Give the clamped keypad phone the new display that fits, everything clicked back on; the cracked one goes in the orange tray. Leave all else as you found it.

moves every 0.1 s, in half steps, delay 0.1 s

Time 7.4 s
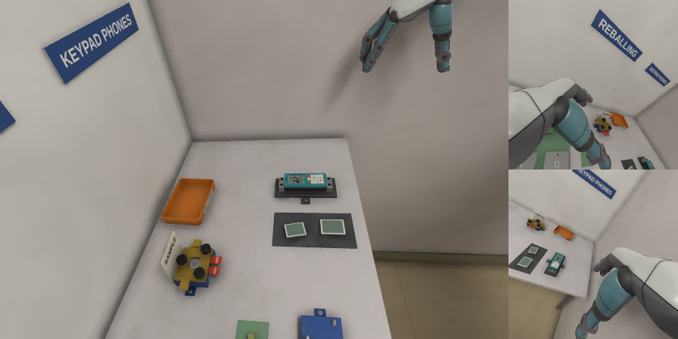C541 R571562397500600500405499532119t521486652i530630654m506630655e700461377 L479579267509542590600496492119t521513652i530370654m506370654e575627162

hold
B498503500
B494510500
B488518500
B484524500
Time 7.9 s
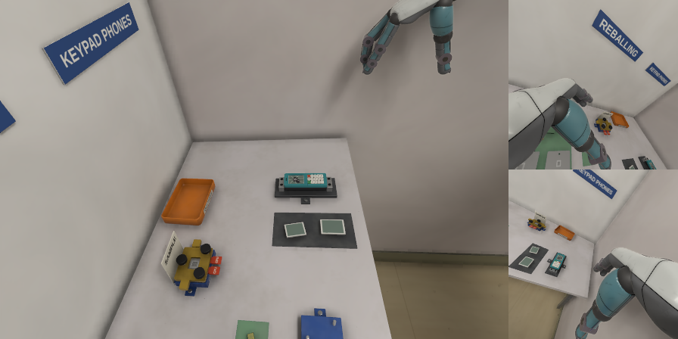C541 R571563396500600500405500532119t521486652i530630654m506630655e700461375 L480580265509543590600496492119t521513652i530370654m506370654e575627160

B483526501
B486522501
B492513500
hold
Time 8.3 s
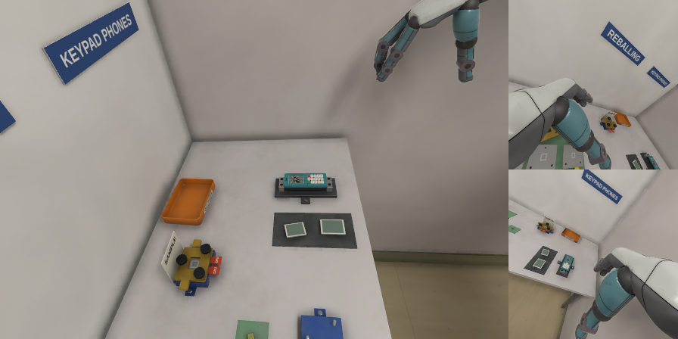C541 R574561383499600501405499531119t521486652i530630654m506630655e703461364 L483579252509542590600496492119t521513652i530370654m506370654e578627149

hold
hold
hold
hold
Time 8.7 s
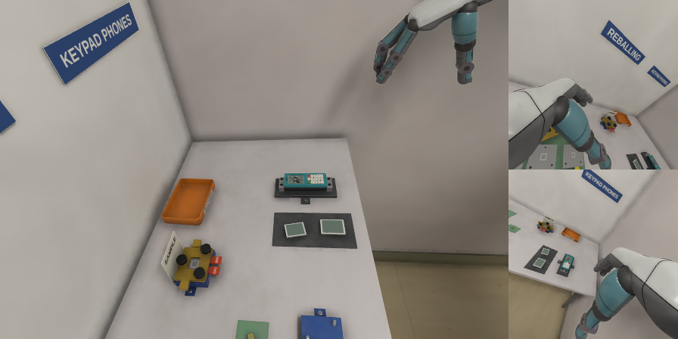C541 R574562384500600500405500532119t521486652i530630654m506630655e703461363 L483579253509542590600496492119t521513652i530370654m506370654e578627148

hold
hold
hold
Rm500499500
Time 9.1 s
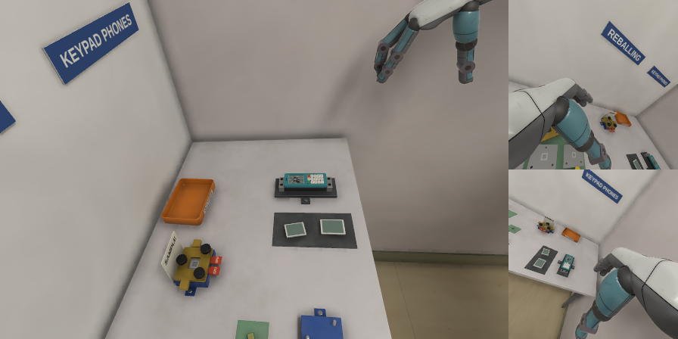C541 R574562384500600501405499532119t521486652i530630654m506630655e703461363 L483579253509542590600496492119t521513652i530370654m506370654e578627148

Ri497500500m500482500
Ri494500500m500450485
Ri493500499m502434457
Ri495500499m503448443
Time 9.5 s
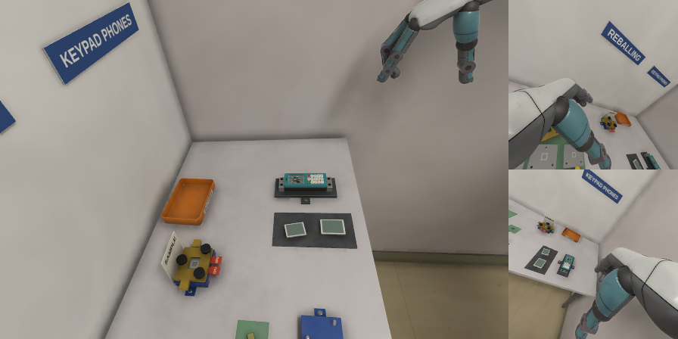C541 R574562384500600501405499532103t521486652i525629653m505591646e703461363 L483579253509542590600496492119t521513652i530370654m506370654e578627148

Rm503477457
hold
Rm500499494
hold
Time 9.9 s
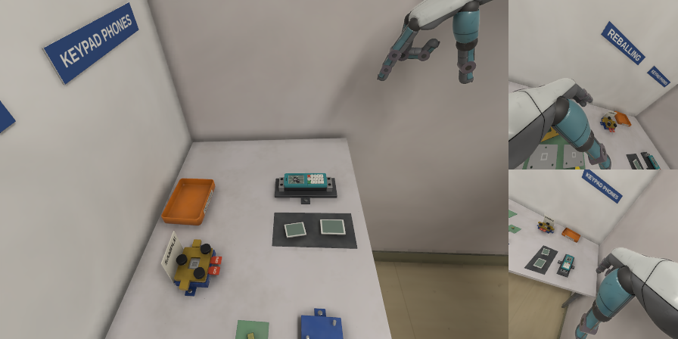C541 R574562384500600501405499532085t521486652i522629653m509555594e703461363 L483579253509542590600496492119t521513652i530370654m506370654e578627148

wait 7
R497502500499502502500t500502501i499490502
R493506499499504502500t500506501i500487502
R487512497497510503500t500509501i500486501
R481516495496516507500t500511501i500489500
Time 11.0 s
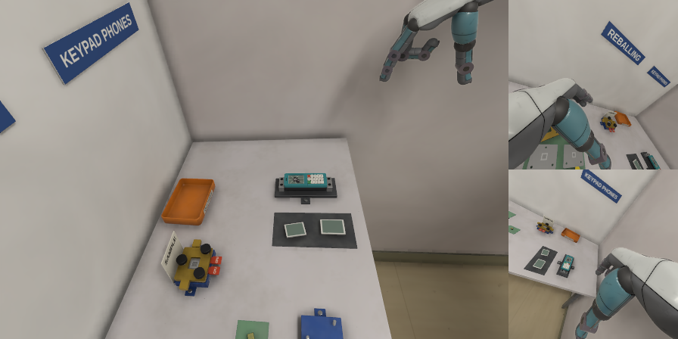C541 R574562384499600500405499532081t521487652i521623654m508554593e702461363 L483579253509542590600496492119t521513652i530370654m506370654e578627148

R475520495494522510500t500511501i500490500
R475524495493526512500i500490497
R475524495491528514500t500504498i501489491
R478522495491528514500t500506499i502490486
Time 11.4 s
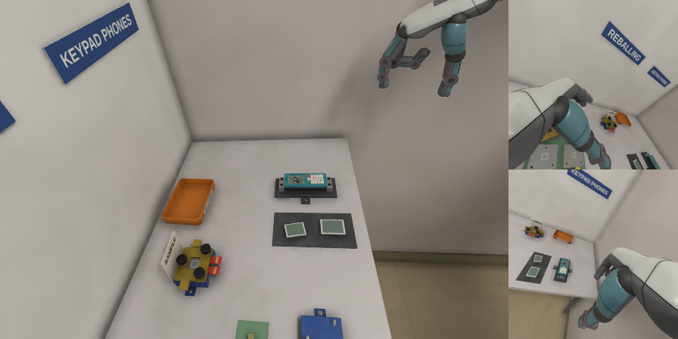C541 R569566382493600496411495546058t522502654i522605654m508554593e697459364 L483579253509542590600496492119t521513652i530370654m506370654e578627148

R478520495491528514500t500509500
R480518496491528514500t500508498i501497492
R478518495493528512500t501510492i501497494
R481520495493528512500t502511484
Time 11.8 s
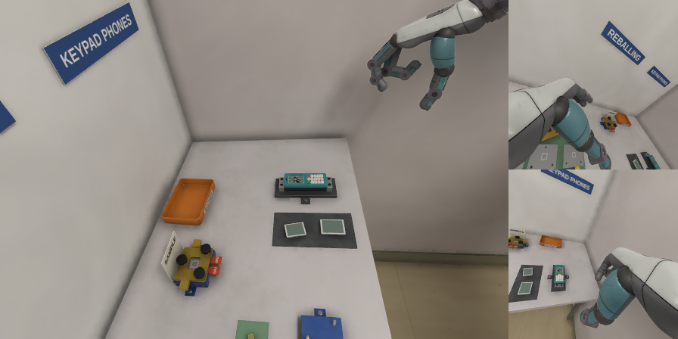C541 R564570381483598492422491563044t522510653i524595639m508554593e700473371 L483579253509542590600496492119t521513652i530370654m506370654e578627148

R481520495493528512500t502511486i500499500
R483516496493528515500t500508499i501495498m500500498
R483516496493528515500t499497503i500500499m501500500
R482518493493528512500t500500494m500500501
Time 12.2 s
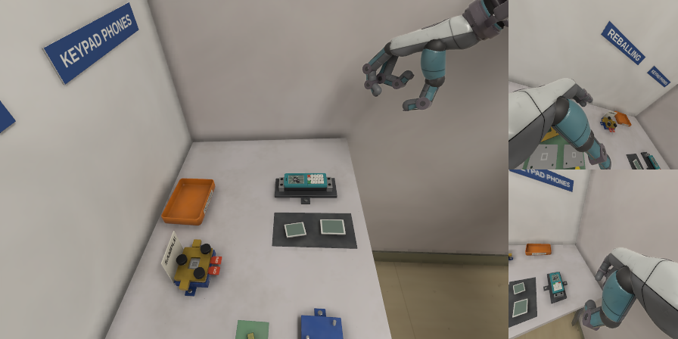C541 R560574380472596491437489577028t524524639i525591636m508554592e701489377 L483579253509542590600496492119t521513652i530370654m506370654e578627148

R482520493491528511500m500500501
R482520493493528512500
R484518494493526512500
R484516494494524510500
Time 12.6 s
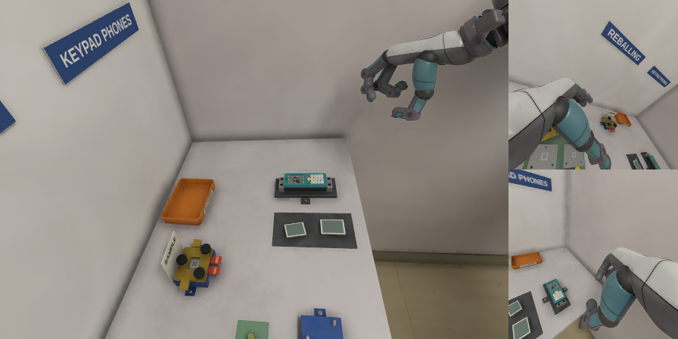C541 R556577379462592492455489588029t524524634i525592635m509554593e700507381 L483579253509542590600496492119t521513652i530370654m506370654e578627148

R484516494494524510500
R484520494493526512500
R480520493493526512500
R478520492493526512500
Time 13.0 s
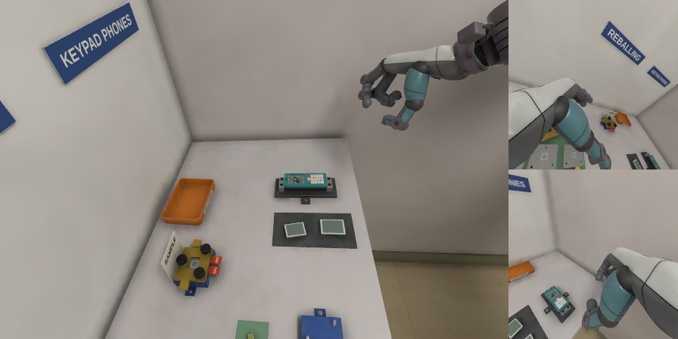C541 R553581378454589494472492596029t524524633i525592635m509554593e698539382 L483579253509542590600496492119t521513652i530370654m506370654e578627148

R478522489493528512500
R476524491493528512500
R474524491493528512500e451586480
R472526490493528512500e448580478
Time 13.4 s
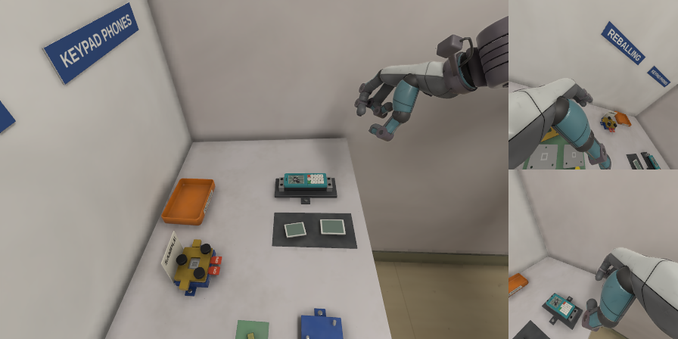C541 R548584377445584499491496600029t524524633i525592635m509554593e690561379 L483579253509542590600496492119t521513652i530370654m506370654e578627148

R468528489493526512500e445576475
R463532488495520509500
R464530490496512505500
R472522492
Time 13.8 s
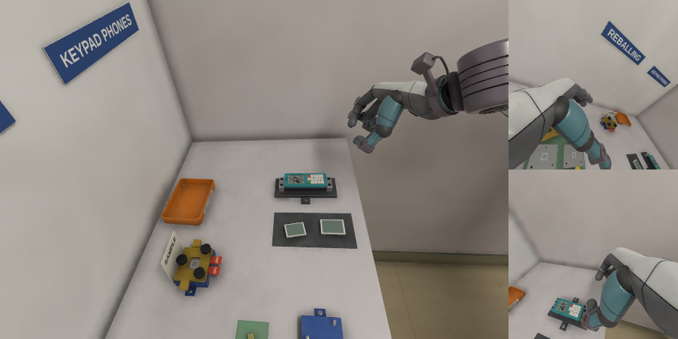C541 R541590376439579504509501600029t524524633i525592635m509554593e680576374 L483579253509542590600496492119t521513652i530370654m506370654e578627148

R485512496
hold
R498500499
hold
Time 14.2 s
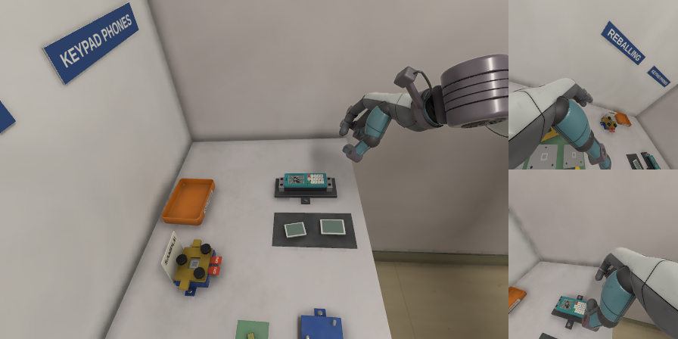C541 R538593374439579505511502599029t524524633i525592635m509554593e675581372 L483579253509542590600496492119t521513652i530370654m506370654e578627148

hold
hold
hold
R497502500t500503500i500497501
R494506500t500506500i501493501
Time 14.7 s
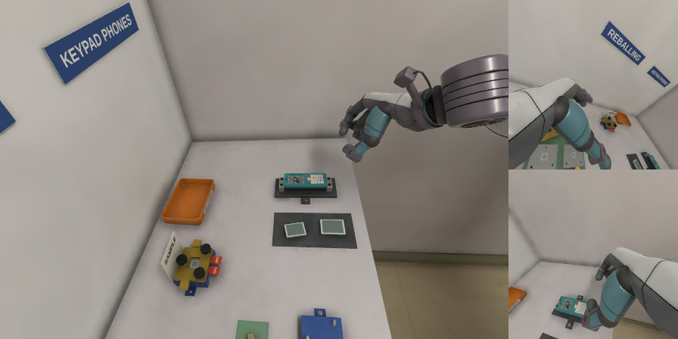C541 R537593374439579505511502599029t524524633i525592635m509554593e675581372 L483579253509542590600496492119t521513652i530370654m506370654e578627148

R486514501t500509500i501491500
R476522501t500511500i501493500
R457538501i500495500
R440552500501500498500t500501500i500499500e448536478
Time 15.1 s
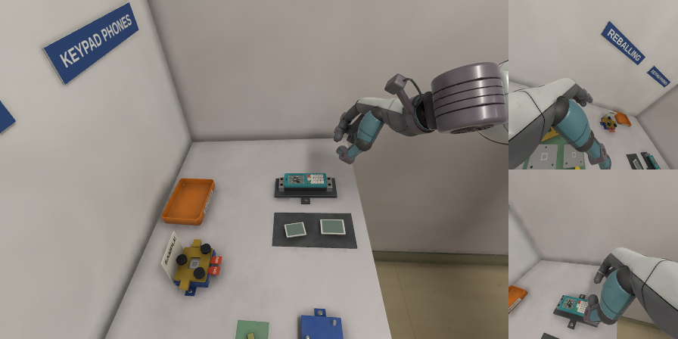C541 R534596375439579505511502599013t524535633i526583635m509554593e673583371 L483579253509542590600496492119t521513652i530370654m506370654e578627148

R428566499t501498498i501495498m500500498e438542471
R425568500t500495500i500498500m499500500e436540470
R440560500t500500501i500498500m500500501
R460544501t500503501i500500501m500500501
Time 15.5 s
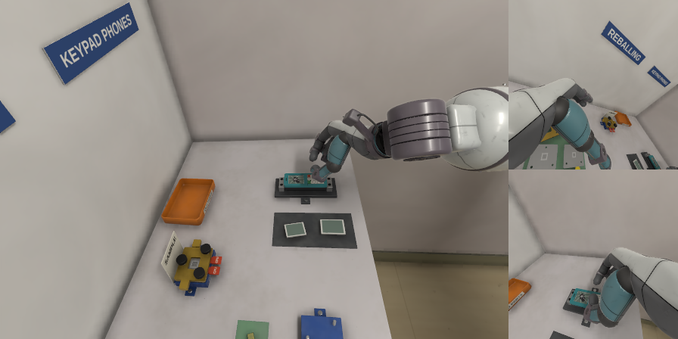C541 R520609375440580505510502599013t524533633i526579635m508554592e661591365 L483579253509542590600496492119t521513652i530370654m506370654e578627148

R482530500t500503500
R494520500t500507497i501492497m500500498
Rt500500499i500499500m500501500
Rt500501500i500499500m500500501
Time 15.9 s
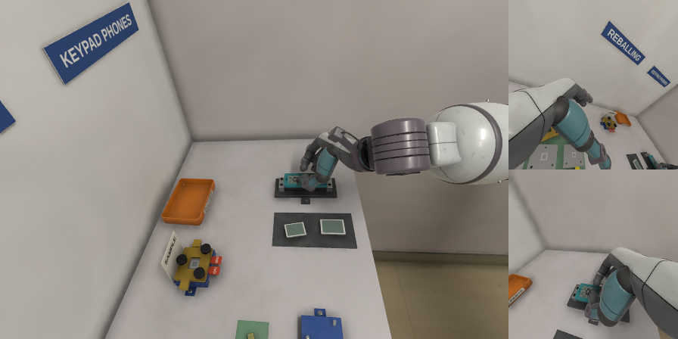C541 R516615375440580505511502599006t524539632i527575634m509554592e657595362 L483579253509542590600496492119t521513652i530370654m506370654e578627148

R500500500t500499501i499504501m500500501
Ri500502501
hold
hold
R500502500
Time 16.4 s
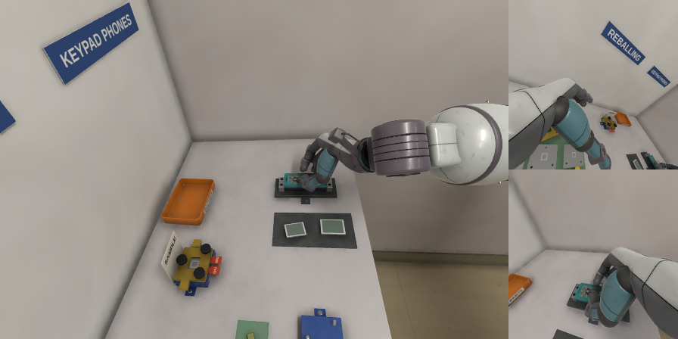C541 R516615375440579505511502599008t524538633i526579635m509555593e658595362 L483579253509542590600496492119t521513652i530370654m506370654e578627148

R503506500
R503510500
R503510500
R500510500
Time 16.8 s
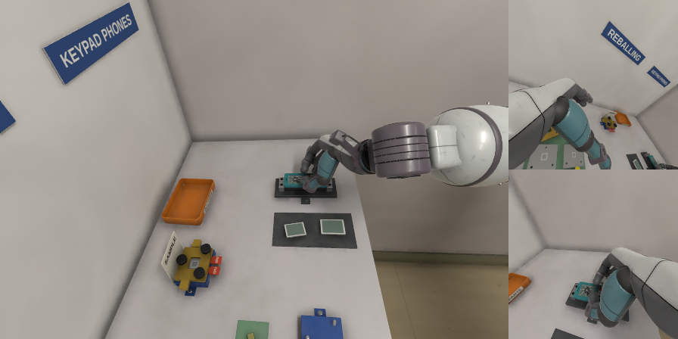C541 R517616375440579505511502599008t524538633i526579636m509555593e658595362 L483579253509542590600496492119t521513652i530370654m506370654e578627148

R500512500
R500510500
R500500500
hold
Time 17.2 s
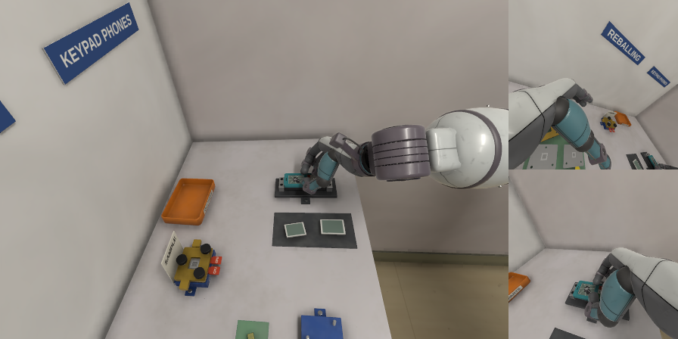C541 R517617375439579505511501599008t525538633i527579635m509555593e658596362 L483579253509542590600496492119t521513652i530370654m506370654e578627148

Ri499501500
hold
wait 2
R499498502498502499500t500498500i500502500
R493496502t500495500i499506500
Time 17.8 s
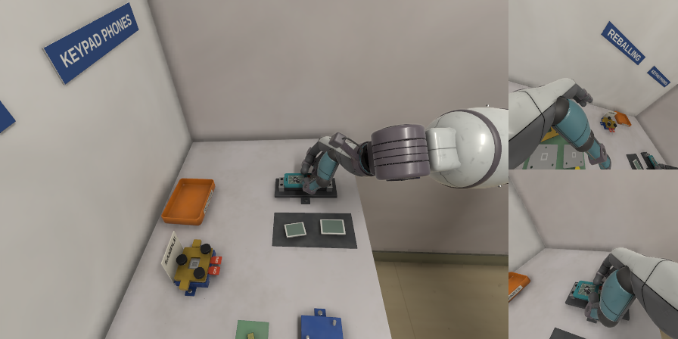C541 R517617375440580505511502599009t524538633i526579635m509555593e658596361 L483579253509542590600496492119t521513652i530370654m506370654e578627148

R485494503t500491502i499510500
R479496503500500497500t500489502i499510500
R473496504t500491500i499507500
R471498504500500500500
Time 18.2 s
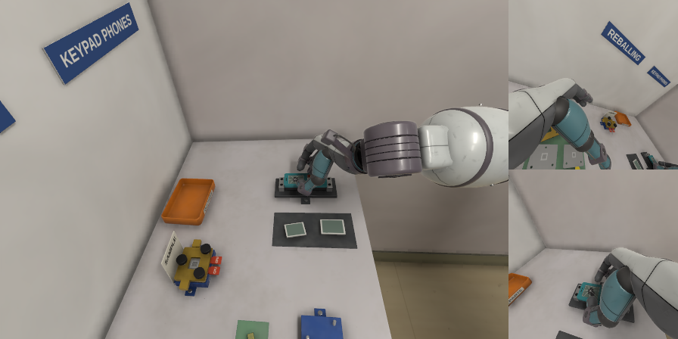C541 R514616375441580505511502599024t524527635i525590635m509555593e655596361 L483579253509542590600496492119t521513652i530370654m506370654e578627148

R471502504t500498499
R476504504
R483506501
R490506499
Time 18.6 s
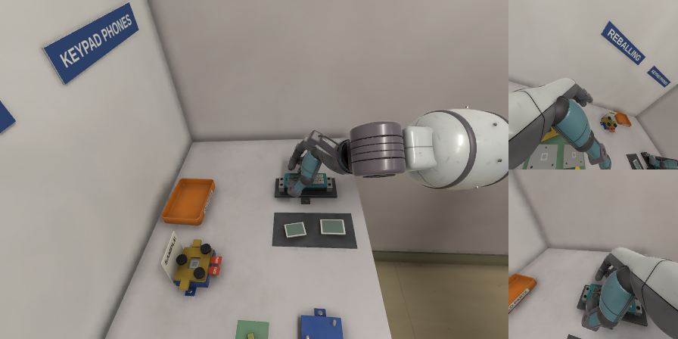C541 R508617376441580505512502599028t524524633i524592635m509555593e650597359 L483579253509542590600496492119t521513652i530370654m506370654e578627148

R497506500
R499504502
hold
R500504500
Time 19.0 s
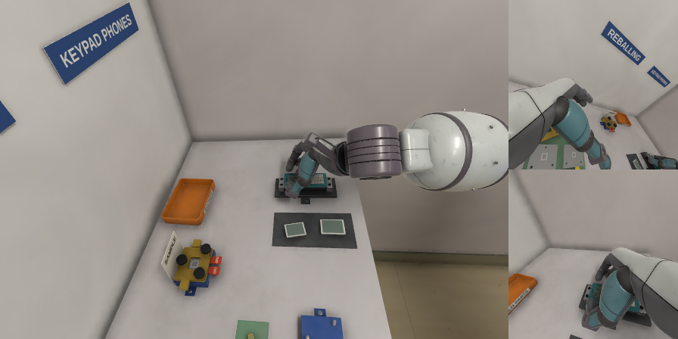C541 R507618376440580505512502599028t524524633i524592635m509555593e648598358 L483579253509542590600496492119t521513652i530370654m506370654e578627148

hold
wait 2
Rt500501500i500498500
Rt500504500i501495500
Ri501495500
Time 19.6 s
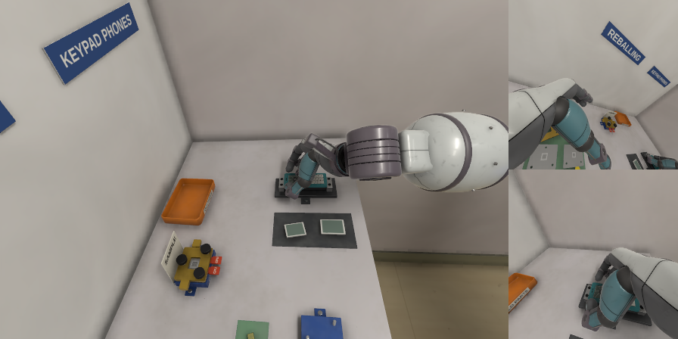C541 R507618376440580505512502599028t524524633i524592635m509555593e649598358 L483579253509542590600496492119t521513652i530370654m506370654e578627148

Rt500505500i501495500
Rt500504500i501495500
Rt500499500i500495500
Rt500502499i500497499
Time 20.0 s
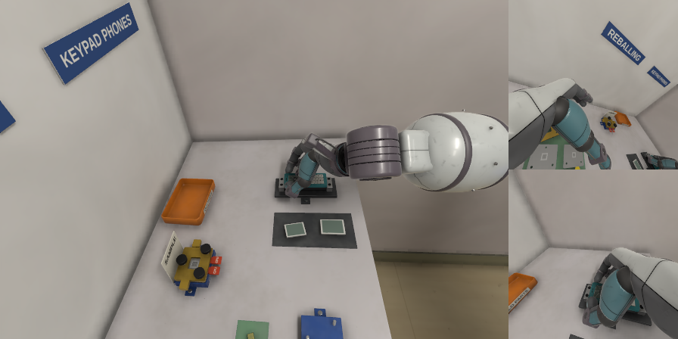C541 R507618376440580505512502599021t524528634i526586636m509555593e649598358 L483579253509542590600496492119t521513652i530370654m506370654e578627148

Rt501510496i502490495m500500497
Rt502518493i503484492m500499496
R500500500t501520493i503481491m500500496
Rt501521492i503479490m500500496
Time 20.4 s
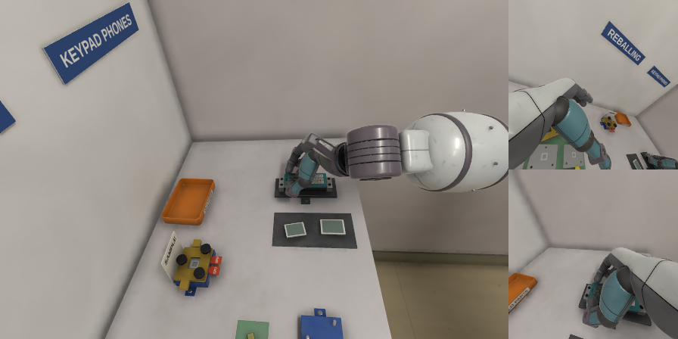C541 R507618376440580505512502599021t525528634i526585636m509554590e649598358 L483579253509542590600496492119t521513652i530370654m506370654e578627148

Rm500500496
Rt502521492m500500496
Rm500500496
hold
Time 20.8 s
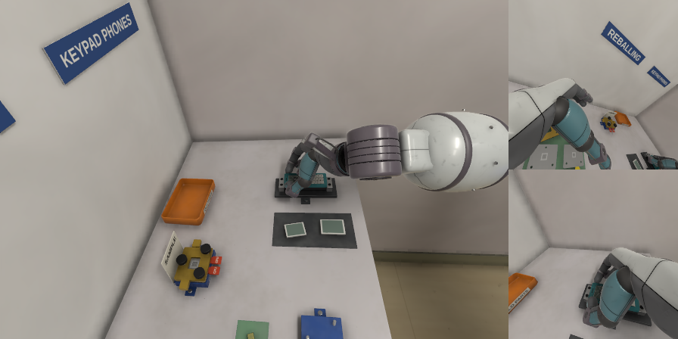C541 R507618376440580505511502599021t524528634i525585636m509554585e649598358 L483579253509542590600496492119t521513652i530370654m506370654e578627148

Rm500500496
R500498500e500494506
R502494501
R503490500m500501498
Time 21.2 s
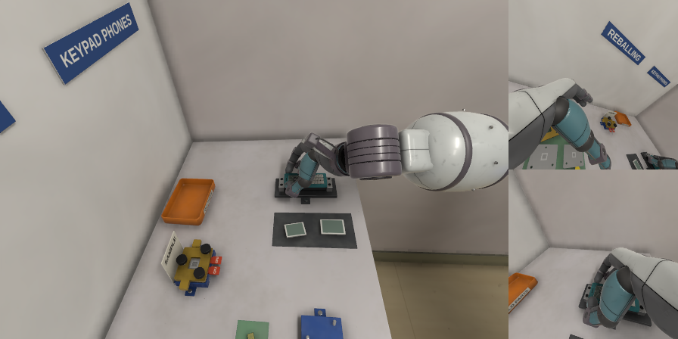C541 R507618376440580505511502599021t524528634i525585636m509554581e649598359 L483579253509542590600496492119t521513652i530370654m506370654e578627148

R503486500
R504482498
R503488500
R500492500
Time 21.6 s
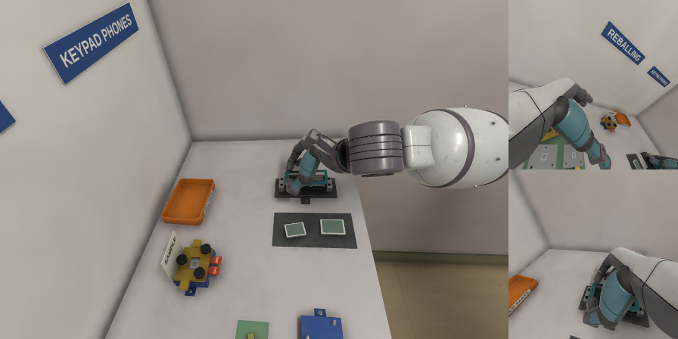C541 R508616376440580505512502599021t524528634i525585636m509555579e649597359 L483579253509542590600496492119t521513652i530370654m506370654e578627148

R500496500
hold
hold
hold
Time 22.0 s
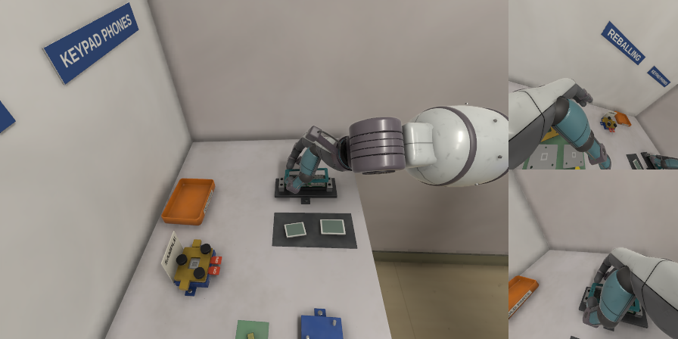C541 R508615376440580505512502599021t524528634i525585636m509555579e649596360 L483579253509542590600496492119t521513652i530370654m506370654e578627148

R500498500t501518493i503482492
R499494502t501516494i503484493
R495490509t501514495i503486494
R488488521t501513495
R474492541t501512495i502487495
R460494560i501488495e468482504
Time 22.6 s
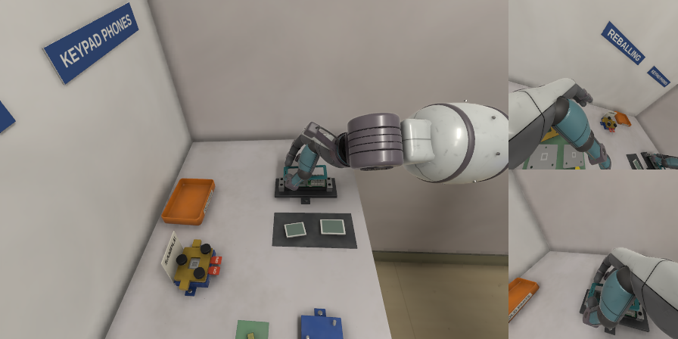C541 R507613378440580505512502599021t524528634i526585636m509555579e648596360 L483579253509542590600496492119t521513652i530370654m506370654e578627148

R450498578t500511496e459478505
R444498589500500500500i501489495e452476501
R443504593e447480498
R444510589500500500500t500510496i502489496e447480495
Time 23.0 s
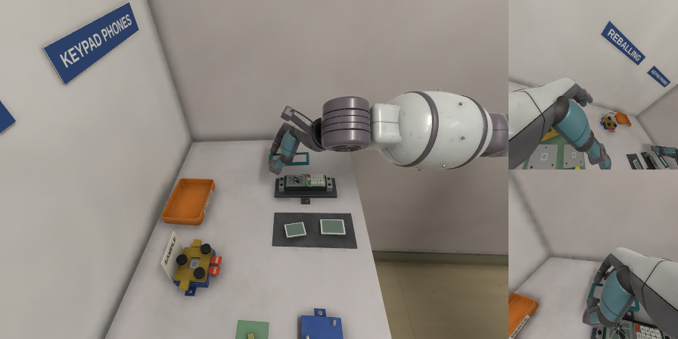C541 R498613392441581505511503599021t524528634i525585636m509555579e640592360 L483579253509542590600496492119t521513652i530370654m506370654e578627148

R457534571
R470554551
R485560527
R494544510
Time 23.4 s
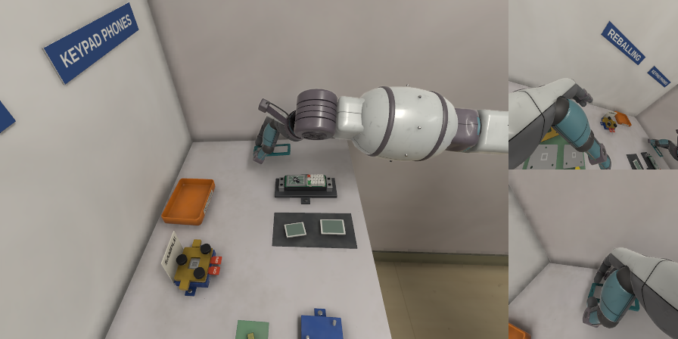C541 R489618407442581504511503599021t524528634i526585636m509555579e630590358 L483579253509542590600496492119t521513652i530370654m506370654e578627148

R499526502
R501516498
R502510501
hold
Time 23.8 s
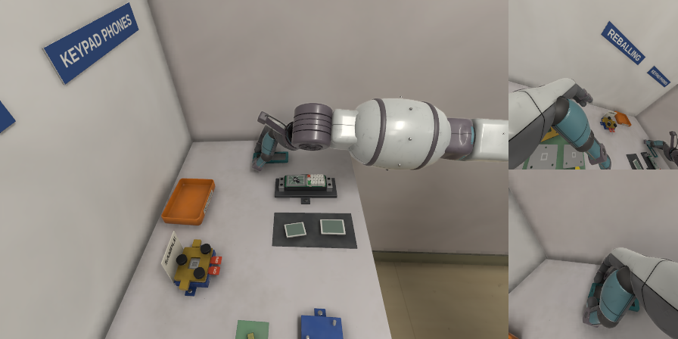C541 R488625408441581505511503599021t524528634i526585636m509555579e630592357 L483579253509542590600496492119t521513652i530370654m506370654e578627148

R500506500
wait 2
R500504500t500505498i501495498
Rt500500501i500499500
R500500500t500499500i500501500
R500494500
R500482500t500498499i500502500
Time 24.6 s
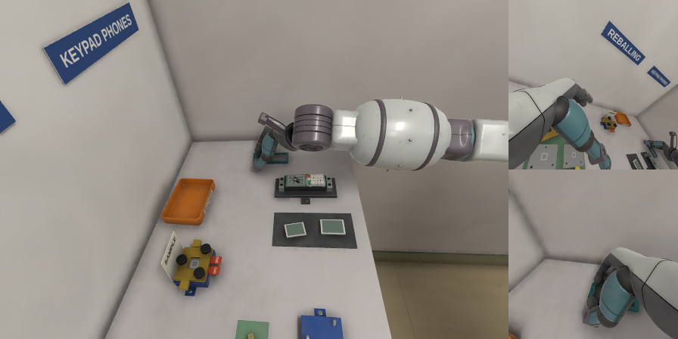C541 R488625408441581505511502599022t524528635i526585636m509555579e630592356 L483579253509542590600496492119t521513652i530370654m506370654e578627148

R504470498t500497500i499504500m500499504e504486511
R514450486t500498499i499504499m500499508e516486518
R529438472t500500499m500498509e532488521
R552452450500500500500m500500508e554502519
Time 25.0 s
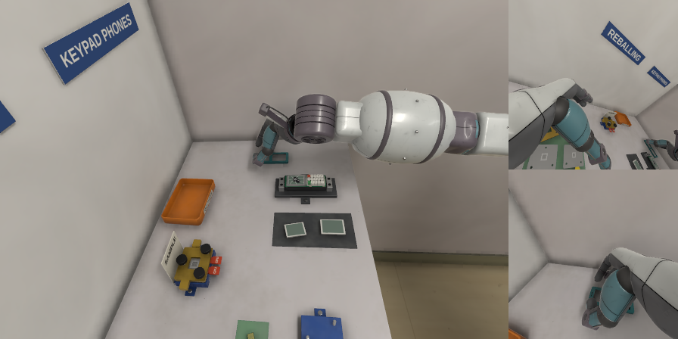C541 R490617407441580505512502599026t524525634i525589635m509554585e631590358 L483579253509542590600496492119t521513652i530370654m506370654e578627148

R571476434500500503500m500500506e574510518
R583496423m500501504e585516514
R582500420e582514511
R581502419e578510510
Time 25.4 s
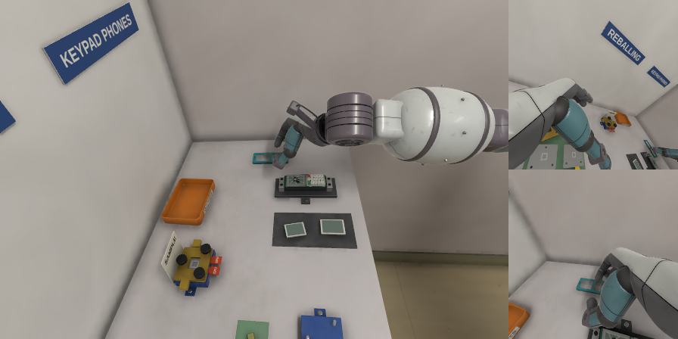C541 R504612393439579506512502599026t524526633i525590635m509554592e644592362 L483579253509542590600496492119t521513652i530370654m506370654e578627148

R581504422e573508509
R573508428e566506506
R561516439500500500500e554506501
R539522462
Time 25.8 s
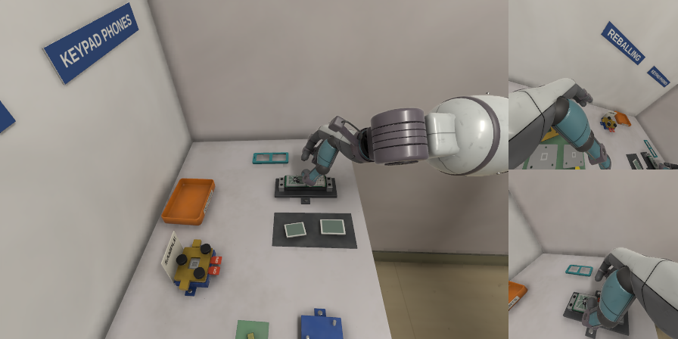C541 R519613378439579506512502599026t524526633i525590635m509554592e659594364 L483579253509542590600496492119t521513652i530370654m506370654e578627148

R520526483
R504520495
R501514498
R500506500
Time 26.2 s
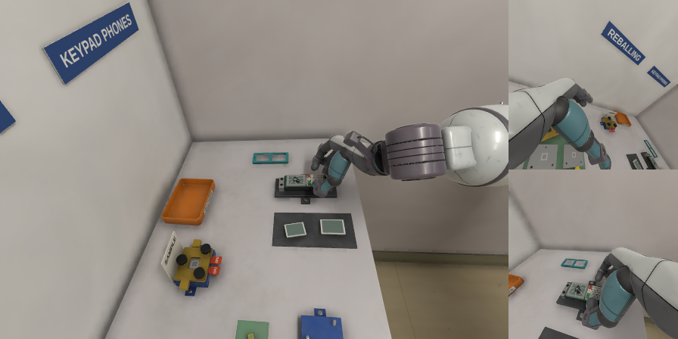C541 R523617375439579506512502599026t524526633i525590635m509554592e664595363 L483579253509542590600496492119t521513652i530370654m506370654e578627148

R500502500
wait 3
Rt499503500i500497500
Rt500505500i501495500
hold
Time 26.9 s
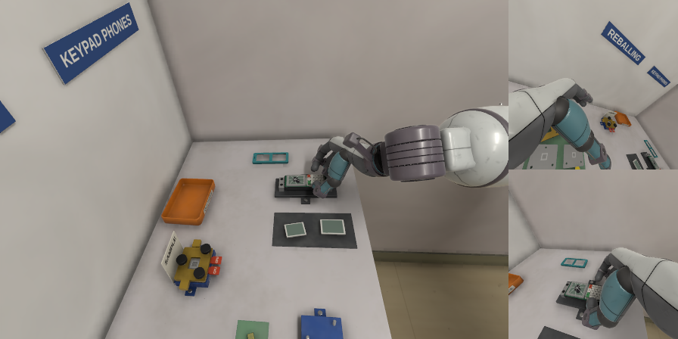C541 R523618375439579506512502599025t524527633i525589635m509554592e664595363 L483579253509542590600496492119t521513652i530370654m506370654e578627148

Rt500503500i500495500
Rt500502500i500495500
Rt500502500
Rt500502500i501495500
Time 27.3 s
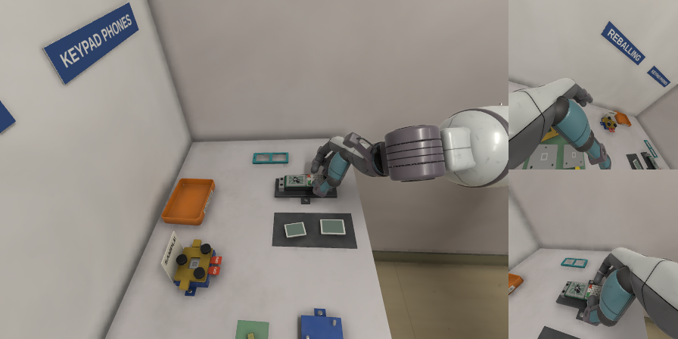C541 R523618375439579506512502599017t524532633i526583635m509554592e664595363 L483579253509542590600496492119t521513652i530370654m506370654e578627148

Rt500503500i501495500
Rt500503500i501495500
Rt500499500i499500500
Rt500502499i500498499m500500499
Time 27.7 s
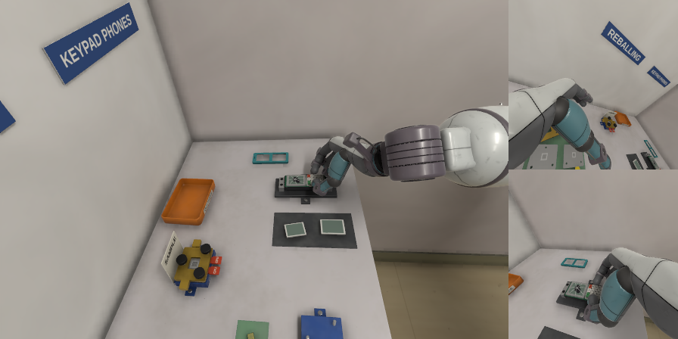C541 R523618375439579506512502599013t524533634i527578636m509554592e664595363 L483579253509542590600496492119t521513652i530370654m506370654e578627148

Rt500504498i500496498m500499496
Rt500505498i501495498
Rm500500496
R500498500m500500496
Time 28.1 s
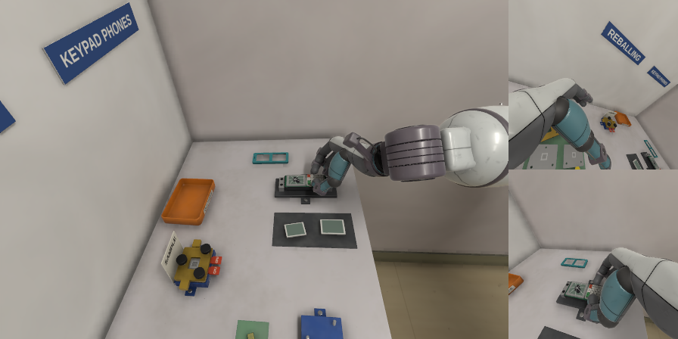C541 R523618375439579506512502599012t524534634i526579635m509554589e664595363 L483579253509542590600496492119t521513652i530370654m506370654e578627148

R500494500m500500496
R502486504m500500496
R505476509
R516474531m500500496
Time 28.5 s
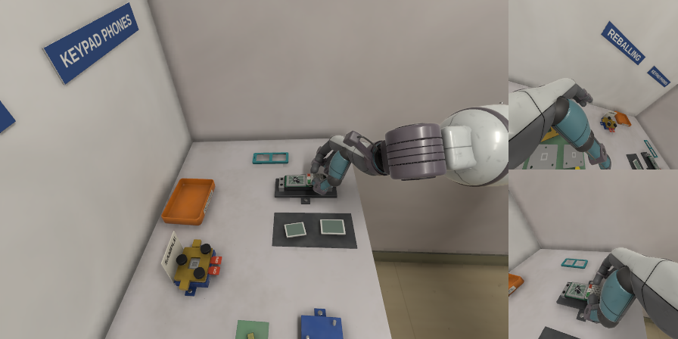C541 R523617375439579506512502599012t524534634i526579636m509554584e664595363 L483579253509542590600496492119t521513652i530370654m506370654e578627148

R531480560e541462529
R546490588e561448536
R553496602m500501498e570442535
R550516596498498499500
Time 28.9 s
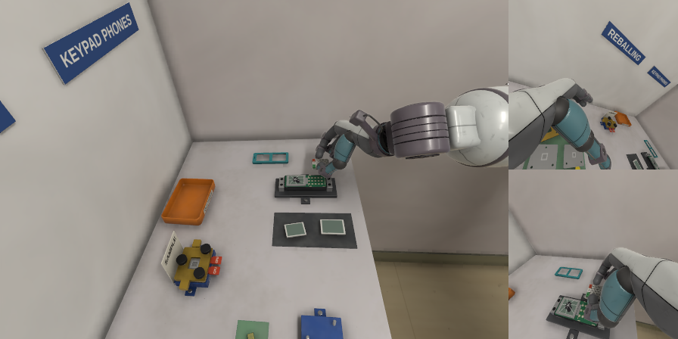C541 R528612385439579506512501599012t524534634i526579636m509554581e671588368 L483579253509542590600496492119t521513652i530370654m506370654e578627148

R541542582
R529558556
R515556528
R505540509
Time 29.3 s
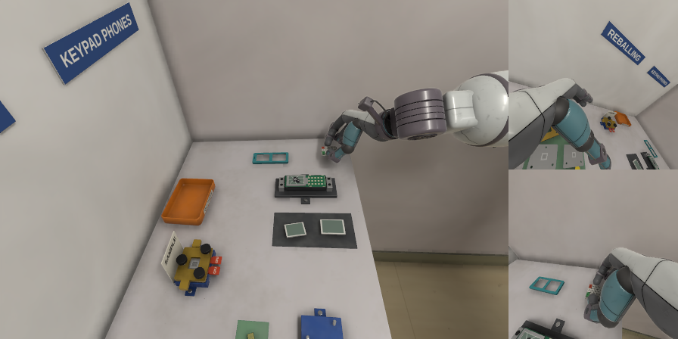C541 R537619402440580505511502599012t524534634i526579636m509555579e681582371 L483579253509542590600496492119t521513652i530370654m506370654e578627148

R500526500e501508496
R500512497e500502500
Re499500502
R500504500
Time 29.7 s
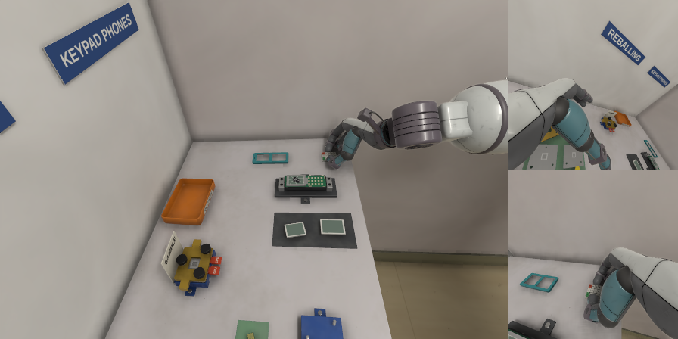C541 R537625403439579505511502599012t525534634i526579636m509555579e682583370 L483579253509542590600496492119t521513652i530370654m506370654e578627148

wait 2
Rt500502499i501497499
R500502500t499500500i500499500
R500498500t500499500i500501500
R500492500
R498482499t500498500i500502500
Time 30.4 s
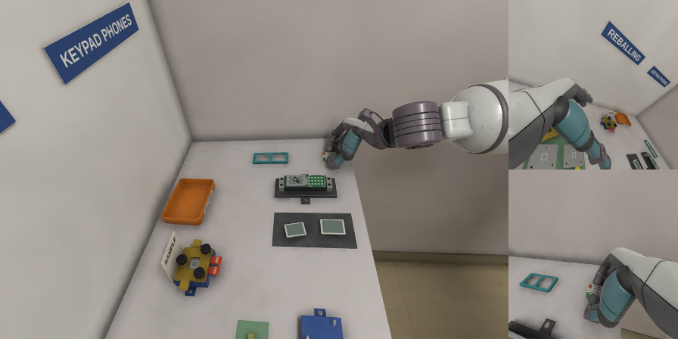C541 R537625403440580505511502599013t525533634i526579636m509555579e682583370 L483579253509542590600496492119t521513652i530370654m506370654e578627148

R495468496t500496500i499506500m500499506
R486448483t500495500i499507499m500498509
R470438467t500497500m500499509e463498503
R449454442500500497500m500501507e438518493
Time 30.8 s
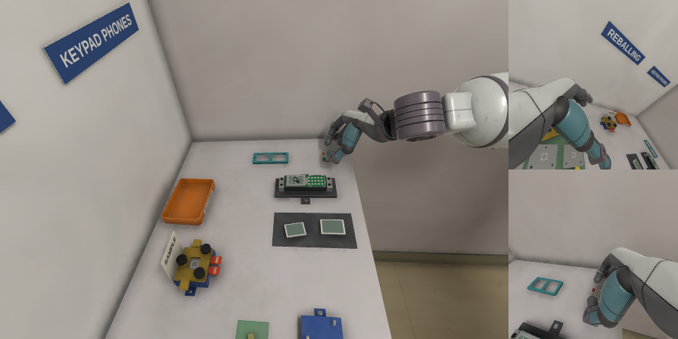C541 R536619402440579505511502599019t525530634i526585635m509554585e681582371 L483579253509542590600496492119t521513652i530370654m506370654e578627148

R432476422m500501505e417538480
R424496410498500496500e406552468
R426502414e407548464
R437510426e422540466
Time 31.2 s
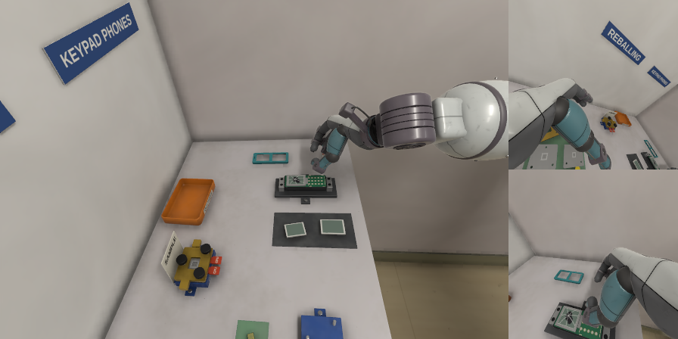C541 R522612386441581505511502599021t525528634i525587635m509554592e666588367 L483579253509542590600496492119t521513652i530370654m506370654e578627148

R451518440
R471524466
R487524484500498500500
R498516499
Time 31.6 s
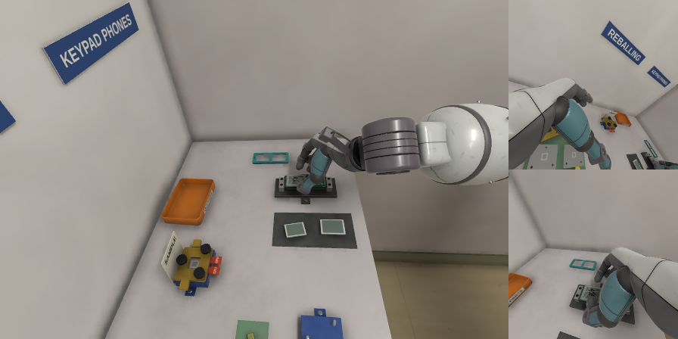C541 R514616376442581505511502599021t525528634i525587635m509554592e654596361 L483579253509542590600496492119t521513652i530370654m506370654e578627148

R500510500
hold
hold
hold
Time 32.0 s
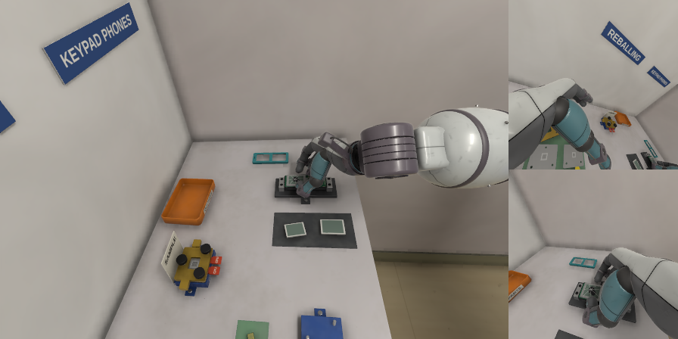C541 R513618375442581504511502599021t525528634i525587635m509554592e654596361 L483579253509542590600496492119t521513652i530370654m506370654e578627148

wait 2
R500502500t499504499i500497500
Rt499506499i500496500
R500504500i500496501
Rt500499500i500496500
Ri500500501
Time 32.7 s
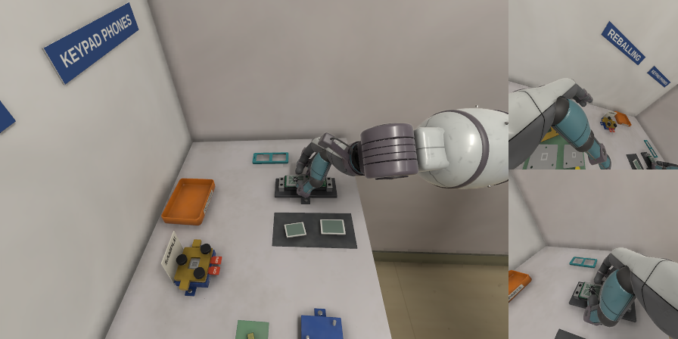C541 R513618375441581504510502599016t524532633i525583635m509554592e654597361 L483579253509542590600496492119t521513652i530370654m506370654e578627148

Rt501505498i501493497m500500499
R500498500t502515495i503486494m500500496
R503494500t502518494i503484492
R503490500i503483492m500500496
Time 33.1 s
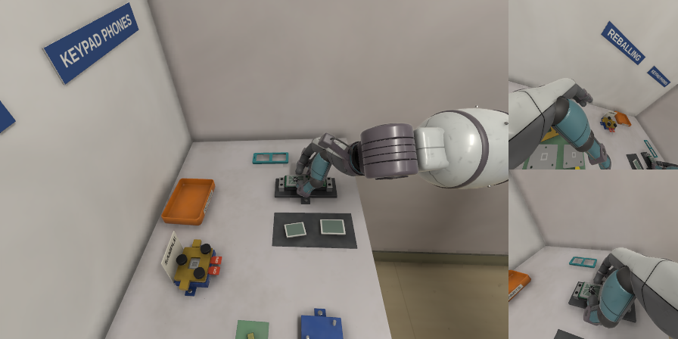C541 R514619375442581504510502599016t524532633i526582636m509554590e654597361 L483579253509542590600496492119t521513652i530370654m506370654e578627148

R502486501t502519492i503481490m500500496
R503482500t502520491m500500496
R503490500m500500496
Rm500500496
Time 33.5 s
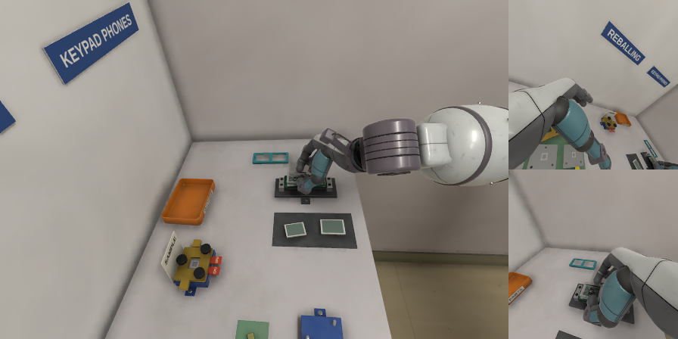C541 R514616375441581504510502599016t525532634i526582636m509554585e655596361 L483579253509542590600496492119t521513652i530370654m506370654e578627148

hold
Rm500500497
hold
Rm500501498
R500498500t501517493i503484492m500501498
R500492500t501515494i503486493
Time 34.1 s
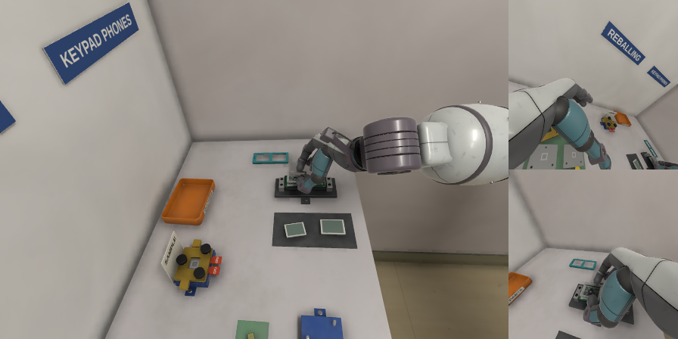C541 R514616375441581504511502599016t525532634i526582636m509555580e655596361 L483579253509542590600496492119t521513652i530370654m506370654e578627148

R500488506t500513494i502487494m500501499
R506484515t500512495i502488495e504486511
R510486537t500511495i502489495e513478519
R518488565e525472523
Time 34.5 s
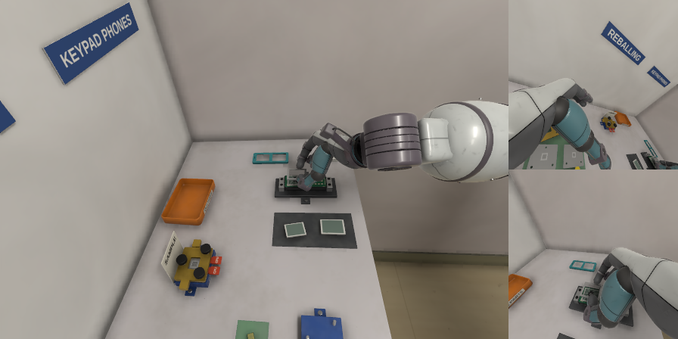C541 R514614377442581504511502599017t524532634i526582636m509556578e655595362 L483579253509542590600496492119t521513652i530370654m506370654e578627148

R525496591t500510496i501490496e536468525
R529502605e541466526
R527518598500502500500t500509496e536474520
R523546579
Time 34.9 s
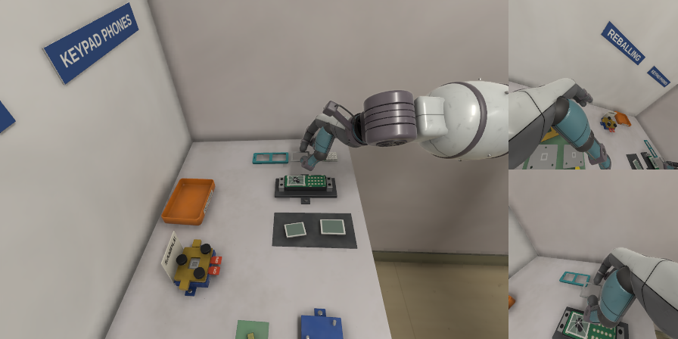C541 R518612390442581504511502599017t524532634i526582636m509556578e661589367 L483579253509542590600496492119t521513652i530370654m506370654e578627148

R514560551
R508556525500500500500i502491496
R503542505
R501524498
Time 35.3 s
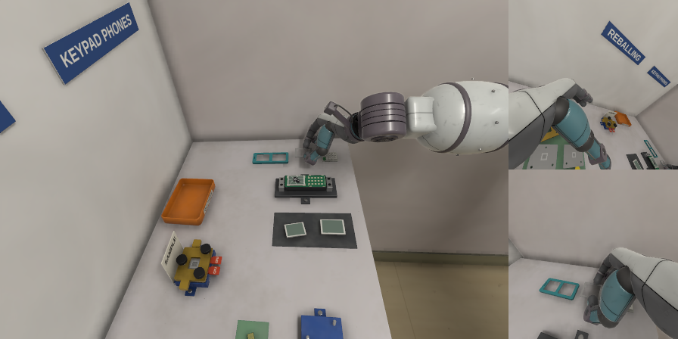C541 R522622405442581504511503599017t524532634i526582636m509556578e665589367 L483579253509542590600496492119t521513652i530370654m506370654e578627148

R500512497
R500506500
hold
hold
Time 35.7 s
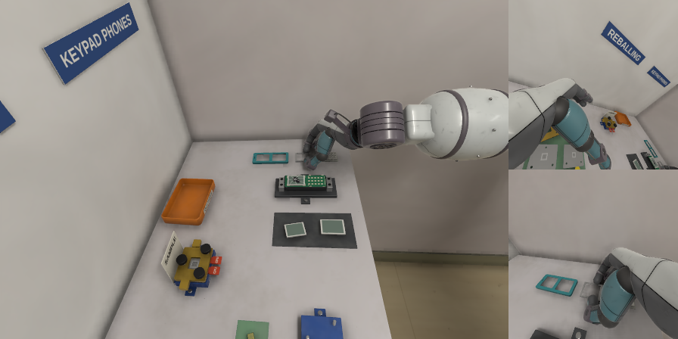C541 R522625405442581505511502599017t524532634i526583636m509556578e666590366 L483579253509542590600496492119t521513652i530370654m506370654e578627148

hold
R500502500t500504498i500495498
R500500500t499500500i500499500
R500498500t500499500i500501500
R500494500
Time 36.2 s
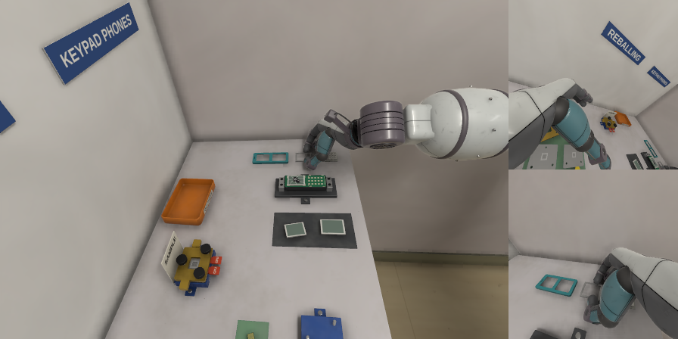C541 R522625405442581505511502599017t524532634i526583636m509556578e666590366 L483579253509542590600496492119t521513652i530370654m506370654e578627148

R498484499t500498500i500502500
R498472499t500497500i499504500m500499506e498486509
R496454489t500498500m500499507e495482512
R491442477i499502499m500500507e488486508
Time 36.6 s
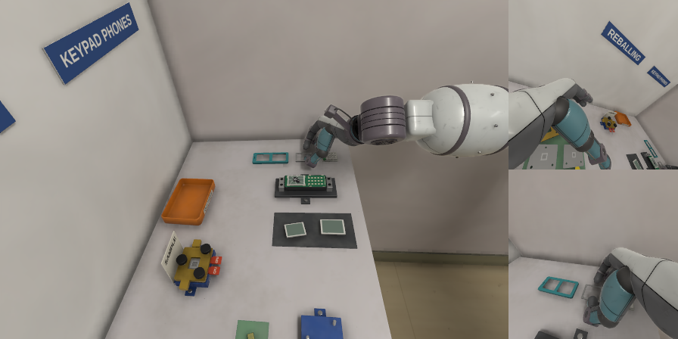C541 R522622405442581505511502599021t524529634i526586636m509555582e665589367 L483579253509542590600496492119t521513652i530370654m506370654e578627148

R478448445m500500507e474502497
R469468419t500501500m500500507e460518485
R462488403m500499505e451528477
R462498403m500499503e452532473
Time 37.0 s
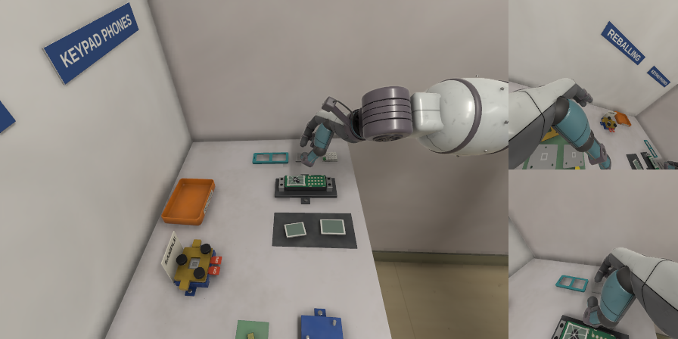C541 R518613392442581505511502599021t524529634i525587635m509555591e661589367 L483579253509542590600496492119t521513652i530370654m506370654e578627148

R466510416e458530472
R474520434m500500501
R485524462
R494522485
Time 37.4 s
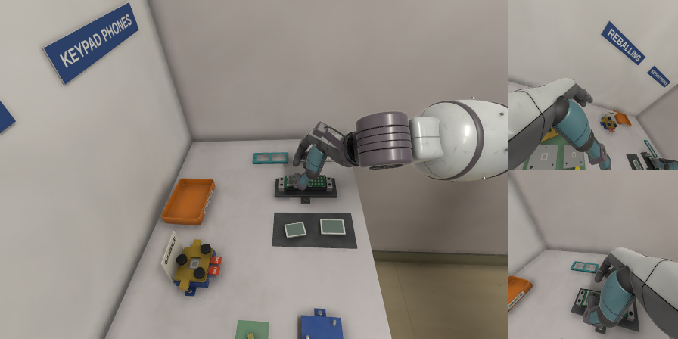C541 R512615377442581505511502599020t524530634i525587635m509554593e652595361 L483579253509542590600496492119t521513652i530370654m506370654e578627148

R500518497
R500512500
R500506500
hold
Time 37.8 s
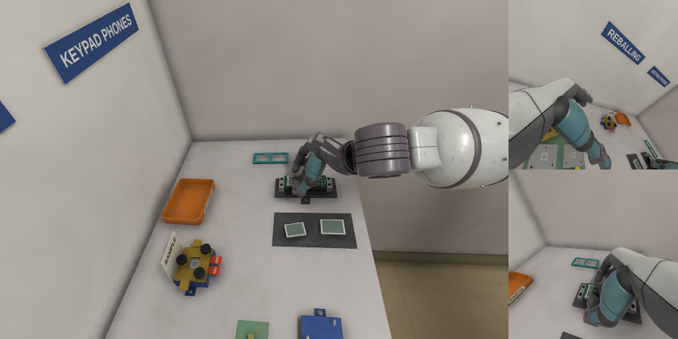C541 R511618376442581505511502599020t524530634i525587635m509554593e652597360 L483579253509542590600496492119t521513652i530370654m506370654e578627148

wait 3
Rt500503500i500497500
Rt500505500i500495500
hold
Ri500495500
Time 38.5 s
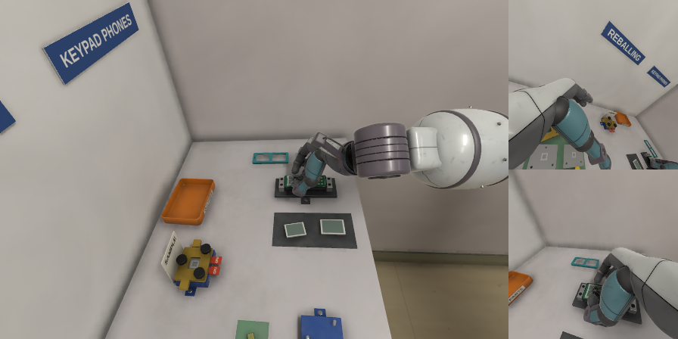C541 R511618376442581505511502599015t524533634i525583635m509554593e652597360 L483579253509542590600496492119t521513652i530370654m506370654e578627148

Rt500497499i500495500
Ri500495500
Rt500500499i500500499
Rt500503499i500498498m500500498
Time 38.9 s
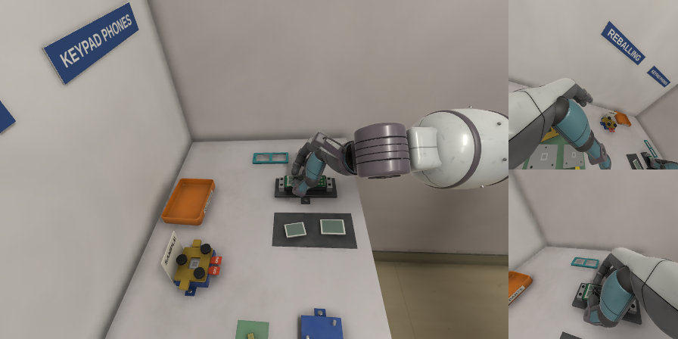C541 R511618376442581505511502599015t524531633i526579636m509554593e652597360 L483579253509542590600496492119t521513652i530370654m506370654e578627148

Rt501506499i501497498m500499496
Ri501495499
R500498500t500505498i501494498m500500496
R499494502m500500496
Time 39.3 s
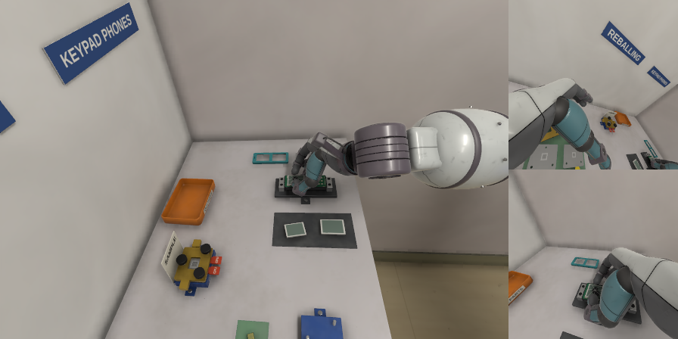C541 R511618376442581505511502599013t524533633i526580636m509553589e652597360 L483579253509542590600496492119t521513652i530370654m506370654e578627148

R497488500t500505498i501493497m500500496
R494480500m500500496
R478474498502498501500
R451470496502496501500m500500496e451492496
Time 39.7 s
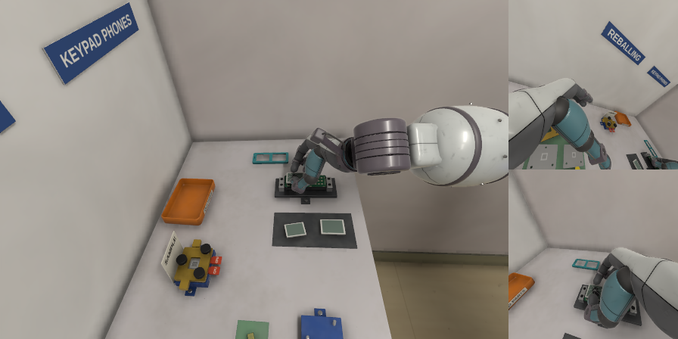C541 R510615376442581505511502599013t524534634i526580636m509554584e651596360 L483579253509542590600496492119t521513652i530370654m506370654e578627148

R423478493500494500500e428492486
R403488492500492500500m500501497e414494478
R393498491500490500500e409494471
R390500491500488500500e409492468
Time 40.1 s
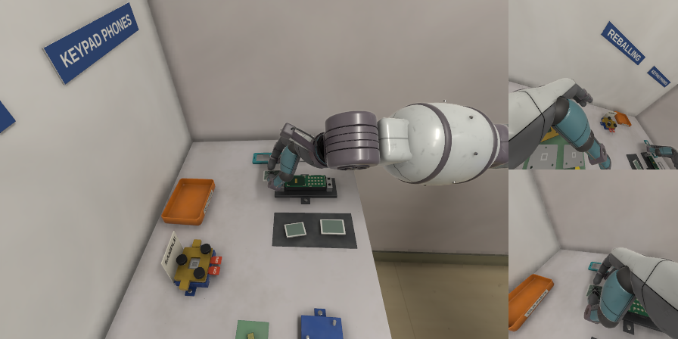C541 R494612375442581502506502600013t524533634i526580635m509554580e638595357 L483579253509542590600496492119t521513652i530370654m506370654e578627148

R391498493502488501500m500501499e410488467
R393498491502488501500e413484466
R393500491500490503500e412480462
R391500490500490503500e408474460
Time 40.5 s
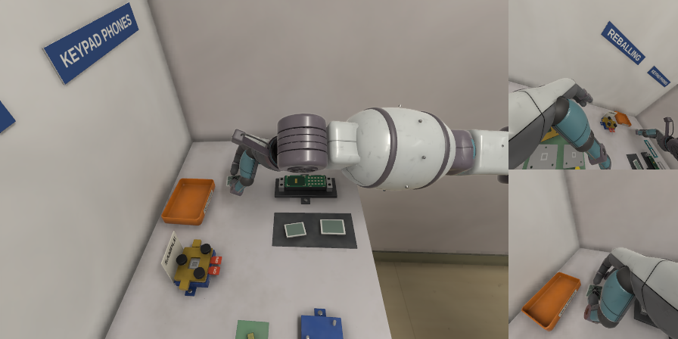C541 R473612373442582497498502600014t524534634i526580635m509556579e620592351 L483579253509542590600496492119t521513652i530370654m506370654e578627148

R396500491e409470455
R401502490502496501500e412468452
R420506493e428474458
R446512496
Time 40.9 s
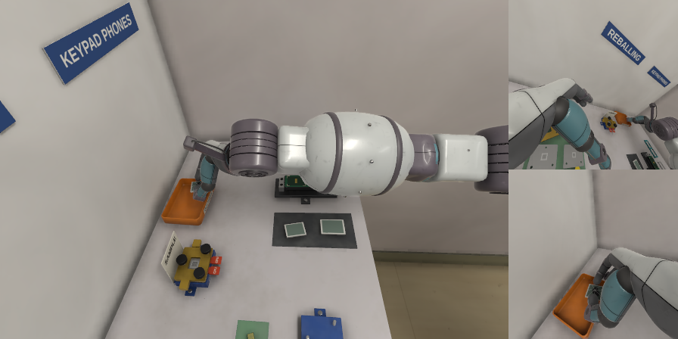C541 R452612371442581494494502600014t524534634i526580635m509556579e601586342 L483579253509542590600496492119t521513652i530370654m506370654e578627148

R473516498
R490512499
R499508502
R502506501
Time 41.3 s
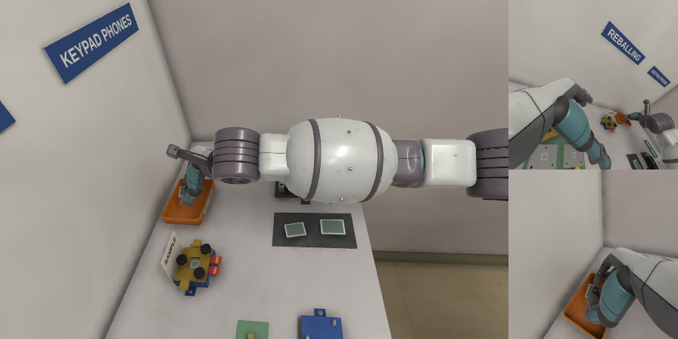C541 R447615371442581495494502600014t524534634i526580635m509556579e594584337 L483579253509542590600496492119t521513652i530370654m506370654e578627148

hold
hold
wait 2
R500502500
R500506500
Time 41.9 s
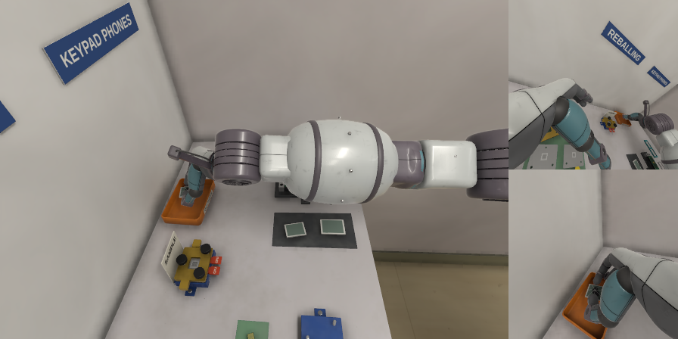C541 R447615371442581495494502600014t524534634i526580635m509556579e595585337 L483579253509542590600496492119t521513652i530370654m506370654e578627148

R500514500
R501518498
R501526498
R502530501
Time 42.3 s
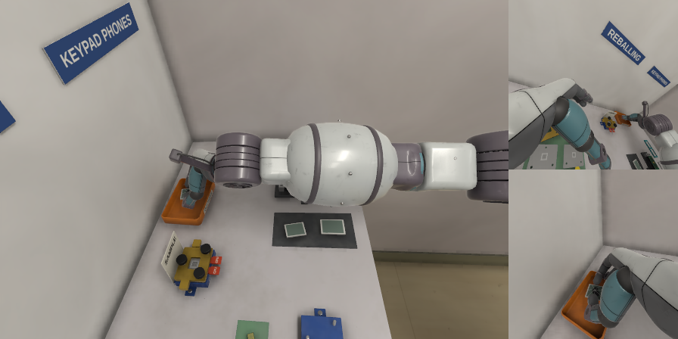C541 R447617371442581495494502600014t524534634i526580635m509556579e595585337 L483579253509542590600496492119t521513652i530370654m506370654e578627148

R502530501
R500522500
hold
hold
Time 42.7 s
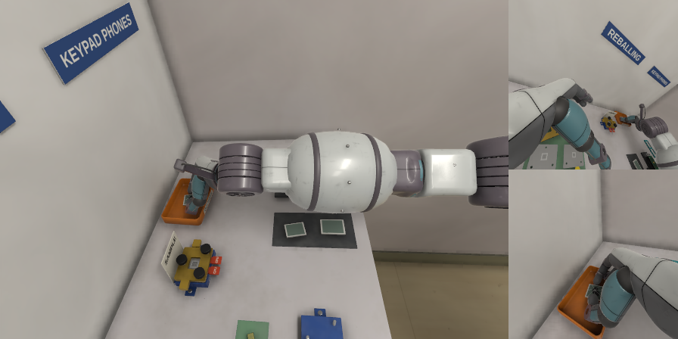C541 R447623371442581495494502600014t524534634i526580635m509556579e595587336 L483579253509542590600496492119t521513652i530370654m506370654e578627148

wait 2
R500502500
R500506500
R500510500
R500512500
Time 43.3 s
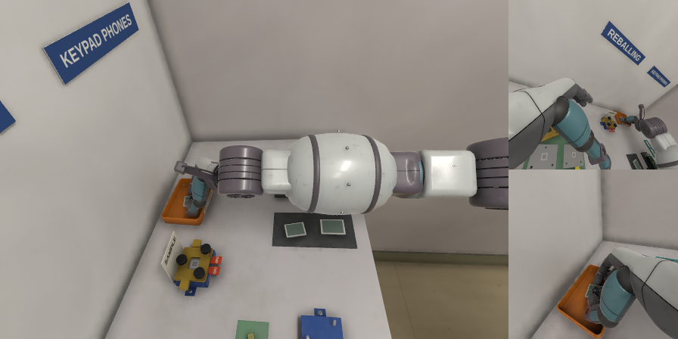C541 R447623371442581495494502600014t524534634i526580635m509556579e595587335 L483579253509542590600496492119t521513652i530370654m506370654e578627148

R500512500
R500512500
R500500500i501494498
hold
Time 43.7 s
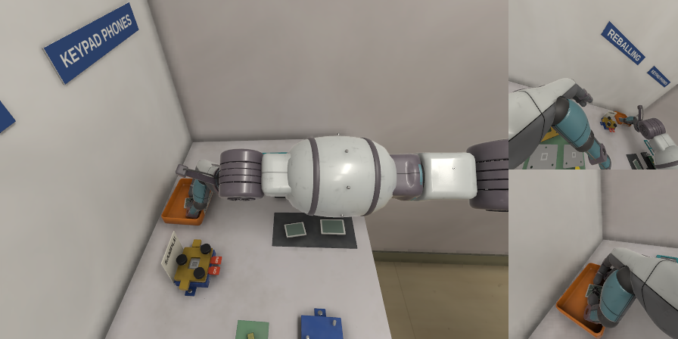C541 R447625370441581495494502600014t524533634i526580635m509556579e595588335 L483579253509542590600496492119t521513652i530370654m506370654e578627148

hold
hold
hold
hold
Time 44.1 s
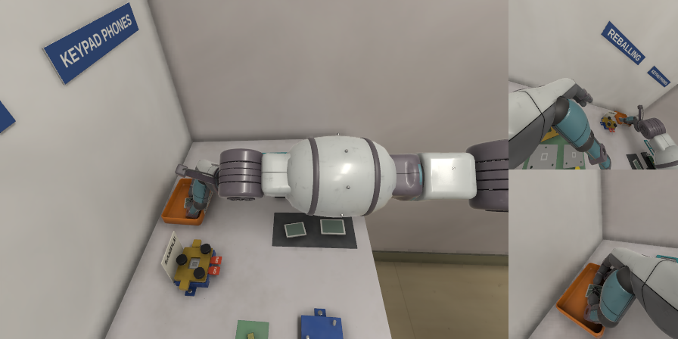C541 R447625370442581495494502600014t524534634i526580636m509556579e595588335 L483579253509542590600496492119t521513652i530370654m506370654e578627148

hold
R502498501t500502499i500497499
R502494501t500499500i500501500
R500490500
R498480499
R501470498t500498500i499504500m500499505
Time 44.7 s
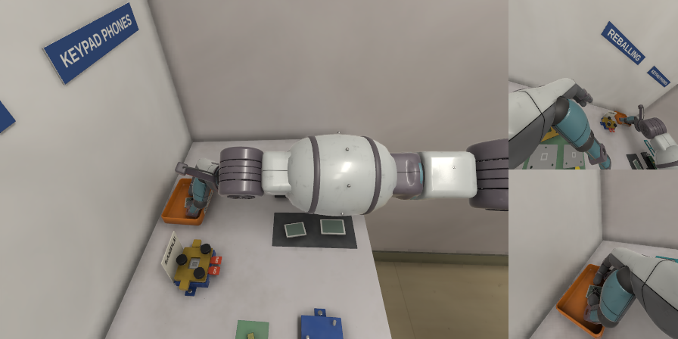C541 R447624371442581495494502600015t524533634i526581636m509556579e595588335 L483579253509542590600496492119t521513652i530370654m506370654e578627148

R514448496t500499500i499503500m500500507
R533438489m500500507
R563450477t500501500m500500507e556516539
R591476466m500499506e582532545
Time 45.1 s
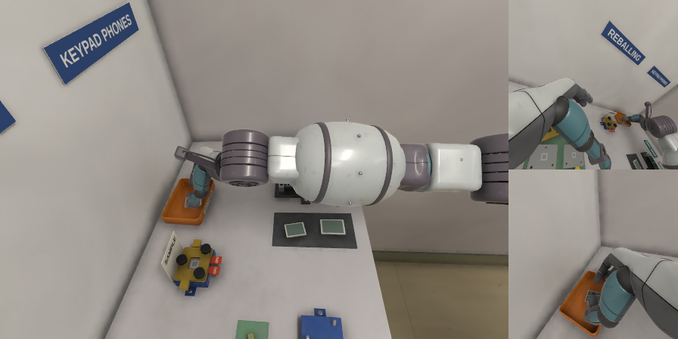C541 R451613369441581495494502600017t524532634i525584636m509555586e598587338 L483579253509542590600496492119t521513652i530370654m506370654e578627148

R606496461498498499500m500499505e595540543
R609500461m500500503e596540538
R607502459e594532534
R608504458498498499500e594528532
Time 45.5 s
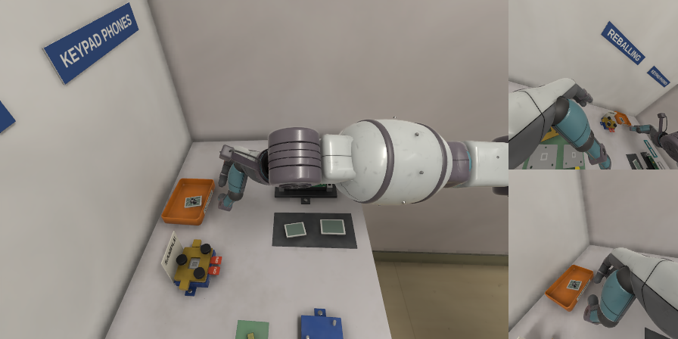C541 R472611361441581495494501600016t524532634i525584636m509554593e615594346 L483579253509542590600496492119t521513652i530370654m506370654e578627148

R607502459e592522530
R609502461498498499500e592518527
R609502461e590512526
R607502459498498499500e589508525
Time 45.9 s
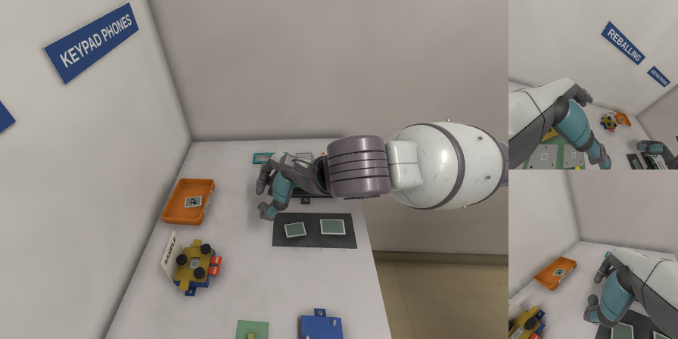C541 R491611354441580494493502600016t524533634i525584636m509554593e633599352 L483579253509542590600496492119t521513652i530370654m506370654e578627148

R603506461e586506522
R595510465e580504517
R572516474e559502510
R543520483
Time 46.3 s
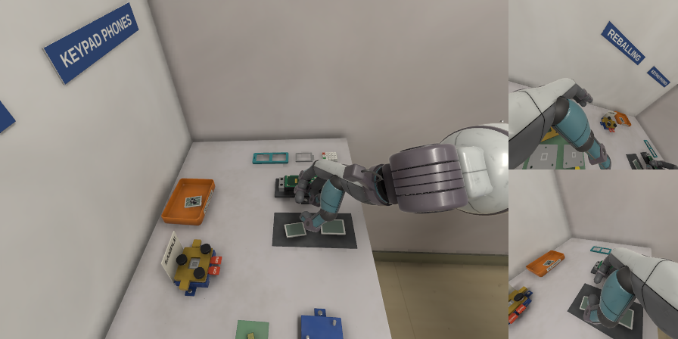C541 R513612345441580494492502600016t524533634i525584636m509554593e651601357 L483579253509542590600496492119t521513652i530370654m506370654e578627148

R518522494
R504516498
hold
hold
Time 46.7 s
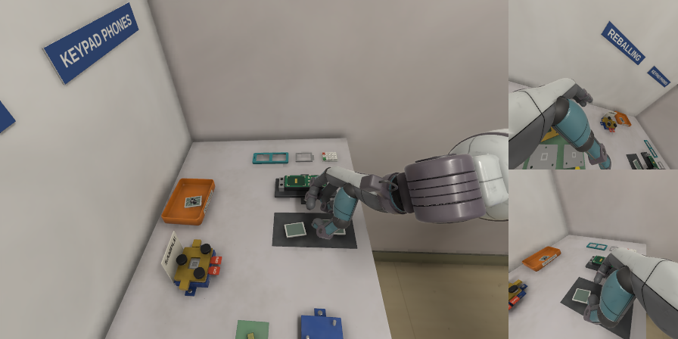C541 R517616344441581494492502600016t524533634i525584636m509554593e656601357 L483579253509542590600496492119t521513652i530370654m506370654e578627148

hold
R500502500
hold
hold
hold
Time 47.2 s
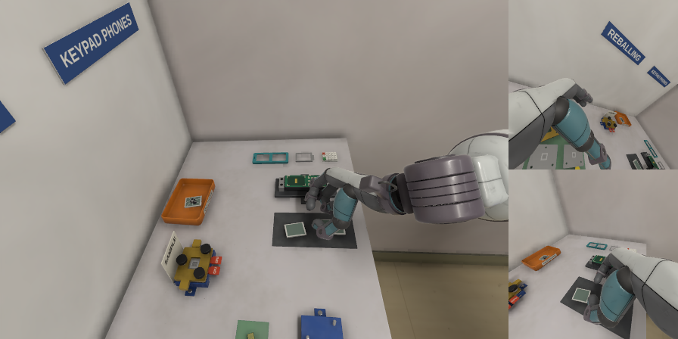C541 R517616344441581493492502600016t524533634i525584636m509554593e656602357 L483579253509542590600496492119t521513652i530370654m506370654e578627148

R497500500t500498500i500501500
R493502499t500497500i500503500
R484504497
R477508496
R463516498
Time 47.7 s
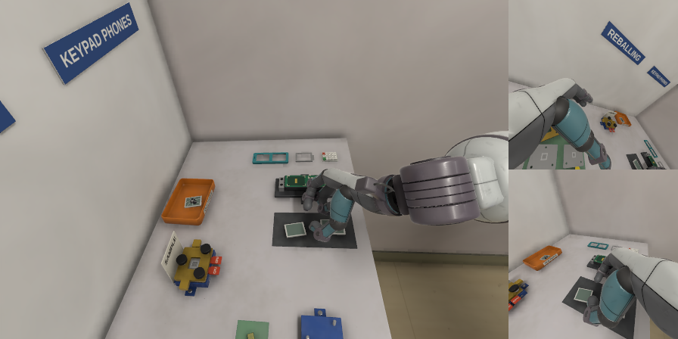C541 R515616344441581493492502600020t524530634i525587636m509554593e655602356 L483579253509542590600496492119t521513652i530370654m506370654e578627148

R456522497
R464526496e472508487
R480526499
R493520499
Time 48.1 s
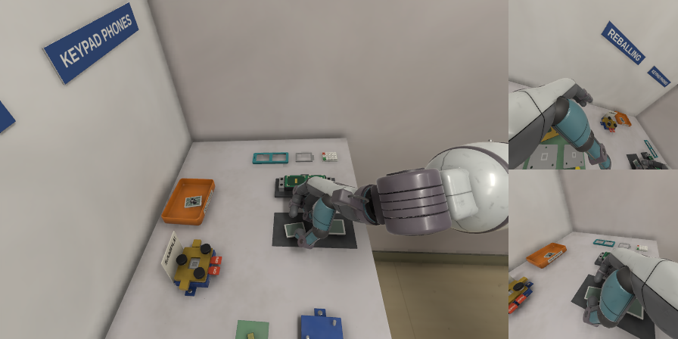C541 R507621343442581493492502600020t524530634i525587636m509554593e648604353 L483580253509542590600496492119t521513652i530370654m506370654e578627148

R498514499
R500508500
hold
hold
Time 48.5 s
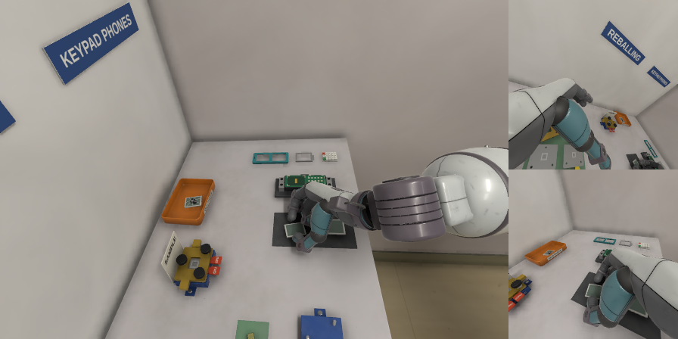C541 R507624343441581493492502600020t524530634i525587636m509554593e648605352 L483579253509542590600496492119t521513652i530370654m506370654e578627148

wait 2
Rt500504500i500496500
Rt500505500i500494500
hold
Ri500499499
Rt500501500
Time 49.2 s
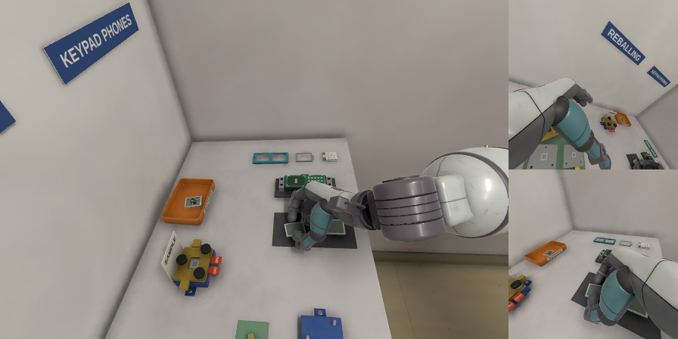C541 R507623343441581494492502600014t524534634i525583636m509554593e648605352 L483579253509542590600496492119t521513652i530370654m506370654e578627148

Rt500502500
Rt500503500
hold
Rt500503500
Rt500498499
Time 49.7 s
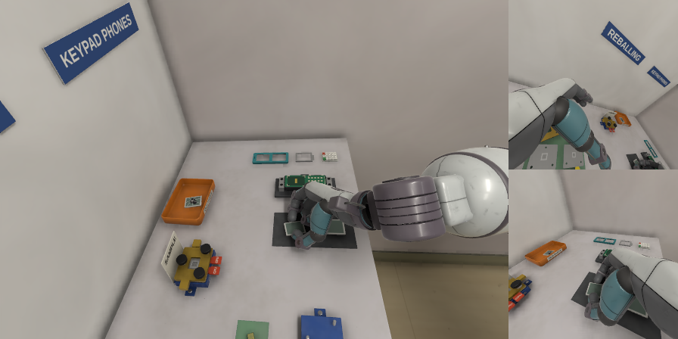C541 R507624343441581493492502600012t524537634i525584635m509554593e648605352 L483579253509542590600496492119t521513652i530370654m506370654e578627148

Rt500500499i500496499m500500498
Rt500502498i501494498m500499496
R500498500t500504498
R501494498i501494498m500500496
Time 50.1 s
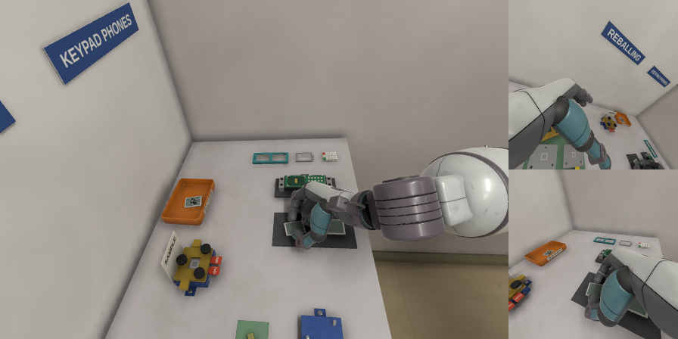C541 R507624343441581493492502600012t524536633i526583635m509554590e648605352 L483579253509542590600496492119t521513652i530370654m506370654e578627148

R500486500m500500496
R500478500t501505498m500500496
R501466511500504500500m500500496
R504452529500508500500m500500496e490480515
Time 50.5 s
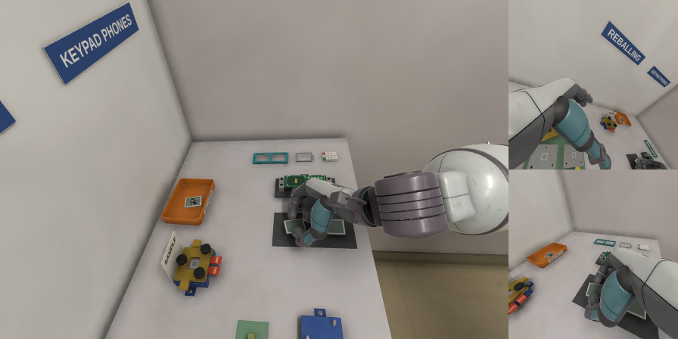C541 R507620343441581493492502600012t524536633i526582635m509554585e648605352 L483579253509542590600496492119t521513652i530370654m506370654e578627148

R508450556500512500500
R512468583501516498500m500500497
R514490598500520500500e511482517
R514500605500520500500m500501498e515480520
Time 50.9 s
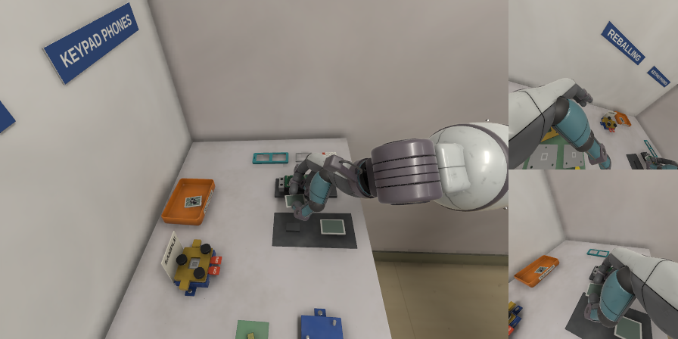C541 R509613356441581499501502600012t524536633i526582635m509554581e647601355 L483579253509542590600496492119t521513652i530370654m506370654e578627148

R513504594500516500500e516482518
R510512576m500502498
R507516550
R504518524
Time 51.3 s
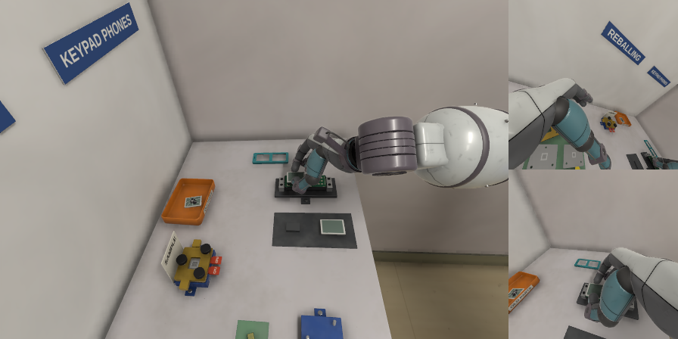C541 R511614374441581504510502599013t524536633i526582635m509556579e650598359 L483579253509542590600496492119t521513652i530370654m506370654e578627148

R502516507
R500512500
R500508500
hold
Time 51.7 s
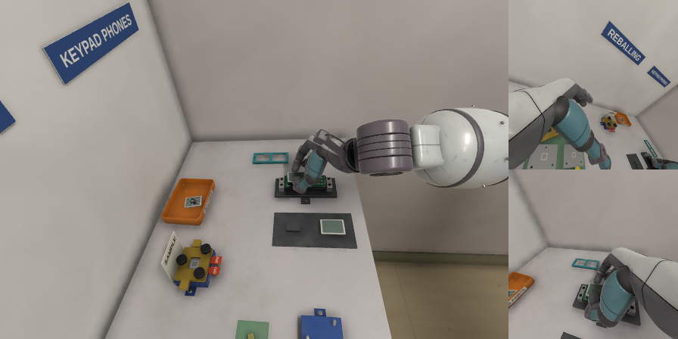C541 R511617376441581504510502599013t524536633i526582635m509556578e652598359 L483579253509542590600496492119t521513652i530370654m506370654e578627148

hold
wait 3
R500502497500504500500
R500506494499506502500
R500510494
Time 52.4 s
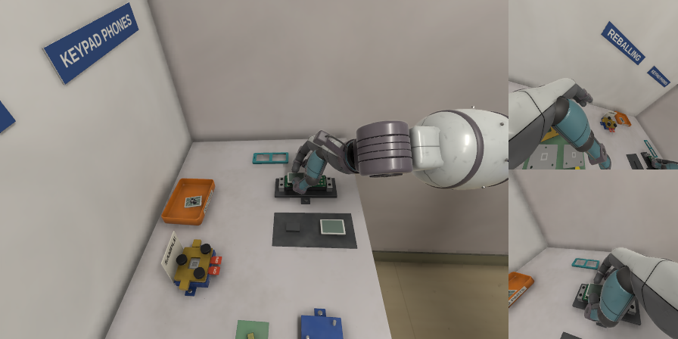C541 R511617376441581505511502599013t524536633i526582635m509556578e652598359 L483579253509542590600496492119t521513652i530370654m506370654e578627148

R500510497
R500506500
hold
hold
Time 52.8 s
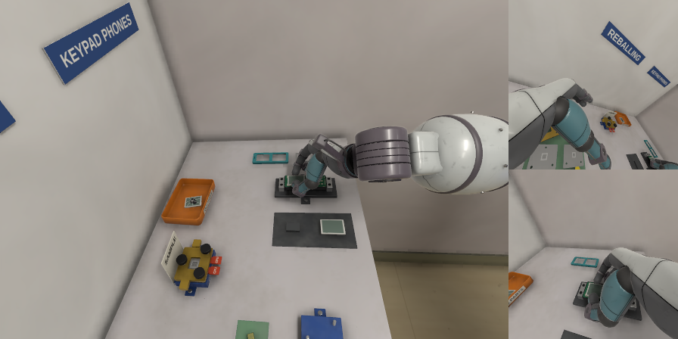C541 R511619375441580505513503599013t524536633i526582635m509556578e651600358 L483579253509542590600496492119t521513652i530370654m506370654e578627148

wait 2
Rt500503499i500497499
R500500500t499500500i500499500
R500496500t500499500i500501500
R500492500
R500488500t500498500i500502500
R500484500t500495500i499504500m500499506
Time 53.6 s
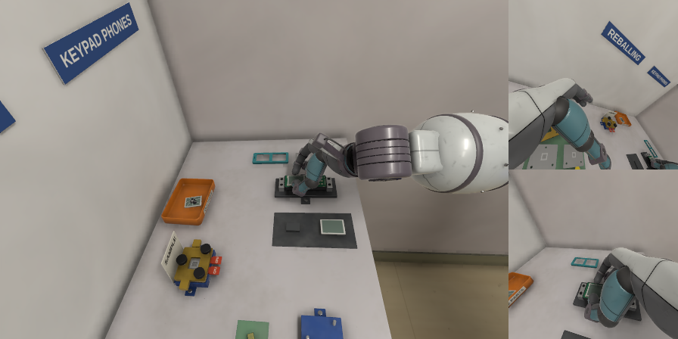C541 R511618375441580505513503599014t524535633i526583635m509556578e651599358 L483579253509542590600496492119t521513652i530370654m506370654e578627148

Rm500499507
Rm500500507
Rt500498500m500500507
R500500500m500500506
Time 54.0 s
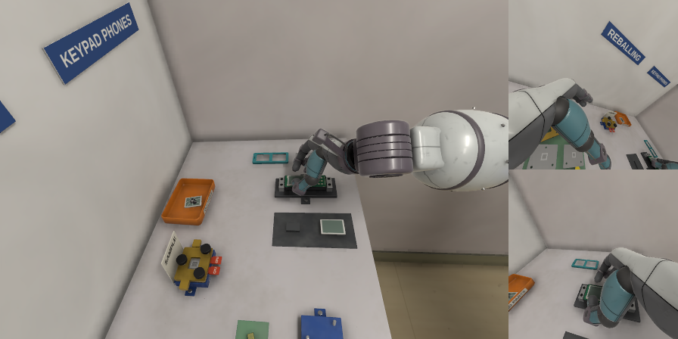C541 R511616375441580505513503599020t524530633i525587635m509555586e651599358 L483579253509542590600496492119t521513652i530370654m506370654e578627148

Rm500499506
hold
hold
R500496500t500498500i500502499e499492507
R500492503
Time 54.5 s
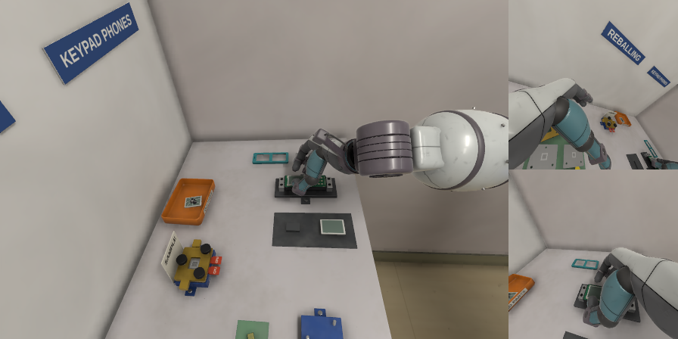C541 R511616375441580505513503599021t524530633i525587635m509554593e651599358 L483579253509542590600496492119t521513652i530370654m506370654e578627148

R505488509i500501500
R510488519
R522488542
R534494565501498498500
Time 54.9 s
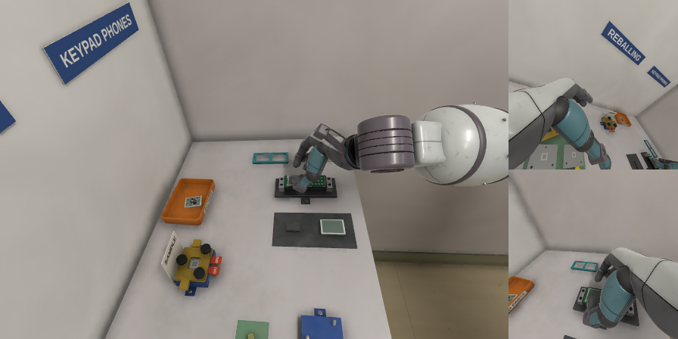C541 R512614377441580505513503599023t524528633i525589635m509554593e652597360 L483579253509542590600496492119t521513652i530370654m506370654e578627148

R546498585e560464535
R551500592500498500500e564458536
R549504591500498500500e564462530
R544514578e553470521
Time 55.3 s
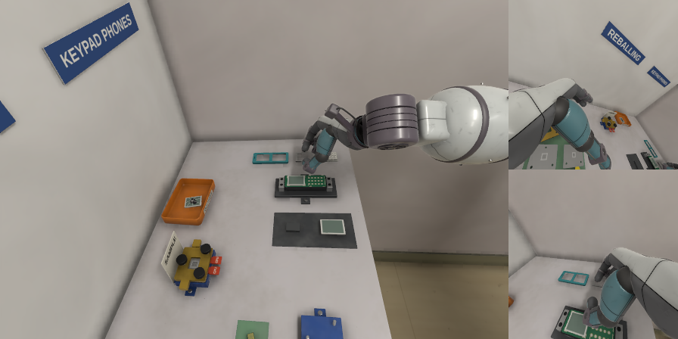C541 R520613392441581505512502599023t524528633i525589635m509554593e662591366 L483579253509542590600496492119t521513652i530370654m506370654e578627148

R529524553
R515528528
R505522509
R502514501
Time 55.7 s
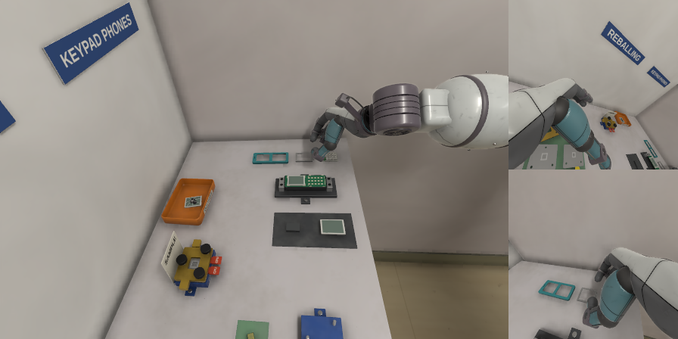C541 R527617404441581505511502599023t524528633i525589635m509554593e670587368 L483579253509542590600496492119t521513652i530370654m506370654e578627148

hold
R500504500
hold
hold
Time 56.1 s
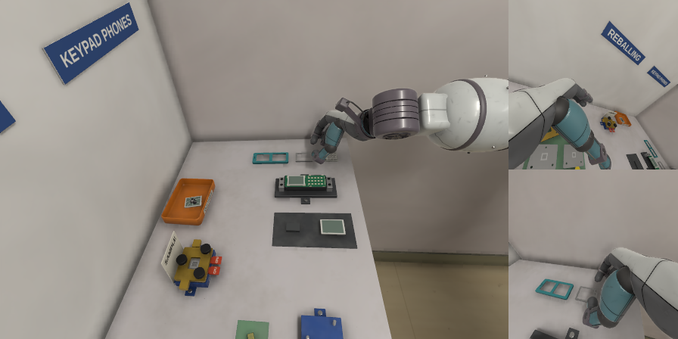C541 R527619404441581505511502599023t524528633i525589635m509554593e670588368 L483579253509542590600496492119t521513652i530370654m506370654e578627148

hold
R494500500
R489504501
R480508502
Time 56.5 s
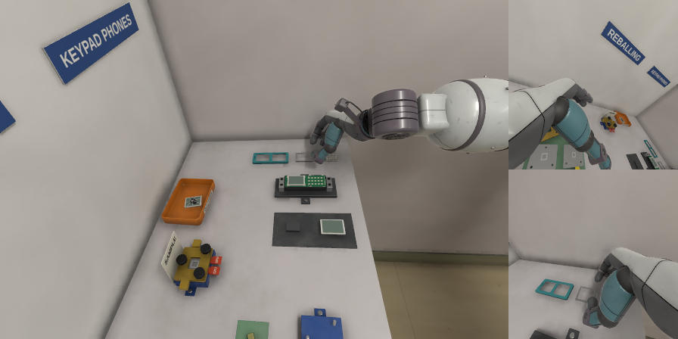C541 R526619404441581505511502599023t524528633i525589635m509554593e670588368 L483579253509542590600496492119t521513652i530370654m506370654e578627148

R473514504
R471520504500498500500
R475526505
R485524503
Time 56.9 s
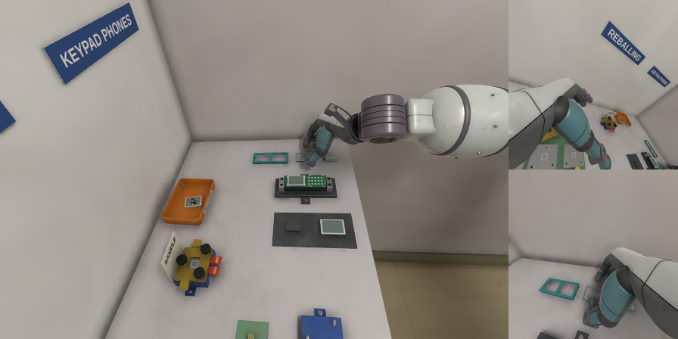C541 R521622405442581504510502599023t524528633i525589635m509554593e665591366 L483579253509542590600496492119t521513652i530370654m506370654e578627148

R494518500
hold
R500502500
Re499494504
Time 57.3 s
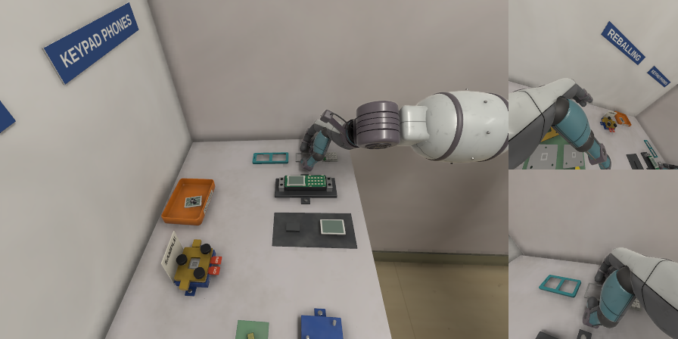C541 R520625405441581504510502599023t524528633i525588635m509554593e663592365 L483579253509542590600496492119t521513652i530370654m506370654e578627148

hold
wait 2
Rt500501500i500498500
Rt500505500i500495500
R502500501
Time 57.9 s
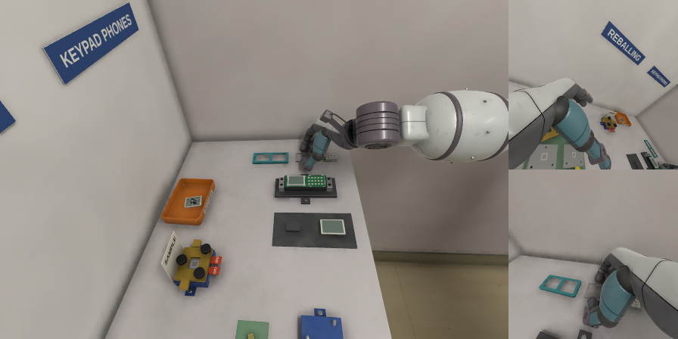C541 R520625405441581504510502599023t524528633i525588635m509554593e663592365 L483579253509542590600496492119t521513652i530370654m506370654e578627148

Ri501495500
Rt500502500i501495500
Rt500497500i500499500
Rt500500499i500498498m500500498
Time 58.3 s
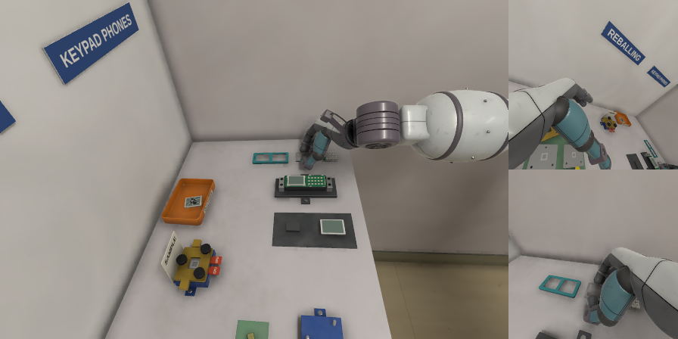C541 R520625405441581504510502599016t524532633i526583636m509554593e664592365 L483579253509542590600496492119t521513652i530370654m506370654e578627148

Rt500503499i500497498m500499496
Rt501506498i501494498
R500496500m500500496
R500492500t500505498m500500496
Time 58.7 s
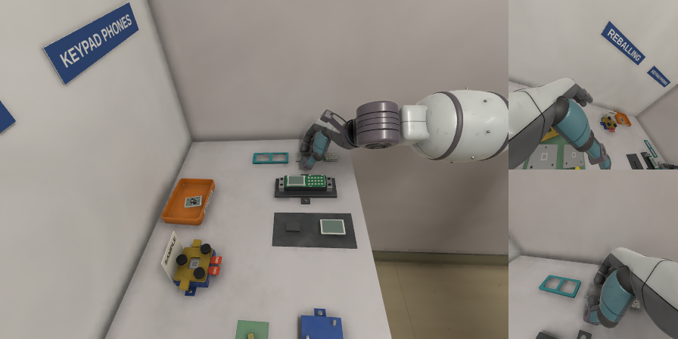C541 R520625405441581504510502599016t524531633i526583635m509554590e664592365 L483579253509542590600496492119t521513652i530370654m506370654e578627148

R500482500m500500496
R498472499m500500496
R495454488
R490442471m500500496
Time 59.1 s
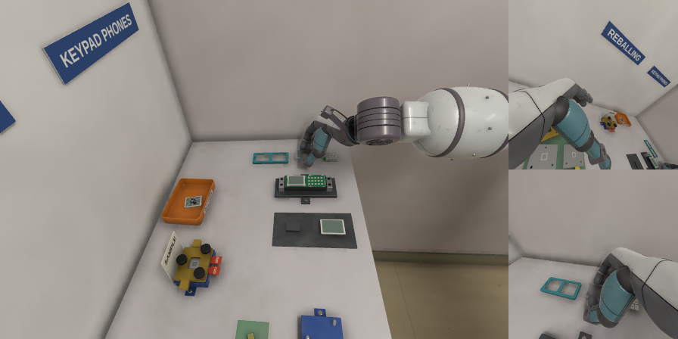C541 R520622405441581505510502599016t525532633i526583635m509554585e663591366 L483579253509542590600496492119t521513652i530370654m506370654e578627148

R482450441e477500499
R475470414m500501497e468512489
R470490399e461526478
R469500401e458530472
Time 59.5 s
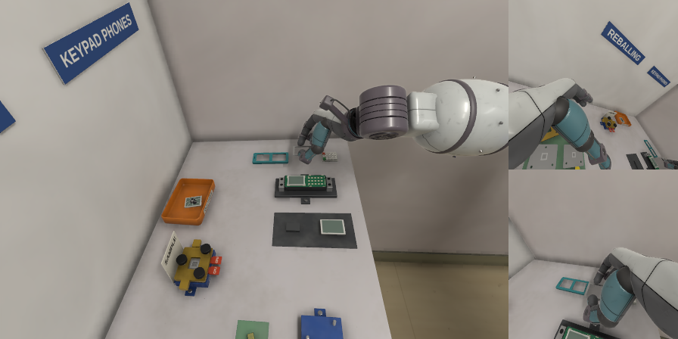C541 R517613395441581504510502599016t525532633i526583635m509554580e659591365 L483579253509542590600496492119t521513652i530370654m506370654e578627148

R474508416500500500500m500501499e464528475
R482510438e474522478
R490516465e487516484
R494518485e496510492
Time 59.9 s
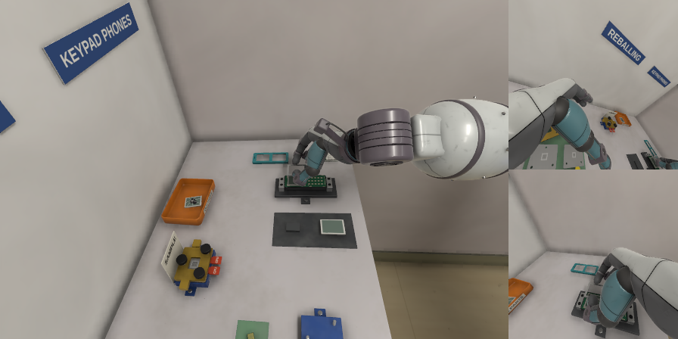C541 R512613379441581505511502599017t525532633i526583635m509555579e652597360 L483579253509542590600496492119t521513652i530370654m506370654e578627148

R500516497
R500510500
R500504500
hold
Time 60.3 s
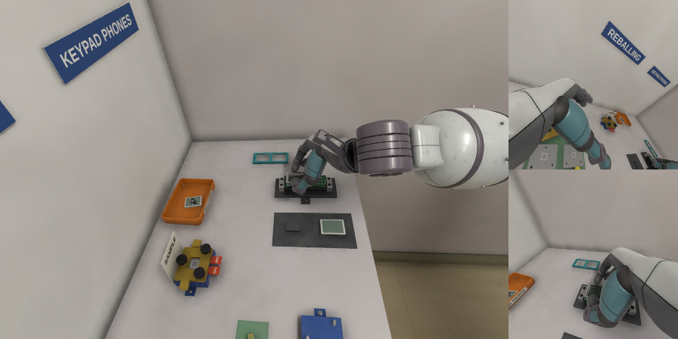C541 R511616376441581505511502599017t525532633i526583635m509556579e652598359 L483579253509542590600496492119t521513652i530370654m506370654e578627148

hold
hold
hold
R500502500498498499500
R501506498498496499500
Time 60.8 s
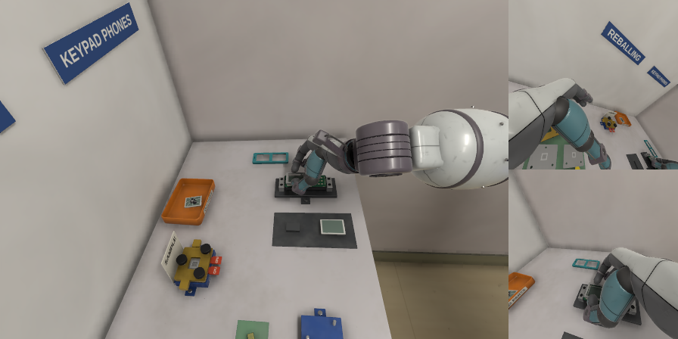C541 R511617376441581504510502599017t525532633i526583635m509556579e652598359 L483579253509542590600496492119t521513652i530370654m506370654e578627148

R503508500
R503508500
R500504500
hold
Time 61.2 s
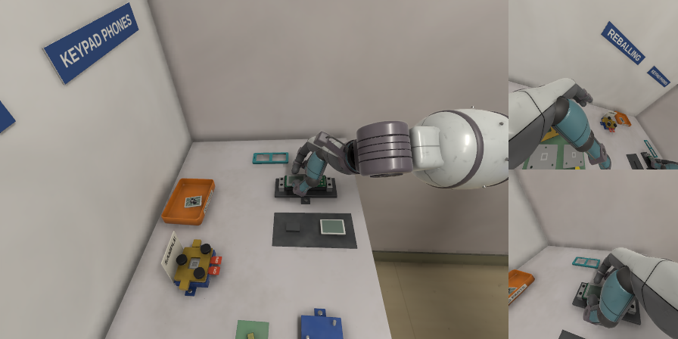C541 R511618375442581503509503600017t525532633i526583636m509556579e653598359 L483579253509542590600496492119t521513652i530370654m506370654e578627148

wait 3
Rt499502499i500496499
Rt500499500i500499500
Ri500501500
hold
Rt500499500i500502500
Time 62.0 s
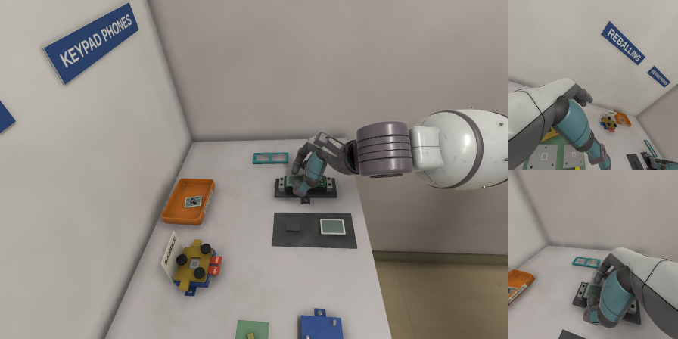C541 R511618375442581503509503600017t525531633i526583636m509556579e653598359 L483579253509542590600496492119t521513652i530370654m506370654e578627148

Rt500498500i500503500m500499506
Rm500498509
Rm500498509
Rm500500507
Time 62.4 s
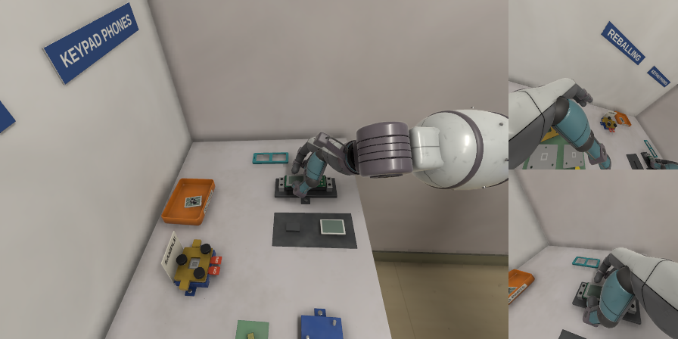C541 R511618375442581503509503600020t525529633i525586636m509554586e653598359 L483579253509542590600496492119t521513652i530370654m506370654e578627148

Rm500501505
R500496500
R500492500498502499500
R500488500m500500501
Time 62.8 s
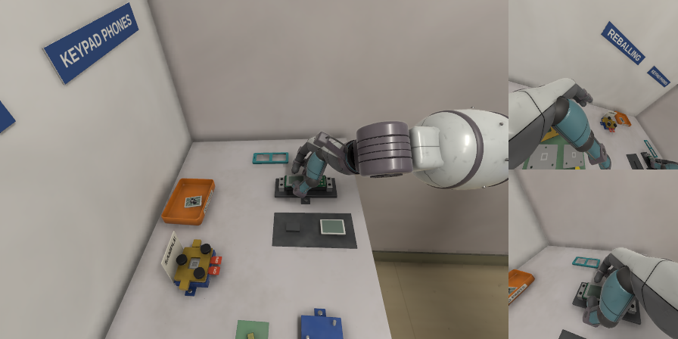C541 R511618375442581503509503600021t525529633i525586636m509554592e653598359 L483579253509542590600496492119t521513652i530370654m506370654e578627148

R499486502498502499500
R499490502498502499500
hold
hold
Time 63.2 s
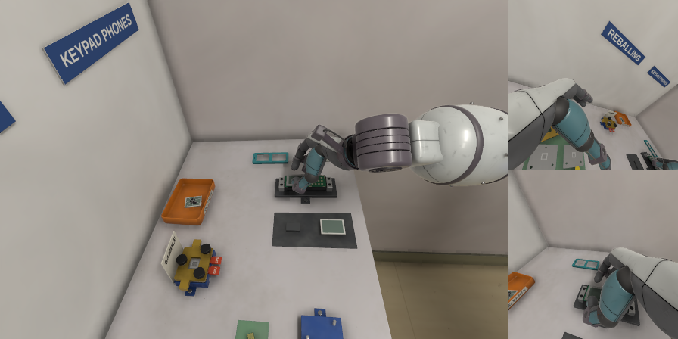C541 R511615376442582503511504599021t525529633i525586636m509554593e651598359 L483579253509542590600496492119t521513652i530370654m506370654e578627148

hold
Rt499504500i500496500
R500502500t499505500i500494500
Rt500505500
R500504500i501495500
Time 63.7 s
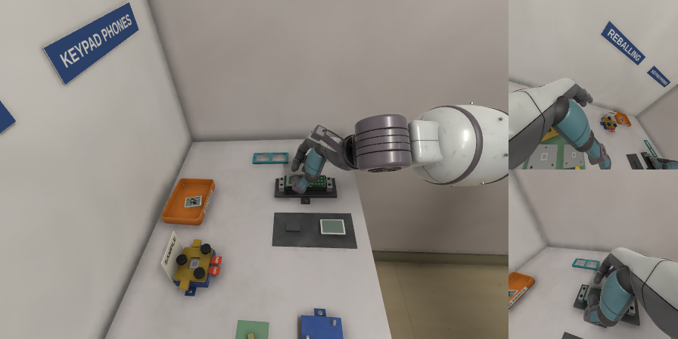C541 R511616376442582503511504599015t524533633i526582636m509554593e651598359 L483579253509542590600496492119t521513652i530370654m506370654e578627148

hold
Rt500502500
R500502500t500502500
R500504500t500503500
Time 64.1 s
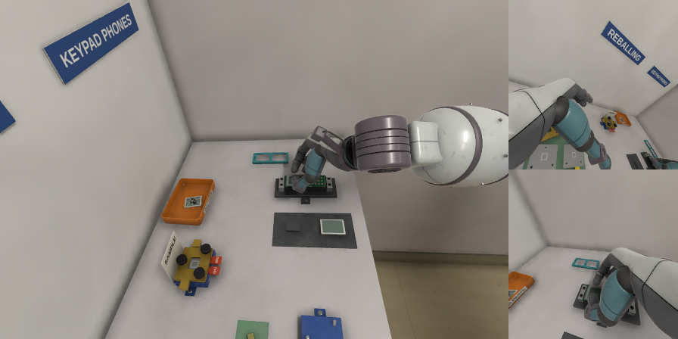C541 R511616376442582503511504599010t524536633i526578636m509554593e651598359 L483579253509542590600496492119t521513652i530370654m506370654e578627148

R500508500t500499499i500498499
R500512500500498500500t500501499i500496499m500500498
R500514500500494500500t500502500i499500500m499500500
R502514501500490500500t500501500i500499500m499500500
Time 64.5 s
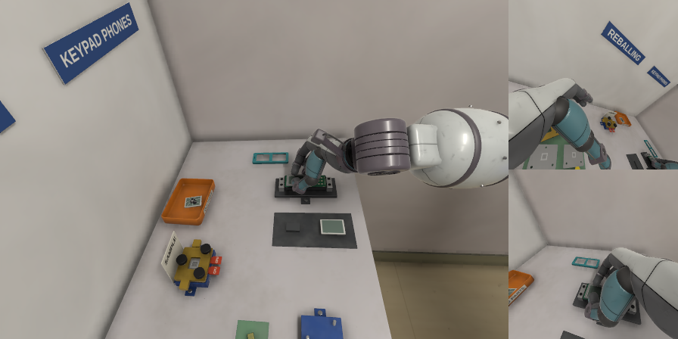C541 R511618376442582503510504599007t524537633i527576635m509554592e651598359 L483579253509542590600496492119t521513652i530370654m506370654e578627148

R502514501t500504499i500498499m500500498
Ri501497499m501500496e506494505
hold
R498510499i500499500m500500496
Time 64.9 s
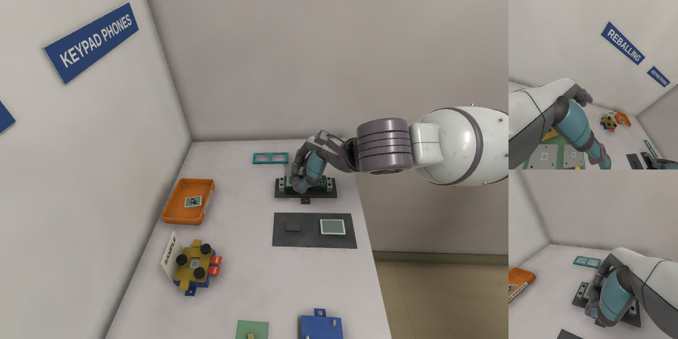C541 R511618376442582501506503600004t525540632i527575634m509554589e653597360 L483579253509542590600496492119t521513652i530370654m506370654e578627148

R498510499t499500500m500500496
Ri499501501m500500496
Rt499499501
R498508499m500500499
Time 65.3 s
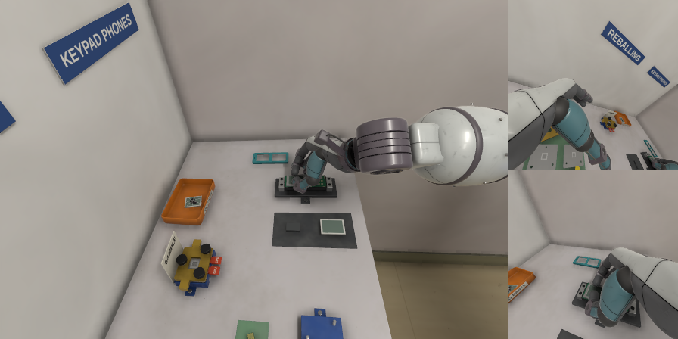C541 R511618376442582500506503600004t525540632i527575633m509554584e653597360 L483579253509542590600496492119t521513652i530370654m506370654e578627148

R498502499t499498501i499503501m500500504
R498498499500502500500t499497501i499504501m500500507
R501496498500504500500m500500507
R501492498500506500500t499497501i499503502m500500505
R500488500500508500500
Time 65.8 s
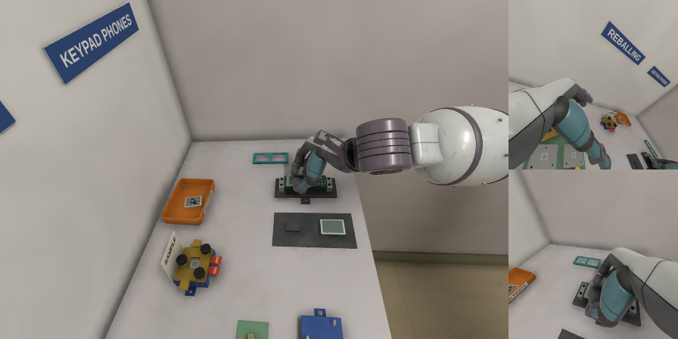C541 R511618376442582501506503600007t524539632i526577634m509554589e653597360 L483579253509542590600496492119t521513652i530370654m506370654e578627148

R498488499t500499500
R498490499
R500492500t500501500i500500499
hold
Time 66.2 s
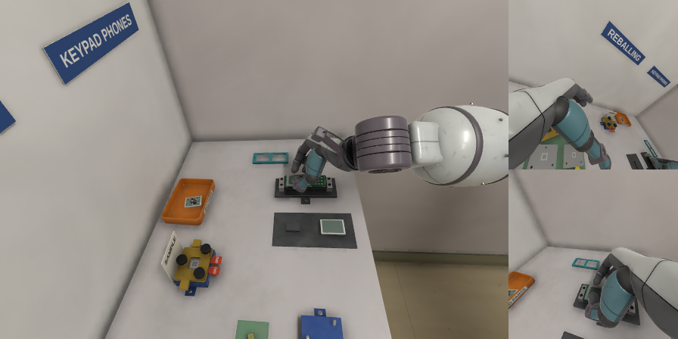C541 R511616375442582503510504599010t524537633i526580636m509554593e651598359 L483579253509542590600496492119t521513652i530370654m506370654e578627148

hold
hold
R500496500t500497500i500502500
R502492501t500494500i499505500
R508490506t500493501i499506500
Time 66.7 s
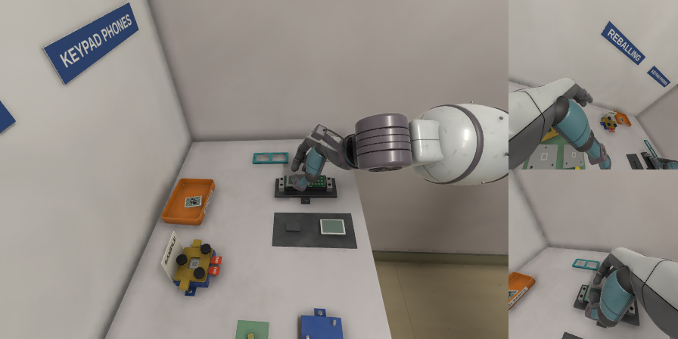C541 R511615376443582503510504599010t524537633i526580635m509554593e651597359 L483579253509542590600496492119t521513652i530370654m506370654e578627148

R517490514t500495500
R537492528
R555496543500502503500i500501500e563476527
R570500556502502504500e584466534
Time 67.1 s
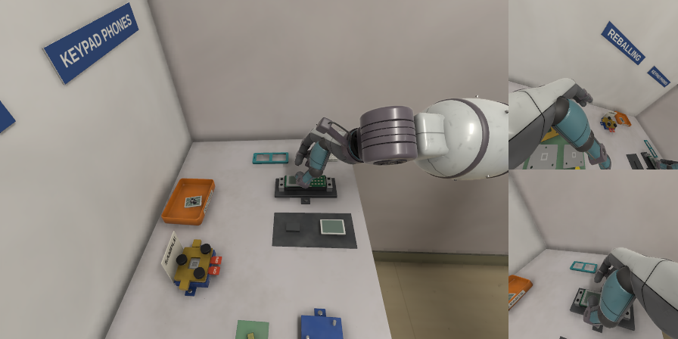C541 R515613378442582503510503599019t524530633i525586635m509554593e654596361 L483579253509542590600496492119t521513652i530370654m506370654e578627148

R579500564502500504500
R584502568502500504500
R584502568502500504500e601448529
R578508563e590444526
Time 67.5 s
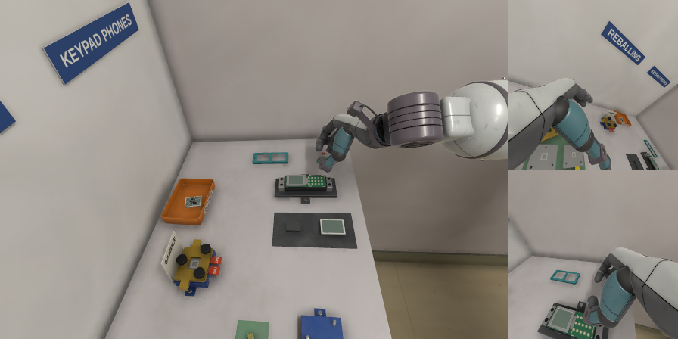C541 R530613391440580505511502599020t524530633i525586635m509554593e673588368 L483579253509542590600496492119t521513652i530370654m506370654e578627148

R566512555502500501500e577448520
R543520536e550470508
R523524519e526490501
R508522506e510502498
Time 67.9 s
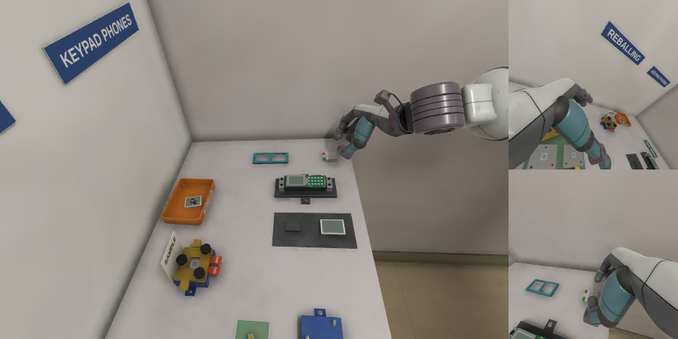C541 R542614401439579505511502599020t524530633i525586635m509554593e688579372 L483579253509542590600496492119t521513652i530370654m506370654e578627148

R502516501
R500508500
hold
hold
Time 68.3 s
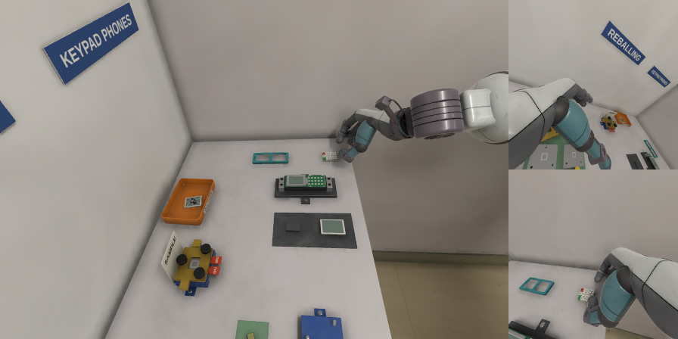C541 R544618402439579505511502599020t524530633i525586635m509554593e689579371 L483579253509542590600496492119t521513652i530370654m506370654e578627148

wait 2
R494502500
R490504502
R480508502
R473512504
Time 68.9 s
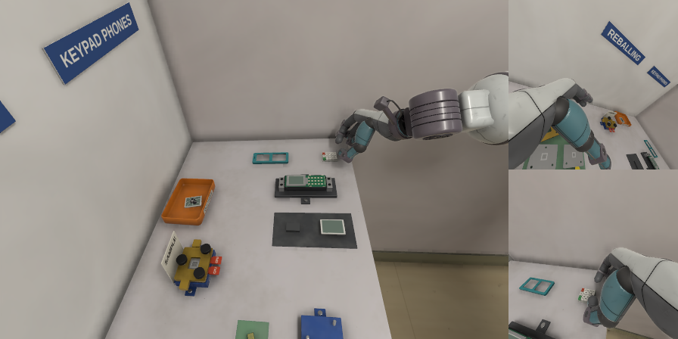C541 R543619402439579505511502599020t524530633i525586635m509554593e688580371 L483579253509542590600496492119t521513652i530370654m506370654e578627148

R470520501499498502500
R473526504
R485522503502498501500
R494516500
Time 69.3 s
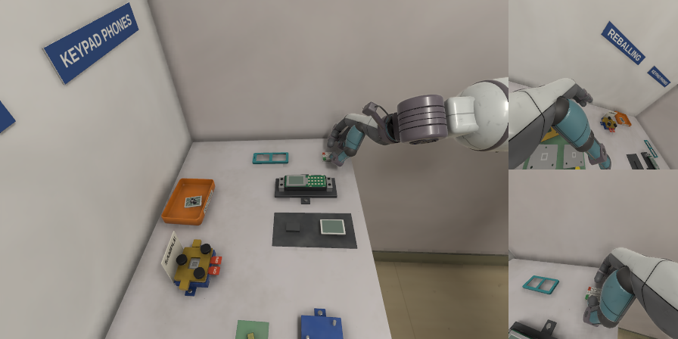C541 R538622403439579504510502599020t524530633i525586635m509554593e684585369 L483579253509542590600496492119t521513652i530370654m506370654e578627148

hold
hold
R500500500
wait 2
Rt500503500i500497500
Rt500505500i500495500
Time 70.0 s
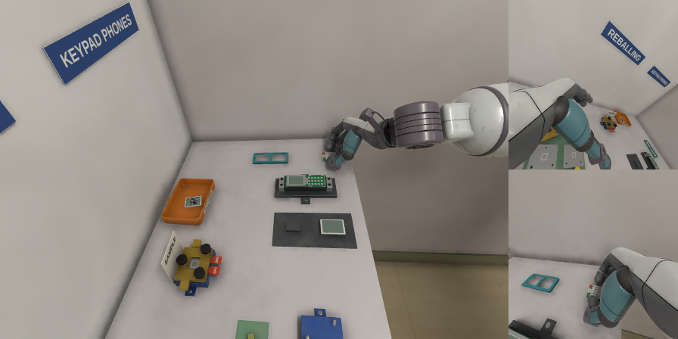C541 R537624403438579505509501600020t524530633i525586635m509554593e683586368 L483579253509542590600496492119t521513652i530370654m506370654e578627148

hold
Ri500495500
Ri500495500
Rt500501500i500495500
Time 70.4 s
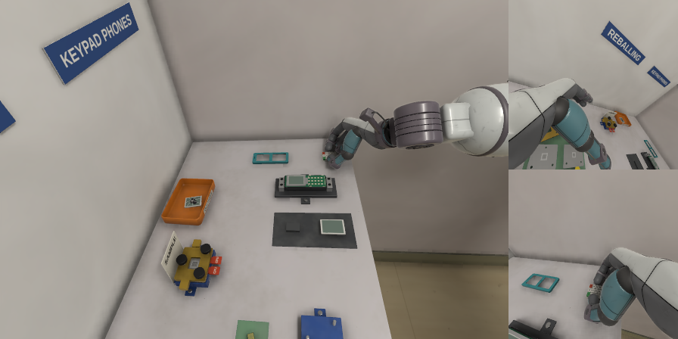C541 R537624403438579505509501600012t524535633i526581635m509554593e683586368 L483579253509542590600496492119t521513652i530370654m506370654e578627148

Rt500499499i500499499
Rt501502498i501498498m500500497
Rt501504498i501497498m500499496
Rm500499496
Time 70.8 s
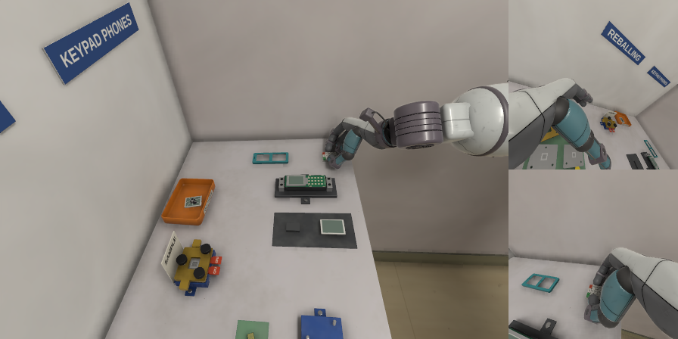C541 R537624403438579505509501600013t524533633i526579635m509554593e683586368 L483579253509542590600496492119t521513652i530370654m506370654e578627148

R500498500t500505498i501494498m500500496
R500494500m500500496
R500486500m500500496e499488507
R500478500m500500496
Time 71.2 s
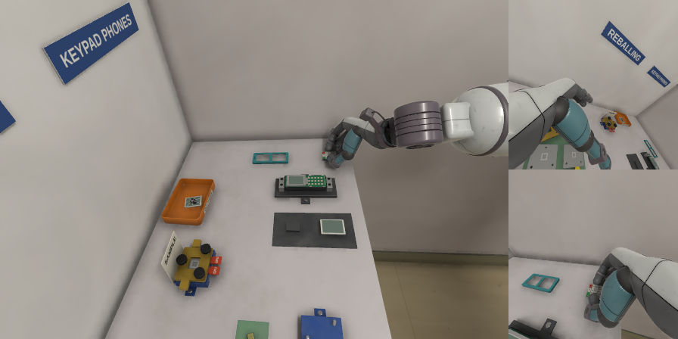C541 R537624403438579505509501600012t525535633i526580635m509554587e683586368 L483579253509542590600496492119t521513652i530370654m506370654e578627148

R496464492
R490450478m500500496
R476448457
R463464429498502499500e454524490
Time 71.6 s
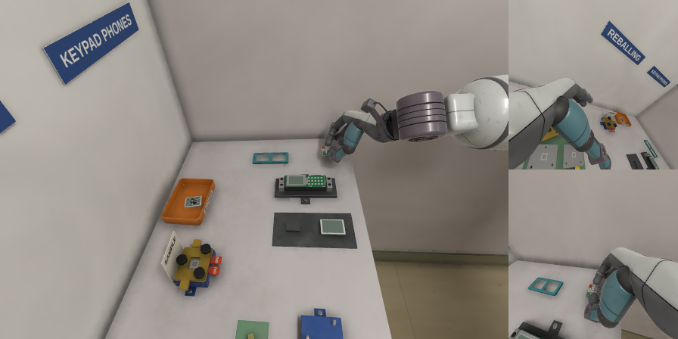C541 R536617401438579505509501600011t525535633i527580635m509554582e682584370 L483579253509542590600496492119t521513652i530370654m506370654e578627148

R455486410m500502498e439538480
R450494404500502500500e434546473
R455502413e441544471
R464506431e451534475
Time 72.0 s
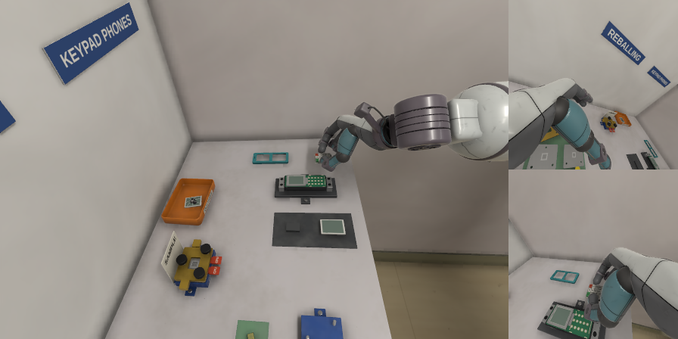C541 R529612388439579505511502599012t525535633i527580635m509555579e671591366 L483579253509542590600496492119t521513652i530370654m506370654e578627148

R476510454
R488514477
R495516491
R500510500
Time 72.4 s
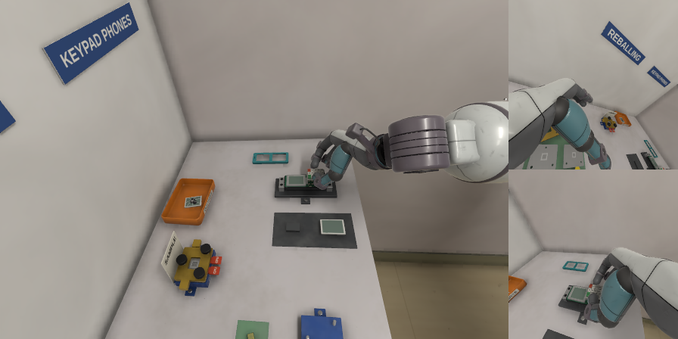C541 R523614375439579505511502599012t525535633i527580635m509556579e664596362 L483579253509542590600496492119t521513652i530370654m506370654e578627148

R500506500
hold
hold
hold
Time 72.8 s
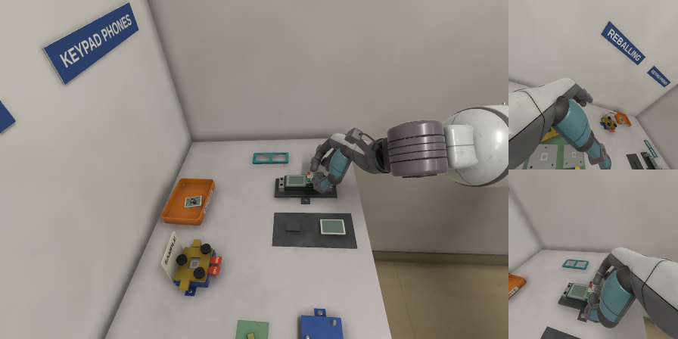C541 R522616374439579505511502599012t525535633i527580635m509556579e664597361 L483579253509542590600496492119t521513652i530370654m506370654e578627148

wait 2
R501504498501502498500
R501508498503504497500
R500510497
R500510500
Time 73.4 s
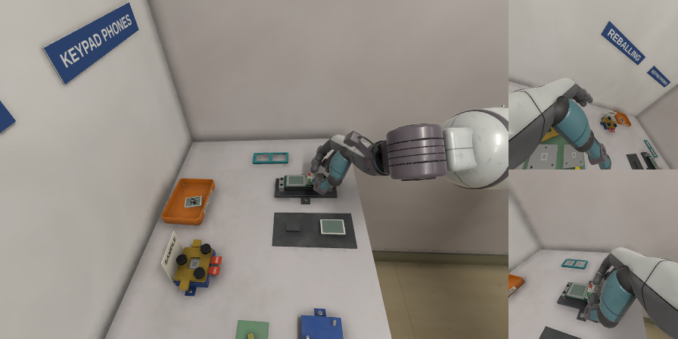C541 R523617374440579507512501599012t525535633i527580635m509556579e664597361 L483579253509542590600496492119t521513652i530370654m506370654e578627148

hold
hold
hold
hold
hold
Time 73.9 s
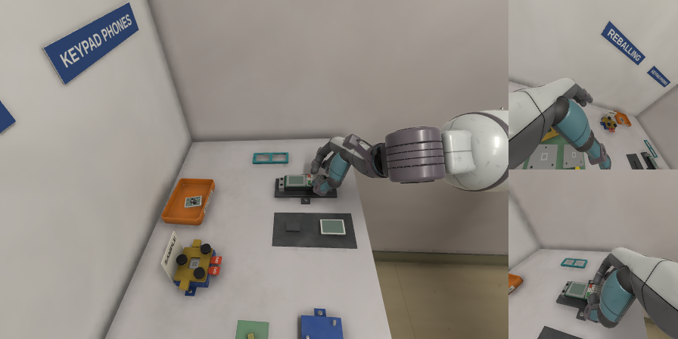C541 R523618374440579507513501599012t525535633i527580635m509556579e663598361 L483579253509542590600496492119t521513652i530370654m506370654e578627148

R500500500t500502499i500496499
R500498500t499500500i500499500
R500494500t500499500i500501500
R500492500
R500488500t500498500i500502500
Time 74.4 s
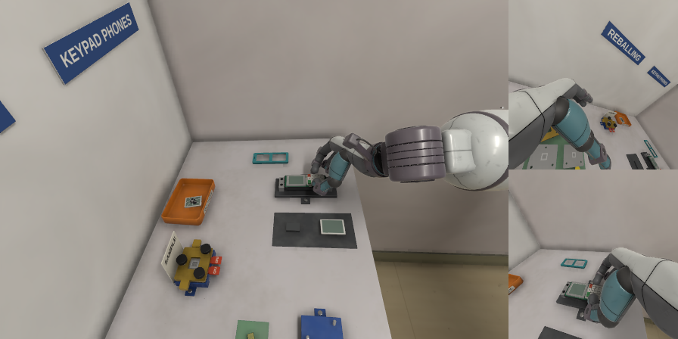C541 R523617374440579507513501599013t524534633i526580636m509556579e663598361 L483579253509542590600496492119t521513652i530370654m506370654e578627148

R500486500t500495500i499506500m500499506
R500488500t500496500m500500507
Rt500498500m500500507
Rm500500507
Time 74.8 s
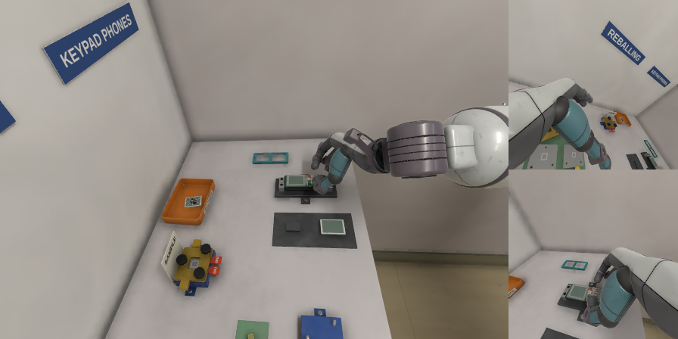C541 R523615374440580507513500599020t524530633i526586636m509555585e663597361 L483579253509542590600496492119t521513652i530370654m506370654e578627148

Rm500499506
Rm500499505
hold
hold
R500496500t500497500i499503499
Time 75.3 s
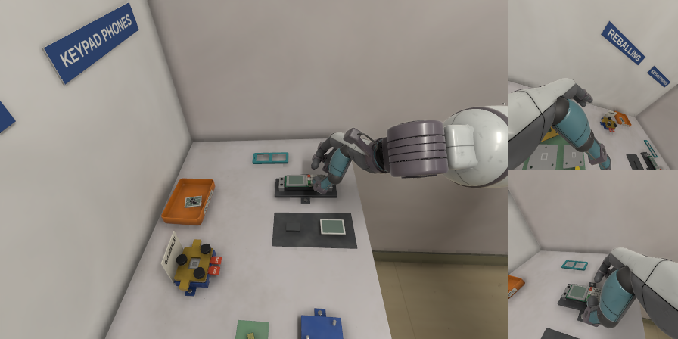C541 R523615374440579507513501599020t524530633i525586636m509554592e663597361 L483579253509542590600496492119t521513652i530370654m506370654e578627148

R499492502t500494500i499506499
R494490510e494490508
R488492524
R479494547
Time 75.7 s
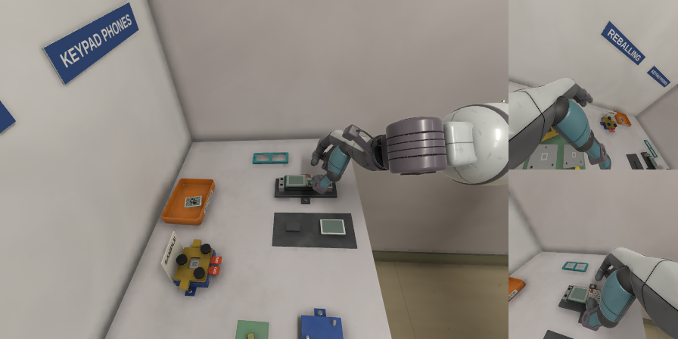C541 R522613376440579507513501599028t524524633i525592635m509554592e662597361 L483579253509542590600496492119t521513652i530370654m506370654e578627148

R471498569498498499500
R461498587e475480511
R456500596e470480511
R457504595499498502500e465482507
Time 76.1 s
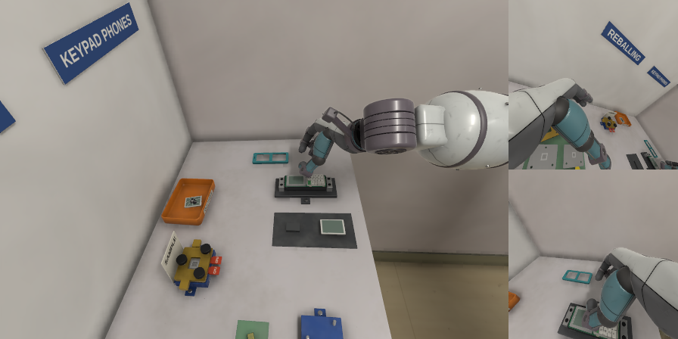C541 R515613390440580506512501599029t524524633i525592635m509554592e658594363 L483579253509542590600496492119t521513652i530370654m506370654e578627148

R462508586e468488504
R474514562
R485520534
R494522513
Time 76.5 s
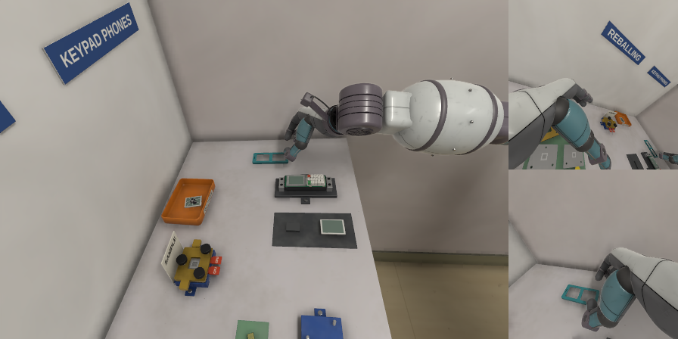C541 R509615405440580504511503599029t524524633i524592635m509554592e652591364 L483579253509542590600496492119t521513652i530370654m506370654e578627148

R497514503
R502508501
hold
hold
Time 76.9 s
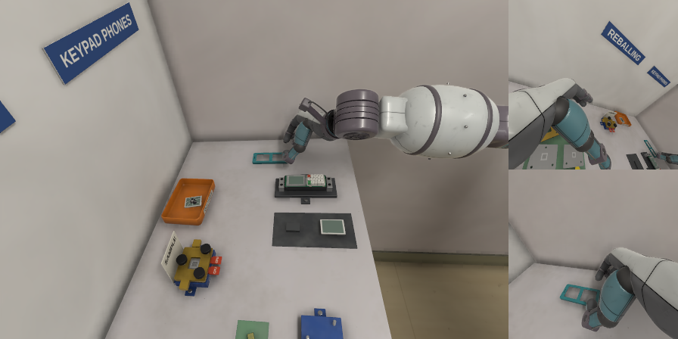C541 R508618406440580505511502599029t524524633i524592635m509554592e652592363 L483579253509542590600496492119t521513652i530370654m506370654e578627148

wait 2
R496500499
R492502501
R483502501
R473504504
R458510504
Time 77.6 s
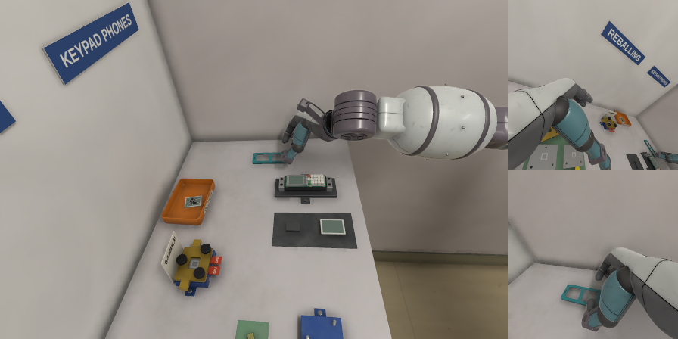C541 R507618406440580505511502599029t524524633i524592635m509554592e650592363 L483579253509542590600496492119t521513652i530370654m506370654e578627148

R446520505501502498500
R456526505e454504483
R476528501e476504491
R493522502
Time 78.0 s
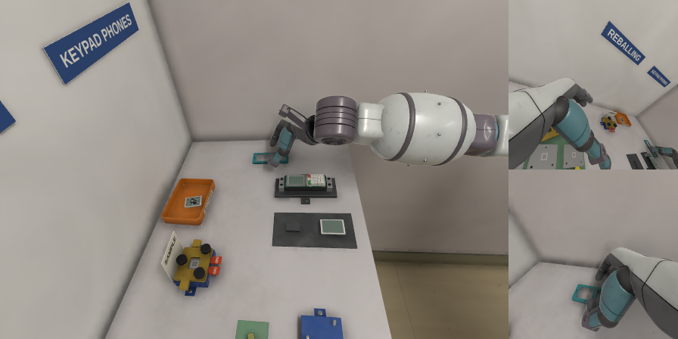C541 R498620407440580505511502599029t524524633i524592635m509554592e640594359 L483579253509542590600496492119t521513652i530370654m506370654e578627148

R498516499
hold
hold
hold
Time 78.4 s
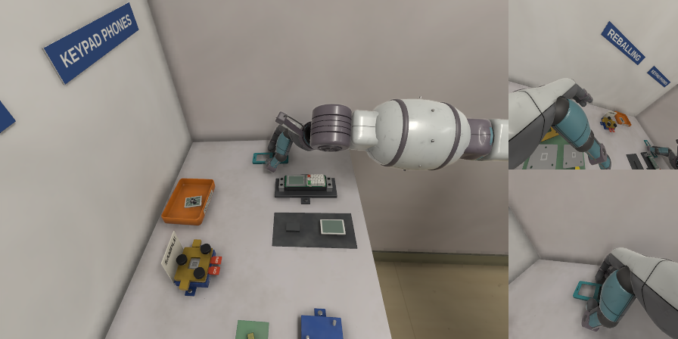C541 R497625407440580506512501599029t524524633i524592635m509554592e639594359 L483579253509542590600496492119t521513652i530370654m506370654e578627148

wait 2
Rt500503500i500497500
Rt500505500i501495500
hold
Rt500504500i501496500
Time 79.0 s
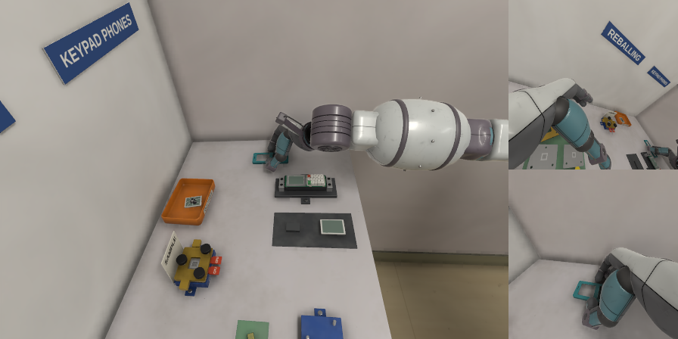C541 R497624407440580506512501599023t524527633i525589635m509554592e639594359 L483579253509542590600496492119t521513652i530370654m506370654e578627148

Rt500503500i500496500
Ri500496500
R500502500t500499500i500499500
Rt500502499i500497499m500500497
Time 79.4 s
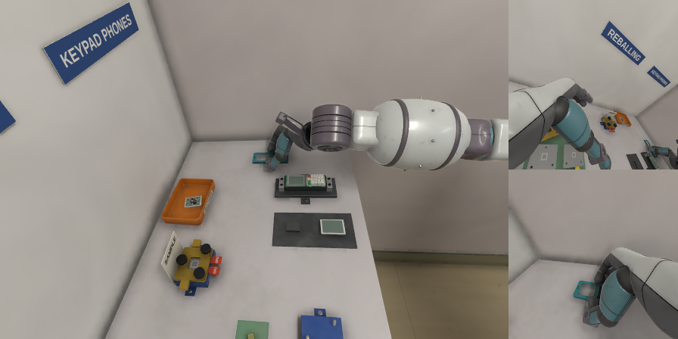C541 R497624407440580506512501599021t524529634i525586635m509554592e639594359 L483579253509542590600496492119t521513652i530370654m506370654e578627148

Rt500504498i500496498m500499496
Rm500500496
R500498500t500506498i501494498m500500496
R500494500m500500496
R500486500m500500496
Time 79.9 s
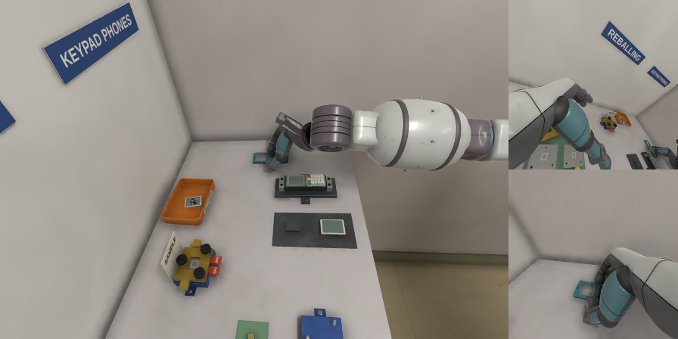C541 R497624407440580506512501599021t524529633i525586635m509554588e639594359 L483579253509542590600496492119t521513652i530370654m506370654e578627148

R500474500m500500496
R508460491
R517444473i501493498m500500496
R532446446e532492514
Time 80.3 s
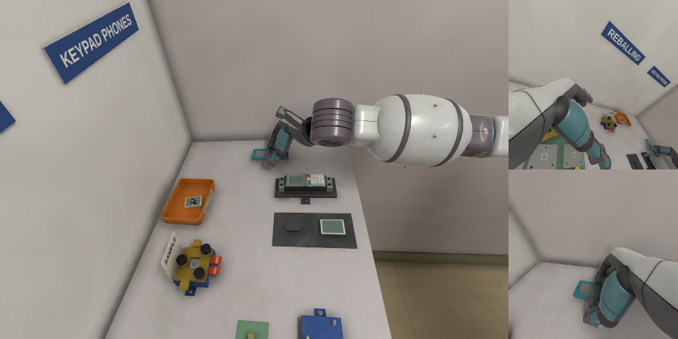C541 R497620407440580506512501599021t524529633i525586635m509554583e640593360 L483579253509542590600496492119t521513652i530370654m506370654e578627148

R547466422e546500510
R557490407498498499500m500502498e556510505
R559500401e554518498
R555500410e547516497
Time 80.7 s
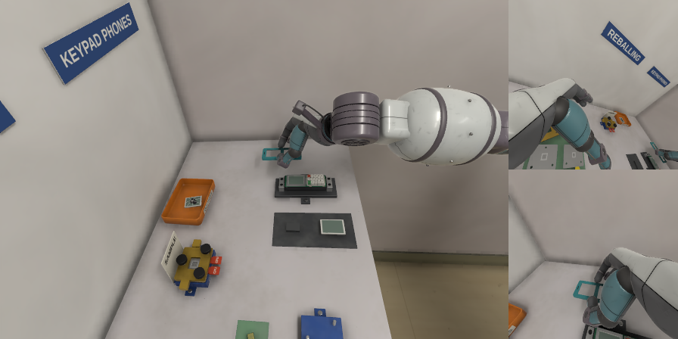C541 R506612393440580506512501599021t524529633i525586635m509555579e648594361 L483579253509542590600496492119t521513652i530370654m506370654e578627148

R547502422e537514497
R535506443e525510498
R520510464
R507510485
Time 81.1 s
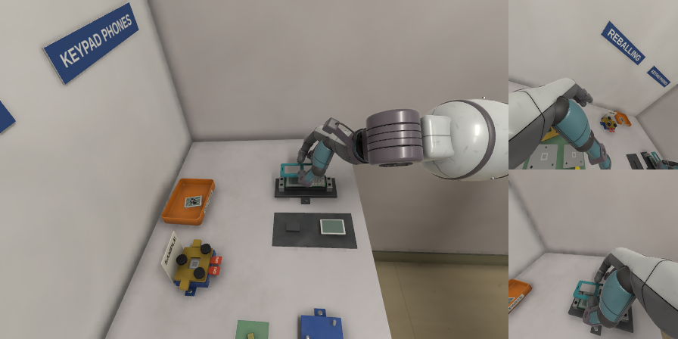C541 R515612377440580506511501599022t524529633i525586635m509556578e656597361 L483579253509542590600496492119t521513652i530370654m506370654e578627148

R501510496
hold
hold
R500500500
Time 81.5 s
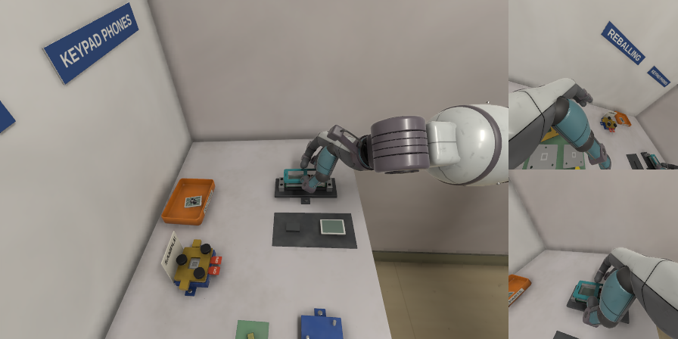C541 R516614375440580505511502599022t524529633i525586635m509556578e657597360 L483579253509542590600496492119t521513652i530370654m506370654e578627148

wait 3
R501504498
R501508498502500501500
R500512497
R500514497
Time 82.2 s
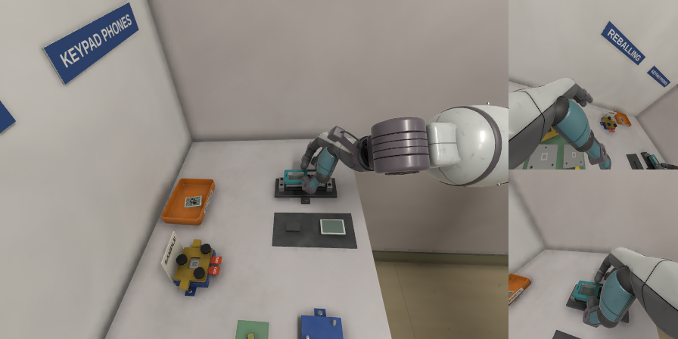C541 R517615375440580505511502599022t524529633i525586635m509556578e657598360 L483579253509542590600496492119t521513652i530370654m506370654e578627148

R501512498
R500510500
hold
R500502500
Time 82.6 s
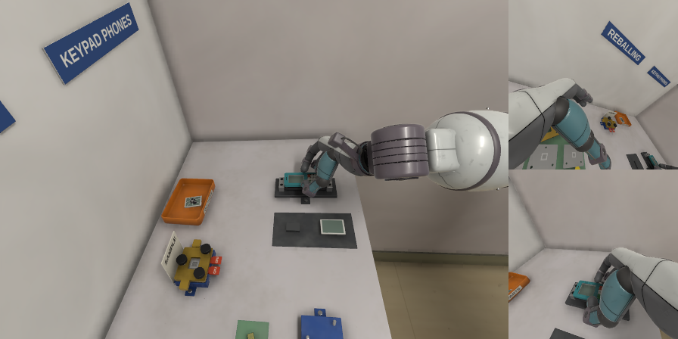C541 R517617375440580506511501599021t524529633i525586635m509556578e658599359 L483579253509542590600496492119t521513652i530370654m506370654e578627148

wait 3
Rt500503499i501496499
Rt499500500i500499500
Rt500499500i500501500
hold
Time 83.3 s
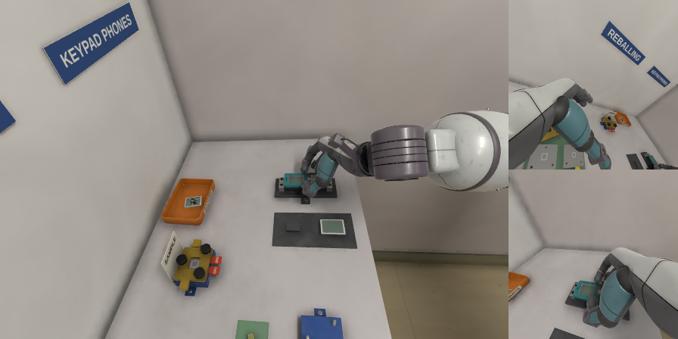C541 R517617375440580506511501599022t524529633i526586635m509556578e658599359 L483579253509542590600496492119t521513652i530370654m506370654e578627148

Rt500498500i499502500
Rt500497500i499504500m500499506
Rm500498509
Rm500499510
Rm500500507
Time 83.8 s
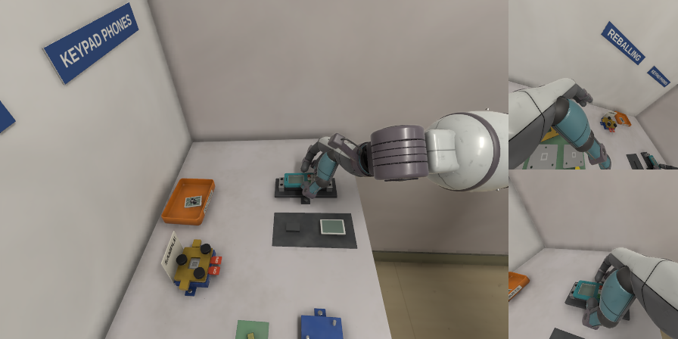C541 R517618375440580506511501599025t524526633i525590635m509555582e658599359 L483579253509542590600496492119t521513652i530370654m506370654e578627148

R500498500m500500505
R500496500498500499500m500500503
R500492500497500497500
R499488502497500495500m500500501
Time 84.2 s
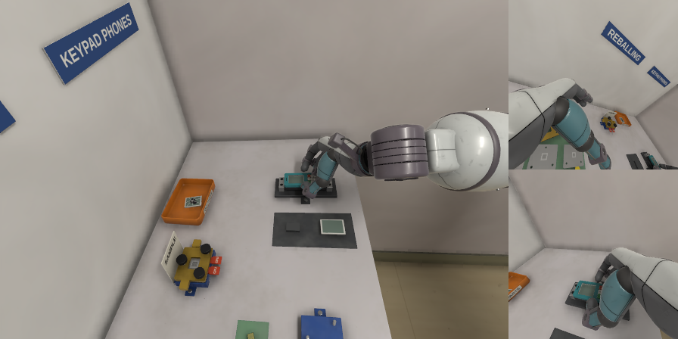C541 R517617375440580505511502599026t524525633i525591635m509554592e658599359 L483579253509542590600496492119t521513652i530370654m506370654e578627148

R502486501497500495500
R502488501
R500494500498500499500
hold
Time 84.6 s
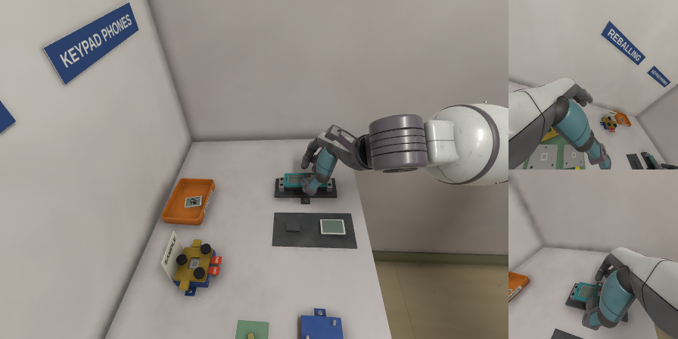C541 R517615375442582504511503599026t524525633i525591635m509554592e656598360 L483579253509542590600496492119t521513652i530370654m506370654e578627148

hold
hold
Rt500504500i500496500
R500502500t500507500i501493500
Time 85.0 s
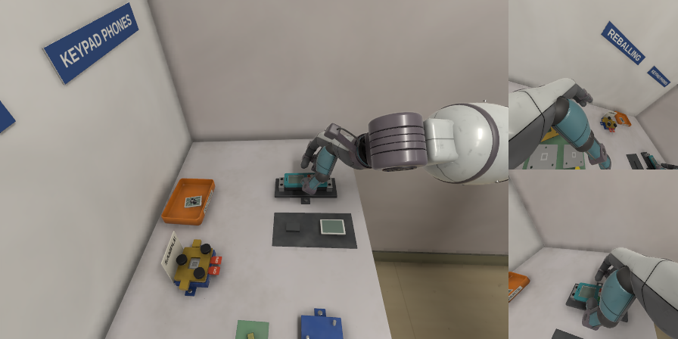C541 R517615375443582503511504599026t524526633i525591635m509554593e656598360 L483579253509542590600496492119t521513652i530370654m506370654e578627148

R500504500t500510500i501490500
Rt500509500i501495500
R500502500i501495500
R500502500t500496499i500498499
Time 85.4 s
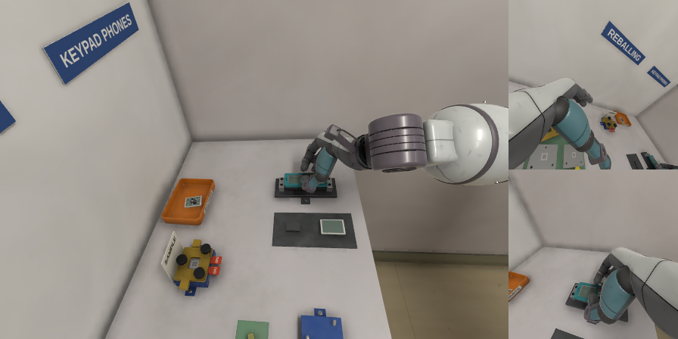C541 R517615375443582503511504599011t524536634i526582635m509554593e656598360 L483579253509542590600496492119t521513652i530370654m506370654e578627148

Rt500494500i500499500
R500504500t500498500i500499500
Rt500503500
R500504500t500505500
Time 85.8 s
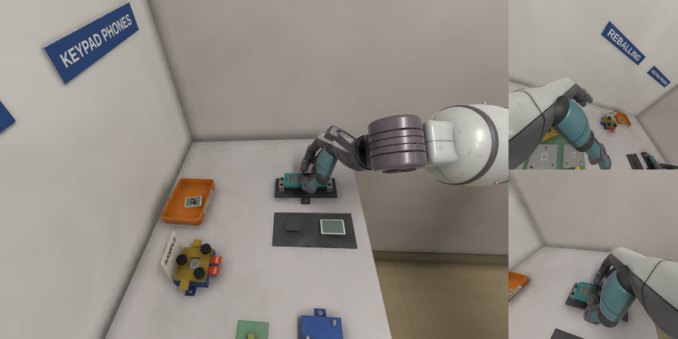C541 R517616375443582503511504599013t524533633i526580635m509554593e656598360 L483579253509542590600496492119t521513652i530370654m506370654e578627148

R502506501t500501499i500498499
R502510501500498500500t500502499i500496499m500500498e505496504
R500512500t500501500i500501500m500500501e506496505
R499512502500498500500t500501500i500499500m499500500
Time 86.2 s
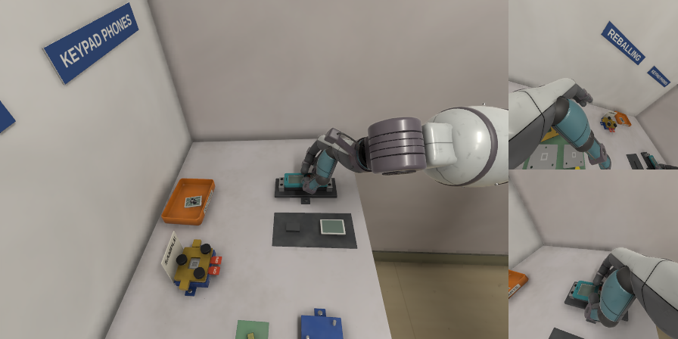C541 R517617375443582503510503599008t524537633i526577634m509554592e656598360 L483579253509542590600496492119t521513652i530370654m506370654e578627148

Rt500501501i500503501m500500501
hold
Ri499503502
Ri499503502
Rt499499501i499503502
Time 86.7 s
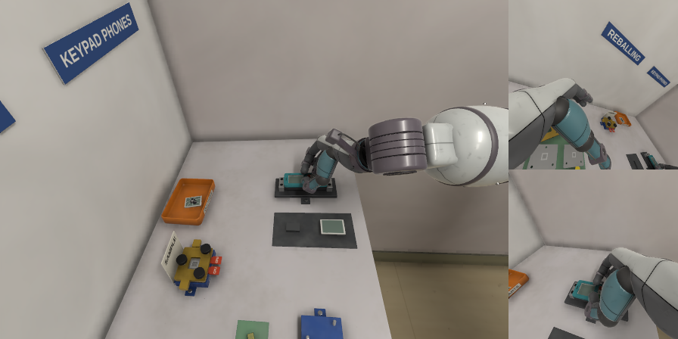C541 R517617375442582503510503599007t525538633i527578634m509554593e657597360 L483579252509542590600496492119t521513652i530370654m506370654e578627148

Ri499504502
hold
R500512500
R502516501i498504503
R502520501t498498502i498505503
R502524501
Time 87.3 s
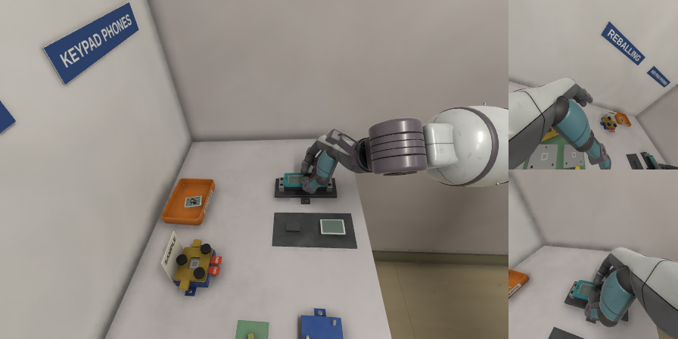C541 R517617375442581503510503599007t525538633i526578635m509554593e657597360 L483579252509542590600496492119t521513652i530370654m506370654e578627148

R499528502498498499500
R499530502
R499532502
Rt497497502i499506504
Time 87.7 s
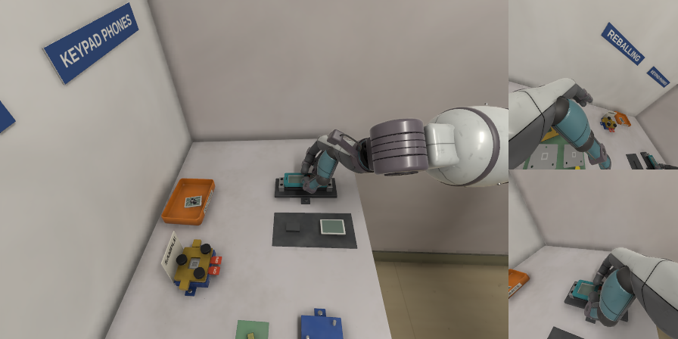C541 R517617375442581503509503600007t525538633i526578635m509554593e658598360 L483579252509542590600496492119t521513652i530370654m506370654e578627148

Rt496497502i498506504
R499532502
Ri498507504
hold
Rt495496502
R499530502t495494502i498509504
R499522502i498510504
R499514502498502499500t494493502i497511504
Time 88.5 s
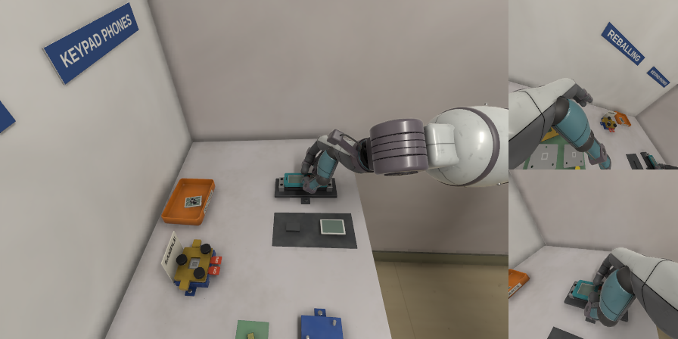C541 R517617375442581503509503600008t525538633i526578634m509554593e658598360 L483579252509542590600496492119t521513652i530370654m506370654e578627148

R500506500
R498502499498502499500i498510503
R498498499498502499500t499496501i499504501
R497496500t503501499i501495498m500500499
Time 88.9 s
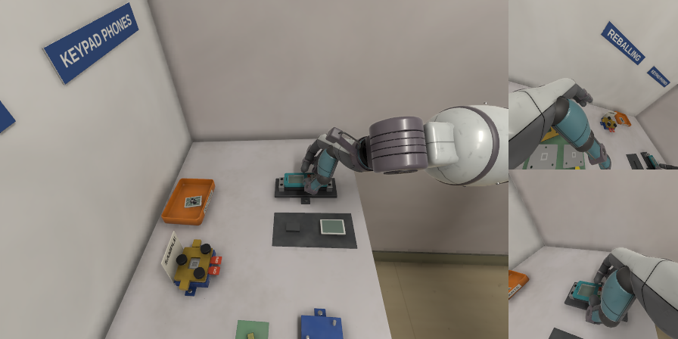C541 R517617375442582503510503599015t521533634i525584637m509554593e657598360 L483579253509542590600496492119t521513652i530370654m506370654e578627148

R499492502t504505498i502491497m500500496
R500488500t503507498i502491497
Rt501505498m500500496
Rt500499501i499504501m500500504
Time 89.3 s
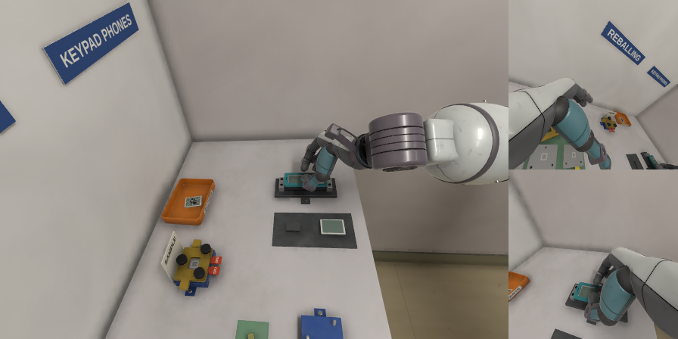C541 R517615375442582503511504599007t524537632i527577634m509554589e656598360 L483579253509542590600496492119t521513652i530370654m506370654e578627148

hold
hold
R500498500
R500496500
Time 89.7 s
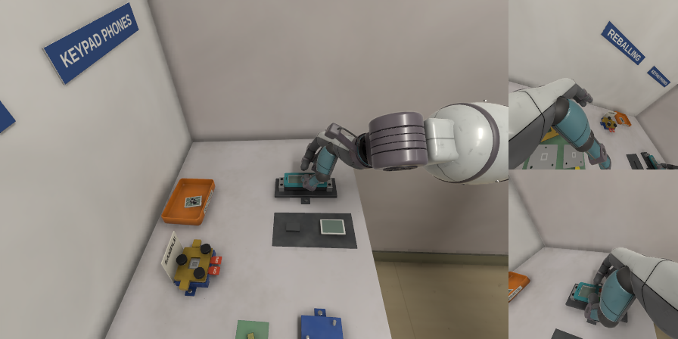C541 R517615375443582503511504599011t524536633i526581635m509554593e656598360 L483579253509542590600496492119t521513652i530370654m506370654e578627148

hold
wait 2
R503500500t500496500i499503500
R503498500502500501500t500493500i499507500
R508498499502500504500t500490500i499509500e512494505
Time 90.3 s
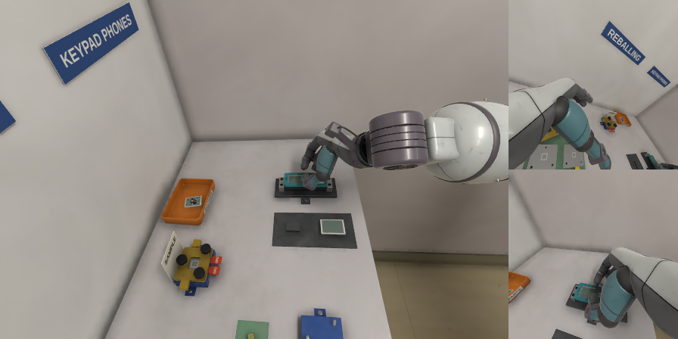C541 R517614375443582503511504599013t524535633i526582635m509554593e656597360 L483579253509542590600496492119t521513652i530370654m506370654e578627148

R511500499503500505500t500492501i499508500
R514500499t500495500
R511502499502500501500
hold
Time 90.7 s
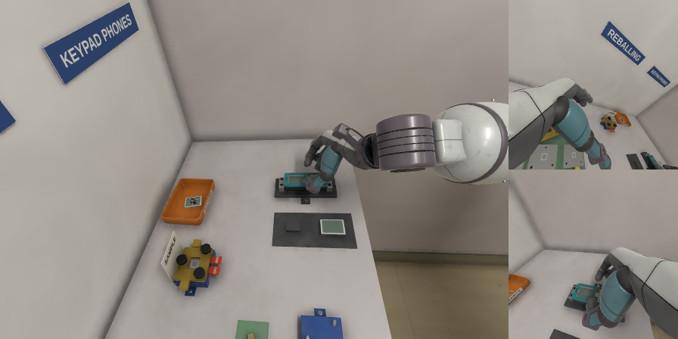C541 R518614375440580505511502599027t524525634i525591635m509554593e659597361 L483579253509542590600496492119t521513652i530370654m506370654e578627148

hold
R500500500
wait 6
R497500500
R493502499
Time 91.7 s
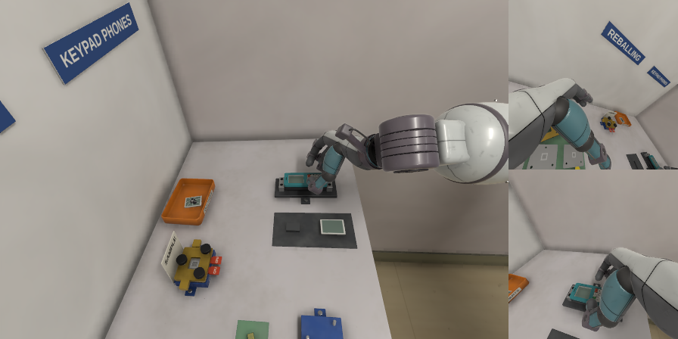C541 R520614375440580505511502599029t524524633i524592635m509554593e660597361 L483579253509542590600496492119t521513652i530370654m506370654e578627148

R486506501
R483512501500502500500
R487516503
R494516500
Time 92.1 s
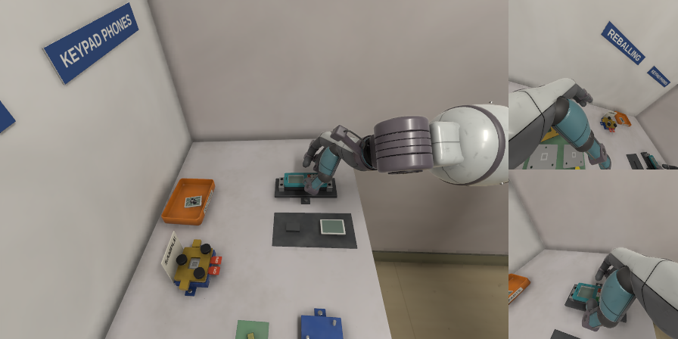C541 R517615375440580505511502599029t524524633i524592635m509554593e658598360 L483579253509542590600496492119t521513652i530370654m506370654e578627148

R499512502
R500508500
hold
R500502500
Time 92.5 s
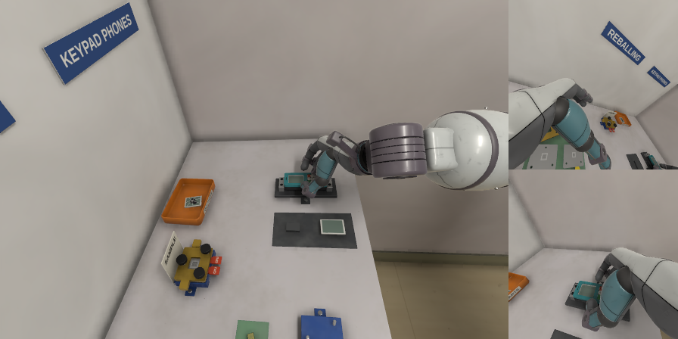C541 R516617375440580505512502599029t524524633i524592635m509554593e657599359 L483579253509542590600496492119t521513652i530370654m506370654e578627148

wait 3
Rt500503500i500497500
Rt500504500i500495500
hold
Rt500504500i501495500
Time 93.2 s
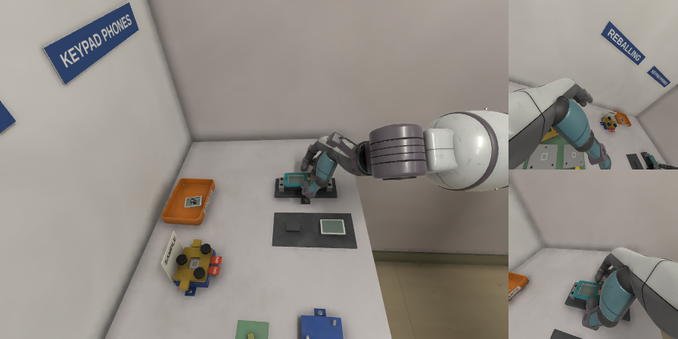C541 R516618375440580505512502599025t524526633i525590635m509554593e657599359 L483579253509542590600496492119t521513652i530370654m506370654e578627148

Ri501495500
Rt500498500i501495500
Rt500499499i500499499
Rt500502499i500498499m500500498
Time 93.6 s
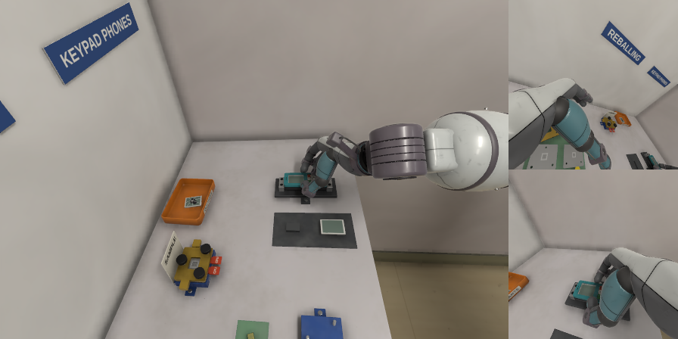C541 R516618375440580505512502599021t524528634i526585636m509554593e657599359 L483579253509542590600496492119t521513652i530370654m506370654e578627148

Rt500506499i500497499m500499496
Rt501506499i501496499
R500498500t501506498i501494498m500500496
R500494500i501493498m500500496
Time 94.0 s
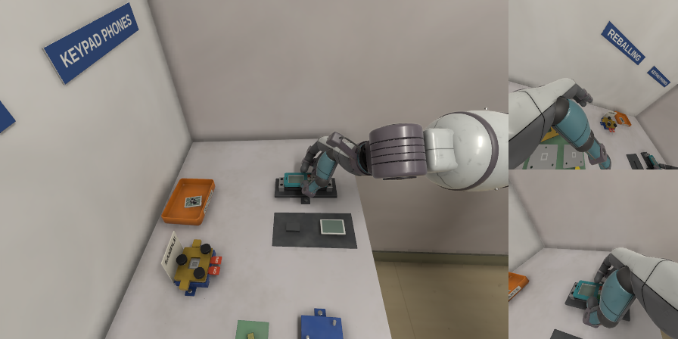C541 R516618375440580505512502599021t524528634i525586635m509553590e657599359 L483579253509542590600496492119t521513652i530370654m506370654e578627148

R500486500t500506498m500500496
R500476500m500500496e499488510
R500478500
R500488500500498500500m500500496
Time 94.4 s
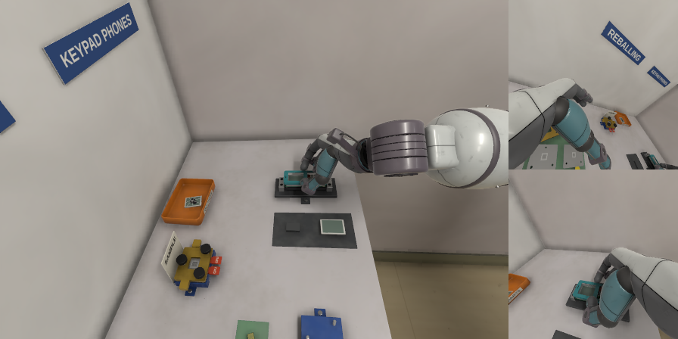C541 R516615375440580505512502599020t525529634i525586636m509554585e657598360 L483579253509542590600496492119t521513652i530370654m506370654e578627148

R500502500
R500506500m500501497
R500506500
hold
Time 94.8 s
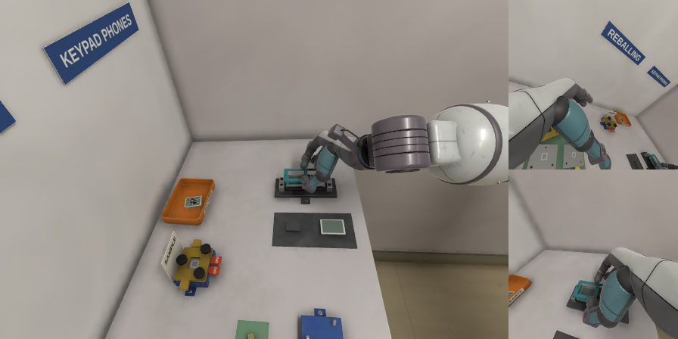C541 R517614375440580505511502599021t525529634i525586636m509554581e657597361 L483579253509542590600496492119t521513652i530370654m506370654e578627148

Rm500501498
hold
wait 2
R501504498
R501508498502498501500
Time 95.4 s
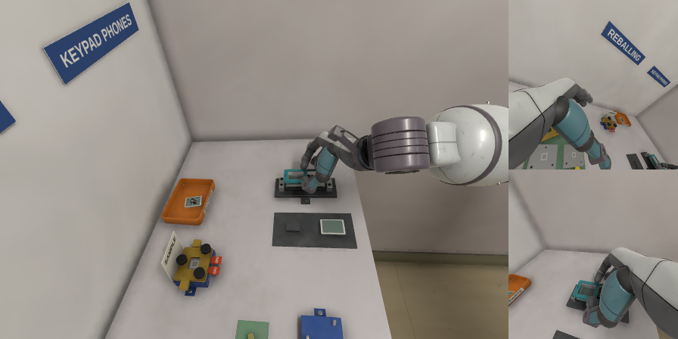C541 R516615375440580505511502599021t525529634i525586636m509556578e657597360 L483579253509542590600496492119t521513652i530370654m506370654e578627148

R500512500
R500514500
R500512500
R500508500
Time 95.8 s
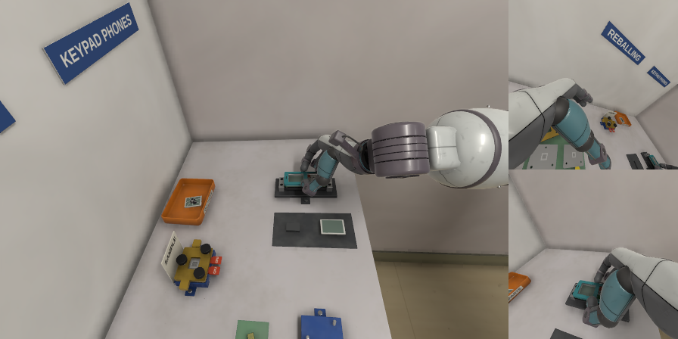C541 R517617375440580505510501600021t525529634i525586636m509556578e658598360 L483579253509542590600496492119t521513652i530370654m506370654e578627148

R500504500
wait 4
Rt500503499i501496499
Rt499500500i500499500
R500500500t500499500i500501500
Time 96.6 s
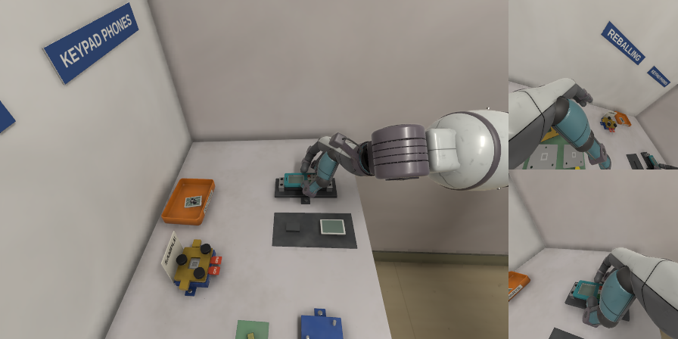C541 R517618375440580505510501600021t525529634i526586636m509556578e658598360 L483579253509542590600496492119t521513652i530370654m506370654e578627148

hold
Rt500498500i499502500
Rt500497500i499504500m500499505
Rt500499500m500498509
Ri500502499m500498509
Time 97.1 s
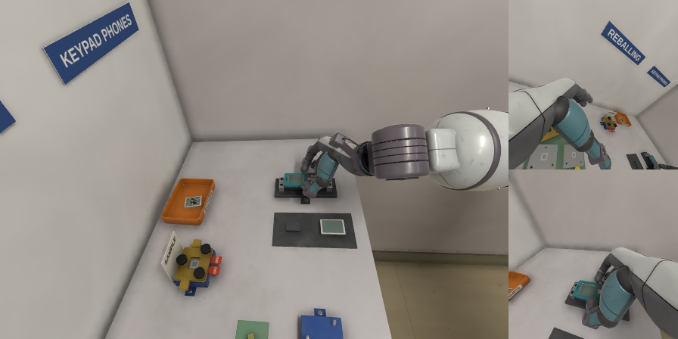C541 R517618375440580505510501600025t524526634i525589636m509555581e658598360 L483579253509542590600496492119t521513652i530370654m506370654e578627148

Rm500500508
Rm500501506
R500496500498500499500
R500492500497500497500t500500499
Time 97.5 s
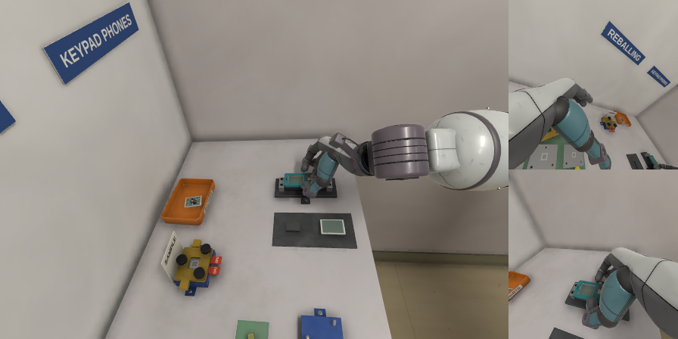C541 R517618375440580505510501600025t524526634i525590635m509554591e658598360 L483579253509542590600496492119t521513652i530370654m506370654e578627148

R500488500497502495500
R500486500497502495500
R498488499
hold
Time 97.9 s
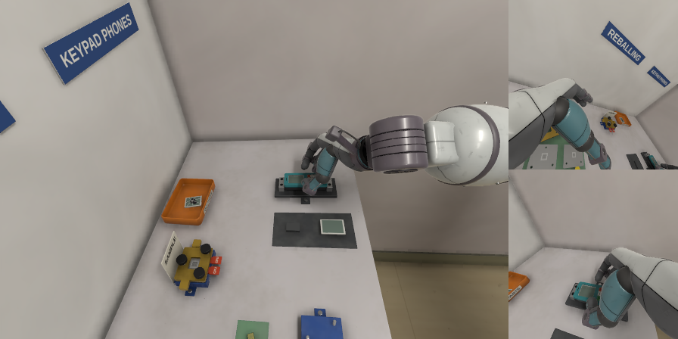C541 R517615375442582503511504599025t524527633i525590635m509554592e656598360 L483579253509542590600496492119t521513652i530370654m506370654e578627148

R500498500
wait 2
R500502500t500501500i500498500
Rt500505500i501495500
R500502500t500508500i501492500
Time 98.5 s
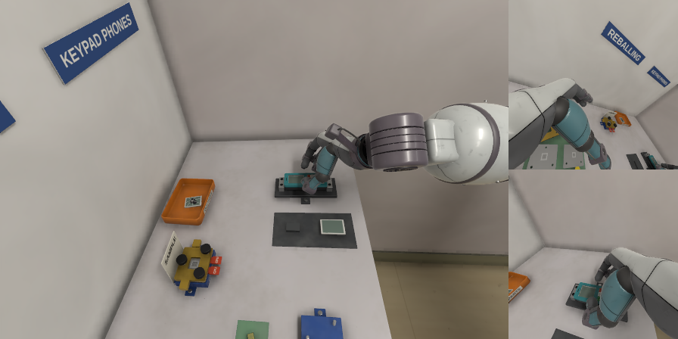C541 R517615375442582503511504599024t524527633i525589635m509554592e656598360 L483579253509542590600496492119t521513652i530370654m506370654e578627148

R500502500t500509500i501495500
R500504500i501495500
Rt500499500i500496500
R500502500t500499500
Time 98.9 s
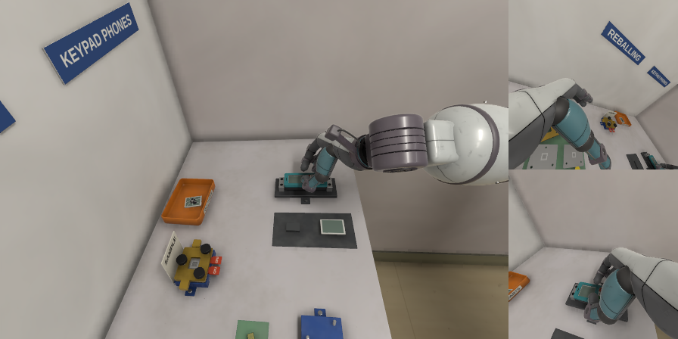C541 R517615375442582503511504599011t525536633i526581635m509554592e656598360 L483579253509542590600496492119t521513652i530370654m506370654e578627148

R500502500t499500500
R500504500t500499500
Rt500501499i500498499m500500499
R500506500t500501500i500500501m500500501
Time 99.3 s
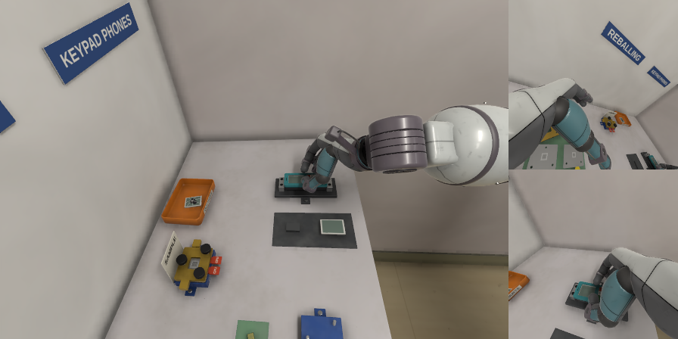C541 R517616375442582503511504599011t524535633i526579635m509554592e656598360 L483579253509542590600496492119t521513652i530370654m506370654e578627148

R499510502t500501500i500499500
R499514502500498500500t500502500i500498500m500500499
R500512500500496500500t500502500i500501500m499500500e506494505
R501512498
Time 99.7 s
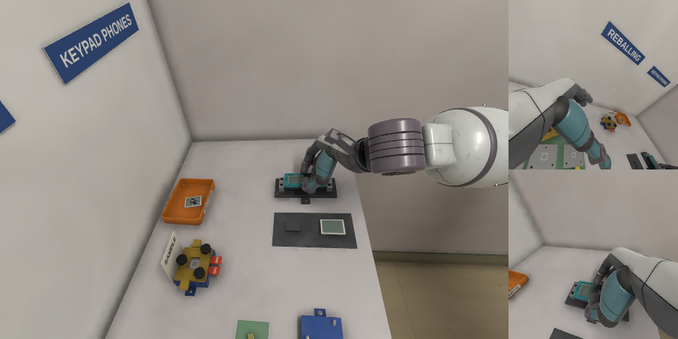C541 R517617375442581503510503599009t524537633i526577635m509554592e657598360 L483579253509542590600496492119t521513652i530370654m506370654e578627148

Rm500500501
Rt499500501
Rt499500501
Ri499502502
hold
Rt498500501
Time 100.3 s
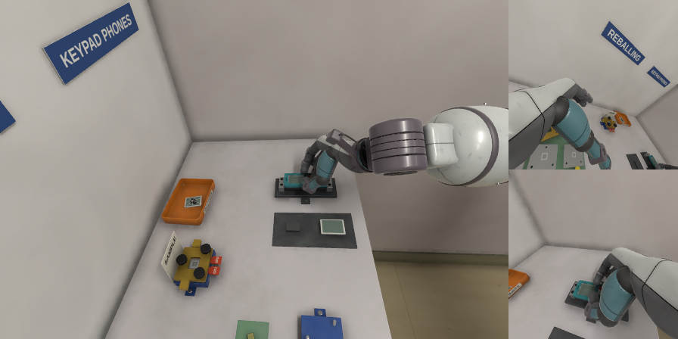C541 R517617375442581503509503600008t525538633i527579634m509554593e657597360 L483579253509542590600496492119t521513652i530370654m506370654e578627148

R499512502t498499501i499502502
R499516502498502499500
R500520503
R499524502t498499501
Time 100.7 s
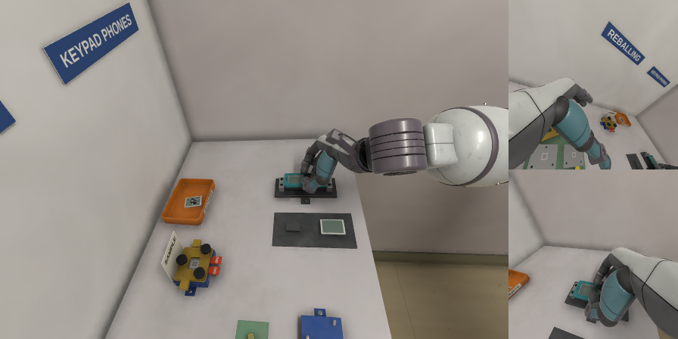C541 R517617375442581503510503599008t525538633i526578635m509554593e657597360 L483579252509542590600496492119t521513652i530370654m506370654e578627148

R499528502
R499532502i499503502
hold
hold
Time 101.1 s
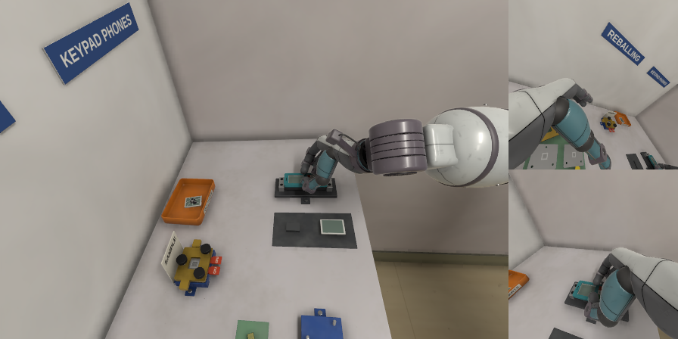C541 R517617375442581503510503599008t525537633i526578634m509554593e657598360 L483579252509542590600496492119t521513652i530370654m506370654e578627148

Ri498504503
Rt496499502
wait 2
R499534502i498505503
R499536502498498499500t495499502
R500538500i498505504
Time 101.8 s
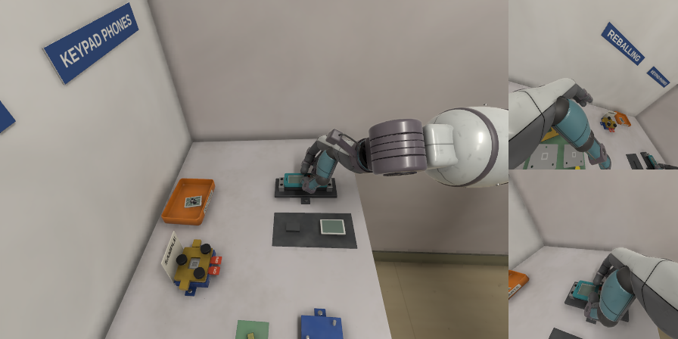C541 R517617375442581503510503599008t525537633i526578634m509554593e657598360 L483579252509542590600496492119t521513652i530370654m506370654e578627148

R500540500
R499540502498500496500i498506504
hold
Rt494499502
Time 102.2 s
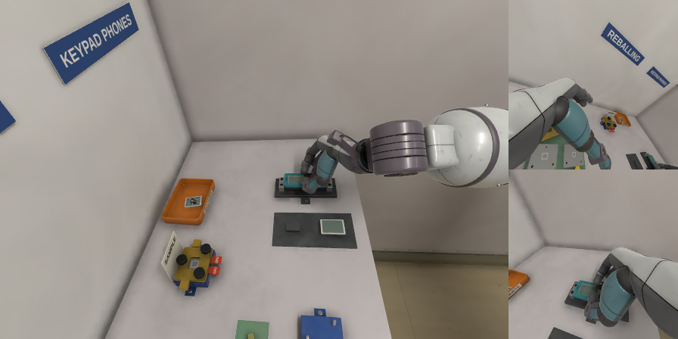C541 R517618375442581503509502600008t525538633i526578635m509554593e658598360 L483579252509542590600496492119t521513652i530370654m506370654e578627148

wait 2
R499530502t494496502i498509504
R500518500497502497500i497510504
R500508500t493495502i497511504
R500500500498502499500
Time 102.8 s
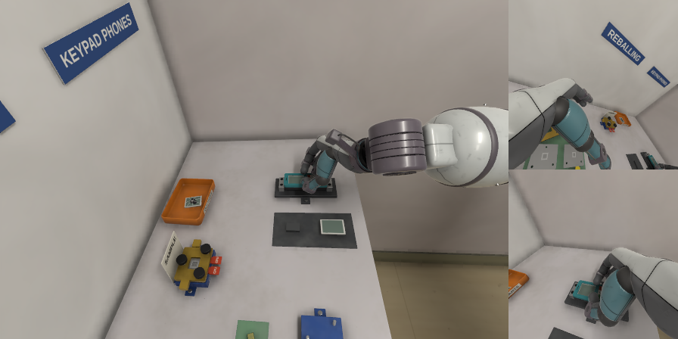C541 R517617375442582503510503599009t524537633i526580635m509554593e657598360 L483579252509542590600496492119t521513652i530370654m506370654e578627148

R500496500t495495501
R500494497
R500490497t500497501i501495498e498492506
R500488500t502500500i501493497
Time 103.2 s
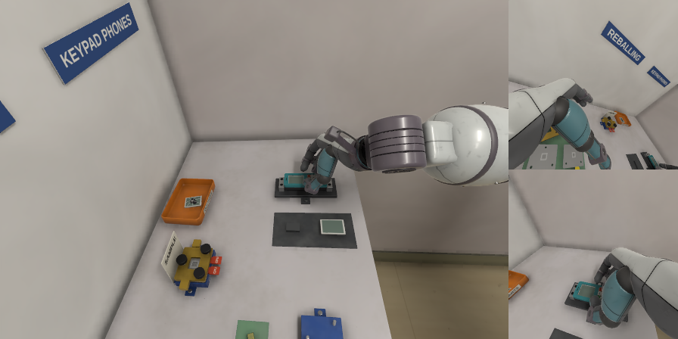C541 R517616375443582503511504599018t519533635i524589639m509554593e656598360 L483579253509542590600496492119t521513652i530370654m506370654e578627148

Rt504502499i501494497
R500498500t504503498
Rt503502499
Ri500499500
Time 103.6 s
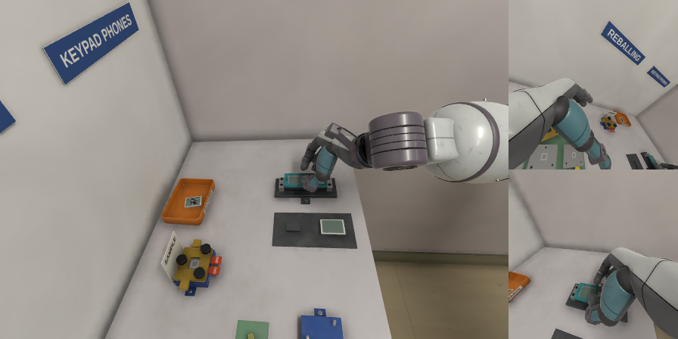C541 R517615375443582503510504599013t523534633i526582635m509554593e656597361 L483579253509542590600496492119t521513652i530370654m506370654e578627148

hold
R500500500
R500498500
hold
R500498500
hold
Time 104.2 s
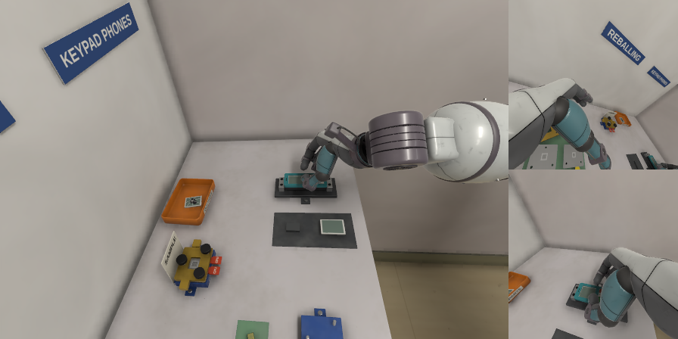C541 R517614375443582503510504599012t524535633i526581635m509554593e656597361 L483579253509542590600496492119t521513652i530370654m506370654e578627148

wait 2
R500492500t500496500i499504500
R503482500t500493500i499507500
R513466500500502503500t500489502i499510500
R524456499502502504500t499489505i498510504
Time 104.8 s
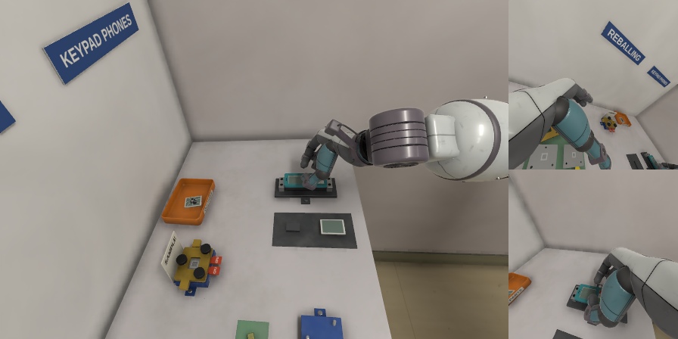C541 R517612375443582503511504599018t524532633i525585636m509554593e656596361 L483579253509542590600496492119t521513652i530370654m506370654e578627148

R543452499502500504500t496489511i498507508e540478521
R558456499503500505500t496490514i497510515e559472526
R569464498502500507500t499493513i498507514e575470526
R572472498502500507500t503491508i499510509
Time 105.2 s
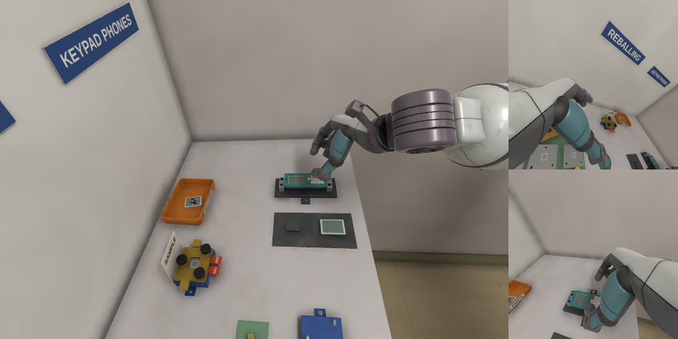C541 R524603375440580505511502599038t520517645i522598646m509554593e663593364 L483579253509542590600496492119t521513652i530370654m506370654e578627148

R564476499t503488504i500511503
R554482498t503488502i500512501
R537486500t501489500i500512500
R523492501t499489500i500511500
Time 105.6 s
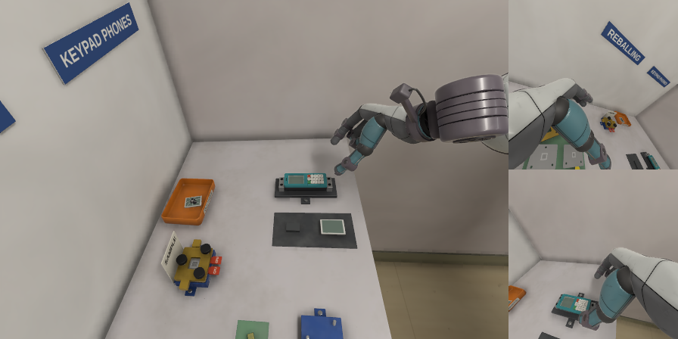C541 R537598374437578506511502599059t523504654i521613655m509554593e676587368 L483579253509542590600496492119t521513652i530370654m506370654e578627148

R510496501t497489499i500510499
Rt498489498i501509498
hold
Rt500496499
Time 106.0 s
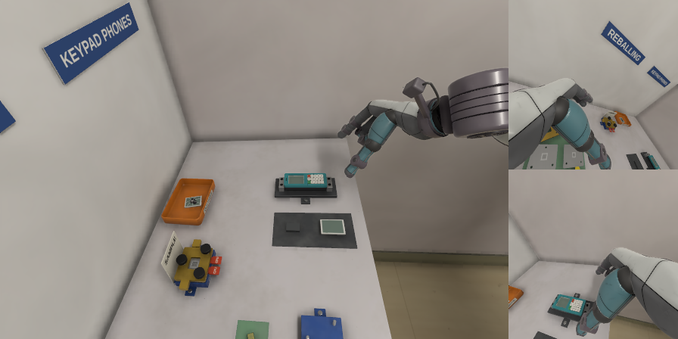C541 R540597374437578506511502599078t522491653i521626654m509554593e679586369 L483579253509542590600496492119t521513652i530370654m506370654e578627148

hold
hold
hold
hold
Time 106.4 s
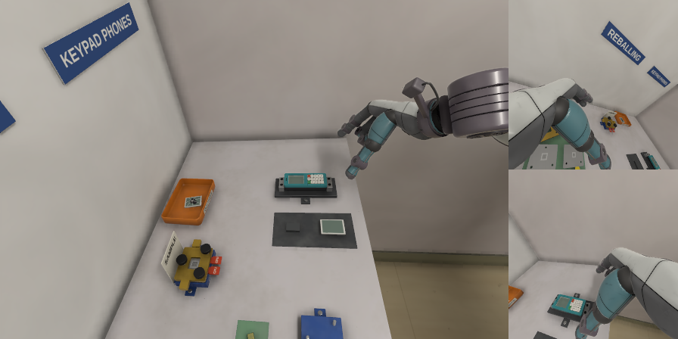C541 R540597374438578506511502599086t521486652i522630653m509554593e679586369 L483579253509542590600496492119t521513652i530370654m506370654e578627148

hold
hold
hold
hold
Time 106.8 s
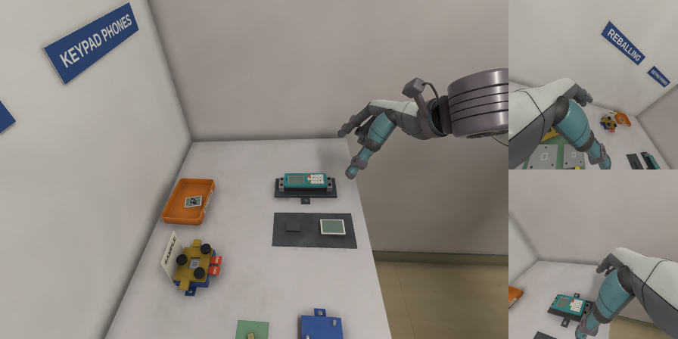C541 R540597374438578506511502599086t521486652i522630653m509554593e679586369 L483579253509542590600496492119t521513652i530370654m506370654e578627148

hold
hold
hold
hold
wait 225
done
